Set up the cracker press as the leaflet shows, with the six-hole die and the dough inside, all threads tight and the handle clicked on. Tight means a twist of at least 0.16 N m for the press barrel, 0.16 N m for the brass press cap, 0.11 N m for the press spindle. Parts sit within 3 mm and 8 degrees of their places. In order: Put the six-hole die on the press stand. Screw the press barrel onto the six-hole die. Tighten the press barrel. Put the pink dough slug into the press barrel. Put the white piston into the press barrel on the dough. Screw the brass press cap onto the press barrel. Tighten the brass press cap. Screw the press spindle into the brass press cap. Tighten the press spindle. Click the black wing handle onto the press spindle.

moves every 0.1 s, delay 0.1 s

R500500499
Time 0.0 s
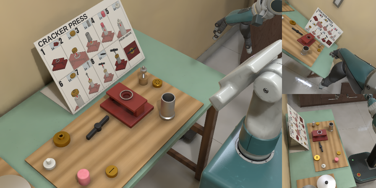C546 R569693490500600499419501559096t515488623i521606624m504606625r487607622l472604602e643702458

B501502505
B503508518
B506516536
R496499498 B508524553
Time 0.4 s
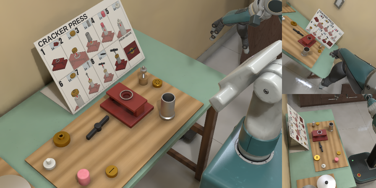C546 R565694489500600499418500557096t515488623i521606624m504606625r487607622l472604602e640702458

B509529564
B510532570
B510531571
B510529566
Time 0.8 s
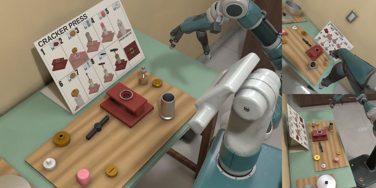C546 R531693479501600499409501541096t515488623i521606624m504606625r487607622l472604602e614702463

B508524556
B506518540
B503510523
hold
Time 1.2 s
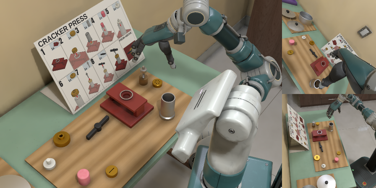C546 R506694467501600500404501527096t515488623i521606624m504606625r487607622l472604602e588702463

hold
hold
hold
hold
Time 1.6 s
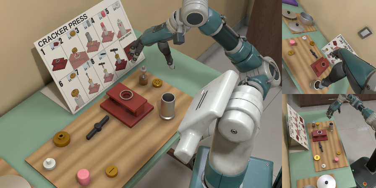C546 R506694467500600499404501527096t515488623i521606624m504606625r487607622l472604602e586702462

hold
hold
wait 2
Rr500499500
Ri501500500m501500500r500480501l501492504
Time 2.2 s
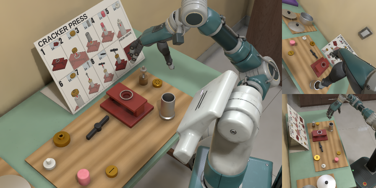C546 R505694467501600499404501527096t515488623i521606624m504606625r487607622l472604602e586702462

Ri502500500m502500500r501448487l503463506
Ri502500500r502439457l507440486
Rr502461448l506449460
Rr502488463l506477456
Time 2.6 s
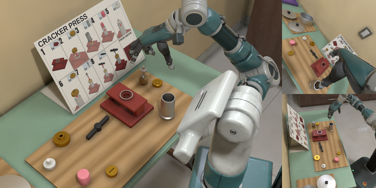C546 R505694467501600499404501527096t515488623i523605624m506606625r489544592l475549598e586702462

Rr501499489l501497473
Rr500500498l500500490
R500500500500501500500t500502501i500494501m500497500r500500497l500500496
R502502510500504500500t500508501i500489501m500492500
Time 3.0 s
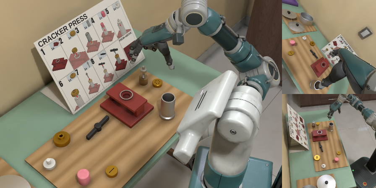C546 R505694467501600499404501527096t515488623i523605624m506606625r490540569l479539561e586702462

R504505523501509500500t500511501i500486500m500488500
R505509536501514501500t500513501i501488500m500488500
R506513543500517501500t500512500i501495500m500488500
R507518546500518500500t500507500i500499500m500499500
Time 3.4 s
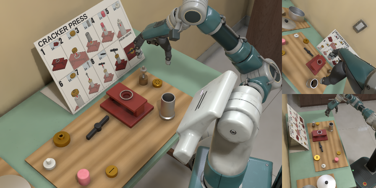C546 R507696478500600500409500540074t515501625i524588625m506592625r490540566l479539560e587703461

R507521546501519500500t500511500i499492500m500495500r500501499l500500499e504509495
R506524545501519500500t500502500i500497500m500497500r500501500l500501500
R506526543501519500500t500501500i500498500m500495500e501512496
R506531540501519500500l500500501e500512496
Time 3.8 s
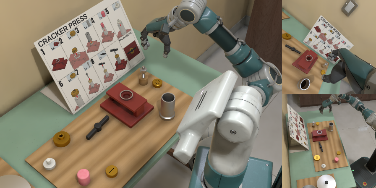C546 R510705497500600499422501563060t515510625i524584625m506587625r490541566l478539559e589706460

R505534537501519500500e500511496
R504538534501519500500e504507495
R504540530501519500500
R504544526501519500500
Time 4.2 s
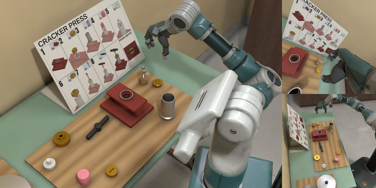C546 R511720512500600499441501581060t515509625i524584625m506585625r490541566l478539560e589710458

R503546522501519500500
R502548518501519500500
R502549514501519501500e500502499
R501549509501519501500
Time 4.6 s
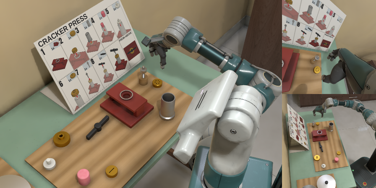C546 R513739521500600499465501594060t515509625i524584625m506585625r490541566l478539560e590712457

R501548505501518500500
R500539502501513500500
R500529500501508500500
R500515499
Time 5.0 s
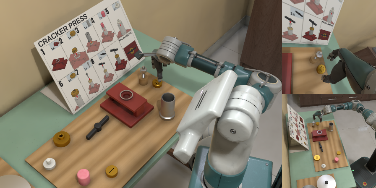C546 R513757523500600500486500599060t515509625i524584625m506585625r490541566l478539560e589713457

R500505499
R500500499500501500500
hold
R500499499500500500500
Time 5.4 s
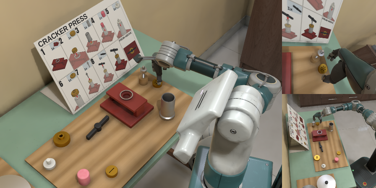C546 R513760523500600500489500599060t515509625i524584625m506585625r490541566l478539560e588714457

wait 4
R501499498
hold
hold
hold
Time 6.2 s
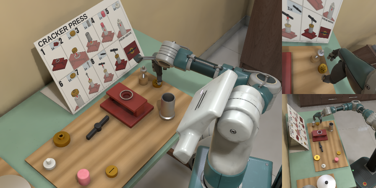C546 R513760523500600500489500599060t515509625i524584625m506585625r490541566l478539560e588714457

R499508499t500502500i500497500m501497500e500497501
R499516500t500504500i500495500m501495500
R500520500t500504500i500495500m500495500
R500517499t500504500m500496500
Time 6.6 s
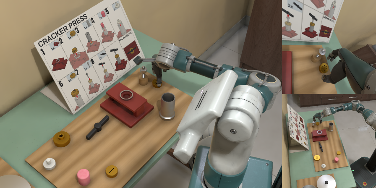C546 R513763523500600500489500599056t515511625i523581625m507582625r490541566l478539560e588713457

R500511499t500505500i500497500r500500499l501500499
Rt501517497i499491499m500491498r500500497l501500498
Rt500503500i500498500m500498500r500499500l501500500
Rt499496500i500503500m500502500l500500501
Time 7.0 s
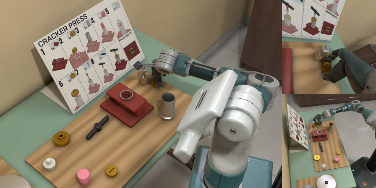C546 R513768523500600500489500599041t516519624i523575625m507576625r490541565l479539559e588714457

Rt499491501
Rt500496500
R500499500t500499500
R499499502
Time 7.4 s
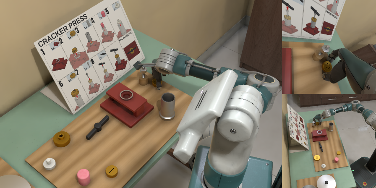C546 R513768523500600500489500599048t515515624i523578625m507578625r490540566l479539560e588714457

hold
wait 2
Rt500503500i500498500m500498500
Rt500505500i500495500m500495500
Rt500505500
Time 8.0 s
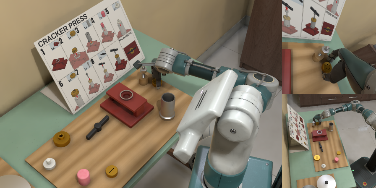C546 R512768524500600500489500599047t515516624i523578625m507578625r490540566l479539560e588714457

Rt500504500i500496500m500495500
Rt500504500i500496500m500495500
Rt500499500i500496500m500496500
Ri500496500m500496500
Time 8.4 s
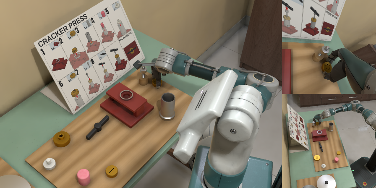C546 R512768524500600500489500599036t515520624i523572625m506571625r490540566l479539560e588714457

Ri500496500m500501500
Ri500496500m500501500
Rt500507499i500498499m500497499l500500499
Rt501513498i500496499m500493498r500500497l500500497
Rt501510499m500495499l501500497
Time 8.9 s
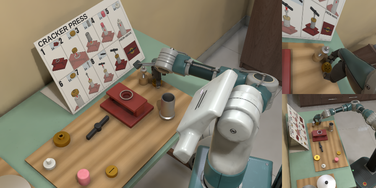C546 R512768524500600500489500599035t515519624i523568625m507570625r490540566l479539560e588714457

R501498499t501511498i499495499m499495499r500500497
R500489499r500500497l501501497
R500478499t500512498i499493499m500493498r500500497
R499464498t500513498r500500497l500500498e500493503
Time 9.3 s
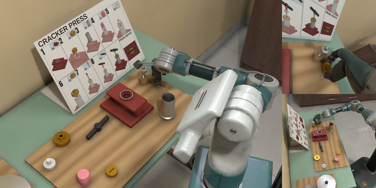C546 R513767524500600500489500599032t515521624i523568625m506569625r490540562l479539556e588714457

R498457496m500493498r500500497l500500498e500491504
R489457487t501515497i499493498m500492498l500500498
R479464476t502517496i499492497m499491497r500501498l500501498
R470472465t502518496
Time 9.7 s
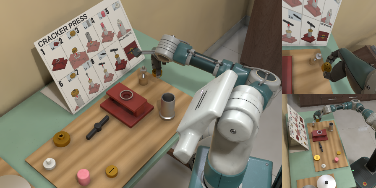C546 R511752522500600500489500599032t515521625i524568626m506568625r491539559l479540553e588711459

R465479458i499492498r499501499l500501499
R462486455r499501499l500501499e481480516
R461491455e478474518
R463498457e474470518
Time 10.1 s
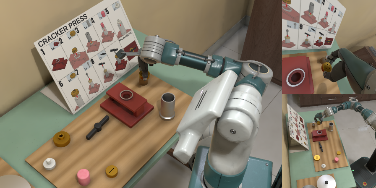C546 R498743507500600501489499599031t515522625i524568625m506568625r490541557l478541552e581706464

R467503462t501518496r500502499
R478510473
R489513486
R498510495499500501500
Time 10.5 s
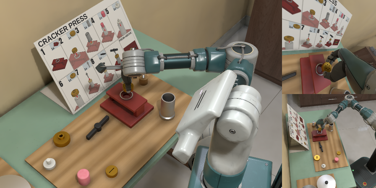C546 R484744492501600501489499599031t515522625i524568625m506568625r490542556l478542551e570694470

R501503498
hold
hold
R499502500
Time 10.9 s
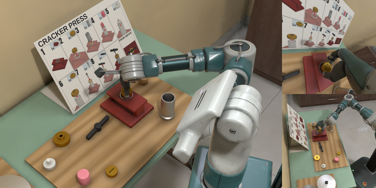C546 R484747491500600500489500599031t515522625i524568625m506568625r490543556l478542551e570693471

R499505502
R499506502
R500505500
R500504498
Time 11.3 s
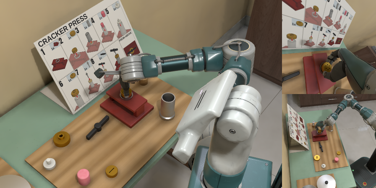C546 R483749492500600500489500599031t515522625i524568625m506568625r490543556l478542551e569692471

R501504498
R501502499
hold
hold
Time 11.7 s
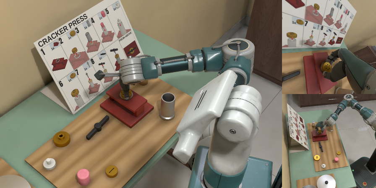C546 R483750491500600500489500599031t515522624i524568625m506568625r490543556l478542551e569692471

hold
hold
Rt500518496m501491497
R500499499t500509498i499496499m500495498
R500499499500499500500t501500500i499500500m499500500
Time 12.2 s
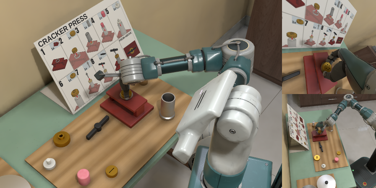C546 R483751492500600500489500599031t515522624i524567625m506568625r490543556l478542551e569692471

Rt500499500i500501500m499501500
R501499499500498500500t500499500i500502500m500502500
Rt500499500i500502500m500502500
R501499499501498500500t500498500i500503500m500503500
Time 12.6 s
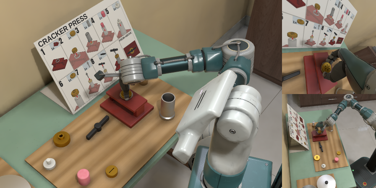C546 R483751492500600500487500599035t515519625i523569625m505569625r490543556l478542551e569693471

R501494498t500493500i500509500m500509500r500500503l500500502
R502484498500499500500t500488500i500514500m501514500r500499504l500499503
R508475496500499500500i500513500m501513500r500498507l501497504
R519472494500498500500l501498505e522524489
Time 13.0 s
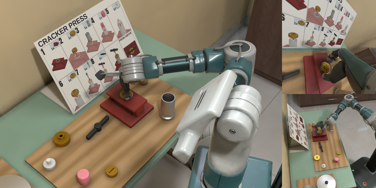C546 R484748492500600500485500599052t515512625i523579625m505579626r490542558l478541553e570694470

R533474491500497500500r500501503l500500503e531532482
R544478489500497500500r500500502l500500503
R551484488500497500500r500500502
R553490487500496499500t500501500
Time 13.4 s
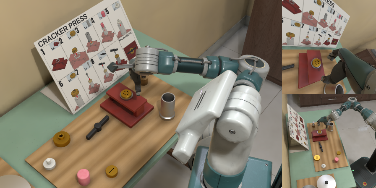C546 R495738489500600500482500598065t515506625i523586625m506587626r490541564l478539558e581706464

R552496487500496499500r500499501l500500501e538531459
R547501488500496499500r500499501e536524458
R537507490
R521513494500498500500
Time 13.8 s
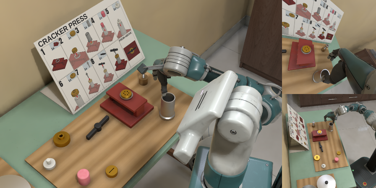C546 R516735484500600500476500597064t515507625i523586625m506587625r490540566l478539559e597720448

R508513497
R501508499
hold
hold
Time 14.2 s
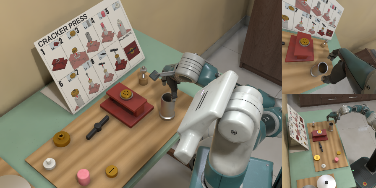C546 R522739483500600500475500597064t515507625i523586625m506587625r490540566l478539559e602724440

hold
hold
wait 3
R498508500
R497516500t500505500i500497500m500497500r500500499
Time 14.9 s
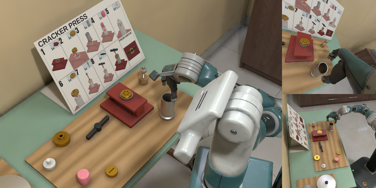C546 R522740483500600500475500597064t515507625i523586625m506587625r490540566l478539559e602724440

R498520500t500501500i500498500m500498500r499500500
R499518499t500502500r499500500e500509492
R500517499t500509499i500495500m500495499r500500498l501500499e497516489
R499516499500500500500t500502500i500499500m500499500r501500500l501500500e497515490
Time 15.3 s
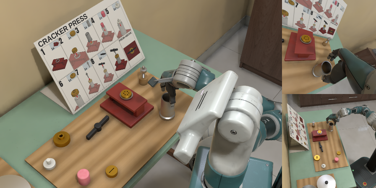C546 R521747483500600500475500597059t515510625i523584625m506584625r489540566l478539559e603726437

R499510499t500508500i500495500m500495500r500500499l500500499
R500504499t500496500i500501500m500501500r500500501l500500501
hold
Rt500495500
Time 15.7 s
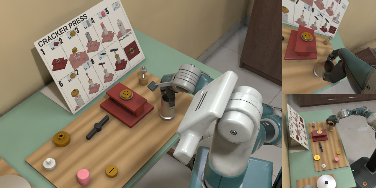C546 R521751483500600500475500597053t515513624i523581625m506581625r490540565l479539559e602730435

Rt500503500i500497500m500497500
Rt500505500i500495500m500495500
Rt500505500m500495500
Rt500505500i500495500m500495500
Rt500499500i500495500m500495500
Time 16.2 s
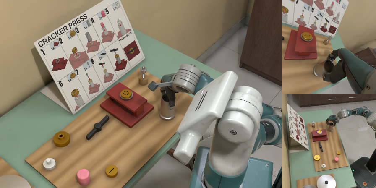C546 R521751483500600500475500597049t515514624i523578625m506578625r490540566l479539560e602730435

Rt500499500i500495500m500495500
Rt500505500i500498500m500498500
Rt501518497i500494499m500495498r500501498l500500498
Rt502528494i499489498m500490497r500500497l501500497
Rt502530493i499487497m500488496r500500497
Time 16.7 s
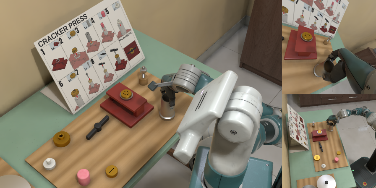C546 R521751483500600500475500597044t515516625i524575626m506574625r490540565l479539559e602730435

R499498500t502530492i498484496m500485495r500500497l501501497
R499491500500498500500r500500497
R498481500500495500500t503530492r500500497l500500498
R496471499500489500500m499486496r500500497l500500498
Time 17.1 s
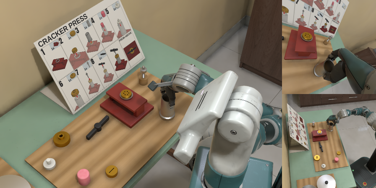C546 R521750483500600500474500597042t515517624i524574625m506574625r490540561l479540555e602729435

R493465500500484500500
R489465501500481500500r500501497l500501498
R485467502501480500500
R479471503501480500500e490485522
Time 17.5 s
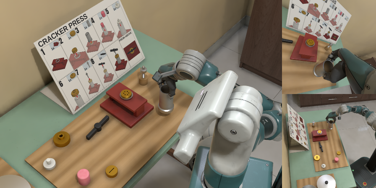C546 R519738484500600499455500589042t515517624i524574625m505574625r490540558l479540553e600726440

R475475504500481500500m501485495r500501499l500501499
R473480505500481500500
R471481505500481500500
R469485505500480500500r499501499
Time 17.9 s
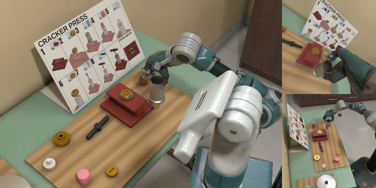C546 R509729486500600500432500574042t515517624i524574625m506574625r490542557l478541551e595720449

R468488505500480500500
R468492505500481500500
R467495505501481500500
R467500506501481501500
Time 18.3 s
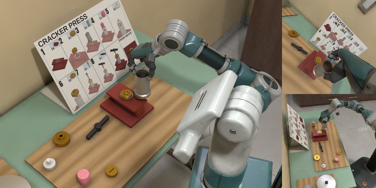C546 R496724488501600499414501552042t515517624i524574625m506574625r490542556l478542551e587713458

R470504506500482501500
R479510503500486500500
R489514501500491500500e498494503
R497510499e503499499
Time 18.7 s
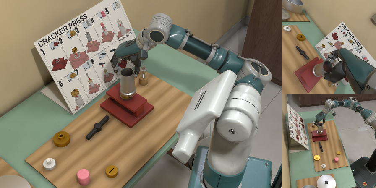C546 R484726491501600500404501529042t515517624i524574625m506574625r490542556l478542551e580706464

R501503499500499501500e502499499
Re501501499
hold
hold
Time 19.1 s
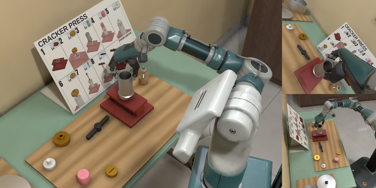C546 R483730491500600500403500526042t515517624i524574625m506574625r490542556l478542551e581706464

hold
hold
R501497498
hold
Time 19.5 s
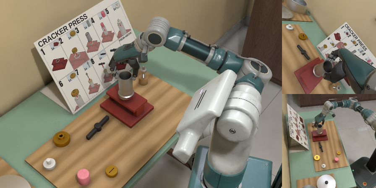C546 R483730491500600500403500526042t515517624i524574625m506574625r490542556l478542551e581706464

R501497498
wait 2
R501501500
R501504501
R501505501
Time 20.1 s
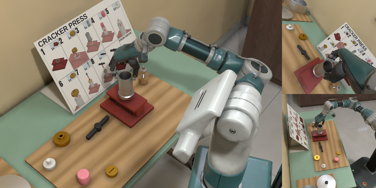C546 R483730491500600500403500526042t515517624i524574625m506574625r490542556l478542551e581706464

R501505500
R501507499
R501509500
hold
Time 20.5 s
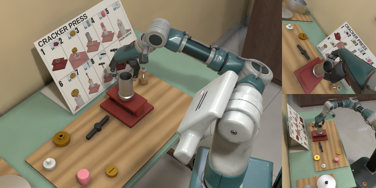C546 R483731491499600500403499526042t516517624i524573625m506573625r490542556l478542551e581707463

Rt501531492m500487496r500501500
hold
hold
R501508500500521499500e498515496
R501509500500543499500e494518497
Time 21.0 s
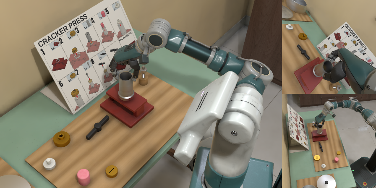C546 R483731491499600500403499526042t516517624i524573625m506573624r490543556l478542551e581707463

R500507498500554500500
R501507497500556500500
R501507498499557500500
R501507498499558500500
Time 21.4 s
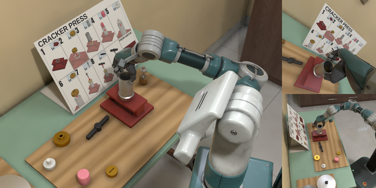C546 R483732491499600500439499579042t514518624i524574625m506574625r490543556l478542551e577708465

R501507498499558499500
R501507498499558499500
R502507498499559499500e447425509
R502507498499559499500t506529493m501484496e444441501
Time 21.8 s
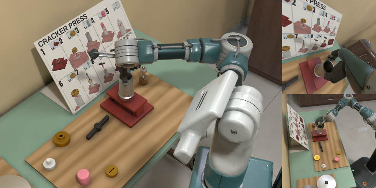C546 R483732491499600500515500599041t512518624i524573625m506575625r490543556l478542551e563684473

R501507497499559499500e444451495
R502507497499559500500e446452488
R502507498499559500500e448455483
R501506498499557500500e452465481
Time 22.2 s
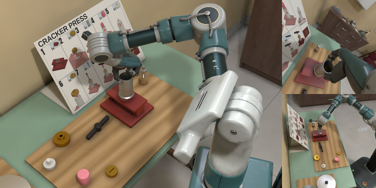C546 R484732491500600500582500557042t514518624i525574625m507575625r490543556l478542551e541661471

R501503498499540500500e466477485
R500500499500519500500
R501499499e495495497
R501500498e499499499
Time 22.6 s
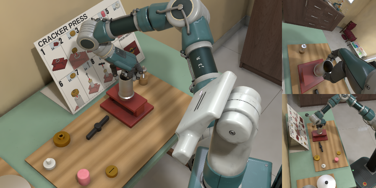C546 R484732491501600500600499504042t515518624i525574625m507575625r490543556l478542551e527650465

Re499500500
R501500498500500501500t505529492i497484496
hold
hold
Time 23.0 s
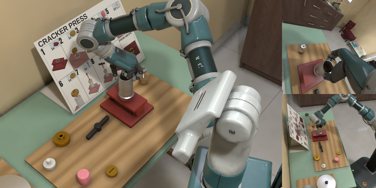C546 R484732491501600500600499504042t515517624i525574625m507574625r490543556l478542551e527649464

R500498499e497498498
R500496499e496496497
Re497497498
hold
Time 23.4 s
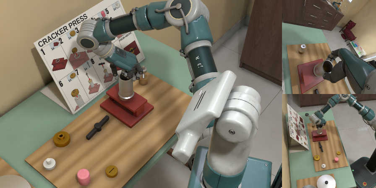C546 R484732491500600500600500504042t517517624i524574625m507574625r490543556l478542551e527648464

hold
hold
R500495499e498497498
R500493499e496495497
R500490499t502530492i497484497m500486496e496493495
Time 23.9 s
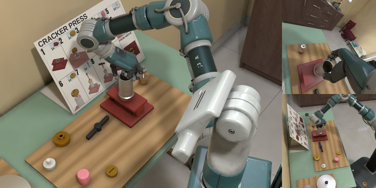C546 R484731491500600500600500504042t517517624i524574625m507574625r490543556l478542551e527647463

R500488499500496500500e498492495
R501488499501477500500e507488495
R501489499501457500500
R501489499501445500500e532492502
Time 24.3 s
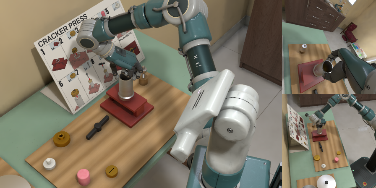C546 R484731491501600499599500515042t516518625i524575626m506575626r490543556l478542551e527644461

R501490499501442500500e541498505
R501491499501442500500
R501492499501443499500
R501492499501443499500e554507500
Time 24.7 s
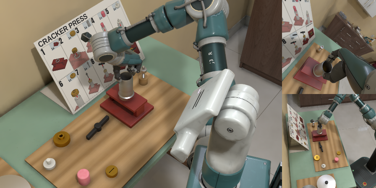C546 R484731491500600499558501581042t517517625i523574626m507574626r490543556l478542551e542642463

R502492499501443500500e555503494
R502492499501442500500e551499489
R502493499501444500500e543494485
R503493499501451500500e531491484
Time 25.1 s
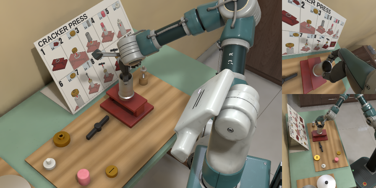C546 R483731491501600499481501598042t519518625i524575626m507574626r490543556l478542551e563643461

R503493498501458500500e519491487
R503494499500462500500e511493491
R503494499500466501500
R503494500501470501500t498528492i498482496m499484494e516517503
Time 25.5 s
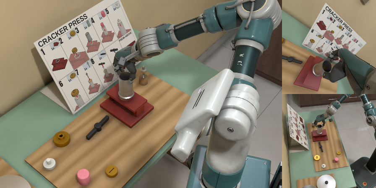C546 R483731491501600500426501568042t519519625i524577626m507576626r490543556l478542551e573641457

R504494501501473500500e525539511
R504495500500474500500e525547513
R503495500499482500500e513534510
R502495500499492500500e504515505
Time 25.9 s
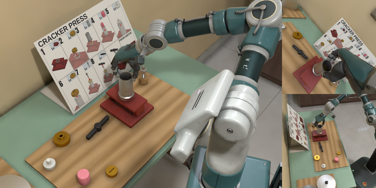C546 R483730491500600501405500532042t520521625i524578626m506576626r490543556l478542551e581652459

hold
hold
R503497500
R503500501
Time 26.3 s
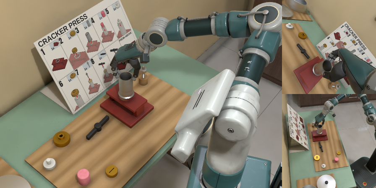C546 R483730491500600500403500525042t519521625i524578626m506576626r490543556l478542551e582655460

R503502501
R503504501
R503505501
R503507501
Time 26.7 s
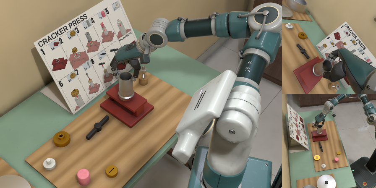C546 R483731491499600501403499525041t519520625i524577626m506576626r490543556l478542551e582656461

hold
hold
R503506501499512499500
R503506500499523499500
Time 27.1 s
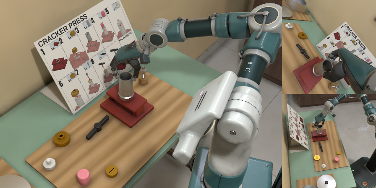C546 R483731491499600501403499526041t519520624i524577626m506576626r490543556l478542551e581656461

R502506498499529499500e484472494
R502507498499531500500e487488499
R502507498499535500500
R502507498499539500500
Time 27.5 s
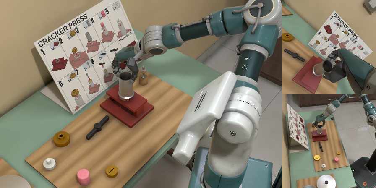C546 R483731491499600501421499561042t518519624i524576626m506575625r490543556l478542551e577647459

R501507498499542500500
R501507498499548500500t501528492i498483497m500485496
R500507497499551500500
R500507497499541500500
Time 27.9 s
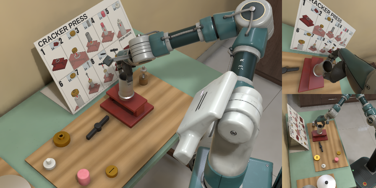C546 R483731490499600501469499595042t517519624i524576626m506575625r490543556l478542551e572654464

R501507497499527500500t504528492i498484497
R501507497499518500500
R501507497499516499500e489533509
R501507497499516499500e486517506
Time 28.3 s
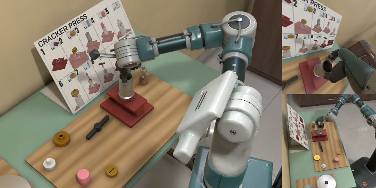C546 R483731490499600501505499600042t516519624i524575626m505575626r490543556l478542551e565669471

R501507497499516499500t505529492e482493502
R500507496499516499500e480475499
R500507496498521500500e473464496
R499507496498535501500e458457493
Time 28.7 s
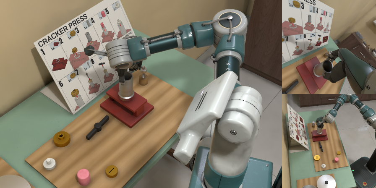C546 R483731491500600501527499596042t517519624i524576626m505576626r490543556l478542551e559668472

R498507496498547501500e448465492
R498508496499555500500
R498508496498558501500
R498508496498559501500e455491491
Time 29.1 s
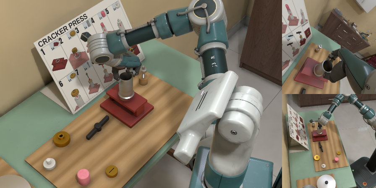C546 R483731490500600502580499560041t518520624i524577626m505576626r490543556l478542551e541654469

R498507496498554501500t503527492i498481496m500483495e458485486
R498503496499535501500e471485487
R499501497e487492493
R499500497
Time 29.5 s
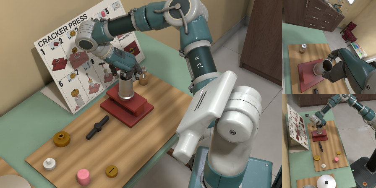C546 R483731490501600501600499505041t522521624i525578626m505576625r490543556l478542551e526648464

Rt499526493i497480496m500484496
hold
hold
R499499497
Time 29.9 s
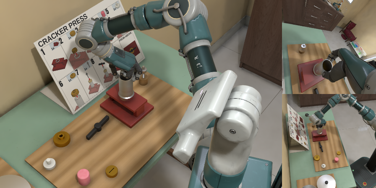C546 R483731490501600500600499505041t522521624i524578626m505576626r490543556l478542551e525647463

R499498497
R499498497t498526493
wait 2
R499497496t497526492
R499496496
R499495496
R499493496500497500500
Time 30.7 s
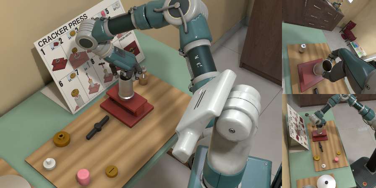C546 R483731490500600500600500505041t521521624i524578626m505576626r490543556l478542551e526646463

R499493496500479500500
R499493497500458500500
R499493497500445501500
R499493497501442500500
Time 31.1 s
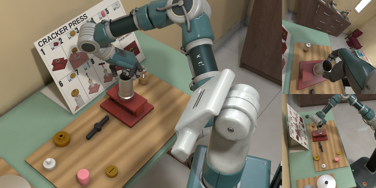C546 R483731490501600499595499533041t520521624i524578626m505576626r490543556l478542551e529644462

R498493497501442500500
R498494497501443500500e550505504
R499494497501443500500e555508502
R499494497501442500500e556507497
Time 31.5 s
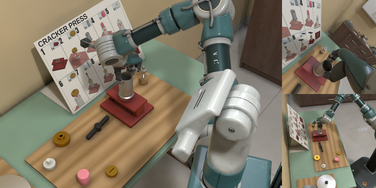C546 R483731490501600499542500591042t518521624i523578626m505577627r490543556l478542551e547644464

R499494497500442500500e553501490
R499494497500443500500t501527492i499482496m501483494e544494485
R500495497500450500500e532490484
R500495497500457501500e518487485
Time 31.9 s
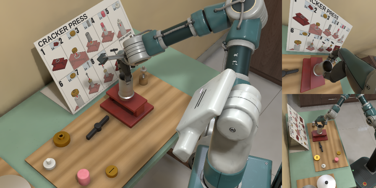C546 R483731490501600500463501593042t516520624i523577626m505577626r490543556l478542551e567644461

R500495497499461501500e507485487
R499495497500465501500t504528492e504492493
R500495498500470501500e513513503
R501495498500473501500e525538511
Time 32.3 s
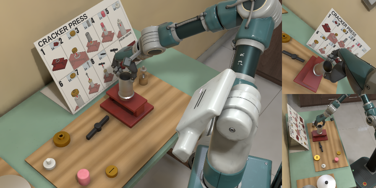C546 R483731490501600500418501558042t515520624i524576626m505576626r490543556l478542551e572639456

R500496498499474501500e527552515
R500496497499482501500e518540511
Rt504528492
R499496496
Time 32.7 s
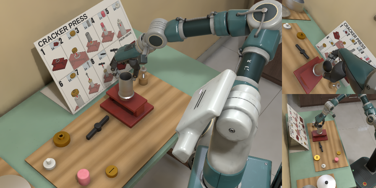C546 R483730490500600500404500526042t517520624i524576626m505576626r490543556l478542551e581654460

hold
R500500500
R502502501t500529492m500486496
R502505500
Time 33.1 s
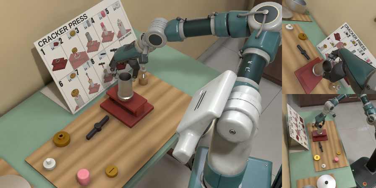C546 R482730490500600500403500526041t520519625i524576626m505575626r490543556l478542551e581655460

R502507499
R502509499
R502511500
R502512500
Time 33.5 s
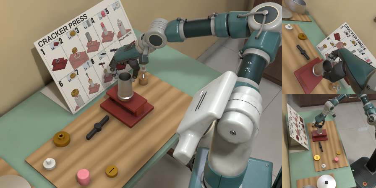C546 R482730490499600500403499526041t520520624i524576626m505575626r490543556l478542551e581655461

R502513500
Rt498527492m501485495
hold
hold
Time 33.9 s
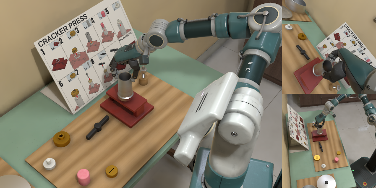C546 R482731490498600501403498526041t520519624i524576625m506574625r490543556l478542551e581656461

R503512499499511498500
R502512499499523498500
R502512498499529498500e489486499
R502512498499531499500e499512506
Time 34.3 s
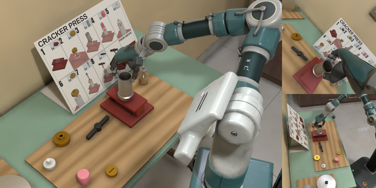C546 R482731490499600500410499544042t516519624i525575625m507575625r490543556l478542551e579651460

R503513499499538499500e502537515
R501510498499545500500e493542519
R500510497499551500500
R499510497499554500500
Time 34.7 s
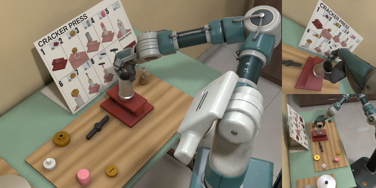C546 R483732491499600500446499584042t515518624i525575625m506575625r490543556l478542551e578660464

R499510498499556499500
R500511498499556499500
R500511497499547499500
R500510497499530499500e471542504
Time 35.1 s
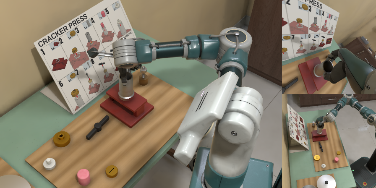C546 R483732491498600501519500598042t515518624i525574625m506575624r490543556l478542551e564684473

R500511496499516498500e483513502
R500511497499510498500e491497502
R500511497498509499500e493491502
R501511497498510499500e494489502
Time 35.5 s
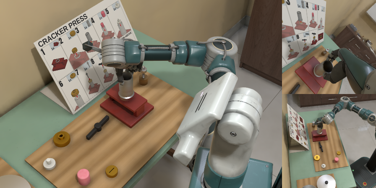C546 R482731490499600501542499591042t515518624i525574625m506575624r490543556l478542551e555693474

R501512497498510499500e493489502
R500512497499510499500
R500513496499510499500
R501513497498510499500
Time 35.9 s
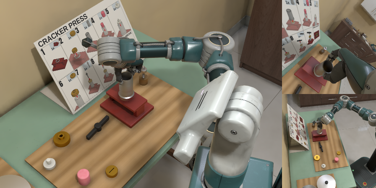C546 R482731490499600501554500584042t516518624i525574625m506574624r490543556l478542551e552689474

R501513497498509499500
R501513497498509499500
R500513496498515499500
R500513496498522499500
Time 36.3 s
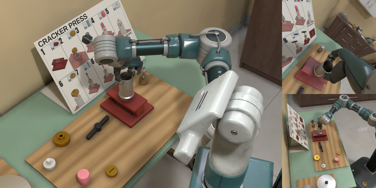C546 R482731490498600501565501576042t516518624i525574625m506574624r490543556l478542551e550685475

R500512497499528499500e479472498
R501512497499530499500e479476498
R501511497498539499500e475480497
R501510497498548500500e475482496
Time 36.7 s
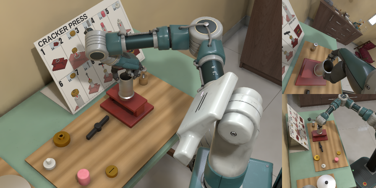C546 R482732490499600501589500546042t517518624i525575625m506574624r490543556l478542551e543676474

R501508497499540500500e480489497
R501504498499521500500e491493498
R502504498e498496499
hold
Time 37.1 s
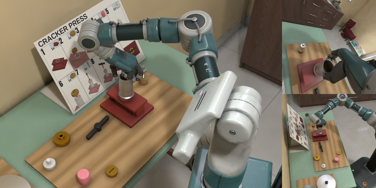C546 R482731490500600500600500504042t517518624i525575625m506574624r490543556l478542551e536670473

hold
R501502497
R501501497
R501501497
hold
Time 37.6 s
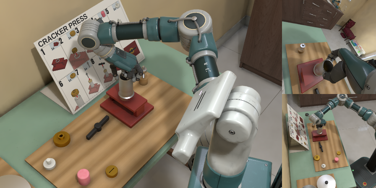C546 R482731490500600500600500504042t517518624i525575625m506574624r490543556l478542551e535669472

hold
R501500497
R501499497e500496499
R501497497e498495499
R501495497500496500500e500495499
R501495497500477500500e507499501
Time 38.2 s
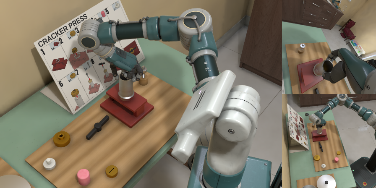C546 R482731490500600500600500504042t517518624i525575625m506574625r490543556l478542551e535668472

R501495497500456500500e519506503
R501496497500445500500e529514504
R500496497500442501500e535523504
R500496497501441501500e544533503
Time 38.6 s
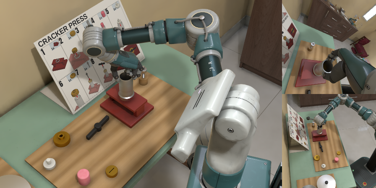C546 R483731490500600499586500551042t519518624i525575625m506574625r490543556l478542551e542670473

R499497496501441501500
R500497496501442501500
R499497496501442501500t498528493i497482496m500484495
R500497496501441501500
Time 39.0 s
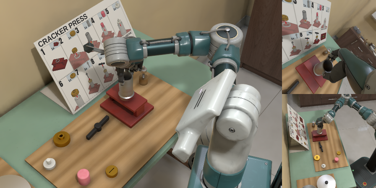C546 R483731491500600499523501597042t518519624i525576625m506575625r490543556l478542551e561683473

R500497496501441501500
R500498496500442501500
R500498496500444501500
R501498496500446501500t504527492m500482494e525507487
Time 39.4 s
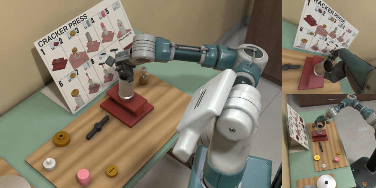C546 R483731491501600500445501584042t514520624i524576625m506576625r490543556l478542551e579697467

R501498496500448501500e514499493
R501498497500461501500e505496498
R501499499500480501500
hold
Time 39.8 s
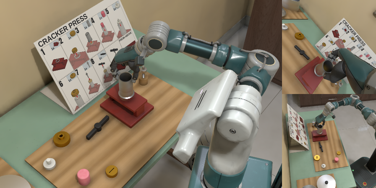C546 R482730490500600500405500530042t516518624i524575625m506574625r490543556l478542551e585698464

Ri498484497m500485496
hold
R500499500
R499499502
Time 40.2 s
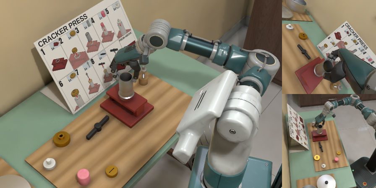C546 R482730490500600500403500525042t516518624i524575626m505574625r490543556l478542551e585698464

R499501502
R500502501
R500503499
R500505499
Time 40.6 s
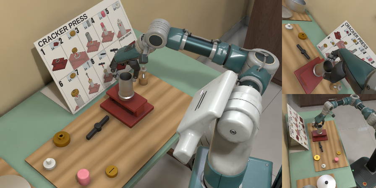C546 R482731491500600500403500525042t516518624i524574626m505574625r490543556l478542551e584697464

R501506499
hold
hold
R501506499500519499500
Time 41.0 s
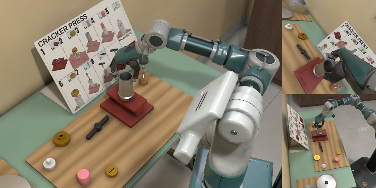C546 R482731491499600500403499525042t516517624i524574626m505573625r490543556l478542551e584697464

R501506498500538499500e501498500
R501507497499549499500e493496504
R501507497499551500500t505530492e486492508
R501508497499554499500e474484514
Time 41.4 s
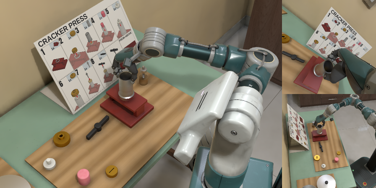C546 R482731491500600500428500569041t515518624i524574626m505574625r490543556l478542551e584696465

R501508496499556499500e463480517
R500509496499558499500
R500508496499558499500t501529493
R500508497499559498500
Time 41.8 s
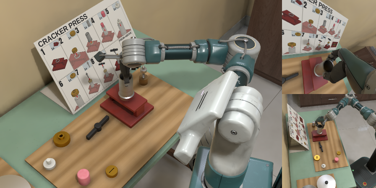C546 R483731491498600500497500600041t516518624i524575626m505574625r490543556l478542551e570689471

R500508497499559498500
R501508497499558498500e451480504
R501509497498555499500e457480501
R500509497498554499500e462477498
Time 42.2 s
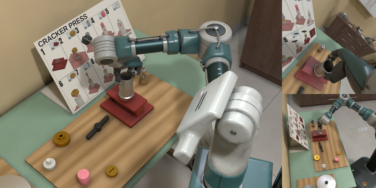C546 R482731491499600501570500571041t515518624i525575626m505574625r490543556l478542551e550680474

R500509497498556499500e466479496
R501507497499551500500e473484496
R501504498499531500500e486489497
R501502498499512500500e495493498
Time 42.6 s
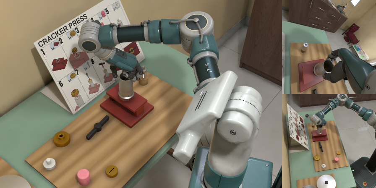C546 R482731490500600501600500508042t516518624i525575626m505574625r490543556l478542551e536671473

hold
R501502497
hold
hold
R501501497
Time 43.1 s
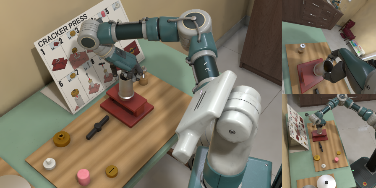C546 R482731490500600500600500504042t516518624i525575626m505574625r490543556l478542551e535669472

R501499497
hold
hold
R500497497e499496499
R500495497e497495499
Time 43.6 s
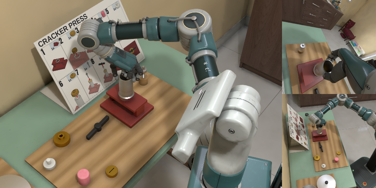C546 R482731490500600500600500504042t516518624i525575626m505574625r490543556l478542551e535669472

R500492497e499492498
R501489497500496501500e502491498
R500489497500477501500
R500490497501456500500e519506503
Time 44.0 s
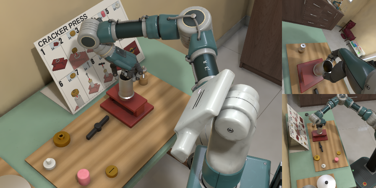C546 R482730491500600499600500508042t517518625i524575626m505574626r490543556l478542551e535666472

R500491497501445500500e529517505
R500491497501442501500e536525505
R499492497501442501500e541531503
R499492497501442501500
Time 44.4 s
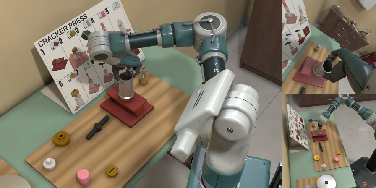C546 R483730491500600499567501574042t517519625i524576626m505575626r490543556l478542551e546672474

R499492497501442501500
R499492497501441501500
R499492497501441501500e551539486
R500493497501441502500e547537481
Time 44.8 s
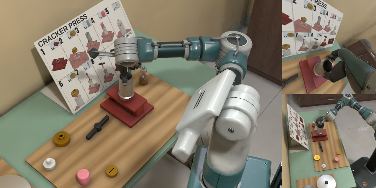C546 R483730491501600499493501600042t516519625i524576626m505576626r490543556l478542551e565687472

R500493497501442502500e541533480
R499493496501444502500e530524483
R500493497501445502500t503527492i498482496e523506488
R500493497500447502500
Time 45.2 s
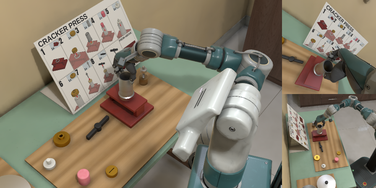C546 R483730491502600500424501565042t514520625i524576626m505576626r490543556l478542551e581700465

R500493497500462502500
R500496499500482502500
R500498501
Rt503529492
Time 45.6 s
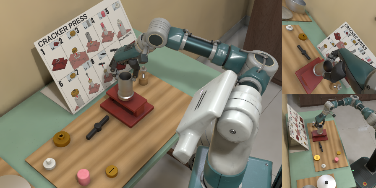C546 R482729490500600500403500525042t516518625i525575626m505574626r490543556l478542551e584699464

hold
hold
R501501500
R501503501
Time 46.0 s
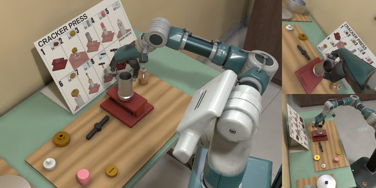C546 R482729490500600500403500526042t517518625i525575626m505574626r490543556l478542551e584699464

R502505501
R502505500
R502507500
R502508500500500499500
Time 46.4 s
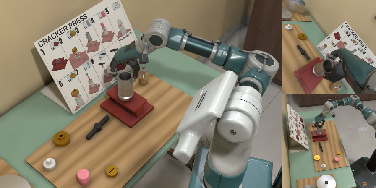C546 R482730491499600500403499526041t518518625i525575626m505574625r490543556l478542551e584699464

R502508500
hold
hold
R502508499500520499500
R502509499499539499500e500499500
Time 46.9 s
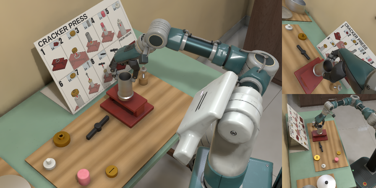C546 R482730491499600500403499525041t518518624i525575626m505574625r490543556l478542551e584698464

R501509498499550499500e495496504
R500507496499552500500e482488510
R499508496500554499500e472481515
R499508497500556499500
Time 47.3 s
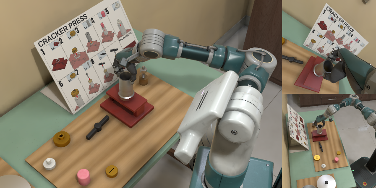C546 R483731491499600500436500577041t516518624i525575626m505574625r490543556l478542551e581696466

R500508497499558499500t502529492
R500508498499559499500
R500508498499559498500
R500508498499559498500e447474507
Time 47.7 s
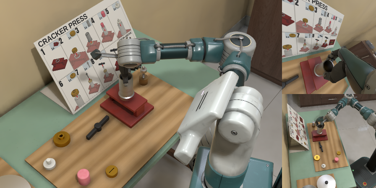C546 R482731491498600500510500600041t514518624i525575626m505575625r490543556l478542551e564686472

R500507498499558499500
R501508498499558499500e456479500
R501508498499558499500e461477497
R501507498499559499500e464480496
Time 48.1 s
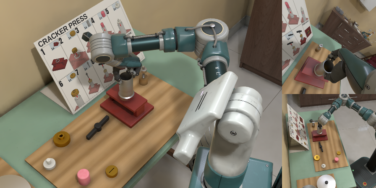C546 R482731491499600501579501562041t514519624i525575626m505575625r490543556l478542551e545676474

R501505498499547499500e476486496
R501502498499525500500e488492498
R501501498
R501501498
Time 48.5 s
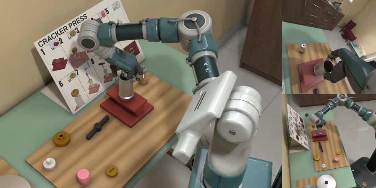C546 R482731491500600500600500505041t515519624i525575626m505575625r490543556l478542551e535669473

hold
hold
R501500498
R501498498e498496499
Re498495499
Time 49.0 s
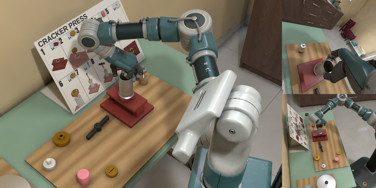C546 R482731491500600500600500504042t515518624i525575626m505575625r490543556l478542551e535669473

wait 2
R501498498
hold
R501496498
R501494498
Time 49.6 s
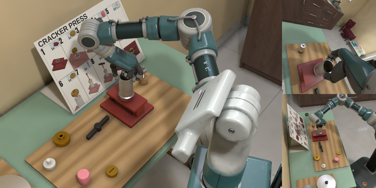C546 R482731491500600500600500504042t515518624i525575626m505575625r490543556l478542551e535668472

R501491498e498495499
R500489498500497500500e498492498
R500489497500478500500e506494499
R500490497500457500500e519506503
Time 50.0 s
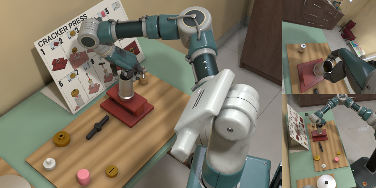C546 R482730491500600499600500508042t515518624i525575626m505575626r490543556l478542551e536666472

R500490497501444501500e530516505
R500491498501442501500e537526505
R499491498501442501500e542531503
R499492498501442500500e546534500
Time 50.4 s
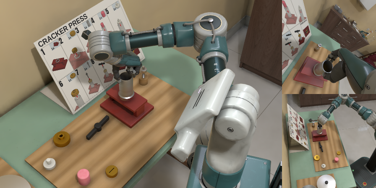C546 R483730491500600499567501574042t516518624i525575626m505575626r490543556l478542551e546672474

R499492498501441501500
R500492498501441501500
R500492498502441502500
R500492497502442502500
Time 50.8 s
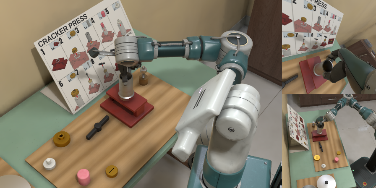C546 R483730491501600498492502600042t516519624i525575626m505575626r490543556l478542551e566687472

R500492497501443502500
R500493497501444501500e530517484
R500493498501445502500e522500489
R500493498501448502500
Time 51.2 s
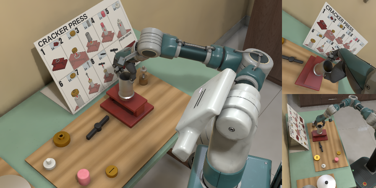C546 R483730491502600500424502565042t515519624i525576626m505575626r490543556l478542551e581698466

R500493498500461502500
R500495499500481502500
hold
hold
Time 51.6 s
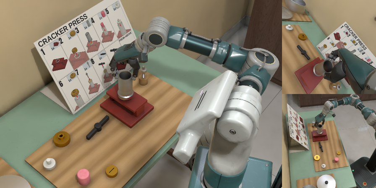C546 R482729490500600500403500525042t515519624i525575626m505575626r490543556l478542551e584697464

hold
R501497499
R501497499
hold
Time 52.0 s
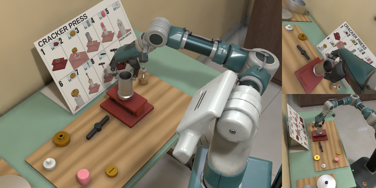C546 R482729490500600500403500526042t515519624i525575626m505575626r490543556l478542551e584697464

R501498499
hold
hold
R501498499
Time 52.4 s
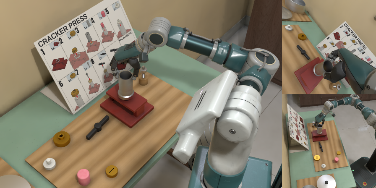C546 R482729491500600500403500526042t515519624i525575626m505575626r490543556l478542551e585697464

R502500500
R503503501
R503504500
R502504499
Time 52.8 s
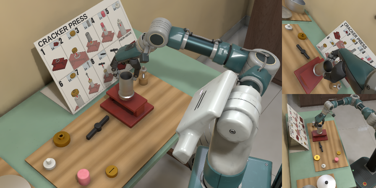C546 R483730491499600499403500526041t516519624i525576626m505575626r490543556l478542551e585697464

R502504499
R502505499
R502506500500500499500
hold
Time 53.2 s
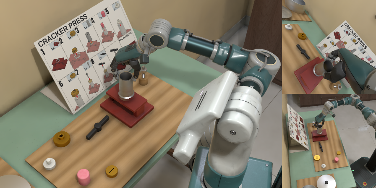C546 R483731491499600500403499526041t516519624i525576626m505575626r490543556l478542551e585697464

hold
R502506499500518499500
R502506498500537499500e500498500
R502506497500549499500e493497504
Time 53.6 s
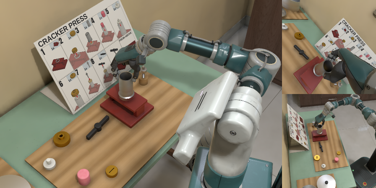C546 R483731491500600500408500540041t516519624i525575626m505575626r490543556l478542551e585697464

R501507497499551500500
R501507497499554500500
R500507497499556499500
R500507497499558498500
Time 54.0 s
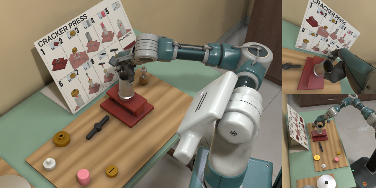C546 R483731491499600500458500591041t515519624i525575626m505575625r490543556l478542551e580693467

R500507497499559498500
R501507497499559499500t504528492m500485495
R501507498500558499500e448478507
R500507498499558498500e449478504
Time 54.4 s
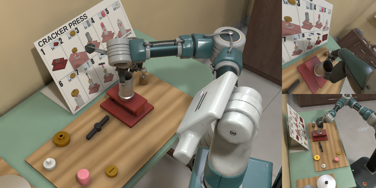C546 R482731491498600500537501593041t515519624i525575626m505575625r490543556l478542551e560684473

R500507497499559498500t502528493e453473500
R500507498499559499500e458473497
R501507498499559499500e464478496
R501505498499548499500e474485496
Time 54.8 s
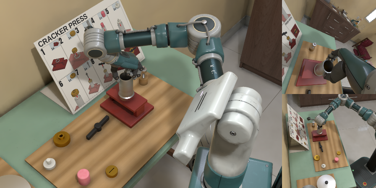C546 R482731491499600501593500537041t515519624i525575626m505575625r490543556l478542551e541673474

R501502498499527499500e487491497
R501500498499509500500
hold
hold
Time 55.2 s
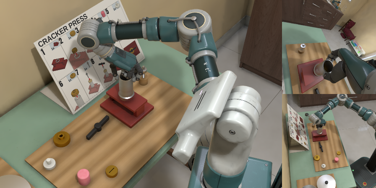C546 R482731491500600500600500504042t515519624i525575626m505575625r490543556l478542551e535669472

R500499497
R500497498e498495499
hold
hold
hold
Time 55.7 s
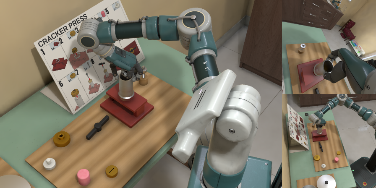C546 R482731491500600500600500504042t515519624i525575626m505575625r490543556l478542551e535667472

R501496497
R501494497
R500491497e498493498
R500489497500496500500e499492498
R500489497500477500500e507494499
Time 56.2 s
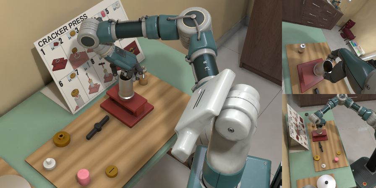C546 R482730491500600500600500504042t515519624i525576626m505575626r490543556l478542551e535667472

R500490497501457500500e519506503
R500491497501445501500e529516505
R500491497501442501500e536525505
R499491498501441500500e542533504
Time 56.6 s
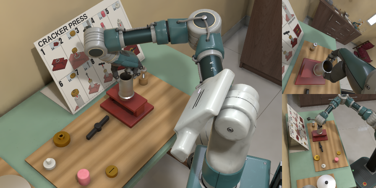C546 R482730491500600499581501559042t516519624i525576626m505575626r490543556l478542551e542669473

R499491498501441500500e546536500
R499492498501442501500
R499492497501442502500
R499492498502441502500
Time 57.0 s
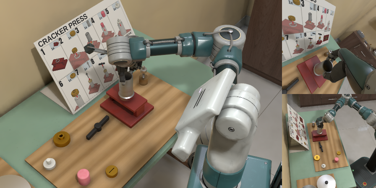C546 R483730491501600498513501599042t516520624i525576626m505576626r490543556l478542551e560683473

R499492498502441501500
R499492497501442501500
R499493497501444502500
R500493498501446502500e523507488
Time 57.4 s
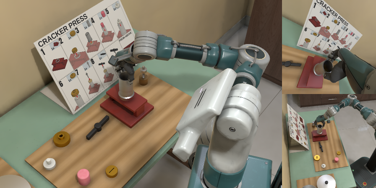C546 R483730491502600499437502578042t514519624i525576626m504576626r490543556l478542551e578696467

R500493498501448502500t504528492i498483496e515498493
R499493498500461502500
R499492498500480503500
hold
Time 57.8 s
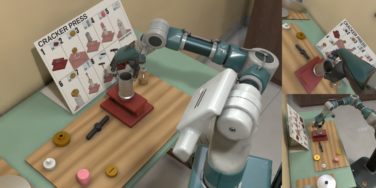C546 R482730491501600500404501527042t515519624i525575626m505575626r490543556l478542551e584697464

hold
hold
hold
R501499499
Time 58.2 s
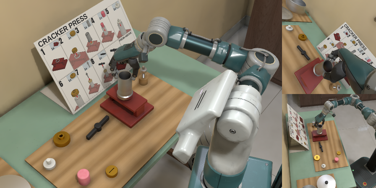C546 R482728490499600500403499525041t516519624i525575626m505575625r490543556l478542551e584697464

R502500499
hold
R501499499500500499500
hold
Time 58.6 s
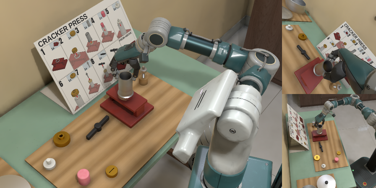C546 R482729490499600500403499525041t516519624i525575626m505575625r490543556l478542551e585697464

hold
R502498500t504529492m501485496
R503499501
R502500501
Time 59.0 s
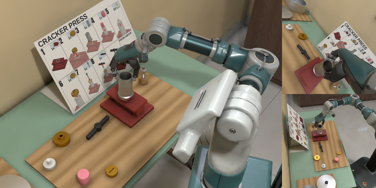C546 R482729491500600500403500525042t517519625i525575626m505575625r490543556l478542551e584697464

R501502499
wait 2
Rt500529491
hold
R502500499
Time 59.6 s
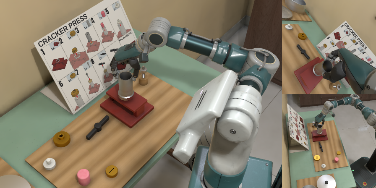C546 R482730491500600500403500525041t518519624i525576626m505574626r490543556l478542551e584697464

R502496499
R502491500
R501491499
R500492498
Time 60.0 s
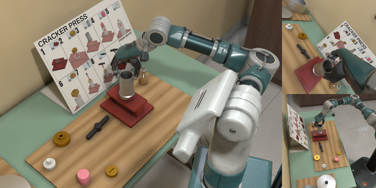C546 R483728492501600500403501525042t517518624i525575626m505574626r490543556l478542551e585697464

hold
hold
hold
hold
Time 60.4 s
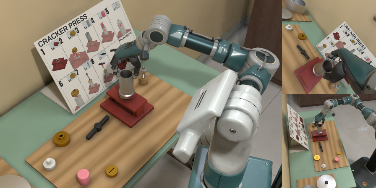C546 R483728491500600500403500525042t517519624i525575626m505575626r490543556l478542551e584696464

R500497498
R499496497
hold
hold
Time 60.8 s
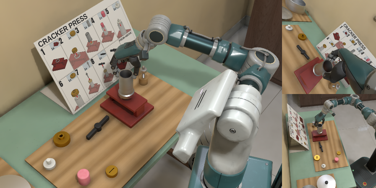C546 R482727491500600500403500525042t517519624i525575626m505575626r490543556l478542551e584696464

hold
R501499500
R501500501
R501501501
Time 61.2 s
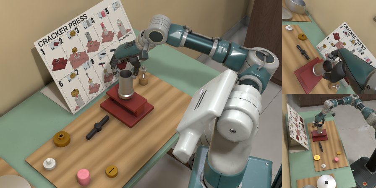C546 R482728491500600500403500525042t517519624i525575626m505575626r490543556l478542551e584696464

R501500501
hold
hold
hold
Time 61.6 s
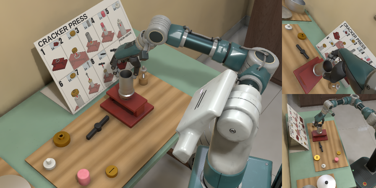C546 R483728492500600500403500525042t517519624i525575626m505575626r490543556l478542551e584696464

R500498497
R500500497
R500501497
R501501498
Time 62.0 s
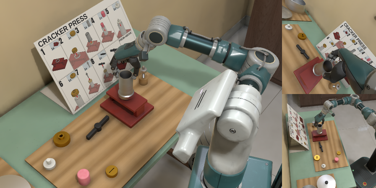C546 R482729492500600500403500525042t517519624i525575626m505575626r490543556l478542551e584696464

R501501499
R501502499
hold
hold
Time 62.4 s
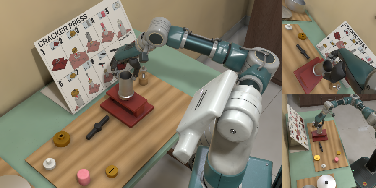C546 R482730491500600500403500525041t517519624i525575626m506575626r490543556l478542551e584696464

hold
R501501499500520500500e501503499
R502501498500539500500
R502501497500550500500
R501499498500552500500
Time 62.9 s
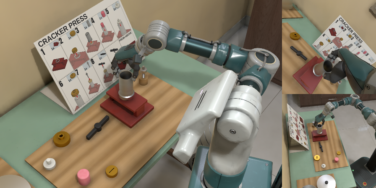C546 R483730491500600499413501549042t517519624i525575626m506574626r490543556l478542551e585696464

R501499498500554500500
R500499498500556500500
R500499498500558500500
R500499498500558500500
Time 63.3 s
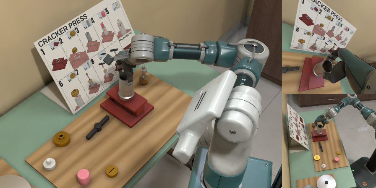C546 R483731491500600499470501595041t517518624i525575626m506574626r490543556l478542551e575690469

R499499498500558500500
R499499498499558499500e448479507
R499500498499554499500e453475503
R499500498499546500500e463474500
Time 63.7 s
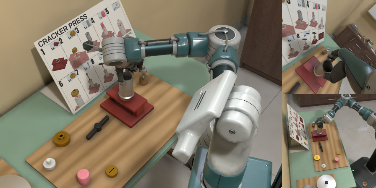C546 R483731491500600500548500588041t516518624i525575626m506575626r490543556l478542551e554682474

R499500498500540500500e471476498
R499500498499542500500e472476496
R499500499499549501500t504529493i497485497m500485495e471480495
R499500499499545501500e478486495
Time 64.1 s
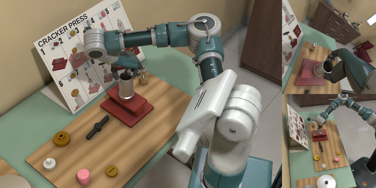C546 R482731491501600501590499543041t516519624i525575626m506575626r490543556l478542551e540671473

R499500499500526501500
hold
hold
Rt503523494i498487497m500487496
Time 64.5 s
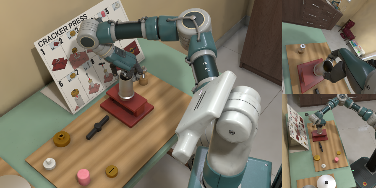C546 R482730491501600501600499503042t516519624i525576626m505575626r490543556l478542551e535668472

R499502499499499501500t501509499i499495500m500495499
Rt500499500i500501500m500501500
R500501499500498501500i500501500
Rt500498500i500501500m500501500
R500501498499494501500t500498500i500501500m500502500
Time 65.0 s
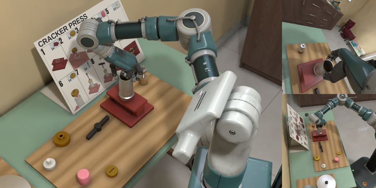C546 R482731491501600500600499504045t516517624i525578626m505577626r490543556l478542551e535668472

R500501499499476500500t500494500i500504500m500504500r500499501l500500501
R500501499500457500500t499494500i499507499m501507499r500498503
R501500498500447500500i499505499m502506499r500499503l501498505
R501500498500444501500i499501500m501501500r500499506l500499503e538524505
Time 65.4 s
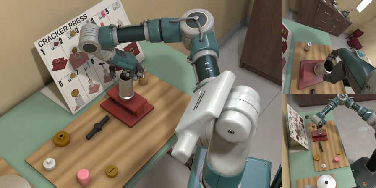C546 R482731491500600500594500535055t516512624i525582626m505582626r490542557l478542552e538669473

R501500499500444501500t499500500i499498500r500499505
R501501500501445500500m500498500r500500504l500500502
R500500499501444500500i500499500r500500502
R500500499501444500500r500500502
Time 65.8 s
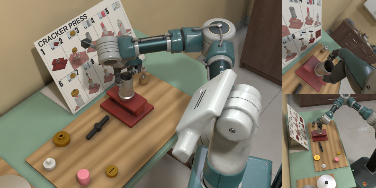C546 R482732491500600499542501591057t515511624i523583625m506583625r490541564l478540556e555679474

R501501499501444501500l500500502
R501501499500445501500
R501501499500445501500l501500501
R500501499500445501500
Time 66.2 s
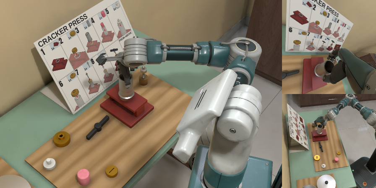C546 R482732491501600500465501594057t515511624i524583625m506583625r490541565l478540558e574692469

R500501500500446501500l501499501
R501500500500448501500
R500500500500449501500
R500500499499450501500
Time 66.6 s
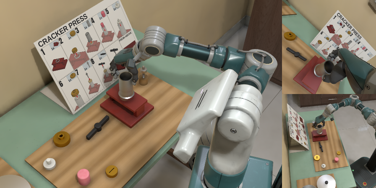C546 R482732491501600500410501544057t515511624i524583625m506583625r490541566l479539559e584698464

R499500499499448501500e483492510
R499500499499446501500
R499499499500444500500
R500499498500444500500
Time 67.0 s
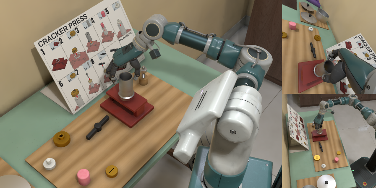C546 R482733491500600500404500472057t515511624i524583625m506583625r490541566l479539559e578695467

R500499498500444500500
R501499498500444500500
R501499498500444500500e446473508
R501499498501444499500
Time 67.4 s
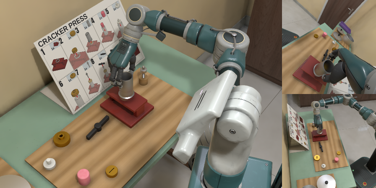C546 R481733491500600500452500412057t515511624i524583625m506583625r490541566l479539559e560684473

R502498498501444499500e449478501
R502499498501444499500
R502499499501444499500
R502500499501444499500e471490496
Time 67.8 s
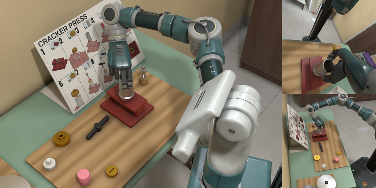C546 R481732490499600500528500404057t515511624i524583625m506583625r490541566l479539559e541675474

R502499499500457499500
R502498499500478499500
hold
R501500499
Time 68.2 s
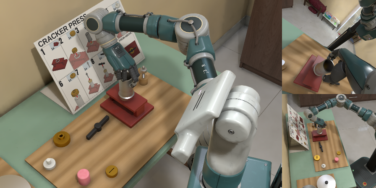C546 R482732490499600499576500435057t515511624i524583625m506583625r490541566l479539559e534673473

hold
hold
Rt500503500i500497500m500497500
R501499499501501500500t500505500i500495500m500495500
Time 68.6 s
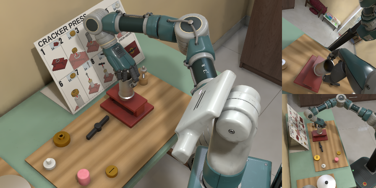C546 R482732490500600499576500435057t515511624i524583625m506583625r490541566l479539559e534673473

R501499499501502500500t500505500i500495500m500495500
Rt500504500i500495500m500495500
R501500498500502500500t500504500i500495500m500495500
Rt500504500i500500499m501500500
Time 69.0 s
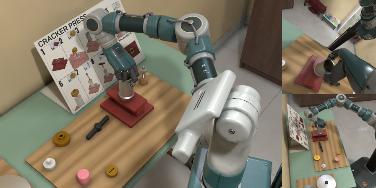C546 R482732491500600500575500434047t515516624i524578626m506577625r490541566l479539559e534673473

R500499499500501500500t501509499i499496499m500496499l500500499
R500499499500501500500t502520496i499490498m499491497r500500497l500500497
R501499499500502500500t503528493i498485498m499486496
R501499498500505500500r500500497l501501497
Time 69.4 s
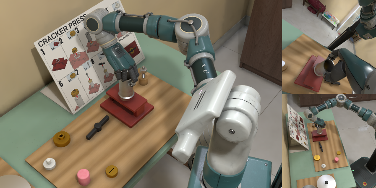C546 R482732491500600500574500432043t515518624i524577625m506576625r490541565l479539558e534673473

R501499498500523500500t502528493i498483497m500485496r500500497l501501498e506500500
R500500498500543501500l501501498
R500500498500555501500r500500497l500500498
R500500499500557501500
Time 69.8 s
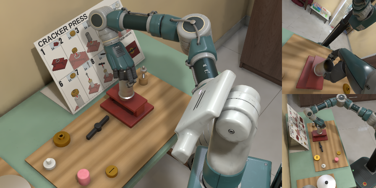C546 R482732491500600500550500413042t515518624i524576625m506575625r490541561l479540555e537673473

R500500499500557500500t502529492i498485497m500487496r500501497l500500498
R500500498499557501500
R500500498499557501500
R500501498500557501500r500501498l500501499
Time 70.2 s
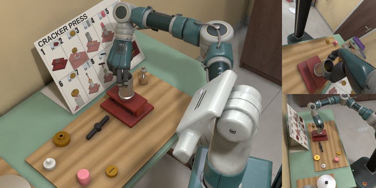C546 R482732491501600500473500404042t515518624i524575625m506574625r490541558l479540552e554681474

R499501498500557500500
R499500499500556501500e544530484
R499500499500555501500
R499500499500554501500
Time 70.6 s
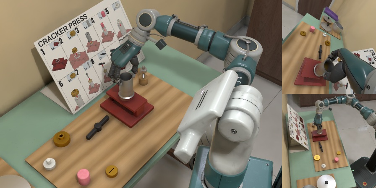C546 R482732491501600500412501453042t514517624i524574625m506574625r490542556l478541551e574692469

R499500499500552500500e522511488
R499499499501551500500
R499499499501550500500
R499499499501549500500t505530492i498487497r499501500e497497502
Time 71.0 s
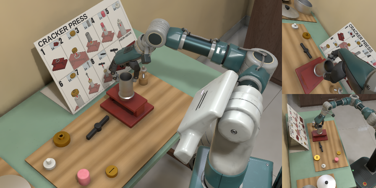C546 R482733491501600499403501525042t513517624i524574625m506574625r490542556l478541551e584697464

R499499499501550500500
R499499499501553500500
R499499499501556499500t506530492l500501499
R499498499501557499500
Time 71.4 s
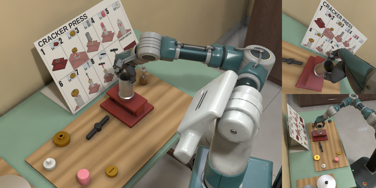C546 R482733491500600499443501582042t513517624i524574625m506574625r490543556l478541551e580694467

R499498499501557499500
R500498499500557499500
R500498500500557499500
R500498499500557498500e449476505
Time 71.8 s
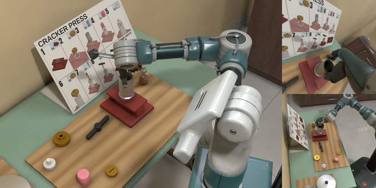C546 R482733491499600499519501598042t514518624i524575625m506574625r489543556l478542551e562685473

R500498499500557498500e452474502
R500498499500557499500e457470498
R500498499500549499500e467477497
R501497500500529499500t506529492i498485497
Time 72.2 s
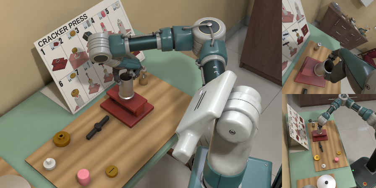C546 R482733491499600499583501555042t514518624i524575625m506575625r489543556l478542551e544675474

hold
hold
Rt505525494i499487498m500489497
R501498500501499500500t502511498i499495499m500495499
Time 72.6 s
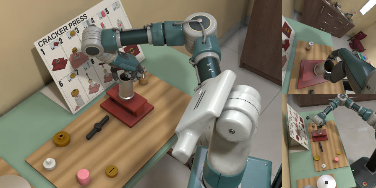C546 R482733491500600499595501532042t515518624i524575625m506575625r489543556l478542551e539672473

R500498500501498500500t499500500i500501500m500501500
Rt500499500m500501500
R500498500500498499500t500499500i500502500m500502500
R501498499500494499500t500499500i500502500m500502500
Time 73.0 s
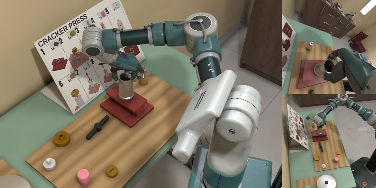C546 R482733491499600500594501534046t514516624i524577625m506576625r489543556l478542551e540672473

R501499499500476500500t500496500i500504500m500504500
R501499499500457500500t501494500i500505500m500506500r500500503l500499501e526506501
R501499498500445500500t501496500i500503500m500504500r500499504l500499504
R500499498501443500500t501499500r501496505l501498507
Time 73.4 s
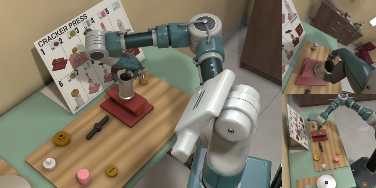C546 R482733491500600499579501561054t514512624i524581625m506581625r490543557l478542551e545673474

R500500499501443500500r500498505
R500500499501443500500r500500504l500500502
R500499499501443500500r500501503l500500502e551537488
R500500499501444500500r500500502
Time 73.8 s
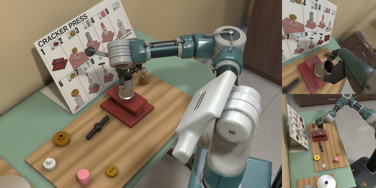C546 R482733491500600499511501599057t515511624i524582625m506583625r490540563l478540557e563685473

R501500499501444500500r500500502
R500500499500444501500l501499501e537528481
R501499500500446501500r500500501e529513485
R500499500500449501500
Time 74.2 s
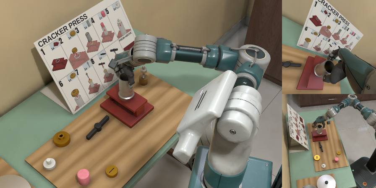C546 R482733491501600500437501578057t515511624i524582625m506583625r490541566l478540559e580697466

R500500499500450501500
R500500499499451501500
R500500500499450501500
R500500499499448500500
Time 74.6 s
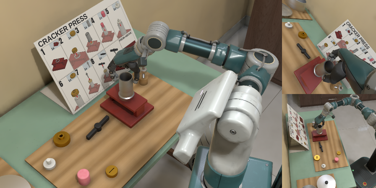C546 R482733491501600501401501517057t515511624i524582625m506583625r490540566l479539560e584697465

R499499498500446500500
R500499498500444500500
R500499498500443500500
R501499498500443500500
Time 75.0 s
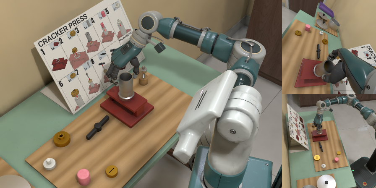C546 R482733491501600500416501445057t515511624i524582625m506583625r490540566l479539560e573690470

R501499498500443500500
R502499498500443499500e445476506
R502499497501443499500
R502498498501443499500
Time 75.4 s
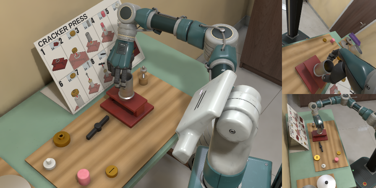C546 R482733490500600500481500402057t515511624i524582625m506583625r490540566l479539560e552681474

R502500498501442499500e458487498
R502499498501442499500
R502498498501451499500e477485496
R502499499500472498500
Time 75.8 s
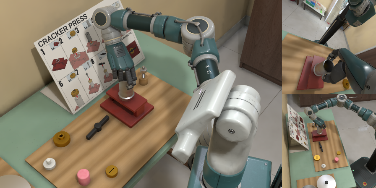C546 R482733490499600500558501418057t515511624i524582625m506583625r490540566l479539560e537675474

R502499500501490499500
hold
hold
R500499498t500505500i500496500m500496500
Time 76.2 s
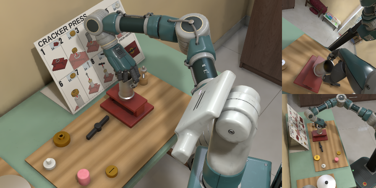C546 R482733490500600500576500435057t515511624i524582625m506583625r490540566l479539560e535672473

R500499498500501500500i500495500m500495500
R500499498500502500500t500505500i500495500m500495500
Rt500499500i500495500m500495500
R501499499500502500500t500499500i500495500m500495500
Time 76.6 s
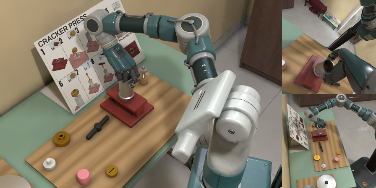C546 R482733490500600500575500434048t515514624i524577625m506578625r490540566l479539560e534672473

Ri500499500m500495500
R501499499500502500500t500501500i500499500m501500500
Rt501512499i499494499m500495499r500500499l500500499
R501500499500501500500t501523496i499489498m500490497r500500497l500500497
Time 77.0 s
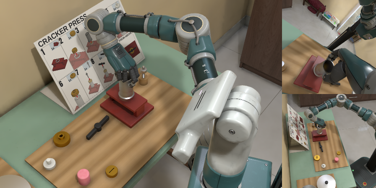C546 R482733490500600500574500432047t515513624i524576626m506575626r490540566l479539560e534673473

R501500498500505500500t502529493i499485497m500486495l501500497
R501500498500523500500r500500497
R500500499500543500500t502529493i498484497m500485496r500500497l501501498
R500500499500555500500t503529493l500500498
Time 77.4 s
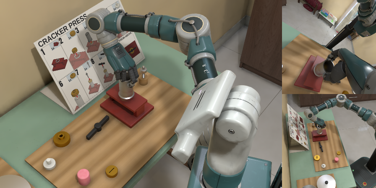C546 R482733490500600500565500424042t515516624i525574625m507574625r490540563l479539557e535673473

R500500499500557500500r500500497l500500498
R500500499500557501500m499485495l500500498
R500500499500557501500r500501497l500501498
R500500499500557501500
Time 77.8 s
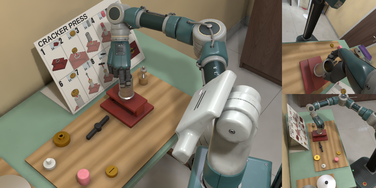C546 R482733490501600500492500400042t514516624i525573626m507573625r490540560l479540554e549679474

R500501499500557501500
R500501499500557501500r500501498l500501498
R500500500500556501500e544529484
R500500500500555500500
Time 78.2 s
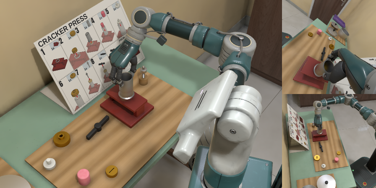C546 R482733491500600500423500436042t514516624i524573626m506573625r490541557l478541552e570689471

R500500499500554501500t504530492r499501499l500501500
R500500499500553501500e524511487
R500499499500551501500
R499499499500549500500e506501497
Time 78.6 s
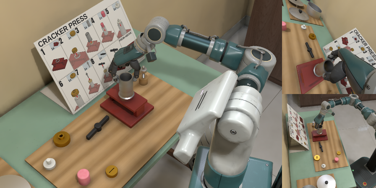C546 R482733491500600500400500507042t514516624i524573626m506573625r490542556l478542551e583696465

R499499498500549500500
R499499498500551500500
R499499498500553500500
R499499498500555499500t506530493r500501500
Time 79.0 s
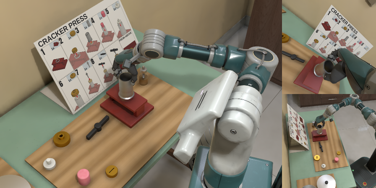C546 R482733491500600499429500570042t514516624i524573626m506573625r490542556l478542551e583695465

R499498499500557499500
R500498499500558499500
R500498498500558499500
R499498498500557499500e447477509
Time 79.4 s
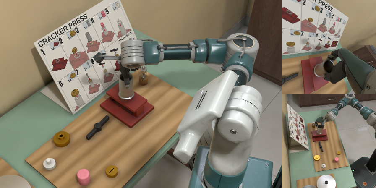C546 R482733491499600499499501600042t514516624i524573626m506573625r490543556l478542551e567687472

R499498499500557499500
R500498498499557499500e453477502
R500499498499557499500t509530493i497485496e457472498
R500498498499550499500e465472496
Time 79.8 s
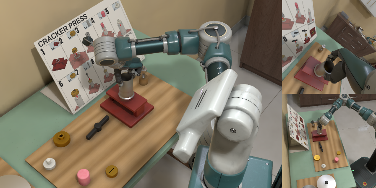C546 R482733491499600500571501571042t511517624i525573626m506574625r490543556l478542551e548679474

R500497498499530499500t513529493
hold
Rt520528493m498481494
Rt522529493
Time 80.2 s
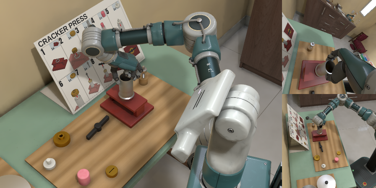C546 R482733492499600501594500534041t505518623i525572625m508576625r490543556l478542551e539672473

Rt514518498i497491498m499488497
Rt501503500i500498500m500498500
R501498498499501499500t497500499i501500500m500501500
Rt498499500i500501500m500502500
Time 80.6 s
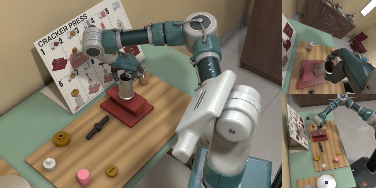C546 R482733491499600500594500534043t507517624i525573626m508576626r490543556l478542551e539672473

R501498498500500500500t499499500i500501500m500502500
R501498498500500500500t500498500i499501500m500503500
R501495498500499500500t503494500i499507500m500506500r500499502l500499502
R500486498t506493500i499511499m499508499r500497504l500499503e499490498
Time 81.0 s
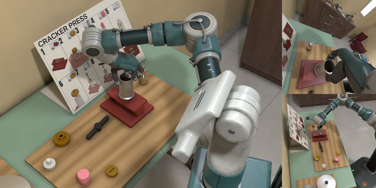C546 R482733491500600500594500535047t505515624i526576626m508579626r490543556l478542551e539672473

R500479497500498500500t507495501i499508500m499504500r500498507l501498505e500483497
R498477493500496500500t506498501i499503500m499501500l501499503e500481496
R495482486500492500500r500500504e499486497
R491488476500486500500l500500502e497489497
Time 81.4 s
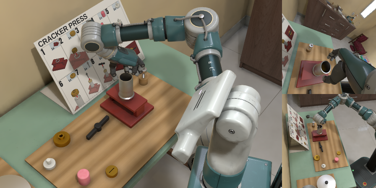C546 R482726490500600500593500537062t513508624i524585626m507585626r490541563l478540556e540666472

R488492468500482500500r500500502
R487495465500481500500r500500502
R487496465500481500500l500500501
R487498465500480500500t501501500
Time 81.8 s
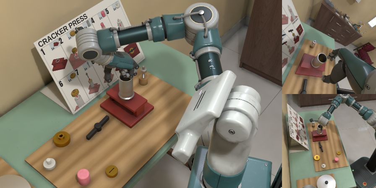C546 R478723479500600500582500557062t514509625i524585626m506585626r490540565l478540558e538662471

R487499464500480500500
R487500464499480500500l501499501e488490495
R487501464499481500500e486489494
R486502465500481500500e484490494
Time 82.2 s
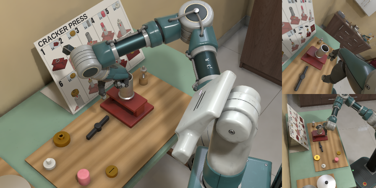C546 R473723465500600500563499578061t515509625i524585626m506585626r490540566l478540559e533659470

R486503465500481501500e485492495
R487503465500480500500
R487504465499480500500
R487505465499480500500
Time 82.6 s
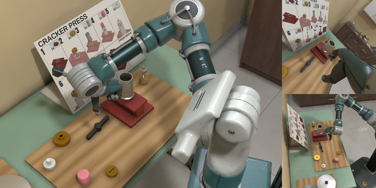C546 R467724451500600501539499592061t515509625i524585626m506585626r490540566l479539559e526655467

R487506465500481501500
R488507465500481501500e480494490
R487509466500481501500e480493490
R488510467500480500500
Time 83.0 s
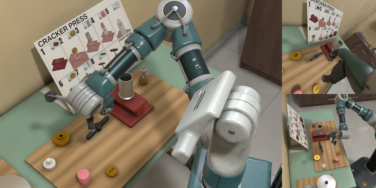C546 R462727437500600500513500599061t515509625i524585626m506585626r490540566l479539559e517652463

R488512467500480500500
R489514467500480500500
R489516469500481500500
R489520471500481500500
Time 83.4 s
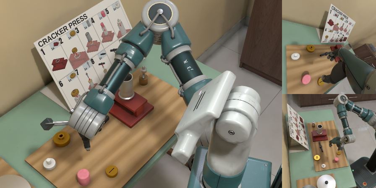C546 R457732424500600501485499599061t515509625i524585626m506585626r490540566l479539559e508651458

R490524474499481501500e482517497
R493528479499480501500e486524500
R496529485500482500500e490525504
R498528491500486500500e495527507
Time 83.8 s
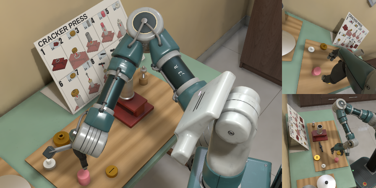C546 R453742414500600500458500591061t515509625i524585626m506585626r490540566l479539559e499657456

R499522495500491501500e499525508
R501512499
hold
R501499499
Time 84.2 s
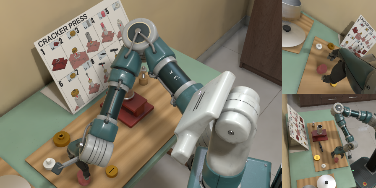C546 R452751412500600500446500584061t515509625i524585626m506585626r490540566l479539559e498666458

hold
R500502499t500504500i500496500m500495500
R500509501i500495500
R501515502t500504500i500495500m500495500e501519505
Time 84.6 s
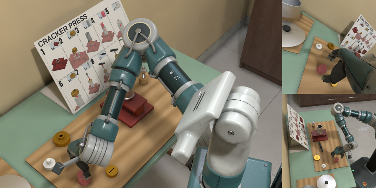C546 R452751412500600500446500584059t515510625i524584626m506584626r490540566l479539559e498666458

R501517502t500501500i500499500m500498500e502523507
R501516501t500510499i499495500m500494499r500500498l500500499
R501514500t500502500i500498500m500499500r501500500l500500501
R501512498r500500501l500500501
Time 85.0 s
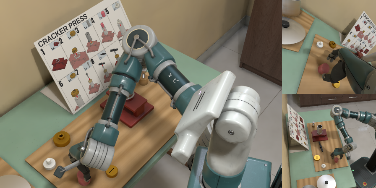C546 R452757413500600500446500584048t515515624i524579626m506578625r490540566l479539559e497673459

Rm500502500r500500501
hold
hold
Rt500505500i500495500m500495500
Rt500506500
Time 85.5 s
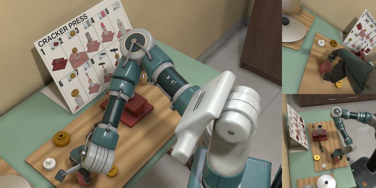C546 R452760412500600500446500584048t515516625i524578626m506578625r490540566l478539560e496675459

Ri500494500m500495500
Rt500505500i500494500m500495500
Rt500505500i500494500m500495500
Rt500500499i500494500m500495500
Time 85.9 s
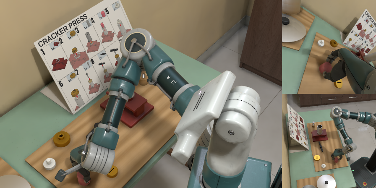C546 R452760412500600500446500584035t515521625i524571626m506572625r490540566l478539560e497675459

Rt500503499i500498499m500499499
Rt501509498i499498499m500498499r500500498l500500499
R501500499t501514498i499497499m500497499r500500497l501500497
Ri499495499m500496499r500500497
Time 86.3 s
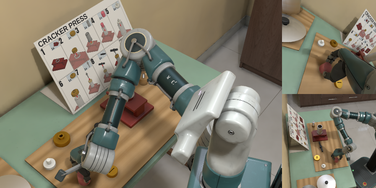C546 R452760412500600500446500584032t515522624i524568625m506570625r490540566l478539560e497675459

R501496499i499493499m500494499r500500497l501501497
R501487500m500494498r500500497
R501476502r500500497l500500498
R504464508r500500497l500500498e521480509
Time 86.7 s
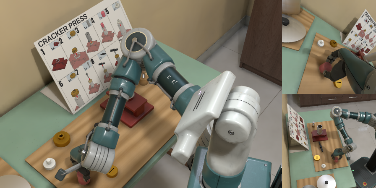C546 R452759413500600500446500584029t515525624i524567626m507569625r490540562l479540556e497674459

R507457515e532477514
R511456525t500510498r500501497l500501498e545482519
R514460532e554489521
R517464537t501512498i500494499m499495499l500501498e560497520
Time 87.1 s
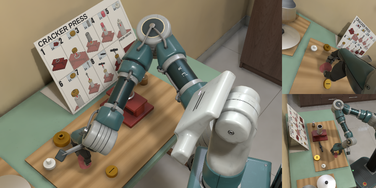C546 R454743419500600500446500584027t515525624i523567626m507568625r490540559l479540553e509666465

R518467540r499501498e563504518
R518471543
R519475544
R519477546i499493498m500494498r500502499l500501499
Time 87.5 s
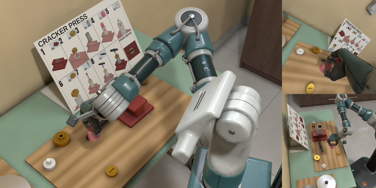C546 R461729436500600499446500584026t515526625i524566626m506568625r490542556l478541552e534667472

R520479546
R520481547
R520483548
R520484548
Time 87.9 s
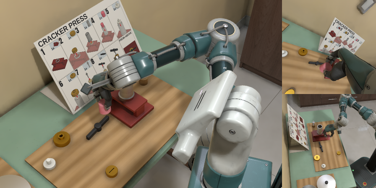C546 R469721455500600499446501584026t515526625i524566626m506567625r490543555l478542551e556679474

R521486548
R521488549
R521490548e521524492
R519494545e515521493
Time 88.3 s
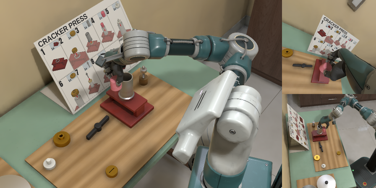C546 R476715475500600499446501584026t515526625i524566625m506567625r490543555l478542551e569689471

R515500536e512517494
R510507522
R505511509
hold
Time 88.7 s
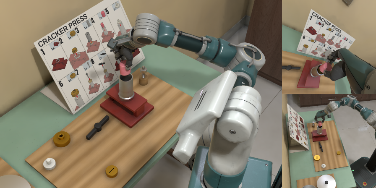C546 R482715491500600499446501584026t515526625i524566625m506567625r490543555l478542551e575696469

R501502499
hold
hold
R500503497
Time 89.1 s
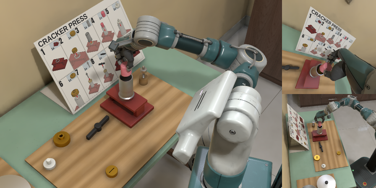C546 R483717492500600500446500584026t515526625i524566625m506567625r490543555l478542551e576697468

R499506495
R499507496
R499506497
R500506499
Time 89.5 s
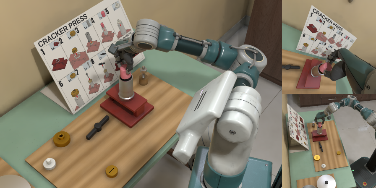C546 R482719491500600500446500584026t515526625i524566625m506567625r490543555l478542551e576697468

R501505499
R501503499
hold
hold
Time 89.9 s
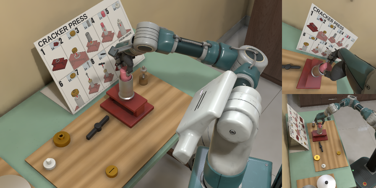C546 R482722491500600500446500584026t515526625i524566625m506567625r490543555l478542551e576697468

hold
R501505499
R501510498
R501514498
R501512498
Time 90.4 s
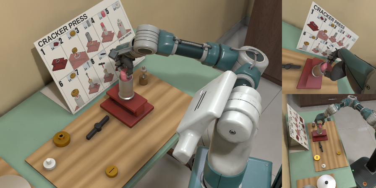C546 R482724491500600500446500584026t515526625i524566625m506567625r490543555l478542551e577697467

R501508499
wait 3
Rt500506498i499497499m500498499
R500499499500499500500t501500500i500499500m500499500
R500499499501498500500t500499500i500501500m500501500
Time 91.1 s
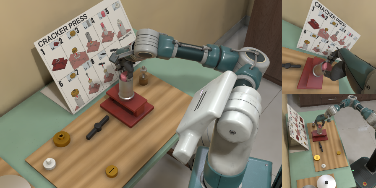C546 R482727491500600500446500584026t515526625i524566625m506567625r490543555l478542551e578698467

Rt500499500i500502500m500502500
R501499498500498500500t500499500i500502500m500503500
R500498498t500498500i500503500m500503500
R498493496500498500500t500493500i500509500m500508500r500498504l500498503
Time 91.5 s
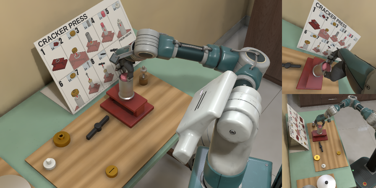C546 R482727491500600500444500583030t515523625i524568626m506570625r490543555l478542551e578698467

R493488492500498500500t500492500i500509500l500499503
R483489481500496500500t500495500r500498507l501497504
R472494471500494500500r500500504l501499505
R464499462501492500500r500500504l500500503
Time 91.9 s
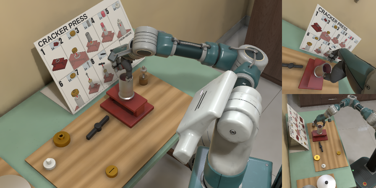C546 R479724488500600500441500581046t515516625i524577626m506577625r490541560l478540554e576695468

R461502459500491500500l500500503
R460505458500490500500r500500502
R460507458500490500500r500500502
R460508457500490500500l501500501
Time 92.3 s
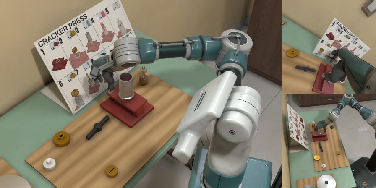C546 R464725472500600500432500573047t515516625i524578626m506577625r490541564l478539558e562684473

R460509457500491501500r500499501e455473502
R461511458500491501500e454474499
R461512459500490501500
R462515459500490500500
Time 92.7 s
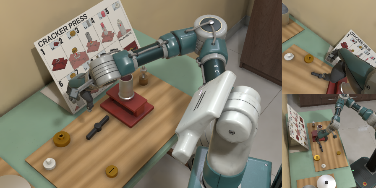C546 R447729455500600500423500563047t515516625i524578626m506577625r490540566l479539559e543673474

R462516460500491501500
R463520461500491501500
R464524462500490501500e453498486
R468530466500490500500e456503485
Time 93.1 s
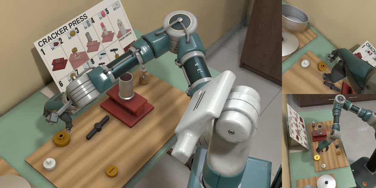C546 R432737438500600500415500552047t515516625i524578626m506577625r490540566l479539559e522668470

R473534471500491500500e462509486
R484533482500494501500e475514491
R493528491500496501500
R499516498
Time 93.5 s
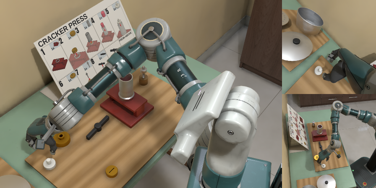C546 R421750426501600500409501541047t515516625i524578626m506577625r490540566l479539559e506671464

R501506499
hold
hold
R503506500t500503500i500497500m500497500
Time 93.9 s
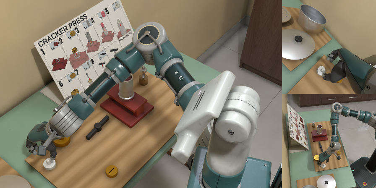C546 R420754426500600500408500540047t515516625i524578626m506577625r490540566l479539559e505673464

R504513501t500509500i500491500m500492500
R505517501t500506500i500494500m500494500
R503516500t500506499m500498500r500500499
R502515499t500502500i500497500m500498500r500500501
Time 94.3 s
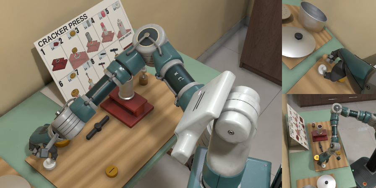C546 R421759427500600500408500540034t515522625i524571626m506571625r490540566l479539559e505676464

R501513499t500504500i500494500m500495500r500500501
R500508499t500504500
Rt500502500i499498500m500499500r500500499
Rt500506498i499496499m500498499r500500498l500500499
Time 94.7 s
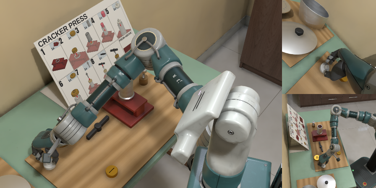C546 R422764427500600500408500540025t515526625i524566626m506567625r490540567l479539559e504679464

Rt500501500i500500499m500499500r500500499l500500501
R501499499t500501500i500497500m500498500l500500501
Rt500502501i500497501m500496501r500500501
R501499499t500504500i500496500m500496500
Rt500504500i500494500m500495500
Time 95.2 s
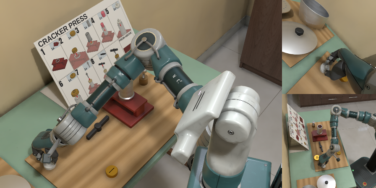C546 R421764427500600500408500540019t515530624i523562626m506564625r490540566l479539560e504679464

Rt500505500i500494500m500495500
Ri500495500m500495500
Rt500499500i500499500m500495500
Ri500499499m500495500
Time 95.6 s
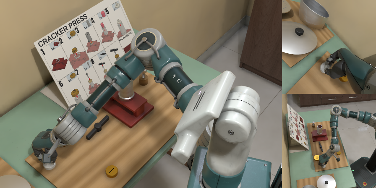C546 R422764427500600500408500540009t515534625i524557626m506558625r490540566l479539560e504679464

Rm500497500
Rt500508498i499496499m500499499r500500499l500500499
Rt501514497i499494499m500498498r500500497l500500497
Rt501512497l501500497
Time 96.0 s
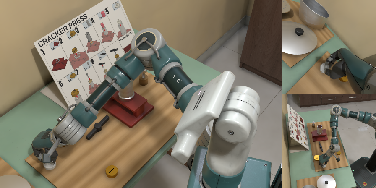C546 R422764427500600500408500540008t515532624i524556625m506555626r490540566l479539560e504679464

R501498499t501511497i499494498m500496498r500500497e499496499
R501490499r500500497l501501497
R501479500r500500497
R506466505r500500497l500500498
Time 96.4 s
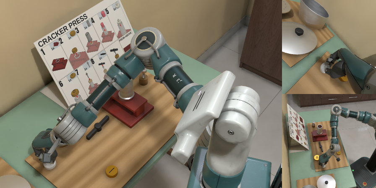C546 R422763427500600500408500540006t515535624i524555626m506556625r490540562l479540556e504677464

R513458511r500501497l500500498
R520455519e537482513
R526458525i498494498r500501498l500501498e544487514
R530463529t502512496i498493497m500494497l500501498e550494514
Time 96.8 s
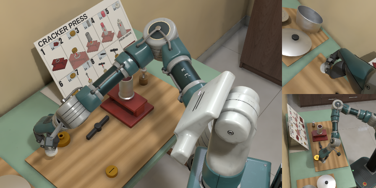C546 R426748431500600500408500540006t515535624i524555626m506556625r490541558l479540553e514671468

R532467531t502514496i498492497r499501498e553502513
R534471533l500501499e556508511
R535474535t502514495r500501499e556514508
R537477536r500502499e554519504
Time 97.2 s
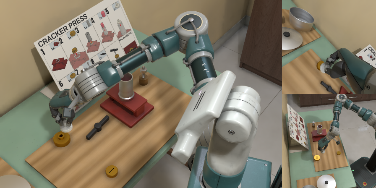C546 R439734445500600500408500540005t515535624i524555626m507556625r490542556l478541551e535671473

R537479536i498491497
R538481536
R538483537
R538485538t502512496i498492497m499494497
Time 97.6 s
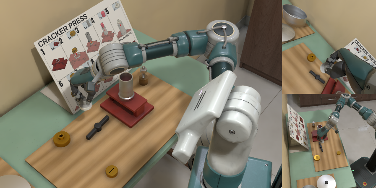C546 R453725460500600500408500540005t515535624i524555626m507556625r490543556l478542551e557680474

R538486539t502514496
R539487539
R539489538t502512497m500495498e527528488
R537494536t501509497i499493497m500496498e523527488
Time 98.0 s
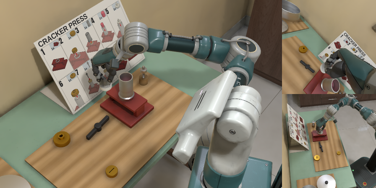C546 R469719477500600500408500540005t515535624i524555626m506556625r490543556l478542551e572692470

R532498532t502510497
R523506521
R512510510i498494498
R504508503
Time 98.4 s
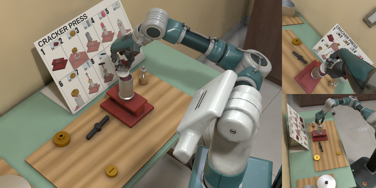C546 R481718490500600500408500540006t515535625i525555625m506556625r490543556l478542551e580700466

R501503500
hold
hold
R500503499
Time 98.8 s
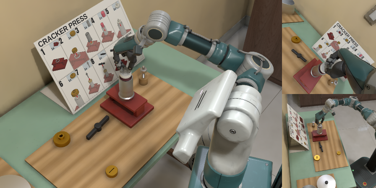C546 R482721491500600500408500539006t515535625i524555626m506556625r490543556l478542551e581701465

R500506500
R500507500
R500506499
R501505498
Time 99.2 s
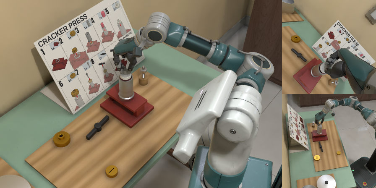C546 R482723491500600500408500540006t515535625i524555626m506556625r490543556l478542551e581701465

R501505498
Rt502512496i498493497
Rt502514496
Rt502516495i498493497m500496499
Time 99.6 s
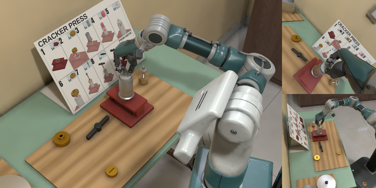C546 R482724491500600501408500540006t516534625i524554625m506555624r490543556l478542551e582702464

hold
R500503500499504500500
R500503499499521499500e499500501
R500503499499541499500
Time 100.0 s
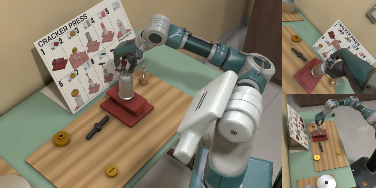C546 R482724491499600500409499541006t516534625i523554625m506555625r490543556l478542551e582702464

R499502499500553499500
R499499499501554500500
R499497498501537500500
R500498499501516500500
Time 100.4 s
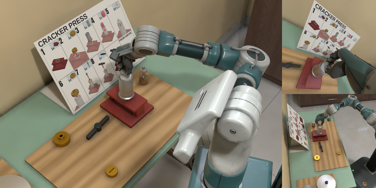C546 R482725491500600499452501587006t515535624i524555625m507556626r490543556l478542551e577695468

Rt502512496
Rt502510497i499493498m499497498
R500499499500500500500
R500504498e502506499
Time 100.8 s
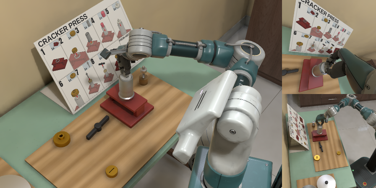C546 R482725491500600500464500593006t515535624i524555626m506556625r490543556l478542551e574693469

R500509498
R501509499
hold
hold
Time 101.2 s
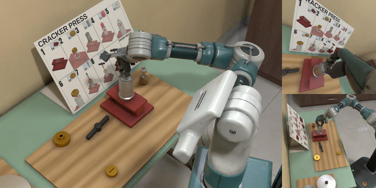C546 R482728491500600500464500593005t515535624i524555626m506556625r490543556l478542551e574694469

R500499498
Rt501508498i498494498m500498499
Rt500503499i499498499m500499500
R501499499500499500500t500499500i500501500m500501500
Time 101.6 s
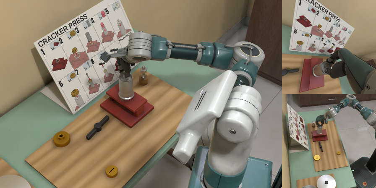C546 R482728491500600500465500593006t515535624i524555626m506556625r490543556l478542551e574694469

Rt500499500m500501500
R501499499500498500500t500498500i500502500m500502500
Rt500498500i500502500m500503500
R500499498500498500500t500496500i500506500m500505500r500499501l500500501
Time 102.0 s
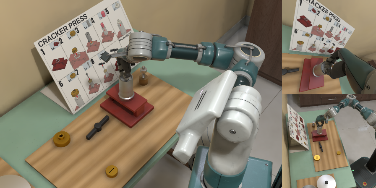C546 R482728491500600500463500593009t515533625i524557626m506557625r490543556l478542551e575694469

R497493497500497500500t500491500i500512500m500510500r500498504l501498503
R494488494500494500500t500486500i500516500m500514500l500499503
R485488488500489501500t500481499i500520499m500517500r500499506l501498505
R477494483500485501500t500482499i499517499m501517500l500499503
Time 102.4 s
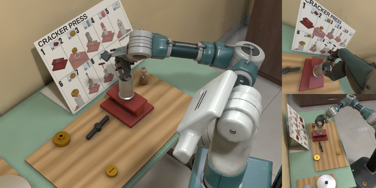C546 R481726490501600500459500591030t515524625i524569626m506568625r490541559l478540554e574694469

R472499479500482500500t500483500i499516500m501517500r500500504l500500503
R471502478501481500500t500490500i500511500m500512500r500500502l500500502
R471503478500480500500r500500502
R471504479500480501500l501500501
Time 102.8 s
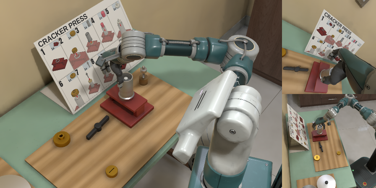C546 R471725483500600500438500579072t515503624i524590626m506590625r490541564l478540558e569689471

R472505479500481501500r500499501l501500501
R472507479500481501500r500499501
R472508479500481500500
R472509479500481500500
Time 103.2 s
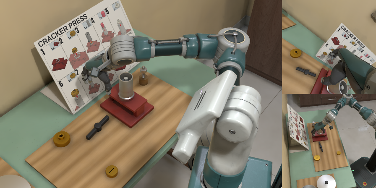C546 R459727474500600500419500559075t515502624i524592625m506592625r490540566l479539559e562684473

R473509479500480501500
R473510480500480501500
R473512480500481501500
R473513480500481501500
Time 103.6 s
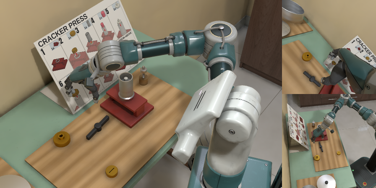C546 R447732466501600500406501534075t515502624i524592625m506592625r490540566l479539559e552679474

R474514481500481501500
R475516481501481501500
R477519482501481501500
R478522483500481500500
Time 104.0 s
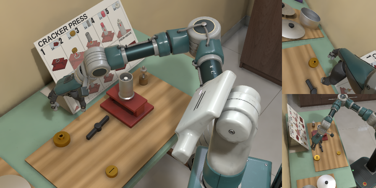C546 R436738458500600500400500507075t515502624i524592625m506592625r490540566l479539559e541676474

R481525486500481500500
R485527488500481501500
R491527492500485501500
R496524496500489500500
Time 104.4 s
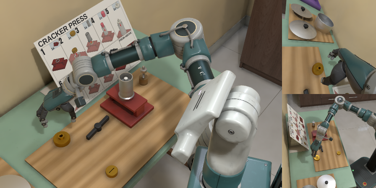C546 R428748452500600500402500480075t515502624i524592625m506592625r490540566l479539559e530677473

R500515498e494504499
hold
R501500498501500501500
hold
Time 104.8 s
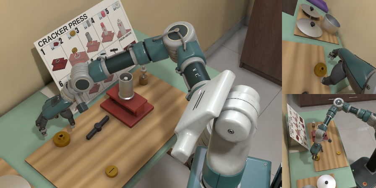C546 R427755452500600500404500470075t515502624i524592625m506592625r490540566l479539559e526679472

hold
R502508499t500504500i500497500m500498500
R504516498i500498501m500499500
R504520498t501509501i500496501m500496500r500500499l500500499
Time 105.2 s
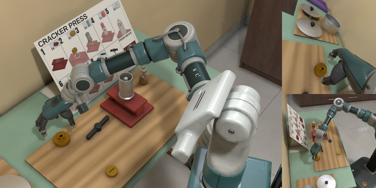C546 R427756452500600500404500471074t515503624i524591625m506591625r490540566l479539559e526679472

R502519498t500502500i500499500m501500500r500501500l500500501
R501518499t500505501i500498500m500498500l500499500
R501517499t500498500i500501500m500498500r500500501l500500501
R501510498i500499500
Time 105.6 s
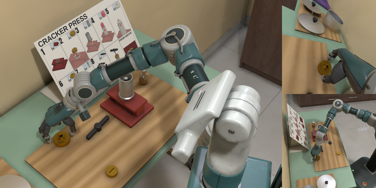C546 R428765451500600500404500471065t515509625i524588626m506589625r490541566l479539560e525682472

R501503498
hold
hold
Rt500502500i500499500m500497500
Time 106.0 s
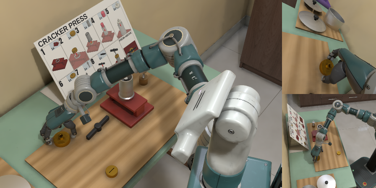C546 R428767451500600500404500471066t515507625i524588626m506587625r490540566l479539560e524683472

Rt500504500i500497500m500495500
Rt500504500i500497500m500495500
Rt500504500i500496500m500495500
Rt500504500i500496500m500495500
Rt500504500i500496500m500499500
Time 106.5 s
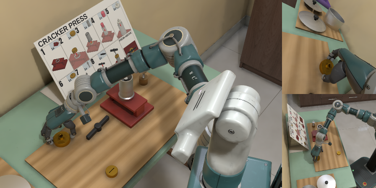C546 R428767451500600500404500471056t515511625i524583626m506581626r490540566l479539560e524683472

Rt500499500i500496500
Ri500500499
Rt500509499i500496499m500494498r500500499l500500499
Rt501518498i499492499m500490498r500500497l500500497
R501497499t501524496i499488499m500488497l501500497
R501489499r500500497
R502477499500501500500t502524496i499487499m500487497r500500497l501501498e506491501
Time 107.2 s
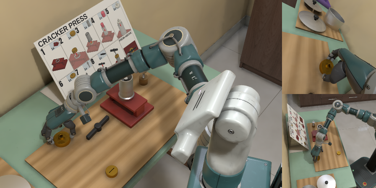C546 R428767451500600500404500471052t515513624i524580625m506580625r490540564l479539557e524683472

R506462502500503500500r500500497l500500498e516487503
R513452507500505500500r500500497l500500498e526486504
R522449513500506500500r500500497l500500498e537491505
R530452518500505500500e543497504
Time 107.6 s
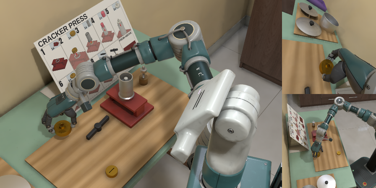C546 R431752454500600500403500475052t515513624i524580626m506579625r490540560l479540555e530679473

R535457522499505500500i498488498r500501497l500501498e544501502
R538462525499506500500
R541467526500506499500
R543470528500506499500r499501499l500501499
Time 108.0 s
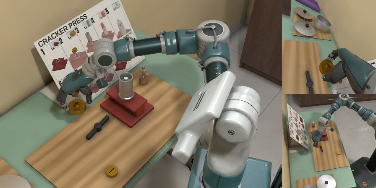C546 R445735464499600500401499483052t515513624i524579625m506579625r490541557l479541552e549679474

R545474529500505499500
R546476530500506499500
R547479530500506499500r500502499l500500499
R547482531500505500500
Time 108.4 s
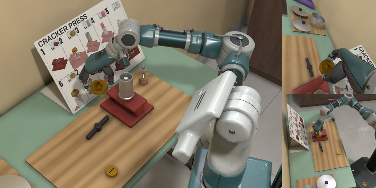C546 R463725477500600500400500492052t515513624i524579625m506579625r490542556l478542551e566687472

R545487530500505500500
R541493527500505499500
R529502518
R516509509500502499500
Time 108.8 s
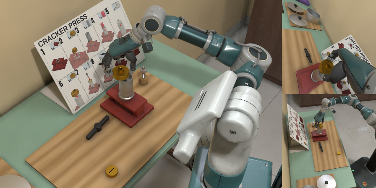C546 R480721489500600500400500499052t515513624i524579625m506579625r490543556l478542551e579695467

R505508502
R501503500
hold
hold
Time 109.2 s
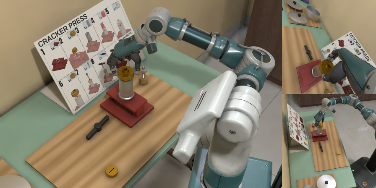C546 R482724490500600500400500500052t515513624i524579625m506579625r490543556l478542551e581696466

R500503499
R500506500
R500508500e500505499
R501506499e500505499
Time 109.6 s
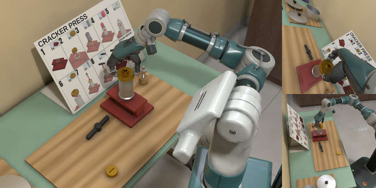C546 R482726491500600500400500500052t515513624i524579625m506579625r490543556l478542551e581696466

R501505499
R501505498
hold
Rt500525496m500488498
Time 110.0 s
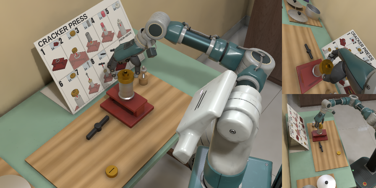C546 R482728491500600500400500500052t515513624i524579625m506579625r490543556l478542551e582698465

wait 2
R500501499500520500500
R500500500500540500500
R501500500500550500500e505501497
R501500500500551500500
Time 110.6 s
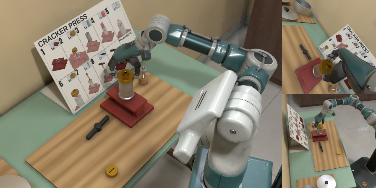C546 R482728491500600500403500525052t514513624i524579625m506579625r490543556l478542551e584697464

R500500500500553500500
R500500499500555500500
R500500499500556500500t503524495
R500500499500557500500
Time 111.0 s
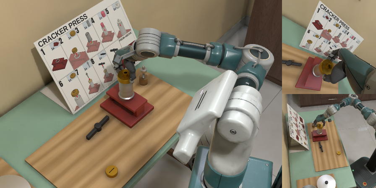C546 R482728491500600500446500584052t514513624i524579625m506579626r490543556l478542551e579693467

R501499499500557500500
R501499499499557500500
R501499499499553500500
R501499499499546499500e460482504
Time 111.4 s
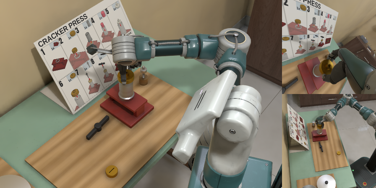C546 R482728491499600500522500598052t515512624i524579625m506579626r490543556l478542551e561684473

R500500498499541500500e465477501
R500500498499544500500e466468498
R501499499499550500500e466468496
R501497499499540500500e475474495
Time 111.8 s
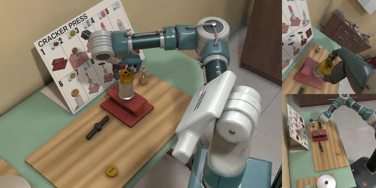C546 R483728491500600500575500566052t515512624i524579625m506579625r490543556l478542551e546674474

R501494499500520501500
R501493499
hold
hold
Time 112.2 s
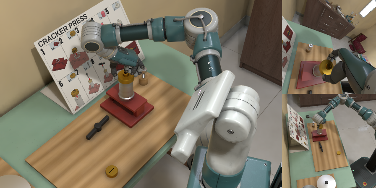C546 R483728491500600500594500535052t514512624i524579625m506579626r490543556l478542551e540668473

R500495498500499500500t502517498i500493499m500493498
R500495498500498500500t500504500i500498500m500498500
R500495499500498501500t500499500i500501500m500501500
R500495499500498501500t500499500i499501500m500501500
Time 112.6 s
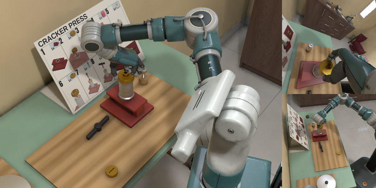C546 R483727491501600500593499536054t515511624i524580625m506580626r490543556l478542551e539667473

Rt500498500i500502500m500502500
R500500499500495500500t500498500i500502500m500502500
R500502499500477500500t500495500i500506500m500506500r500499502l500499501
R501502498500457500500t500497500i500505500m500505499r500496504l501498505e528520504
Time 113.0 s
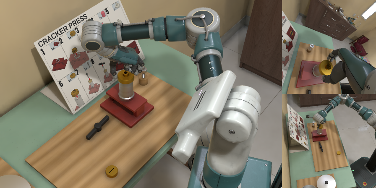C546 R482727491500600500591500542059t515509624i524582625m506582626r490543556l478542551e540667473

R501501498500445500500r500499505l501499504
R501501499501443500500r500499503l501498504
R500501499501443501500t500501500r500501504l500499504
R500501498501444500500l500500504
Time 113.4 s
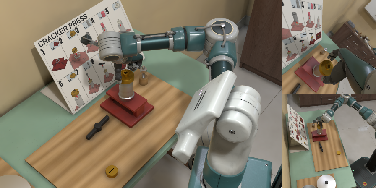C546 R482727491500600500538500593066t514506624i524587625m506587625r490541561l479539556e554677474

R500501499501444500500r500501503e549541488
R500501499500444500500r500500502
R501501499500443501500
R501501498500443501500r500499501
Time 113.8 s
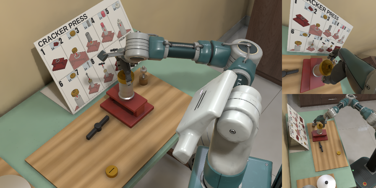C546 R482728491501600500460501592065t514507624i524587625m506587625r490541565l478539559e573692470

R501502499500445501500r500499501
R500502499500448501500
R500501499500449501500
R500501499499449501500
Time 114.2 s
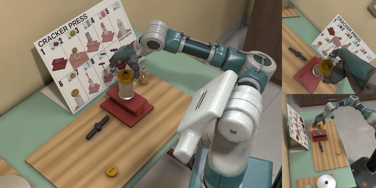C546 R482729491501600501408501539065t514507624i524587625m506587625r490540566l478539559e583700464

R499500498499447501500
R499500498499445501500
R500500498500444501500
R500500498500443500500
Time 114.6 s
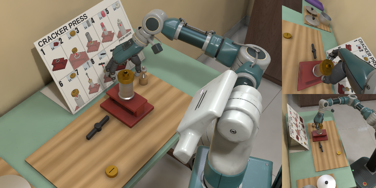C546 R482729491500600500406500465065t514507624i524587625m506587625r490540566l478539559e578695467

R500499498500443500500
R501498498500443500500
R502499498501444500500
R502499498501443499500
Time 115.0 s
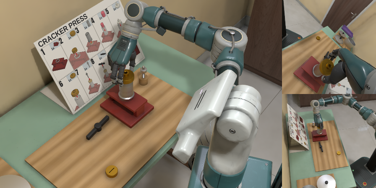C546 R482729491499600500460500409065t514507624i524587625m506587625r490540566l478539559e561684473

R502499498501443499500e447480503
R501499498500443499500
R501499499501443499500e460484497
R502499498501443499500e468475494
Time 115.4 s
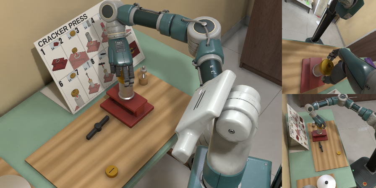C546 R482729490499600499537500407065t514507624i524587625m506587625r490540566l478539559e542676474

R502498499501456499500
R502498499501478499500
hold
hold
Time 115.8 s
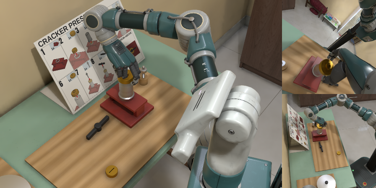C546 R482729490500600500577500436065t514507624i524587625m506587625r490540566l478539559e534669472

hold
hold
Rt501504500i500496500m500497500
R501499499500501500500t501505500i500495500m500495500
R501499499500502500500t500505500i500495500m500495500
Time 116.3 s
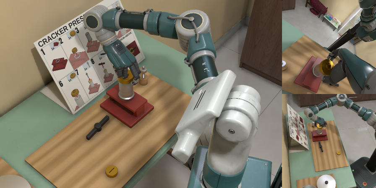C546 R482729490500600500576500435061t515509624i524584625m506585625r490540566l478539559e534669472

Rt500500501i500495500m500495500e497497499
R501499498500501500500t500499500i500495500m500495500
R501499498500501500500i500499500m500495500
R501499498500502500500t500505500i500498500m500498500
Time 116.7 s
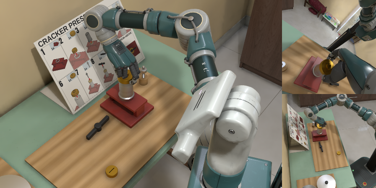C546 R482729490500600500575500434056t515509625i524580625m506580625r490540566l478539559e534668472

R500499499t501515499i499494500m500496499r500500498l501500498
R500499499500502500500t502523497i499490499m500491498r500500497
R501499498500505500500t502523496i499489498m500490497r500500497l501500497
R501499498500523500500t502524496i499486498m500487497r500500497e508509502
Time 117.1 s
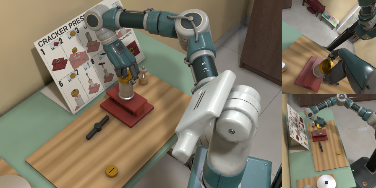C546 R482729491500600500573499432052t515512624i524579626m506579625r490540564l479539557e534669472

R501499498500542501500r500500497l500500498e517519506
R500499499500554501500r500500497l500500498
R500499499500556500500r500500497l500501498
R500500499500556500500
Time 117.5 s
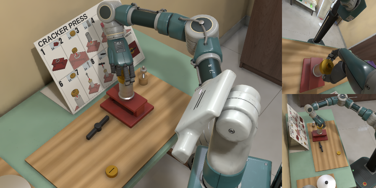C546 R482729490500600500524500403051t515512624i525578625m506579625r490540560l479540554e541674474

R500500499500556501500r500501497l500501498
R500500499500557501500
R500500499500557501500
R500500500500556500500r499501499l500501499
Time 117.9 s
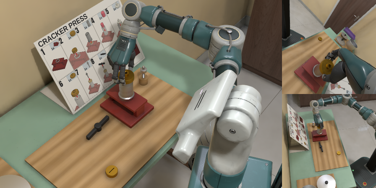C546 R482729491501600500447500415051t515512624i525578625m506578625r490541557l478541552e559683473

R500499500500556500500
R500499500500556501500e537528484
R501499499501556501500r500502499l500500499
R500499499500554501500
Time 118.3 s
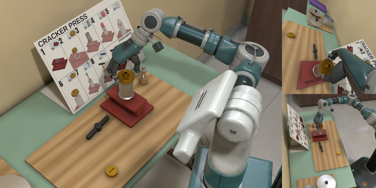C546 R482729491501600500403501477051t515512624i525578626m506578625r490542556l478542551e577694468

R501499499500552500500
R501498499500551500500e505502497
R501498499500551500500
R501498499500552501500
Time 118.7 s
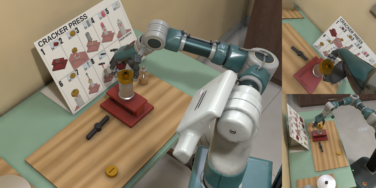C546 R482729491501600500413501548051t515512624i525578626m506578625r490543556l478542551e584697464

R500498499500554500500
R500498499500556500500
R501498499500557500500
R501498499500557500500
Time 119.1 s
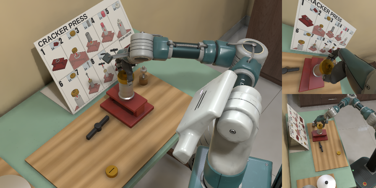C546 R482729491499600500470500595051t515512624i525578626m506578625r490543556l478542551e576691469

R501498499500556499500
R501497499500551499500
R501497499499544499500e461483505
R501498499499539499500t504525496i498487498e467481502
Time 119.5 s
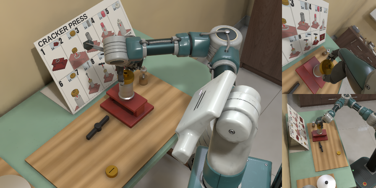C546 R482729491499600500542500591051t514512624i525578626m506578625r490543556l478542551e558683474

R500499498499541499500e467473500
R501498499499548500500e465467497
R501498499499543500500e471472496
R501497499500524500500
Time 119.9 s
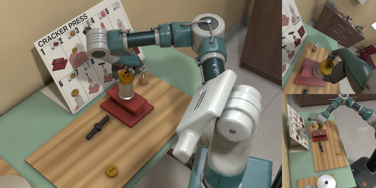C546 R483729491500600500586500551051t515512624i524578626m506578625r490543556l478542551e544673474

R501497499500508500500
hold
hold
R500498499499499500500t502513499i499493499m500494499
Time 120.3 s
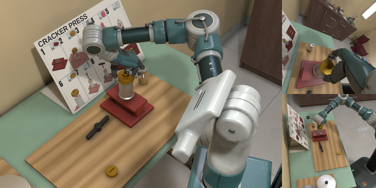C546 R483729491500600501592500539051t515512624i524578626m506578625r490543556l478542551e541670473

Rt499500500i500499500m500499500
Rt500499500i500501500m500501500
R500498499500499500500t500499500i500502500m500502500
R500498499500498500500t500499500i500502500m500502500
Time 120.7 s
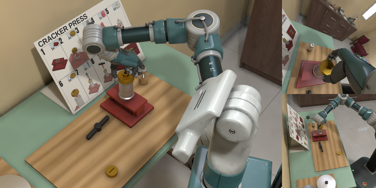C546 R483729491500600500592500540055t514510625i524580626m506580626r490543556l478542551e540670473

R501499499500494500500t500498500i500502500m500502500
R501500499500477500500t500495500i500506500m500507500r500498504l501499503
R501500499500457500500t501497500m500506500l500499503
R501499498500446500500t501499500i499504500m500503500r500498507l501498506e540526502
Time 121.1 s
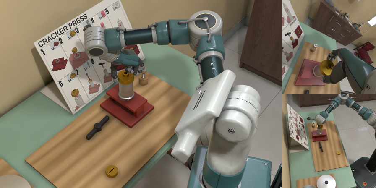C546 R482729491500600500581500559064t514506625i524584626m506585626r490542558l478541552e543670473

R500499498500444500500r500500504l500499503
R500500499500444500500t500501500r500500503l500500503
R500500499501444501500r500500502l500500502
R500500498501444501500r500500502
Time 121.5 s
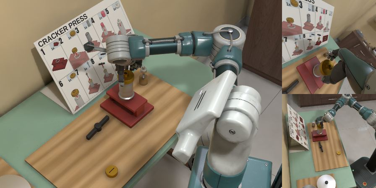C546 R482729492501600499515501599065t515507625i524587626m506587626r490541563l478540557e560682473

R500499498501444501500r500500502l501500501
R500500498500444500500l501500501
R501501499500444500500r500499501
R500501499500446501500r500499501
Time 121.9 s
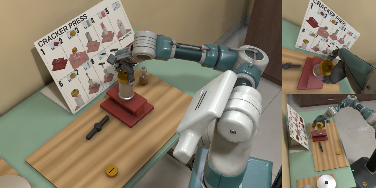C546 R482729491501600500441501580065t515507625i523587626m506587626r490541565l479540559e577697468

R500500499500448501500l500499501
R500500499500449501500
R500499499499449501500
R499500498499448501500
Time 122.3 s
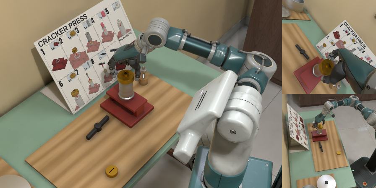C546 R482729491501600501402501519065t515507625i523587626m506587626r490540566l479539560e583700464

R499500498499446500500
R500500498500444500500
R500499498500443500500
R501499498500444500500
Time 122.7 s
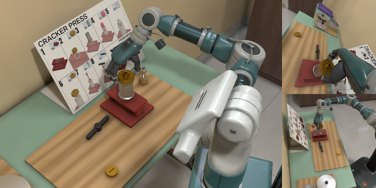C546 R482730491500600500416500446065t515507625i523587626m506587626r490540566l479539560e574693469

R501498498500444500500
R501499498500444500500
R501499498500443500500
R502499498501443499500
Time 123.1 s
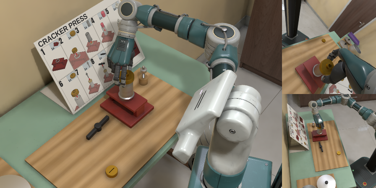C546 R482729491499600500479500402065t515507625i523587626m506587626r490540566l479539560e556681474

R502499498501443499500e455484499
R502499498501443499500e461482497
R501498498501444499500e468475494
R502499498501457499500
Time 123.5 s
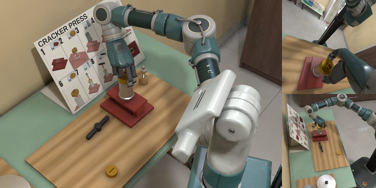C546 R482729490499600499555500417065t515507625i523587626m506587626r490540566l479539560e539674474

R502499499501478499500e489489497
R502500500
hold
Ri500501500
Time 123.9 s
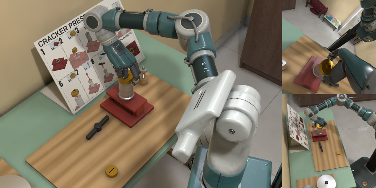C546 R482729491500600500577500436065t515507625i523587626m506587626r490540566l479539560e534669472

Rt500504500i500496500m501495500
R501499498500501500500i500497500
R501499498500502500500t500504500i500496500m500495500
Rt500504500i500496500m500494500
R501499499500501500500t500499500i500496500m500494500
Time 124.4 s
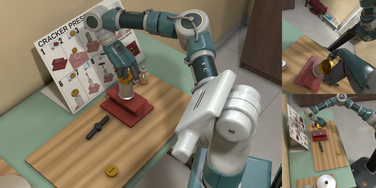C546 R482729490500600500576500435058t515510625i523584626m507582626r490540566l479539560e534669472

R501499499500502500500i500496500m500499500
Ri500495500m500500499
Ri500499500m500498499
R500499499500501500500t501510499i500496499m500493498r500500499l500501499
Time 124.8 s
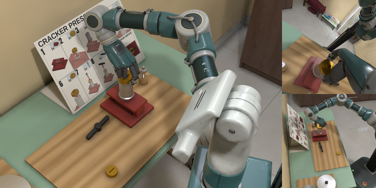C546 R482729490500600500574500433056t515509625i524580626m506580626r490540566l479539560e534669472

R500499499500502500500t501519498i499491499m500489498r500500497l501500497
R500499498501515500500t501523497i499488498m499487497l501500497
R500499498501536500500m499487497r500500497l501501497
R500500498500551501500t501523497i499486498m500485497r500500497l501501497e524518505
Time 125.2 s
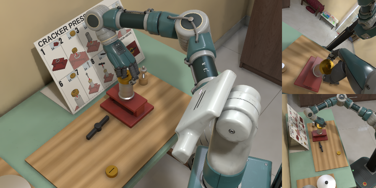C546 R482729491500600500569500428052t515512624i524579625m506579625r490540564l479539557e535670473

R500500499500556501500t501523496r500500497
R500499499500556501500r500500497l500500498
R500500499500556500500
R500500500499556501500m499486496r500501497l500500498
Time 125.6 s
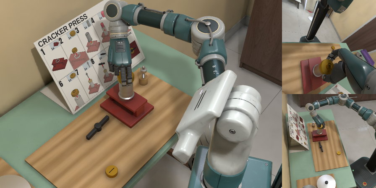C546 R482729490500600500502500400051t515512624i525578625m507578626r490540560l479540554e547677474

R500500500500556501500
R500500500500556501500
R500500499500556500500t502524496i498488498r499501499l500501499e546533485
R500500500500556500500
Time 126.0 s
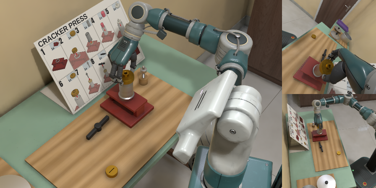C546 R482729491500600500430500428051t515512624i525578625m506578625r490541557l479540552e567687472

R500500500500556501500
R501499499500555501500r500501499l500501499e528518485
R501499499500553501500
R501499499500551500500e510506494
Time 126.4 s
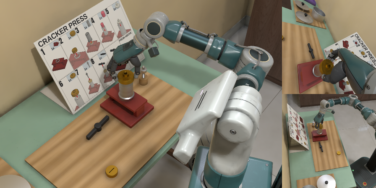C546 R482730491500600500400500498051t516512624i524578625m506578625r490542557l478541551e581697466

R501498499500551500500
R501498499500552500500
R501498499500553500500e481486511
R501498499500555500500
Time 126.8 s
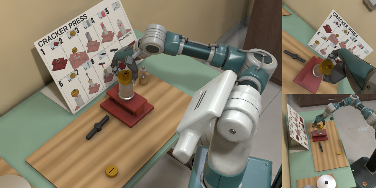C546 R482730491500600500424500565051t516512624i524578625m506578625r490542556l478542551e583697465

R501498499500556500500
R500498499500557499500
R501498499500557499500
R501498499500557499500e449473510
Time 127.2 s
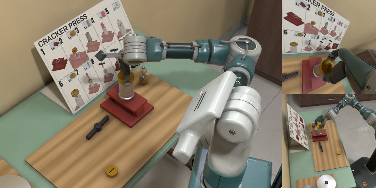C546 R482730491499600499491500600051t515511624i524578625m506578625r490542556l478542551e569688471

R501497499500557499500
R501498498499556499500e453473503
R501498498499555499500e457468499
R501497498499550499500e464467496
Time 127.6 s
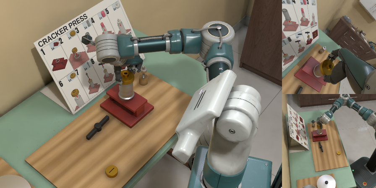C546 R482730491499600500564500577051t511512624i525577625m506578625r490542556l478542551e550678474

R502497498500533499500t510524497r500501500
R501497498t516523497i497489498m499485496
R501497498499504500500t519523497m499484496
Rt520524497i496488498
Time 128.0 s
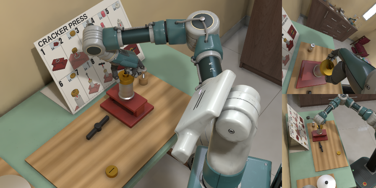C546 R483730491500600501591499541050t504513623i525577625m507579625r490543556l478542551e541670473

Rt514517499i497492499m499489498
R500498499500501500500t503505500i499498500m499497500
Rt493500499i501500500m500501500
R501498498500500500500t494500499i501501500
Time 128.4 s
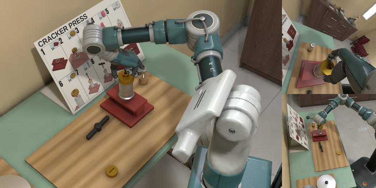C546 R483730491500600500591500541052t511511624i525578625m506579626r490543556l478542551e541670473

Rt496499499i500502499m500501499
R501499498500499500500t498498500i500502500m500502500
R501499499500493500500t501495500i499507500m500506500r500499502l500499501
R501499499500474500500t505496501i499507500r500497503l500499504
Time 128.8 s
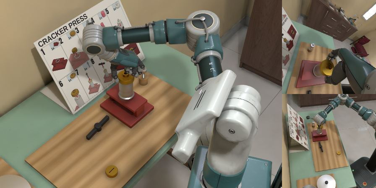C546 R483729491500600500591500541056t505509623i526580625m506582626r490543556l478542551e541670473

R501498498500454500500t507498501i498505500r500498506l500499503
R501497498500443500500t507500501r500500504l501499505
R500494498500447500500t505501500i499500500r500500503l500500503
R501487499501467500500r500500502l500500503
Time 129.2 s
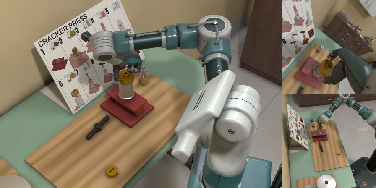C546 R483729491500600500557500582066t512506624i524587625m507587626r490541562l478540555e551676474

R501480500501487500500t501501500r500500502
R502477503500495500500r500500502
R504481508500493500500r500500502l501500501
R511489520500488500500r500500502
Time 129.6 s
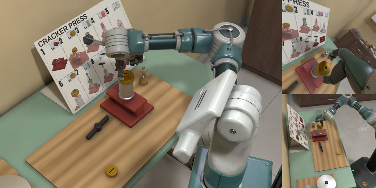C546 R483722492500600500529500596065t514507624i524587625m507587626r490541564l478540558e559680473

R515497529500484500500
R518503534500482500500l500499501
R517506534501481500500
R517510534501481500500
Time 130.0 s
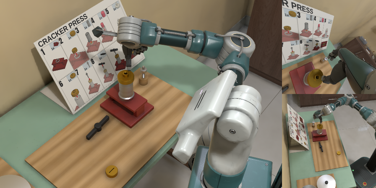C546 R488720503500600499509501600065t514507624i524587625m507587626r490541566l479540559e568688472

R516514533501481501500
R516518532501481501500
R515521529501481500500
R513526525501481500500
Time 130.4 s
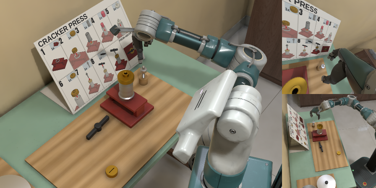C546 R494725517500600500482500598065t514507624i524587625m507587626r490541566l478539559e577697468

R510529520501482500500
R506529511500486501500
R503524503500491501500
R501514499
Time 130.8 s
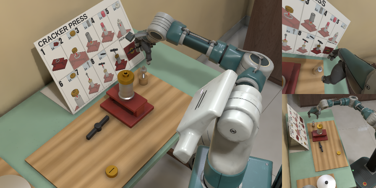C546 R498736526500600500459500591065t514507624i524587625m507587626r490541566l478539559e582701465

hold
hold
R500501499t501501500i500499500m500499499
R499509499500499500500t501506500i500493500m500494499
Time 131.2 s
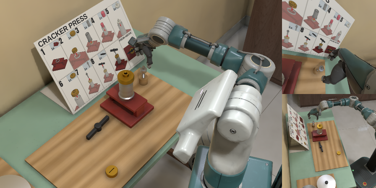C546 R498740526500600500456500590065t514507624i524587625m507587626r490541566l478539559e583701464

R497517498t500512500i500488500m500488500
R498521498t500512500i500488500m500488500
R499520499t500502500i500499500m500499500
R500519499t501508499i500496500m500497499r500500498l501500499
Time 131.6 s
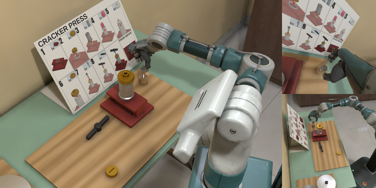C546 R497747526500600500455501589041t515519624i524574625m507575625r490541566l478539559e582701464

R500516498t500502500m500496500r500499500l501500500
R501510498t500503500m500496500
Rt500504500i500498500
Rt501514498i499493499m500495499r500501498l500500498
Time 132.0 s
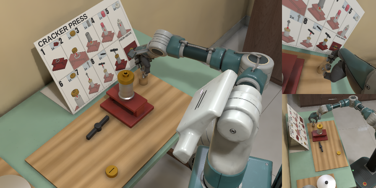C546 R497753526500600500455500589035t515522624i524572625m507572625r490540566l479539559e582700464

Rt500502500i500499500m500499500r500501500l499500500
R500499499i500499501m500499501l500500501
Ri501497501m500497501
Ri500495500m500495500
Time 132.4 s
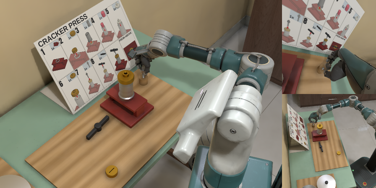C546 R497753526500600500455500589029t515526624i523569626m507570625r490540566l479539559e583700464

Ri500493500m500494500
Ri500494500m500495500
Ri500494500m500495500
Ri500493499m500495499
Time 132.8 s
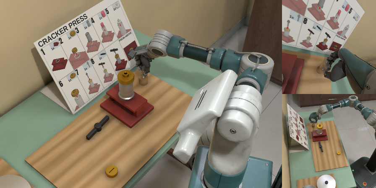C546 R497753526500600500455500589023t515524624i524561626m507563625r490541566l479539560e583700464

Ri500498499m500495500
Ri500498499m500499500
Rt501513497i499494498m499497498r500500499l500500499
Rt502521495i498490497m499493496r500500497l500500497
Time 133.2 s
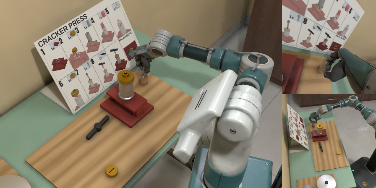C546 R497753526500600500455500589021t515523624i524558625m507560626r490541566l479539560e582700464

Rt502521494i498489496m499492496l501500497
R501498499m500491496r500500497
R501491499i497488496r500500497l501501498
R500483499l500500498
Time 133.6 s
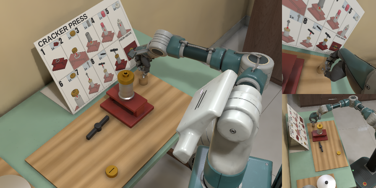C546 R497753526500600500455500589018t515526624i525558625m506560625r490540562l479539556e583700464

R500478499r500500497l500500498
R500476498t502521494m499490496l500500498
R500472498500494500500t502524493i497486495m499489495r500500497l500501498
R499468497500488500500t502526491i497485494m499488494l500501498
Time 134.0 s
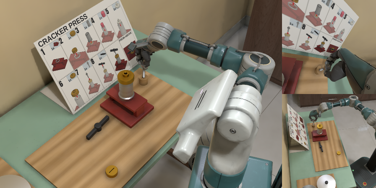C546 R497744526500600500454500589018t515526624i524558626m506559625r491540559l479540554e583700464

R499464495500484500500t502528490i497484493m500487494r499501498l500501498
R497461491500482500500e498501501
R495460488500480500500r500501499l500501499e496501502
R494461485500480500500e494500503
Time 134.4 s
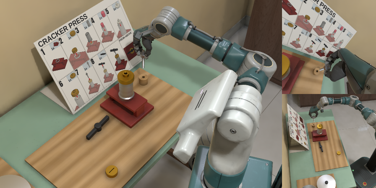C546 R496730524500600500435500576017t514526624i525557625m507560625r490541557l478541551e583700464

R492462482500480500500t504528490i496486494r500502499
R491464480500480500500
R490466477500480500500
R489467475500481500500
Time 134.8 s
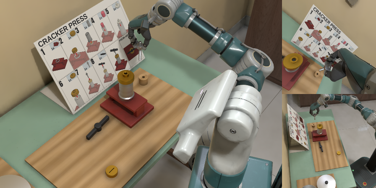C546 R493715517500600500416500554017t514526624i524557626m507560625r490543556l478542551e580698466

R488469473500481500500
R488471471500480500500t505528490
R487475469499480500500
R486477468499480500500
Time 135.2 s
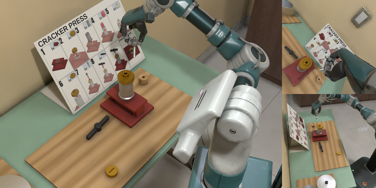C546 R488703506500600501404500529017t514526624i524557626m507560625r490543556l478542551e577695468

R486481467499481500500
R487487468500482501500
R491499477500487501500
R495508487500493500500
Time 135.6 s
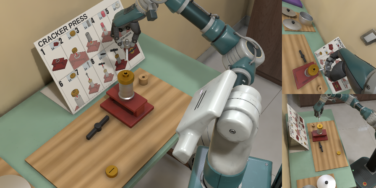C546 R482697493500600500400500503017t515526624i524557626m507560625r490543556l478542551e573691470

R499509495499497500500
hold
hold
hold
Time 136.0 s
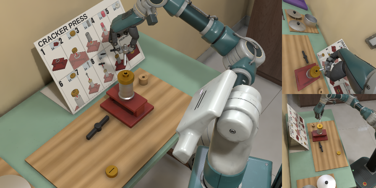C546 R482700491500600499400500499017t515526624i524557626m507560625r490543556l478542551e573691470

hold
hold
Rt505528490
R502499499
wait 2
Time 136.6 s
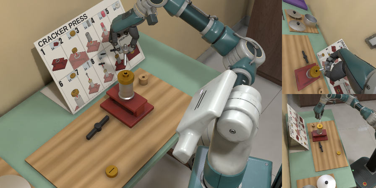C546 R482700492500600499400500499017t516526624i524557626m507559625r490543556l478542551e573691470

hold
R500505497e501506499
R500511496
R501514496
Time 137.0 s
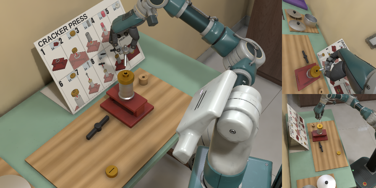C546 R482701491500600500400500499017t516526624i524557626m507559625r490543556l478542551e573692470

R501514496
R501510497
R501507498
R501505498
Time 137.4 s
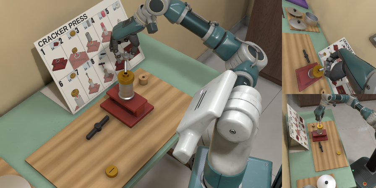C546 R482706491500600500400500499017t516526624i524557626m507559625r490543556l478542551e575694469

R501505498
R501505499
R501505499
hold
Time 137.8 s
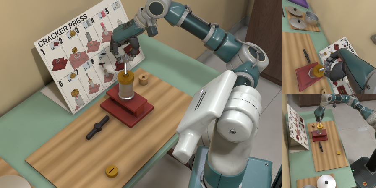C546 R482709491500600499400500499017t516526624i524557626m507559625r490543556l478542551e576695468

R501500498
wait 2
Rm498486493
Re504495499
hold
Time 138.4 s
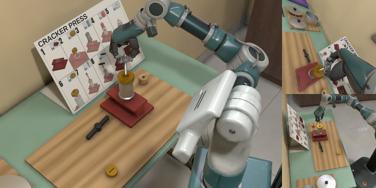C546 R482709491500600500400500499017t516527624i525558626m507560625r490543556l478542551e576695468

R502499499501500500500e505490499
R502499499e505490499
Re505489499
R502499499e505489499
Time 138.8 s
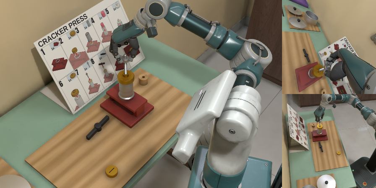C546 R482709490500600500400500498017t516527624i525558626m506560625r490543556l478542551e578691468

R502498499e504490499
Re504490499
hold
hold
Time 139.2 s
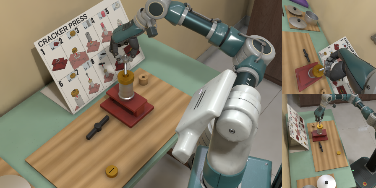C546 R482710490500600500400500498017t516527624i525558626m506560625r490543556l478542551e580687467

R502498499
R502497499501501500500
Re503486499
Rt503526491i496483493
hold
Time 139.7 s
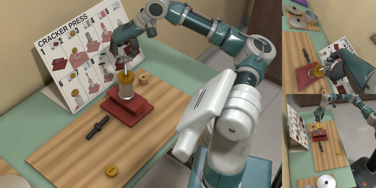C546 R482710490500600500400500499017t516527624i525558626m506560625r490543556l478542551e580687467

R502497500
R501497499
hold
Re503482499
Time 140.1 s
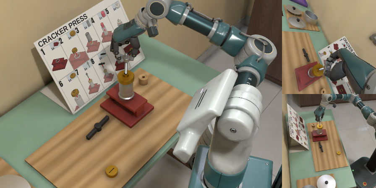C546 R482709491500600500400500499017t516527624i524558626m506559625r490543556l478542551e580687467

R501498499501499499500
hold
R500498499501502500500
R500498499500517500500
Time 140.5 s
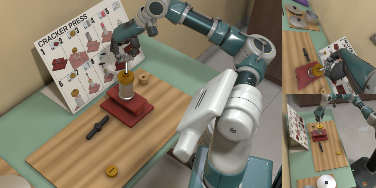C546 R482709491501600501400501499017t516527624i524558626m506559625r490543556l478542551e580687467

R501498499500533500500
R501498499500542501500e517457490
R500498499501543501500e514411482
R499501499501548501500t501527491i497484494e498365467
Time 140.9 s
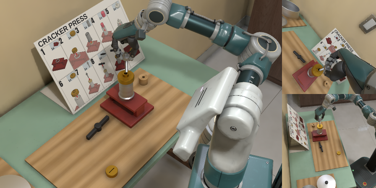C546 R482707491500600500407500536017t516527624i524558626m506559625r490543556l478542551e582684466

R496500497501557501500e476358464
R490495494501566500500e456364472
R479491489503575500500e432379482
R473493484503582500500e412399491
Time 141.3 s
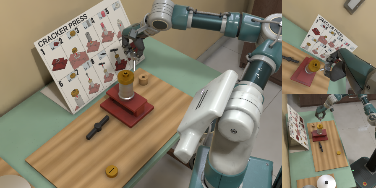C546 R489710495501600497431503573017t515526624i525557626m506559625r490543556l478542551e588663460

R471496484504587501500e400424499
R474500487505588501500
R480503490506587501500
R487503492505582501500t504528490i496486494
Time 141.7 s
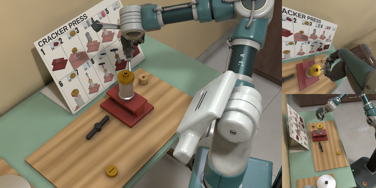C546 R485708493501600496508504600017t515526624i525557626m506559625r490543556l478542551e567639457

R494503493503574501500
R499501496501563501500
R504499499500556501500e458502497
R503499499499555501500e461504496
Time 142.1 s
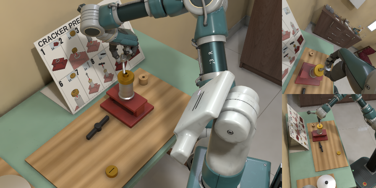C546 R483709491500600501588499548017t515526624i525557626m506559625r490543556l478542551e537633457

R501497498500542501500
R500493499500521501500
R502492499
hold
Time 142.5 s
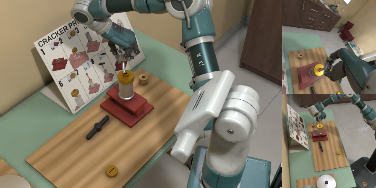C546 R483708491500600500600500502017t515526624i525557626m506559625r490543556l478542551e527634455

hold
hold
hold
hold
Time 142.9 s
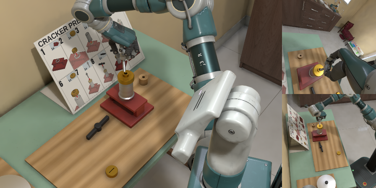C546 R483708491500600500600500502017t515526624i525557626m506559625r490543556l478542551e527634455

R501497498
R501495498
hold
hold
hold
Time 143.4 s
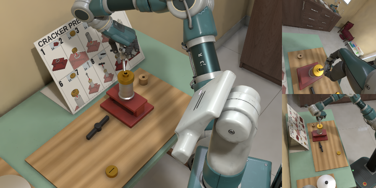C546 R483707491500600500600500502017t515526624i525557626m506559625r490543556l478542551e527633455

R501493499
R501486499
R501480498
R501481498500497500500
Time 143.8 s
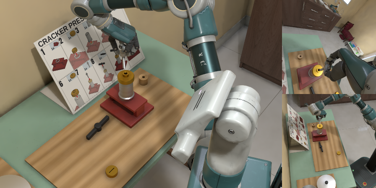C546 R483703491500600500600500502017t515526624i525557626m506559625r490543556l478542551e528633454

R500487499500479500500
R501494499500458499500
R501498498500447499500
R502499498501445499500
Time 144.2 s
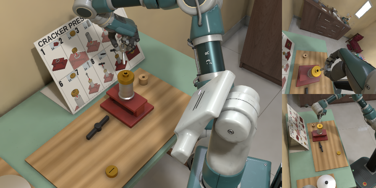C546 R483699491500600499592500539017t515526624i525557626m506559625r490543556l478542551e533630453

R501500499501445499500
R501500499500445499500i496485493m499488494e552511507
R501499499500445499500
R502499499500445500500
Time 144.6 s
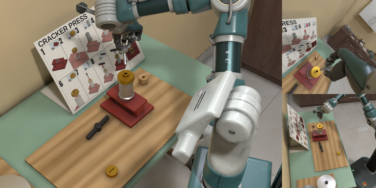C546 R483700491500600499538500593017t515526624i525557626m506559625r490543556l478542551e551631455

R502500499500445500500e557535509
R502500499501445499500
R502500498501446499500
R501500498501447499500
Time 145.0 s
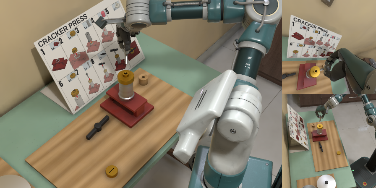C546 R483700491500600500461500592017t515526624i525557625m506559625r490543556l478542551e574643458

R501500499500449500500
R502500500500451500500
R502500500500452499500
R501500500501451499500
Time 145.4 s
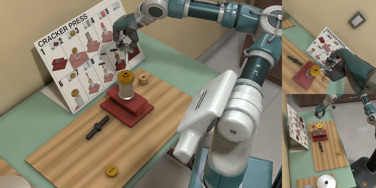C546 R483700491500600499410500544017t515526624i525557625m506559625r490543556l478542551e585657459

R500500499501458500500
R500500499500476500500
hold
R501498498
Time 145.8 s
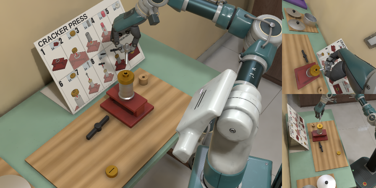C546 R483700491500600500400500499017t515526624i525557625m506559625r490543556l478542551e582667464

hold
R500500499
Re501496499
Re502490498
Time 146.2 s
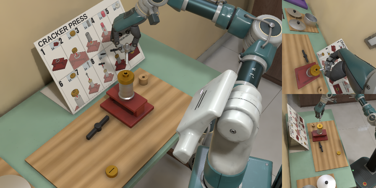C546 R483700491500600500400500499017t515526624i525557625m506559625r490543556l478542551e582667464

R501499498e503486498
Re503484499
Re503482499
Re503480499
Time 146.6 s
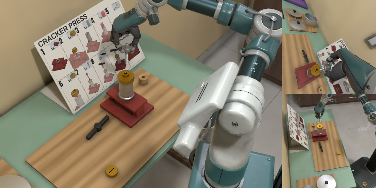C546 R483700491500600499400500499017t515526624i525557625m506559625r490543556l478542551e583662464

Re502480499
R501499499e501481499
R501499499501500500500e501483500
Re500486500
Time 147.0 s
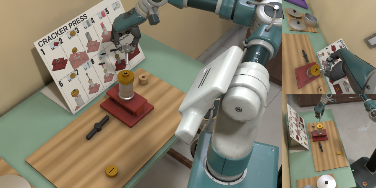C546 R483700491500600499400500499017t515526624i525557625m506559625r490543556l478542551e583654463

Re500490500
hold
hold
hold
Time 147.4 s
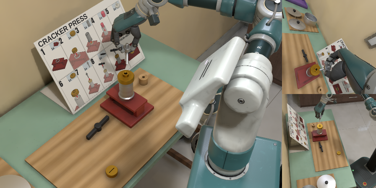C546 R483700491500600500400500499017t515526624i525557625m506559625r490543556l478542551e584649463

R499502498
R498506496
R497510495
R498510496
R498509496
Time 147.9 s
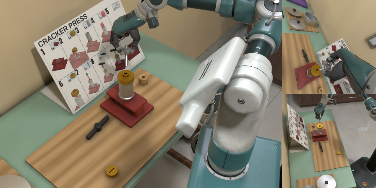C546 R482703491500600500400500499017t515526624i525557625m506559625r490543556l478542551e583650463

R499508497
R499508497
R500507498
hold
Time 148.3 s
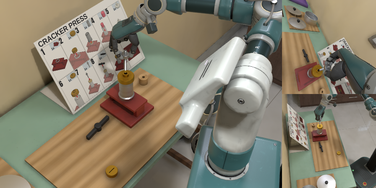C546 R482707490500600500400500499017t515526624i525557625m506559625r490543556l478542551e583650464

hold
hold
R501501499
R501503499
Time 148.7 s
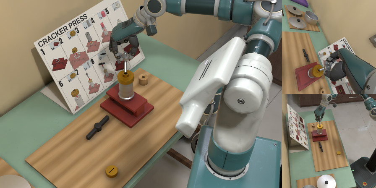C546 R481708490500600500400500499017t515526624i525557625m506559625r490543556l478542551e583650464

R501504499
R501504498
R501504498
R501503498
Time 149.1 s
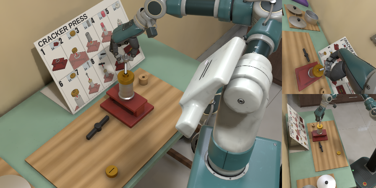C546 R482710490500600500400500499017t515526624i525557625m506559625r490543556l478542551e583650464

R500502499
hold
hold
R501500499500515500500i496483493
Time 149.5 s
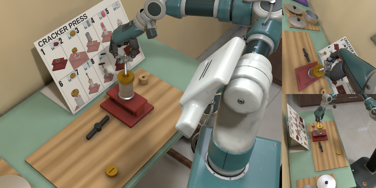C546 R482710490500600500400500499017t515527624i525558626m506560625r490543556l478542551e582650464

R501500499500529500500
R501500499500537501500
R501500498500537501500
R501500498500537501500e494493501
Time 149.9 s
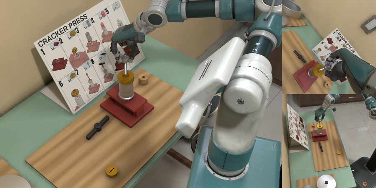C546 R482711490500600500407500537016t514527624i525557626m506560625r490543556l478542551e583644462

R501501498500538500500e496517509
R501501499500544501500e490531515
R501500499500552501500
R500500498500557501500
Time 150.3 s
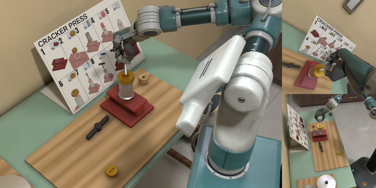C546 R482711491500600499442500582016t514528624i525557626m506561625r490543556l478542551e581647464

R501501498500556500500
R501500497501540500500
R501500497501522499500t506527491i495482493
R501500497500512499500
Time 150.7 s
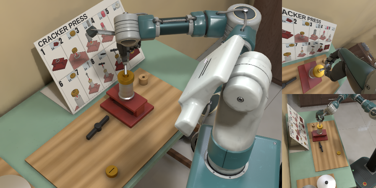C546 R482711491500600500503500600016t513528624i525557626m506561625r490543556l478542551e567663472

R501500497500509500500
R500501497500508500500
R500501497500508500500t506527490i494481491
R500501497499508500500
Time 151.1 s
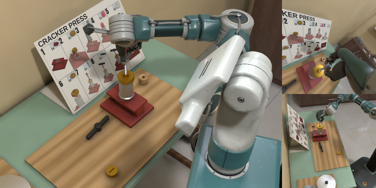C546 R482711491500600500516500599016t514528624i526557626m506561625r490543556l478542551e562668473

R500501497499508500500
R500501497500508500500
R500501497500508500500
R500501497500508500500t508527490
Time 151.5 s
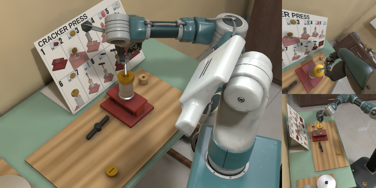C546 R482711491500600500527500596016t514528624i527557626m506561625r490543556l478542551e559672473

R500501497500508500500e492500502
R500501497499508500500e493494502
R500502497499509500500
R500502497499509500500
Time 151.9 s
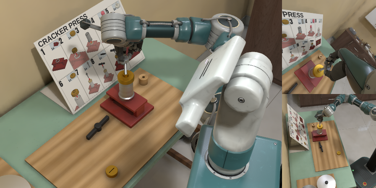C546 R482710491500600500537500593016t515528624i527557626m506560625r490543556l478542551e556673474

R500503497499508500500
R500503496499508500500
R500504496499508500500
R500504496499508500500
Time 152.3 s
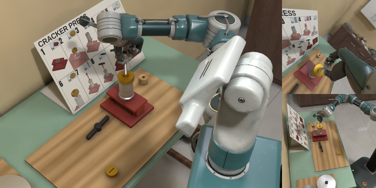C546 R482710491500600500548500588016t516528624i527557626m506560625r490543556l478542551e553670474

R499504496499508500500i493480490
R499504496499508500500
R499504496500508499500
R499504497500508499500
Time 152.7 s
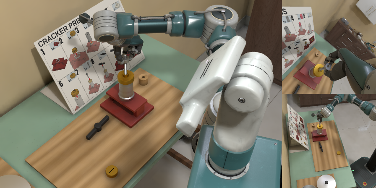C546 R482710491499600500558500581015t516529624i529556625m506560625r490543556l478542551e551666474

R499504497499508500500
R500504497499508500500
R500504497499508500500e496484499
R499504497500508500500e495484499
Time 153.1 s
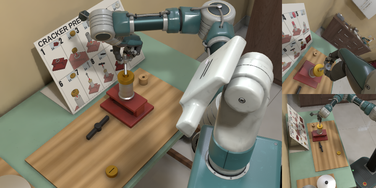C546 R483710491500600500567500574015t516529624i529556625m506560625r490543556l478542551e549662474

R500503497500507500500e495489499
R500500497
R499497497499502499500t507526490i490480491m500486494e498493499
hold
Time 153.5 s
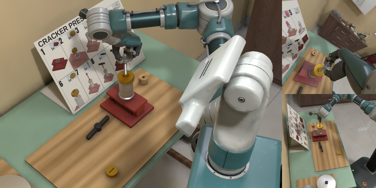C546 R483710491500600500573500569015t516529624i529556625m506560625r490543556l478542551e547657474

hold
hold
R499498497m498487494
R499496497
R499495497
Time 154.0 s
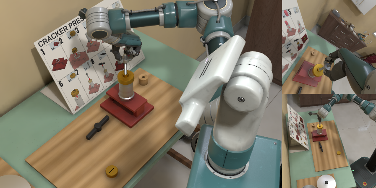C546 R483710491501600500573500568015t517529624i529556625m508561625r490543556l478542551e546656474

R499494497
hold
hold
R499495497500499501500t503513496i493488495m499493497
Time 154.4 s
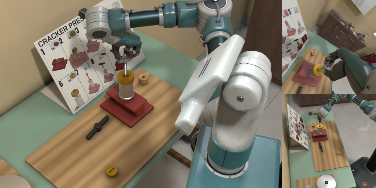C546 R483709491501600500573499568015t517529624i529556626m507561625r490543556l478542551e546656474

Rt499500500i500499500m500499500
R499495497501498501500t500499500i501501500m500501500
R499496497501498501500t500499500m500501500
R500497498500498501500t500498500i499501499m500501499
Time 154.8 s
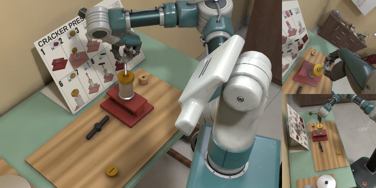C546 R483709490501600500572499569019t517528624i531559626m507564626r490543556l478542551e547656474

R500499499500495500500t500497500i499501499m500501499
R500500499500477500500t499492500i499510499m500507499r500498503l500499503
R500501499500456500500t499494501i495514499m500508499r500497504
R501500499500445501500t499498501i496510500m499507499r500498506l501498506
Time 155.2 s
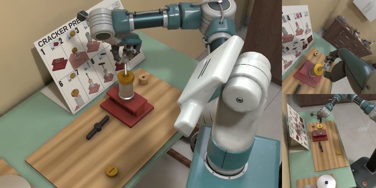C546 R482709490500600500555500583030t517522624i530566625m507569625r490541558l478541553e549657474

R501500499501443501500t499502500i496503500m499501500
R501501499501443501500t499502500i498499500l500500503
R500502498501442500500i498498500m500498500r500500502l500500502
R500502498501442500500m500499500r500500502
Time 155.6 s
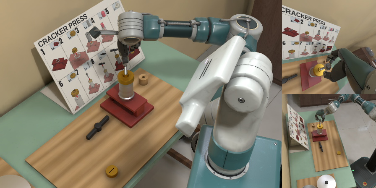C546 R482709491500600499479501598035t515522624i525572625m506572625r490540563l478540558e568671471

R501502499501443501500r500500502
R501501499500445501500r500500502l500500501
R501501499500447501500
R500501499500447501500
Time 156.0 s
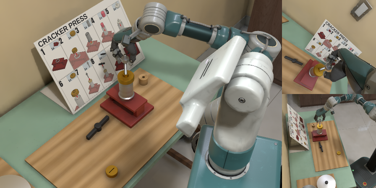C546 R482710490501600500416501554034t515522624i524571625m506571625r490540566l478539559e582682465

R500501499500448501500
R499500499499447501500
R499501498499445500500e476485513
R499500498500443500500
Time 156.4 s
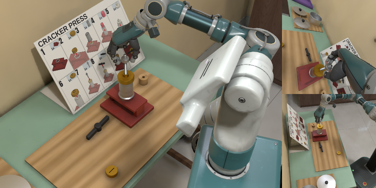C546 R482710490501600500402501482034t515522624i524571625m506571625r490540566l478539559e581680466

R500499498500442501500
R501499498500442500500
R501499498500442500500
R501499498501442500500
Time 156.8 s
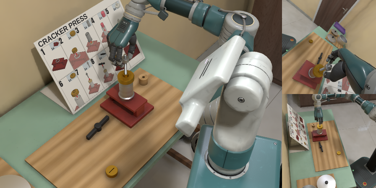C546 R482711490500600500445500416034t515522624i524571625m506571625r490540566l478539559e566669472

R501499498501442500500
R502499498501442499500
R502499498500443498500e455484498
R502499498500456498500
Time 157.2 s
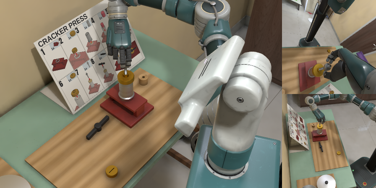C546 R482710490499600500523500403034t515522624i524571625m506571625r490540566l478539559e546660474

R501499498501478499500
R502500499501494499500
hold
Rt500501500
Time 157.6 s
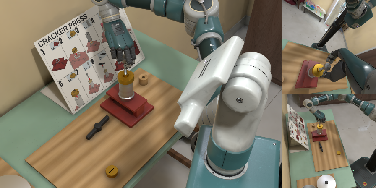C546 R482710490500600500550500413034t515522624i524571625m506571625r490540566l478539559e538657474

Rt500505500i500496500m500495500
R501499498500501500500
Rt500505500i500496500m500495500
R501499498500502500500t499500500i500496500m500495500
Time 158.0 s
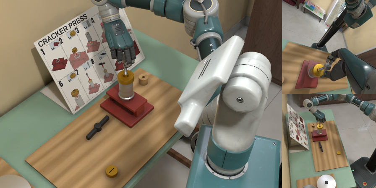C546 R482710490500600500549500413027t515525625i524567625m506567625r490540566l478539559e538657474

Ri500496500m500495500
R501499498500502500500i500496500m500495500
Ri500495500m500495500
R501500498500502500500i500495500m500495500
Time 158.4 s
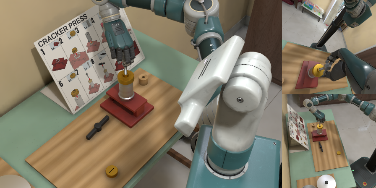C546 R482710490500600500547499412023t515524625i524563625m506561625r490540566l478539559e538657474

Ri499500500m500495500
R501500499501501500500t501510498i499497499m500498499
R501500499501501500500t502522494i499493497m500494496r500500497l501500498
R501499499500502500500t502524493i499491497m500492495
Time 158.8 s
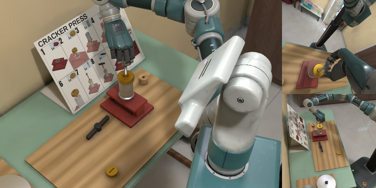C546 R482710490500600500546500411019t515525625i523561625m506558626r490540566l478539559e539657474

R501499499500515501500t502521494i499491497r500500497l501500497
R501499498500536501500t503521494i498490497m499491496r500500497
R501499498500551501500r500500497l500500498
R501499499500556500500t504523493i498489496m499490495r500500497l500500498
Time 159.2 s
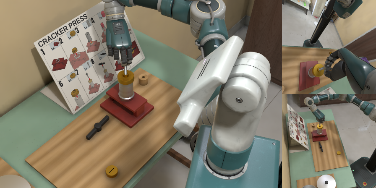C546 R482711490500600500515500401018t514527624i524560625m506558625r490540562l479539556e543659474

R501499499500556500500t505526492i498488496m499489495r500500497l500501498
R501499499500556501500t505528490i498487495m499487494l500501498
R501499499499557501500t506530490i497486495r500501498l500501498
R502499499499557501500l500501498e545530486
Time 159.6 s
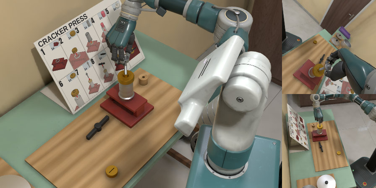C546 R481710490501600500441501419017t513527624i524560625m505558625r490540559l479540553e562667473

R502499498500556501500r500501498l500501498
R501499497500556501500
R501499497500555500500e527517486
R501499497500553500500t506528490m500486493r499502499
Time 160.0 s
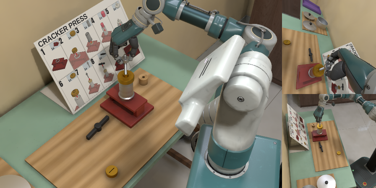C546 R482710491500600499401500486017t513528624i523561626m505559625r490541556l478542551e579677467

R501499497501551500500e513505493
R501498497501551500500
R501498497500552500500e494495504
R501498497500553500500
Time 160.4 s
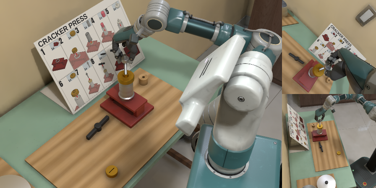C546 R482711491500600499417501555017t513528624i523561626m506559625r490543556l478542551e584679464

R500498497500555500500
R500497497500556499500
R500497497500557499500
R499497498501557499500
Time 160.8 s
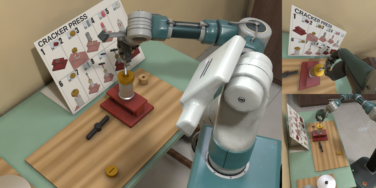C546 R483711491499600499479501598017t514528624i523562626m506559625r490543556l478542551e574673469

R499496498501554499500
R499496499501546499500e458480506
R499496499500539499500e466482504
R499497499500537500500e470477501
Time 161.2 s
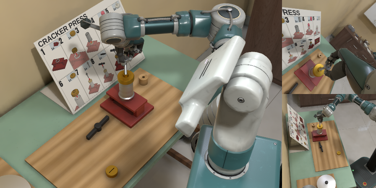C546 R483711491500600500547500588017t513528624i523561626m506559625r490543556l478542551e556664474

R499497499500544500500e466466498
R499495500500548500500e465463495
R499495501500534500500e476474495
R499495500500514500500e490491498
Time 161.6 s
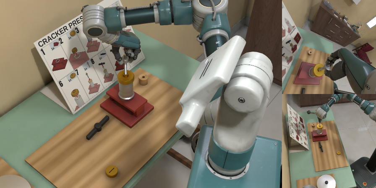C546 R483711491500600500588500547017t513528624i523561626m506559625r490543556l478542551e543653473

hold
Rt508528490i498484494
Rt506521493i499488495m500489494
Rt502507499i499496499m500496499
R499496501501499500500t499500500i499501500m500501500
Rt500499500i499502500m500501500
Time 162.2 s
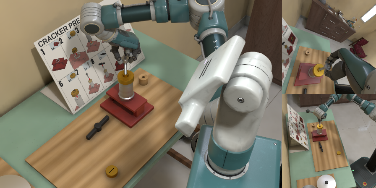C546 R483710491500600499591500542019t513527625i523562626m506560626r490543556l478542551e541651473

R499497500500498500500t500499500i500502500m500502500
R500497499500498500500t500498499i500502500m500501499
R500498499500494500500t501496500i500505500m500506499r500499501l500499501
R500499499500477500500t502495500i500507500m500510499r500497503l500500503
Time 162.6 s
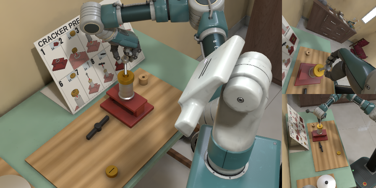C546 R483710491500600500590500544024t513525624i523565626m506563626r490543556l478542551e541651473

R500500498500457501500t502498500r500498506l500499503e531524504
R501500497501446501500i501503500m501503500r500499504l501498506
R502500498501444500500r500500503
R500500498501443500500r500500502l500500503
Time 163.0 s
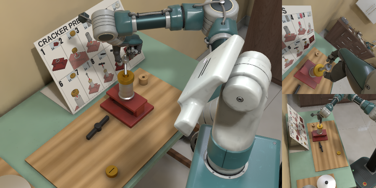C546 R482710491500600500550501587035t514522624i524571626m506572625r490540561l478539556e551658474

R500500498501443500500r500500502l500500502
R500500498501444501500r500500502
R500500498500444501500t500501500r500500502
R500500498500444500500r500500502e537535482
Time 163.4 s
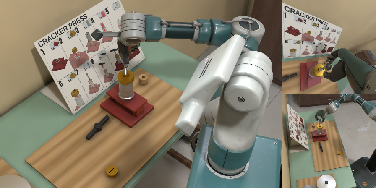C546 R482710491500600500473500596034t515522624i524571626m507571625r490540564l478539559e570673471

R500501498501444501500
R500500498500444501500
R500500499500445501500
R500500499500446501500
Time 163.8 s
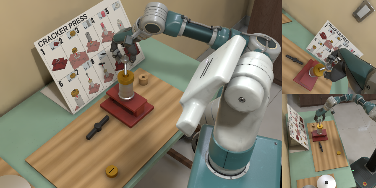C546 R482710491501600500413501549034t515523624i524571626m507571625r490540566l478539559e582683465

R500500499499447501500
R499499498499446501500
R499499498499444500500e472481515
R499499498500443500500
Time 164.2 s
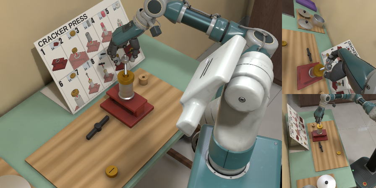C546 R482711490500600500403500475034t515523624i524571626m507571625r490540566l478539559e579680466

R500497499500443500500
R501498499500444500500
R501498499500444500500
R501498498500443500500
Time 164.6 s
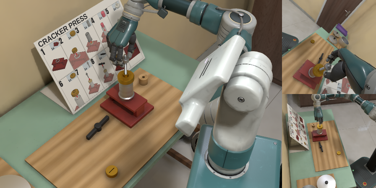C546 R482710491500600500450500413034t515523624i524571626m507571625r490540566l478539559e564668473

R502498498500443500500
R502498499501443499500
R502498499501445499500
R501498498500461499500
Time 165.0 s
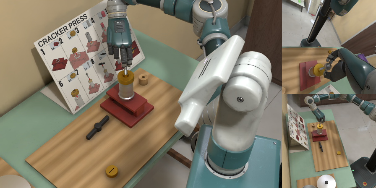C546 R482710491499600500527500404034t515523624i524571626m507571625r490540566l478539559e544658474

R502499499500482499500
hold
hold
hold
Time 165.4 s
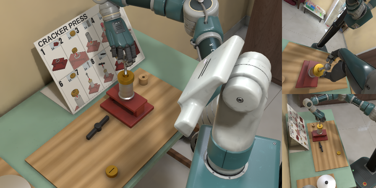C546 R482710491500600499550499413034t515523624i524571626m507571625r490540566l478539559e538657474

hold
hold
R500500497
hold
hold
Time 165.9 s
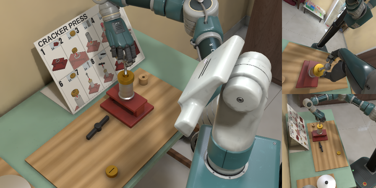C546 R482710491500600500550500413034t515523624i524571626m507571625r490540566l478539559e538657474

hold
Rt500504500i500494500m500495500
R501499499500501500500t500505500
Ri500493500m500494500
R501499498501502500500t500504500i500493500m500494500
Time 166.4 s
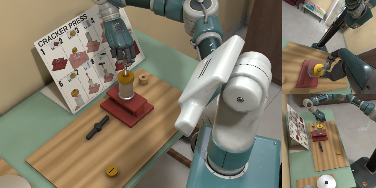C546 R482710491500600500550500413026t515526624i524567626m507567626r490540566l478539559e538657474

R501499498t500504500i500493500m500494500
R501499498500502500500t500499500i499499499m500494500
Rt501506498i499495498m499497498
R501500499500501500500t502518495i498490497m499493496r500501498l501500498
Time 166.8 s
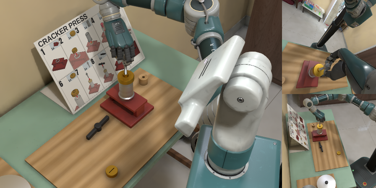C546 R482710490500600500547500412021t515527625i524562626m507562626r490540566l478539559e538657474

R501499499500501500500t502522493i498488496m499492495r500500497
R501499499500502500500r500500497l501501497
Ri498488496m500491497r500500497
R501499498500505501500t503520494r500500497l501500498e501498500
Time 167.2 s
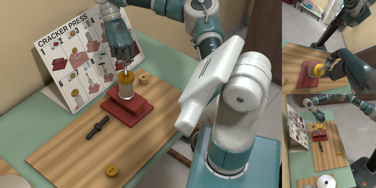C546 R482710491501600500546499411018t514529624i524561626m506562625r490540563l479539557e538657474

R500500498501523501500r500500497l500500498
R500500498501543500500
R500501498500554500500r500501497l500500498
R500501498499556501500t503523492i497487495m499490495l500501498
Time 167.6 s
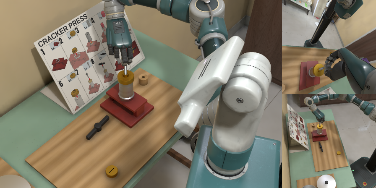C546 R482710490500600501517501401018t514529624i524561626m506561625r490540560l479540554e544658474

R500502498500556501500t504526491i497486495m499489495r500501498l500501498
R500502498500556501500t504529489i497485494m500488494l500501498
R499502498500557501500i497485495r500501499
R500502498500557501500l500501499e544533485
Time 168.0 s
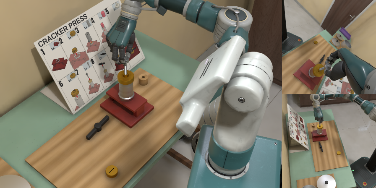C546 R482710490501600500443501418017t514529624i524561625m506561625r490541557l478541552e563668473

R500502498500556500500m499489495r499501499
R500502498500556501500e532525484
R500502498500554501500
R500502498500552501500e517511490
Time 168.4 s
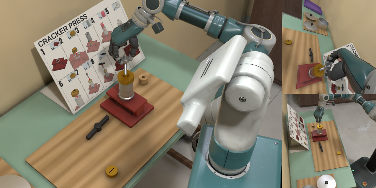C546 R482710491501600500401501484017t512529624i524560626m506561625r490542556l478542551e579679467

R500502498500551500500
R500501498500551500500t508528489m499487494r500501500
R500501498500552499500e491492506
R500501498500554499500
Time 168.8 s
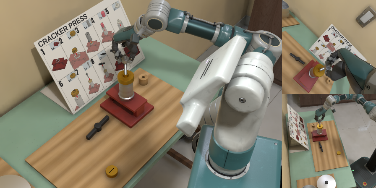C546 R482710491500600499415500553017t512529624i524561626m506562625r489542556l478542551e583680465

R500501498500556499500
R500500498500557499500
R500500499500557498500
R500500499500556498500t507527490i497483494
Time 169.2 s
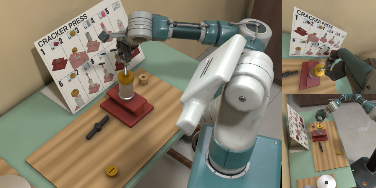C546 R482710491499600499477501597017t513530624i524561626m505562625r490543556l478542551e572672470

R501499499500551498500
R501499499500544499500
R501499498500539499500e467482502
R500500498500540499500e468475500
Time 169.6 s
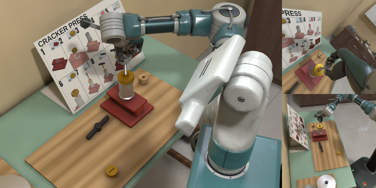C546 R482710491499600500546501589017t514529624i523561626m505561625r490543556l478542551e555663474

R500499499499547499500e464467497
R500499499499543499500e470469495
R500498499500525499500
hold
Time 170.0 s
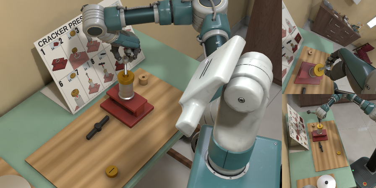C546 R482710491500600500588500548017t515529624i523562626m505561625r490543556l478542551e542652473

hold
R501499499500499500500t503522492i498486495m500491496
Rt501509498i499495499m500496499
R500499499500498500500t500499500i500501500m500501500
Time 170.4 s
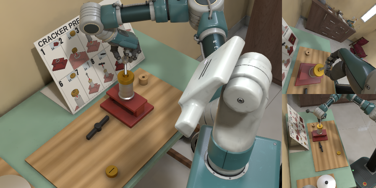C546 R483710491500600500591500542017t515529624i524562626m505561625r490543556l478542551e541651473

R500499499t500499500i500501500m500501500
R500499499500498500500t500499500i500502500m500502500
R501499499500495500500t500498500i500502500m500502500
R501500498500477500500t500496499i499505499m500505499r500500501l500500501
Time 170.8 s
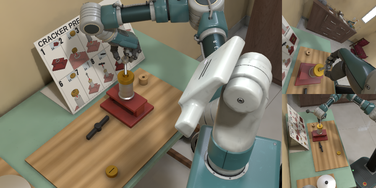C546 R482710491500600500590500544022t514527624i524564627m505563625r490543556l478542551e541651473

R501500498500457500500t501494500i500508499m501508499r500498503l500498504e530522504
R501500497500446500500t501497500i500506499m501506500r500499503l500499503
R501500498500444500500r500498506l501498505
R500500498501443501500r500500504l501500503
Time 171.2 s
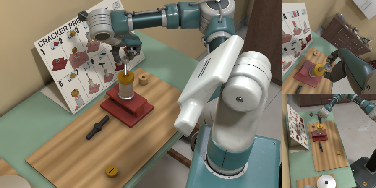C546 R482710491500600499558500581034t515522624i523571625m506571625r490542559l478541554e551658474

R500500498501443501500i500499500r500500504
R500500498501444500500r500500502l500500502
R500500498501444500500r500500502
R500501499500444501500
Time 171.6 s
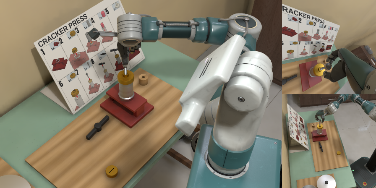C546 R482710491501600500483501598034t515522624i523571625m506572625r490541564l478540557e570673471

R500501499500443501500r500499501l501500501e530529483
R500500499500444501500r500499501
R500500498500446501500l501499501
R500500498500447501500
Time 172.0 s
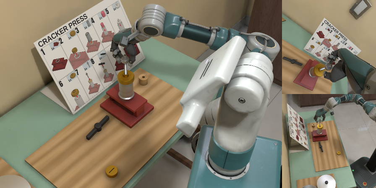C546 R482711491501600500418501557034t515522624i523571625m506572625r490540566l479540559e582683465

R500500499499446501500
R499499499499445501500
R499499498499444501500
R500499498500444500500
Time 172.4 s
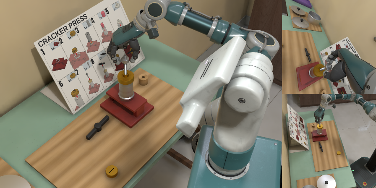C546 R482711490501600500401501484034t515522624i523571625m506572625r490540566l479539560e579680466

R500498499500444500500
R501498499500443500500
R501498499500443500500
R501498498500443500500
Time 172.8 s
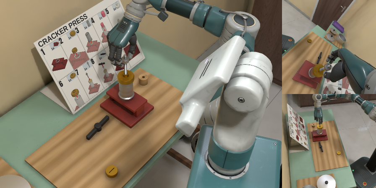C546 R482711490500600500442500419034t515522624i523571625m506572625r490540566l479539560e564668473

R501498498501443499500
R502498498501443499500e452481500
R502498499501445499500
R502498499500461499500
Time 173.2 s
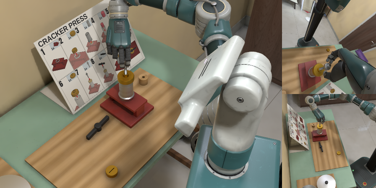C546 R482710490499600500518500402034t515522624i523571625m506572625r490540566l479539560e544659474

R502499499500482499500
hold
hold
hold
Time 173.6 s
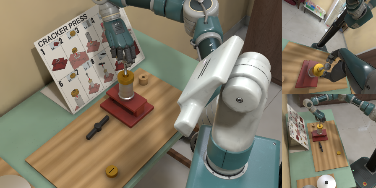C546 R482710490499600499550500414034t515522624i523571625m506572625r490540566l479539560e538657474

hold
Rt500503500i500496500m500496500
R501499498501501500500t500504500
R501499498500502500500i500495500m500495500
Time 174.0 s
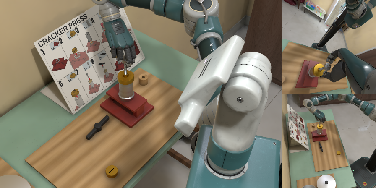C546 R482710491500600500550500413032t515523624i523570625m506571625r490540566l479539560e538657474

R501499498500502500500t500503500i500495500m500495500
Rt500503500i500495500m500495500
R501499499500501500500t500503500i500495500m500495500
R501499499500502500500t500498500i501500500m500495500
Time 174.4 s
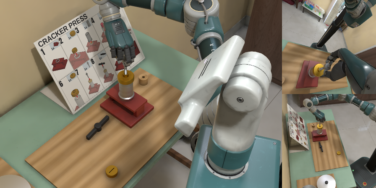C546 R482710490500600500548500412022t515527624i524564625m506564625r490540566l479539560e538657474

Rt500501500i500499500m500499500
R501500498500502500500t501512497i499494498m500496498r500500499l500500499
Rt502520494i498489496m500492495r500500497l500500497
R500500499500501500500t501520494m500491495l501500497
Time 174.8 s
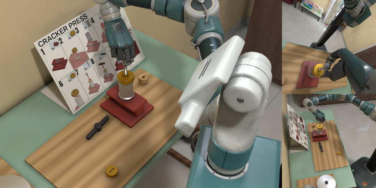C546 R482710490500600500546500411020t515527624i524562626m506562625r490540566l479539559e539657474

R500499498501505500500i498490497m500491496r500500497
R500499498501523500500r500500497l501501497e511502501
R500500498500543501500m499491497
R500501498500554501500r500500497l500500498
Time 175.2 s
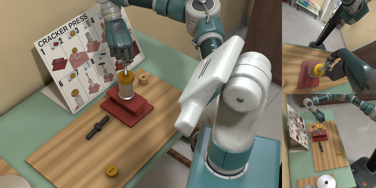C546 R482710490501600500534500406018t515529624i524562625m507562625r490540562l479539556e541657474

R500501498500556501500r500501497l500500498
R500502498499556501500t503522493i498489496m500490496l500500498
R500502498499556501500t503525491i498488495m500489495r500501498l500501498
R500502498500556500500t504527490i498487495m500488495r500501498e548531487
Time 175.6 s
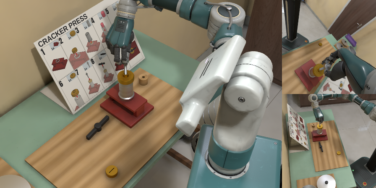C546 R482710490500600500459500409018t514528624i524561625m506561625r490540558l479540553e559665474

R500502498500556500500m499488495l500501499
R500502498500556501500r500501499l500501499
R500502498500556501500t505528490r499501499e532524484
R500502498500554500500
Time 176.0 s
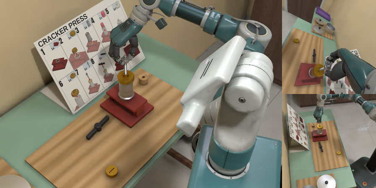C546 R482710491501600500407500465017t514529624i524560625m506561625r490541557l478541551e576676468

R500502498500552500500
R500502498500551500500e509503495
R500501498501551500500
R500501498501552499500
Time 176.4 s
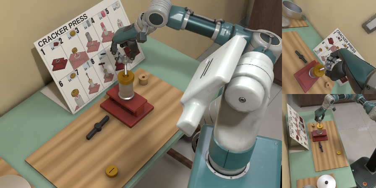C546 R482710491500600499407500537017t513529624i524560625m506561625r490542556l478541551e584680464

R500501498500554499500
R500501498500556499500
R500500498500557499500
R500500498500557499500
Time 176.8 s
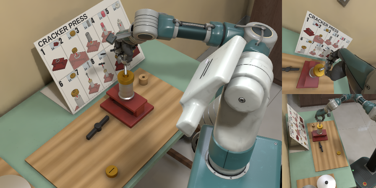C546 R482711491499600499458501591017t514529624i524561625m506562625r490542556l478541551e576674468

R501500499500556499500
R501500498500551498500
R501499498500543498500e461481505
R501499498500538498500t506526490i497486495m500487494r500501500
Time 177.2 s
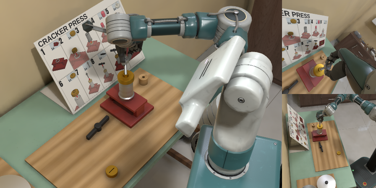C546 R482711491499600499533501594017t514530624i524561625m506562625r490542556l478541551e558665474

R500500498500539499500e470475500
R500500498500545499500e466466497
R501498499500543499500e470467495
R501499499500526499500
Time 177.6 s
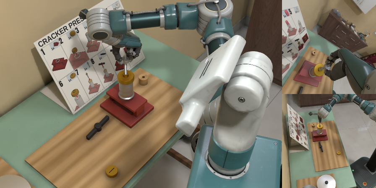C546 R482711491499600500579501562017t516530624i524562625m506561625r490543556l478541551e545655474

R501499499500509500500
hold
hold
Rt502516495i498491497m500492497
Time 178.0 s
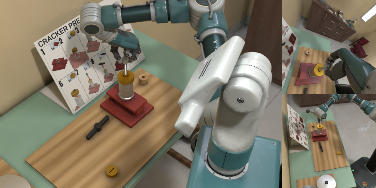C546 R483710491500600500591500542017t516530624i524562625m506561625r490543556l478541551e541651473

R500499499500499500500t500503500i500498500m500499500
Rt500499500i500501500m500501500
R500499499500498500500t500499500i500502500m500501500
Rt500499499m500502499
R501500499500495500500t500498500i500502500m500502500
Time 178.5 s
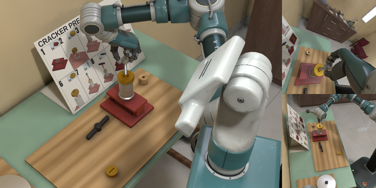C546 R482710491500600500590500544022t515527624i524564626m506564625r490543556l478541551e541651473

R501500498500477500500t500494500i500507500m500507500r500499502l500499501
R501500498500457500500t500496500m500507500r501497504l500499503
R501499498500446500500m500505500r500498506l501497504e540531503
R501500498500444500500m500501500r500499504l501499505
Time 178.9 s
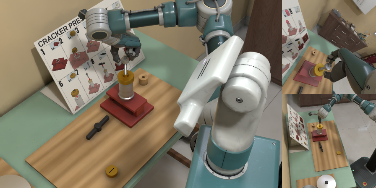C546 R482711491500600499566500575033t515523624i524570626m506571625r490540559l478540553e547654474

R501500499501444500500
R499500498501443501500r500500502l500500502
R500500498501443501500r500500502l500500502
R500500498501443501500r500500502
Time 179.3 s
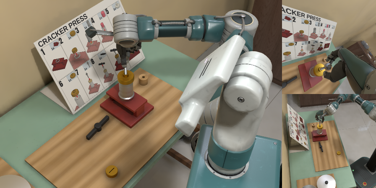C546 R482711491500600499492501600033t515523624i524571626m506571625r490540563l478539557e565669472

R500500498501444501500r500500502l501500502e539536481
R500500498500444501500r500500502
R500501498500446501500
R500500499500447501500
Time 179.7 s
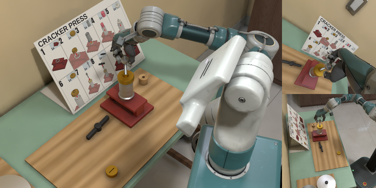C546 R482711490501600500424501565034t515523624i524571626m506571625r490540566l479539559e580682466

R500500499500448501500
R499500499499447501500
R499500499499446500500
R499499498500444500500
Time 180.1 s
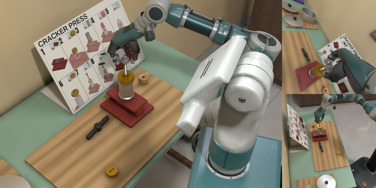C546 R482711490501600500400501496034t515523624i524571626m506571625r490540566l479539560e582682465

R500498498500444500500
R500499498500444500500
R501498499500443500500
R501498499500443500500
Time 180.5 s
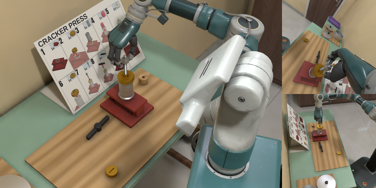C546 R482711490500600500432501426034t515523624i524571626m506571625r490540566l479539560e569671471

R501498499500443500500
R501498498500443500500
R502498498501443499500e450481501
R502498498501444499500
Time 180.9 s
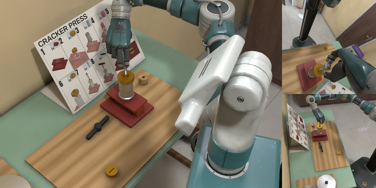C546 R482711490499600500506500400034t515523624i524571626m506571625r490540566l479539560e549661474

R502498499501459499500
R502499499500480499500
hold
hold
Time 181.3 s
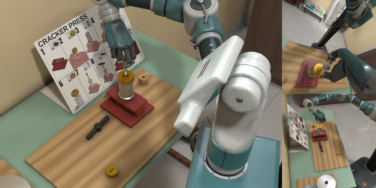C546 R482710490499600499550500414034t515523624i524571626m506571625r490540566l479539560e538657474

hold
hold
R500500498501501500500t500503501i499495500m500496500
Rt500504501i499494500m500495500
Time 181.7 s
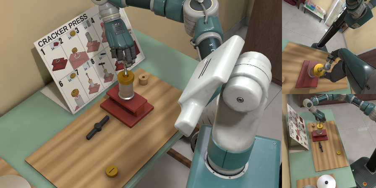C546 R482710490500600500550500414033t515523624i524571626m506571625r490540566l479539560e538657474

R501499499500502500500t500504500i500494500m500495500
Rt500505500i500494500m500495500
R501499498500502500500t500505500i500494500m500495500
Rt499500500i500499500m500495500
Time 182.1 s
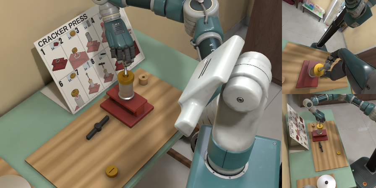C546 R482710491500600500548500412022t515527625i524564626m506564625r490540566l479539560e538657474

R501499498500501500500t500499499m500495500
R501500499500501500500t501508498i499494498m500498499
R501500499500502500500t502519495i498489497m500494497r500500497l500500498
Rt502524493i498488496m500492495
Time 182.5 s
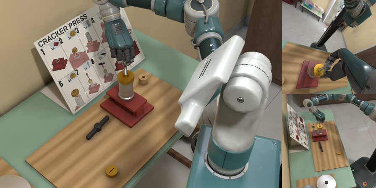C546 R482710490500600500547500412020t515527624i524562626m506562626r490540566l479539559e538657474

R501499498500502500500t502522493r500500497l501500497
R501499498500505500500i498488496m500491496r500500497
R501500498501523500500t503522493r500500497l501501497
R500500498501542500500t503523493i498488496m499491496r500500497e526506501
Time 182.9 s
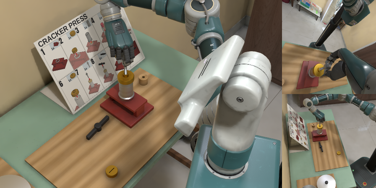C546 R482710490500600500541500409018t514529624i524562626m507561625r490540562l479539556e539657474

R501501498500554501500i498487496r500500497l500500498
R500501498499556501500t504526491i498486495m499489495r500501497l500500498
R500501498499557501500t505529490i497485495m500488495l500500498
R500502498500557501500t506529489l500501498
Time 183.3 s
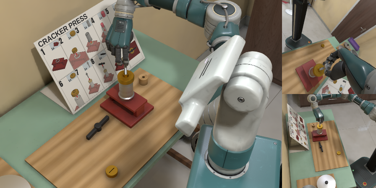C546 R482710491500600500469500405017t514529624i525561625m506561625r490541558l479540553e553662474

R500502498500556501500r499501499
R500502498500556501500l500501499e544532485
R500502498500556500500
R500502498500556501500r500501499l500501499
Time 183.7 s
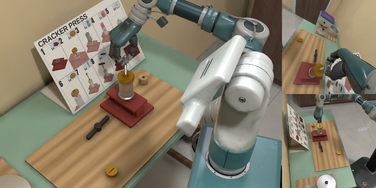C546 R482710491500600500410501456017t514529624i524561626m507561625r490542557l478541551e573673470

R500502498500554501500e526516486
R500502497500552500500
R500502498500551500500e508505495
R500501498500551500500
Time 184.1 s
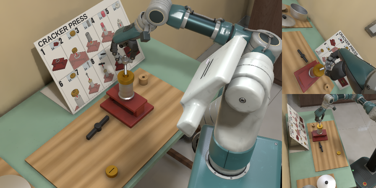C546 R482711491500600500404500529017t513529624i524561626m507561625r490542556l478542551e583680465

R500501498500553500500t508529489i497485494m499487494r500501500
R500501498500554499500
R500501498500556499500
R500501498500556499500
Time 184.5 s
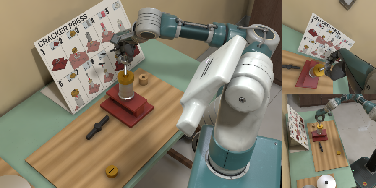C546 R482711491499600499449501586017t514530624i524561626m506561625r490543556l478542551e580677467

R500500498500556499500
R500500498500556498500
R500500498500552498500
R500499499500543498500e461482505
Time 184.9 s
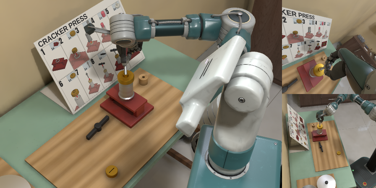C546 R482711491499600499525501597017t515530624i524562626m506561625r490543556l478542551e563667473

R500499499500537499500
R500500498500537499500e470476500
R500500498500544499500e466466497
R500499499500544499500e469466495
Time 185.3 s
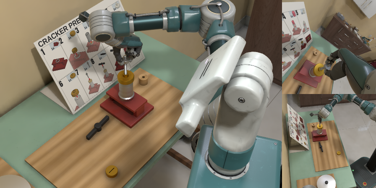C546 R483711491499600500572501570017t515530624i524562626m506561625r490543556l478542551e549660474

R500499500500529499500
hold
hold
R500499499500499500500t506526491m500489495
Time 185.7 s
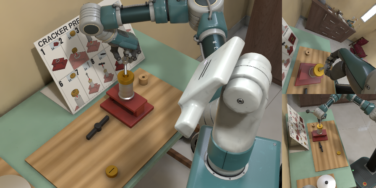C546 R482711491500600500591500541017t515530624i524562626m506561625r490543556l478542551e540651473

Rt503512497i499493498m500495498
R500499499500498500500t500499500i500501500m499500500
R500499499500498500500m500501500
R500499499500498500500t500499500i500501500m500502500
R501499499500495500500t500498500i500502500m500502500
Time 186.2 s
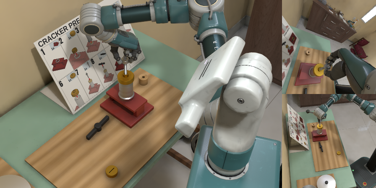C546 R482711491500600500590500543021t515528624i524564626m505563625r490543556l478542551e541651473

R501500499500477500500t500496500i500504500m500503500
R501500498500457500500t500494500i499508500m500508500r500498503l500499504
R501500498500445500500t500496500i499506500m501506500r500497504l500499503e541531503
R501500498501443500500t500499500i500503499r500498506l501498505
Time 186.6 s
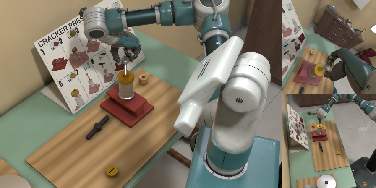C546 R482711491500600499573500568029t515524625i524569626m506568625r490542557l478541552e546654474

R501500499501444500500l500500503
R499499498501444501500l500500503
R500500498501444501500r500500502l500500502
R500500498501443501500r500500502
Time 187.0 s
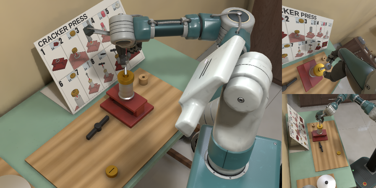C546 R482711491500600499503501600034t515523625i524571625m507571625r490540563l478540557e565669472

R501501498500443500500r500500502l501500501
R500501498500444500500r500500502l501500501e528526484
R500500499500446501500e521514488
R500499499500448502500l500499501
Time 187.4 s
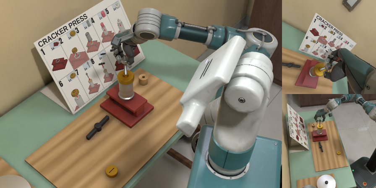C546 R482711490502600500430501572034t515523625i524571625m507571625r490540565l479540558e580681466

R500500499500449501500
R500500499499449501500
R499500499499447500500e482491510
R499500499500445500500
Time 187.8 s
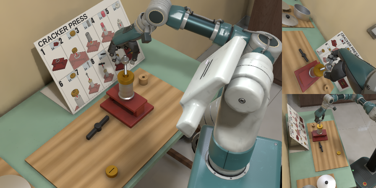C546 R482711490501600500400501507034t515523625i524571625m507571625r490540566l479539559e582681465

R499499498500444501500
R500499498500444500500
R501498499500443500500
R501497499500443500500
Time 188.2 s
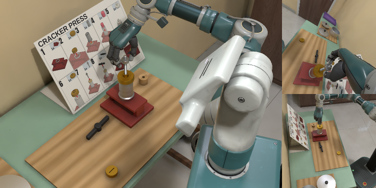C546 R482711490500600500424500435034t515523625i524571625m507571625r490540566l479539559e570672471

R501498499500443500500
R501499498501443499500
R502498498501443499500
R502498498501444499500i500499500e458485498
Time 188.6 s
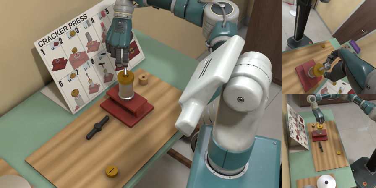C546 R482711490499600500494500400034t515523625i524571625m507571625r490540566l479539559e550661474

R502499499500457499500
R501499499500478499500
hold
hold
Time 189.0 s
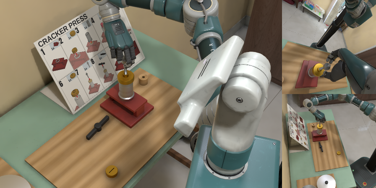C546 R481711490500600499550499413033t515523625i524571625m507571625r490540566l479539559e538657474

hold
hold
Rt500504500i500498500m500497500
R501499498501501500500t500506500i500496500m500495500
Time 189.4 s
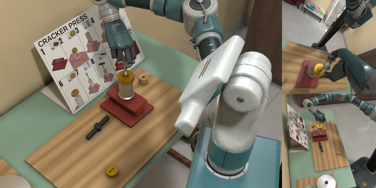C546 R482711490500600499550499413033t515523625i524571625m507571625r490540566l479539559e538657474

R502499499501502500500i500496500m500495500
Rt500505500i500496500m500495500
R501499498500502500500t501500500i500496500m500495500
Rt501499500i500496500m500495500
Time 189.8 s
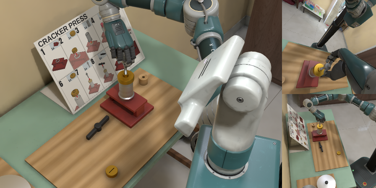C546 R482711491500600500548500413023t514527625i524566625m507565625r490540566l479539559e538657474

R501499498500501500500i500496501m500494500
R501500499500501500500i500498500m500499499
R501500499500502500500t501513497i499497499m499496498r500500499l500500499
Rt502524493i498492497m499491496r500500497l501500497
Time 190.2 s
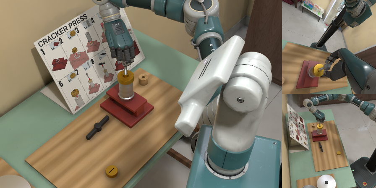C546 R482710490500600500547500412021t515526625i524562626m507562626r490540566l479539559e538657474

R501499499500502500500t503530489i498488495m499486494
R501499498500505500500i498487495r500500497l501501497
R501500498500523501500t504528489i498486495m500486493r500500497
R501500498501542501500r500500497l500500498
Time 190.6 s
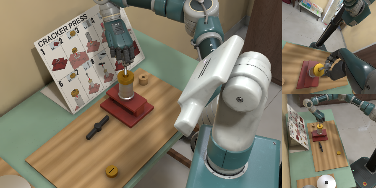C546 R482711490501600500543499410017t514530624i524562625m506561625r490540563l479539556e539657474

R501500498500554501500r500500497l500500498
R501501498499557500500
R500501498499557500500t505529489m498486494r500501497l500501498
R500501497500556500500
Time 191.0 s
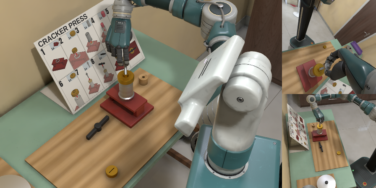C546 R482711491500600500478500402017t513529624i525561625m507561625r490540559l479540554e553663474

R500502497500556501500e550529487
R500502497500557501500t506529489m500487494r500501499l500501499
R501502498500557501500e540531483
R501502498500556501500
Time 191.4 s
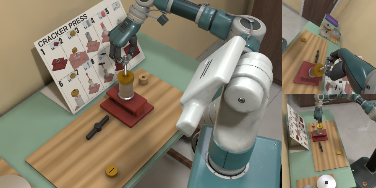C546 R482711491501600500415501447017t513529624i524561625m505560625r490541557l478541552e573673470

R500501497500554501500r499501499
R501501497500552500500e518509490
R500501497500551500500
R500501497500551500500
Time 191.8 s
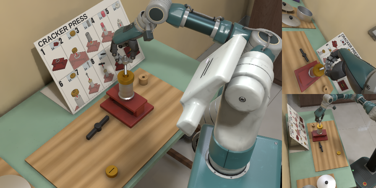C546 R482711491501600500402501520017t513529624i525561625m506560625r490542556l478541551e583680465

R500501497500553500500e491493506
R500501497500555500500
R499500497500556500500
R499500498500556499500
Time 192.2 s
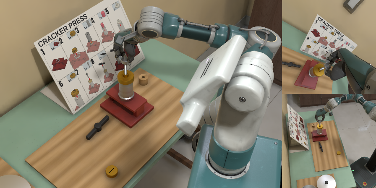C546 R483711491500600499441501581017t514530624i525562625m506561625r490542556l478541551e580677467

R499500498500556499500
R500499498500556499500
R500499498500551499500
R500499499500543499500t509528490i496486495r500501499
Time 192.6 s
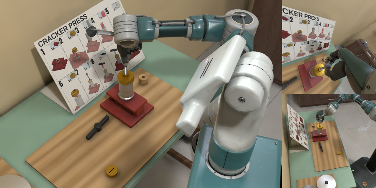C546 R482711491499600499515501599017t512530624i525561625m506561625r490542556l478541551e563667473

R501499498500538499500e468486503
R501499497500538499500t514528490m499484493e468476500
R501499497500544499500e466465497
R502498498500545500500e470467495
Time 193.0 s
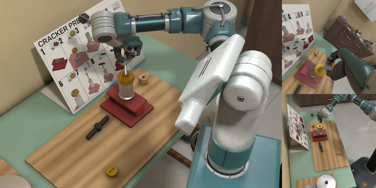C546 R482711491500600500566500575016t507531623i524560625m506563626r490543556l478542551e549660474

R501498498500530500500t519527490
R499498500i497485494
hold
Rt520526489i497483493m500490495
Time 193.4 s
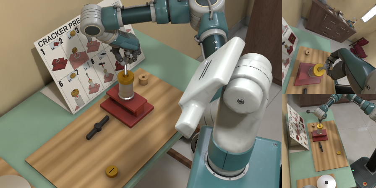C546 R483711490500600500591500542012t507533623i523562625m506557624r490543556l478542551e541651473

Rt514517495i498489496m500494497
Rt503504499i500497499m500499499
R498498501500499500500t500499500i500501500m499501500
Rt500499500i500501500m500501500
R499498500500498501500t501498500i500502500m500501500
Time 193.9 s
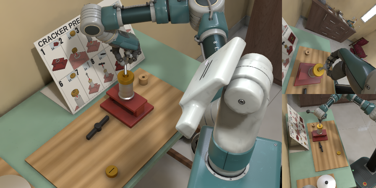C546 R483711490500600500591500542014t506532623i524563625m506559624r490543556l478542551e541651473

Rt502498500i500502500m500502500
R500499500501492500500t504493501i500506500m500508500r500499502l500499502
R499500500501471500500t506493501i500507500m501512500r500497503l500499504
R500500499500452500500t506495501i500504500m501511500r500498506l500499503e532522503
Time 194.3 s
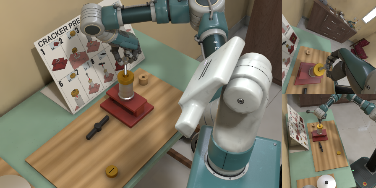C546 R482711491500600500589500546022t508528623i523567626m505563625r490543556l478541552e541652473

R501499497500443500500m501504501r500499504l501498503
R501499498501442500500t503499500m500499500l501498503
R500499498501441501500m500498500r500500502l501499503
R500500498501441501500r500500502e553541489
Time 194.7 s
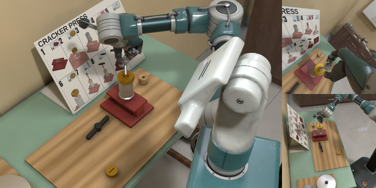C546 R482711491500600500535500594034t514523624i523571626m507572625r490540562l478539556e557662474

R500500498501441500500r500500502l500500502
R501500499501442500500r500500502e544534481
R500500499500443501500r500500502
R500500499500449501500
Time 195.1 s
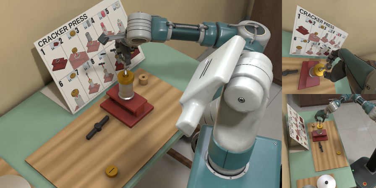C546 R482711491501600500455501589034t515523624i523571626m506571625r490540564l478538559e576677468

R500500499501468501500r500500501e515505492
R500499499
hold
hold
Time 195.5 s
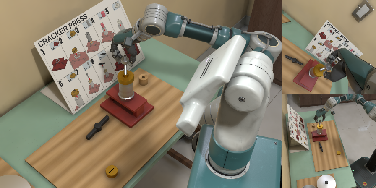C546 R482711491500600501419500558034t515523624i523571626m506571625r490540566l478538559e583681465

R500500499499501500500t500503500i500496500m500497500
Rt500504500i500495500m500495500
R500500499500501500500t500504500i500494500
R500500500500502500500t500504500i500494500m500495500
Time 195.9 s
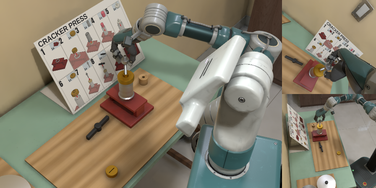C546 R482711491500600500419500559028t515525624i523568626m506568625r490540566l478538559e583681465

Ri500494500m500495500
R500499499500502500500t500499500i500494500m500495500
Ri500494500m500495500
R500500499500501500500t501507499i500497499m500498499l501501500
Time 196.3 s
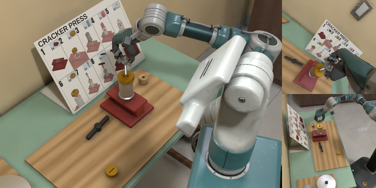C546 R482711491500600500420500561021t515526624i524561626m506563625r490540566l478538559e582681465

R501500498500501500500t502519495i499493497m499494497r500500498l501501498
R501500498500502500500t503529491i498489495m499490495r500500497
Rt503529489i497487494m499488494r500500497l501500497
R500499499500505500500t503529490i497486495m500487494r500500497
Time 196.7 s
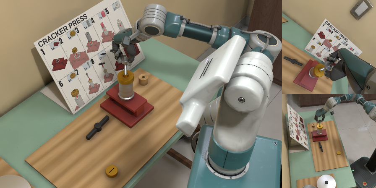C546 R482711491500600500422500562018t515528624i524560625m506562625r490540564l479539558e582681465

R500499499500522500500r500500497l500500498
R501499499500542500500r500500497l500500498
R501499499500554500500t506528490m499486494r500500497l500500498
R501499500500557500500
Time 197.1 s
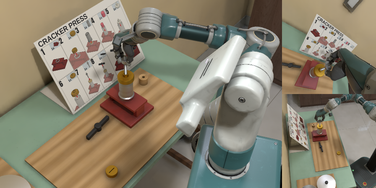C546 R482711491500600499443501582017t510529624i524559625m507563625r490540561l479539555e579678467

R502499500500558499500t514527490m498483492r500501497l500501498
R504499499500556499500t519527490i498491496m498482492
R505498499500539499500t523526491
R506498499500518499500t524526490i498495497m497479490r500501499l500501499
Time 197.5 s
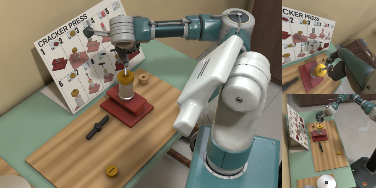C546 R481712491499600500517500599012t502532622i524553624m508566626r490541557l479540552e561666473

Rt514525490i498497498m497477489
Rt496517493i498493498m498483493r499501499l500501499
Rt492513495r499501499
Rt492513495i498489496r500502499
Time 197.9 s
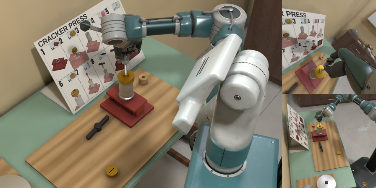C546 R482711492500600501532499595000t527545619i522554624m508559624r490542556l478541551e558665474

R503500494499500500500t493513494i498488495m498486494
R502500494t492510496i499489496m498487495r500501500
R500500495t491504499i500492497m498490496
R496500497t491500501i500494498m499492497
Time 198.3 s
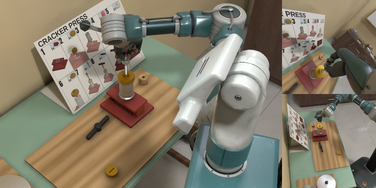C546 R482711492500600501533499594000t526546620i523554625m507559625r490543556l478542551e558664474

R494500497t490498501i499495498m499493497
R494500497t491496502i499497499m500494498
R494500497t492496501m500494498
Rt493495502i500498500m500495498r500499501l501500501
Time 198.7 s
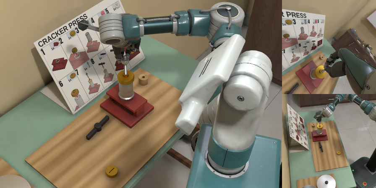C546 R480711493500600501534499594000t523543621i524554625m506560626r490543556l478542551e555663474

Ri500499500r500499502l501499502
Rt496496501r500499503
Rm499495498
Rt497493501i500506501m500500499r500500502l500500502
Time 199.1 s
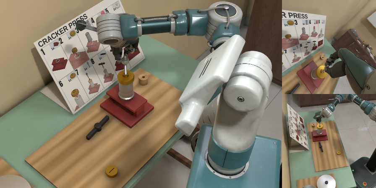C546 R479711492500600501533499594003t518539623i523553625m507562626r490542558l479541553e554663474

R500500497499498500500t498484501i501517501m500509499r500500502
Rt498480501i500522500m500515499r500497504l500499505
R501500498499498501500t499484500i500518500m500514499r500498504
R501500499500498501500m500508500r500498503l500499504
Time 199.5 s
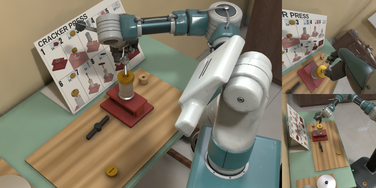C546 R479711492501600500532500595030t515524624i524568626m506570626r490541561l478540555e554663474

R501498499500498500500t500497500m500502500r500500502
R500490499r500500502
R500480498500499500500
R500473498500497500500r500501501l501500500
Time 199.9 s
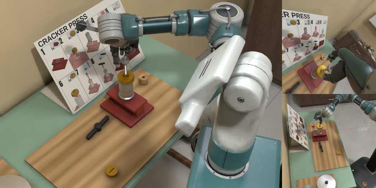C546 R479710492500600500530500595047t515516624i524578626m506578625r490540565l478539559e555663474

R499473496500495500500
R493481489500491500500e500494499
R486491480500486500500e497493500
R481503475500483500500
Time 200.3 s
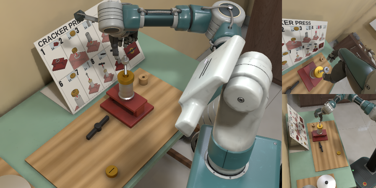C546 R478701491500600500523500597047t515516624i524578626m506578625r490540566l479539559e555662474

R480514474500482500500
R482521475500481501500
R483524476500481501500
R485526478500481500500
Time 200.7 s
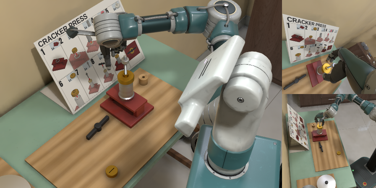C546 R470705481500600500498500600047t515516624i524578626m506578625r490540566l479539559e552661474

R486528480500481500500
R487530482500480501500
R489531484500480501500
R490532485500481501500
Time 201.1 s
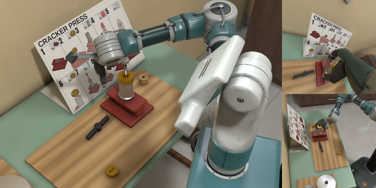C546 R464717473501600500471500596047t515516624i524578626m506578625r490540566l479539559e551662474

R491533487500481501500
R493534488500481500500
R494535490500481500500
R495536492500481501500
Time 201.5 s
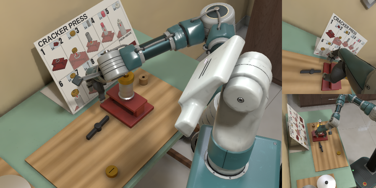C546 R460731468501600500446501584047t515516624i524578626m506578625r490540566l479539559e551665474

R496536493501481501500
R498536495501481501500
R499536496500482500500
R500532498500486500500
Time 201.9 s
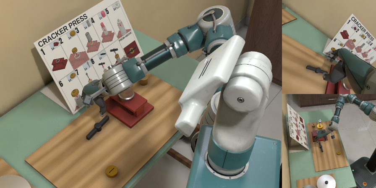C546 R458746465500600500426500567047t515516624i524578626m506578625r490540566l479539559e550667474

R501525499500490500500
R501514499500495501500
R501505499
hold
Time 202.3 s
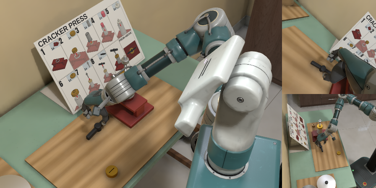C546 R458757465501600500416501555047t515516624i524578626m506578625r490540566l479539559e549669475

R501499499500500500500
hold
hold
hold
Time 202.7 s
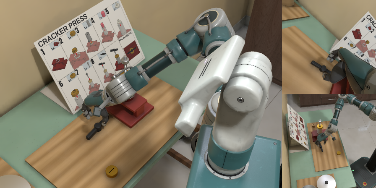C546 R458757465500600500416500554047t515516624i524578626m506578625r490540566l479539559e549669475

hold
R500506500t500505500i500495500m500495500
R500513501t500506500i500497500m500497500
R500517501t500501500
R500516501t500503500i500497500m500498500
R501515499t501511498i499493499m500493498r500500498l500500498
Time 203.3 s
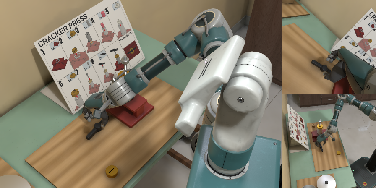C546 R457761465500600500416500555039t515520624i524575626m506574625r490540566l479539559e547670475

R501513499t500503500i500498500m500498500r499500500l500499500
R501508498t500497500i500502500m500501500r500500501l500500501
Rt499494501m500503501
hold
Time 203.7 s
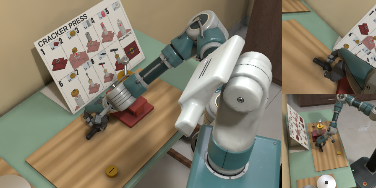C546 R457767465500600500416500555033t515524624i523571625m506571625r490540566l479539559e544671475

hold
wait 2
R500499500
R500498501
hold
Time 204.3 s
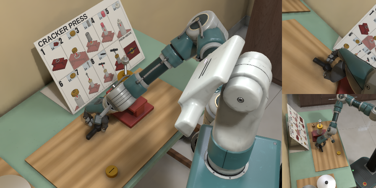C546 R457767465500600500416500555038t515520624i524573625m506573625r490540566l479539560e544671475

R501499499
hold
Rt500504500i500497500m500497500
Rt500506500i500495500m500495500
Rt500506500i500495500m500495500
Rt500505500i500495500m500495500
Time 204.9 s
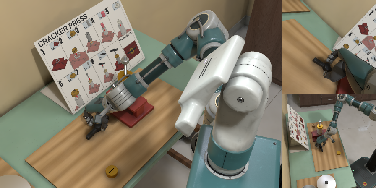C546 R457767466500600500416500555032t515524624i524570625m506570625r490540566l479539560e544671475

Rt500504500i500495500m500495500
Rt500505500i500495500m500495500
Rt500500499i500495500m500495500
Rt500504499i500498499m500498499
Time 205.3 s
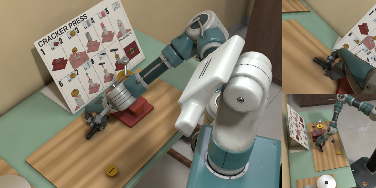C546 R457767465500600500416500555022t515528625i524565626m506564626r490540566l479539560e544671475

Rt501514496i499495498m500495497r500500498l500500498
Rt502523493i499492497m499492496r500500497
R500498499t503523492i498490497m499491496l501500497
R500490499500503500500t502522493i498489497m499490496r500500497
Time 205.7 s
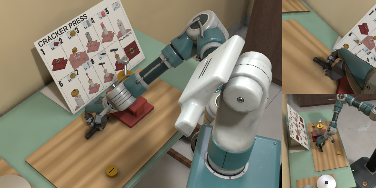C546 R457767466500600500416500555018t515530624i524564625m506563625r490540564l479539558e544671475

R501480499500506500500t502521493r500500497l501501497
R501471499500512500500i499488496r500500497
R502467500500517500500t501514496i499491497m500494498r500500497l500500498
R502465501500520500500t501515495m500493497r500500497l500500498
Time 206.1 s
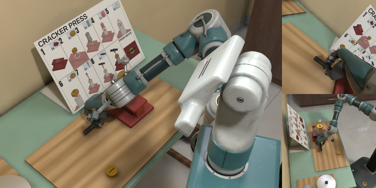C546 R457760466500600500421500562017t515531624i524564625m505562625r490540561l479540555e546670475

R503466502500521500500t502518494i498490497m500492497l500500498
R504466502500521500500t502520493i498489496m500491496r499501498l500501498
R505466503500521500500t502521492
R506466504500521500500t502521493r500501499l500501499
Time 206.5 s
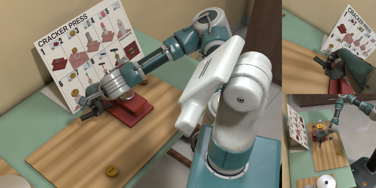C546 R459746467500600499442500582017t515531624i523564625m506562625r490541558l479540552e547668475

R507466506500521499500r500501499l500501499
R508467506500520499500
R509467507500520500500
R510468508500521500500i499488497r500501499
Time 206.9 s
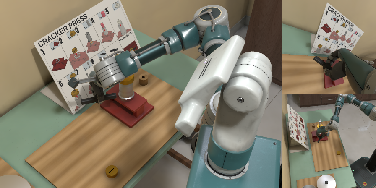C546 R461733470500600499468501595017t515531624i523564625m506562624r490542557l478542551e547666475

R510468509500521499500
R511469510500521499500
R512470511500521500500
R514471512500520500500e500493499
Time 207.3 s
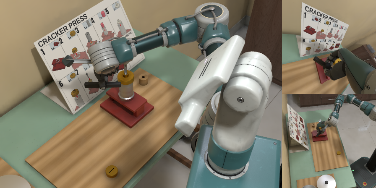C546 R465720474500600499497501600017t515531624i524563625m506562624r490542556l478542551e546664475

R515471513500520500500e500492499
R515471513501521499500
R515473513500521499500
R514477512500518500500e502490499
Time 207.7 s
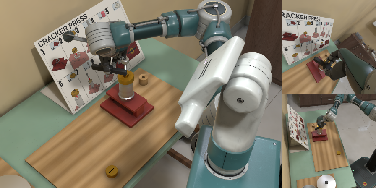C546 R471708479500600500526500597017t515531624i524563625m506562624r490542556l478542551e546661474

R514481512500516500500e505481498
R515482512500516500500t502517495i498490497m500493498e503473496
R517482515500518500500t501514496i498491497m500495498e505472495
R517487515500517500500t502516495m500494498e505477495
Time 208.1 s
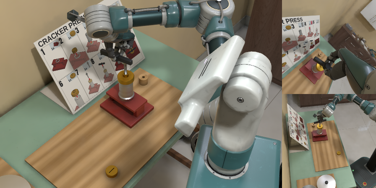C546 R477700485500600500549500587017t515531624i524563625m506562625r490542556l478542551e547654474

R513499511500513499500t502517495e503491498
R508507505500507499500t502518494i498490496m500493497e501504501
R503507501
R501502499501501500500i498490497
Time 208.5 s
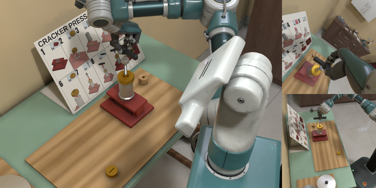C546 R482698490500600499564500577018t515530624i524563625m506562625r490542556l478542551e549650473

hold
hold
R501501498500496500500
R502503498500493500500
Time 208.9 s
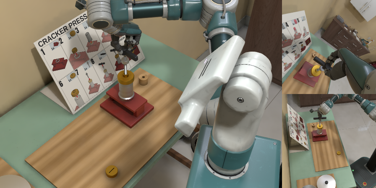C546 R482699490500600500565500576018t515530624i523563625m506562625r490542556l478542551e549650473

R503504499
R502504499500498500500e503511502
R501505499
R501506498
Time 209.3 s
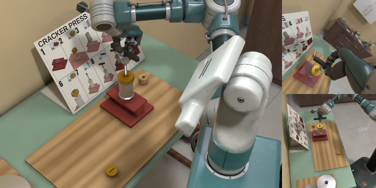C546 R482701490500600500560500580018t515530624i523563625m506562625r490542556l478542551e550653473

R500505498
R501504498
hold
hold
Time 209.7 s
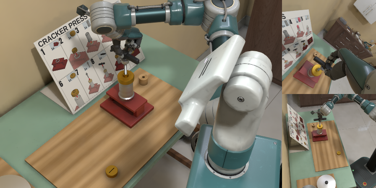C546 R483703490500600500560500580017t515531624i523564625m506562625r490542556l478542551e550654473

hold
hold
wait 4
R501502498
R501504498500501500500
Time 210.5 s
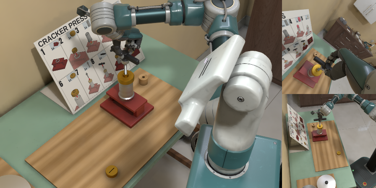C546 R483703490500600500560500580017t515531624i523564625m506562625r490542556l478542551e550654473

R501506498
R500505498
R500505498
R501504498t502519494i498488496
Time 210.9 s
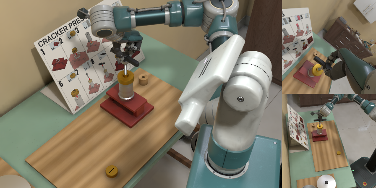C546 R483706490501600500560500580017t515531624i523564625m506562625r490542556l478542551e550655474

Rt502520493i498487496m500492497
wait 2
R500504498t504531487i498482493m499487495
R500505498t506539481i497478491m499482492
Rt506539480i497477490
R501506499t506539480m499482492
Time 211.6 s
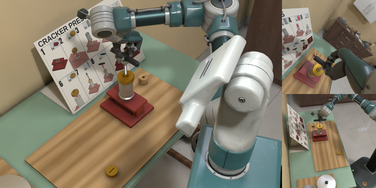C546 R483706490500600500560500580016t514532624i524563625m506562624r490542556l478542551e550655474

R500508499
R500509499
R500511499
R500513499t506540479i493481492m499481490e502509501
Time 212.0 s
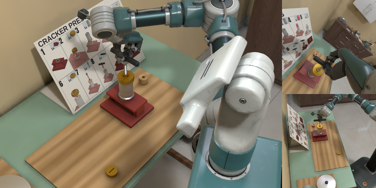C546 R483706490500600501561499579015t515532624i528562625m506561624r490542556l478542551e550655474

R500514499e501510501
R499515500e502509501
R498515500
hold
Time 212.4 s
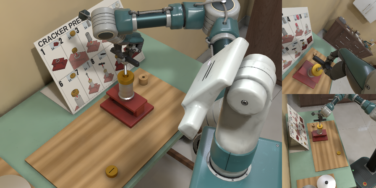C546 R483707490500600501561499579015t516532624i525563625m510562624r490542556l478542551e550657474

Ri495479492m495482492
hold
hold
R501510498
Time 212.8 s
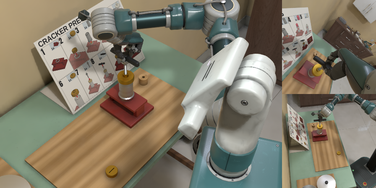C546 R483707490500600501561499580015t513533623i523563625m508562623r490542556l478542551e550657474

R502507497
R502503497
R502498497
R502496497
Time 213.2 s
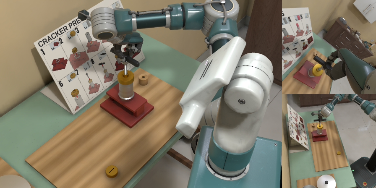C546 R483707490500600501560499580015t513533623i523563625m508562624r490542556l478542551e550658474

R502494497
R502494497500500501500
R501494497
hold
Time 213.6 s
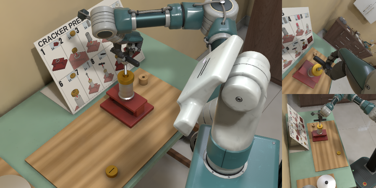C546 R483706490501600500560500580015t514532623i523563625m508562624r490542556l478542551e551658474

hold
Rt503522492i499489497m498490496e499494499
R502495498500501501500t500499500i500499500m500499500
R502495498500502501500i500501500m500501500
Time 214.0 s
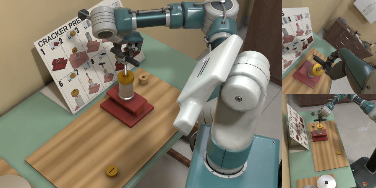C546 R483706490500600500560499580016t514532624i524564625m507562625r490542556l478542551e551657474

Rt500499500i499501500m501502500
R500497498500502500500t500500499i499502499m500503499
R500497499500501500500t500499500i499502500m500503500
R500490499500494500500t500491500i500508500m500508501r500500503l500498502
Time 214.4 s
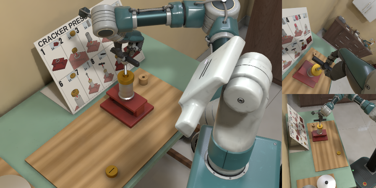C546 R484705490500600500562500578022t514529624i523567625m508564624r490542556l478542551e551656474

R501482498500487500500t501486500i500514500m500513501r500499504l501497503e511500499
R502482497500483500500t501484500i501516499m499516500r500498507l501498505e513503499
R502487497500482500500i500509500m499511500e514512500
R502493497500482500500i500502500r500500503l500499503
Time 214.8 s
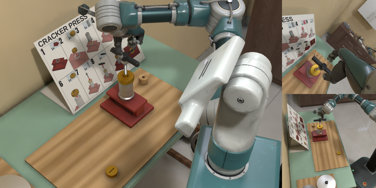C546 R484699489500600500547500588053t515514624i524583625m507580625r490541562l479539555e554656473

R503495497500482500500r500500502l500500502
R503494497500481500500r500500502l500500502
R504494496500481500500
R504494496501481501500r500500501l500500502
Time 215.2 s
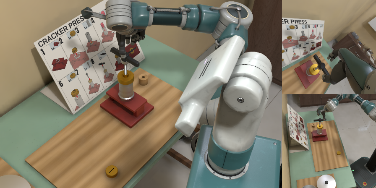C546 R485697489501600500522500597057t515511624i523583625m507583625r490541565l479539558e560663473

R506494494501482501500r500500501
R510493490500482500500
R515491486500481500500
R518490484500481500500e524523491
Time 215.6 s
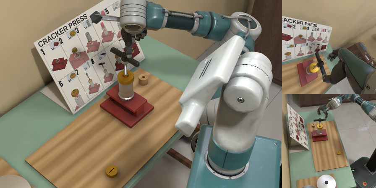C546 R488694486500600500496500600057t515511624i523583625m507583625r490541566l478539560e567670472

R519491484500481500500e523524490
R519492484500482500500
R518492484500482500500
R518491484500481500500e519520488
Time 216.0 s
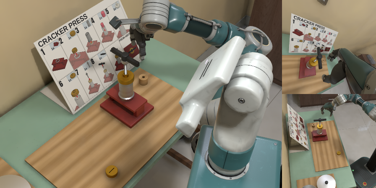C546 R495691480500600500470500595057t515511624i523583625m507583625r490541566l478539560e575680468

R517492484500481500500e521514487
R516493486500484500500e520509488
R513494489500488500500e516506490
R507497494500493500500e510504494
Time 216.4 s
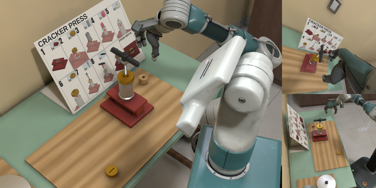C546 R502688475500600501448499585057t515511624i523583625m507583625r490541566l478539560e583686464

hold
hold
hold
R500499498
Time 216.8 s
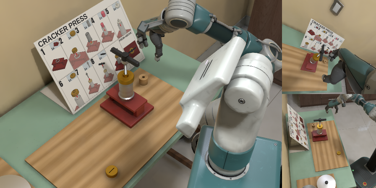C546 R503688474500600500444500583057t515511624i523583625m507583625r490541566l478539560e585686462

hold
hold
hold
R500500499
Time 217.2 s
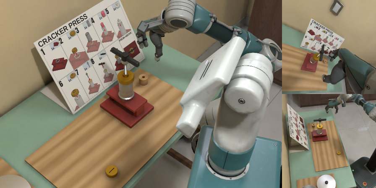C546 R503688474500600500444500583057t515511624i523583625m507583625r490541566l478539560e585686462

hold
hold
hold
hold
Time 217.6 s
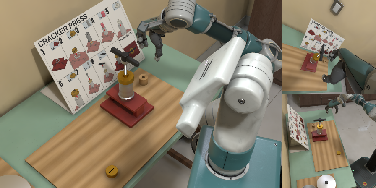C546 R503688474500600500444500583057t515511624i523583625m507583625r490541566l478539560e585686462

done
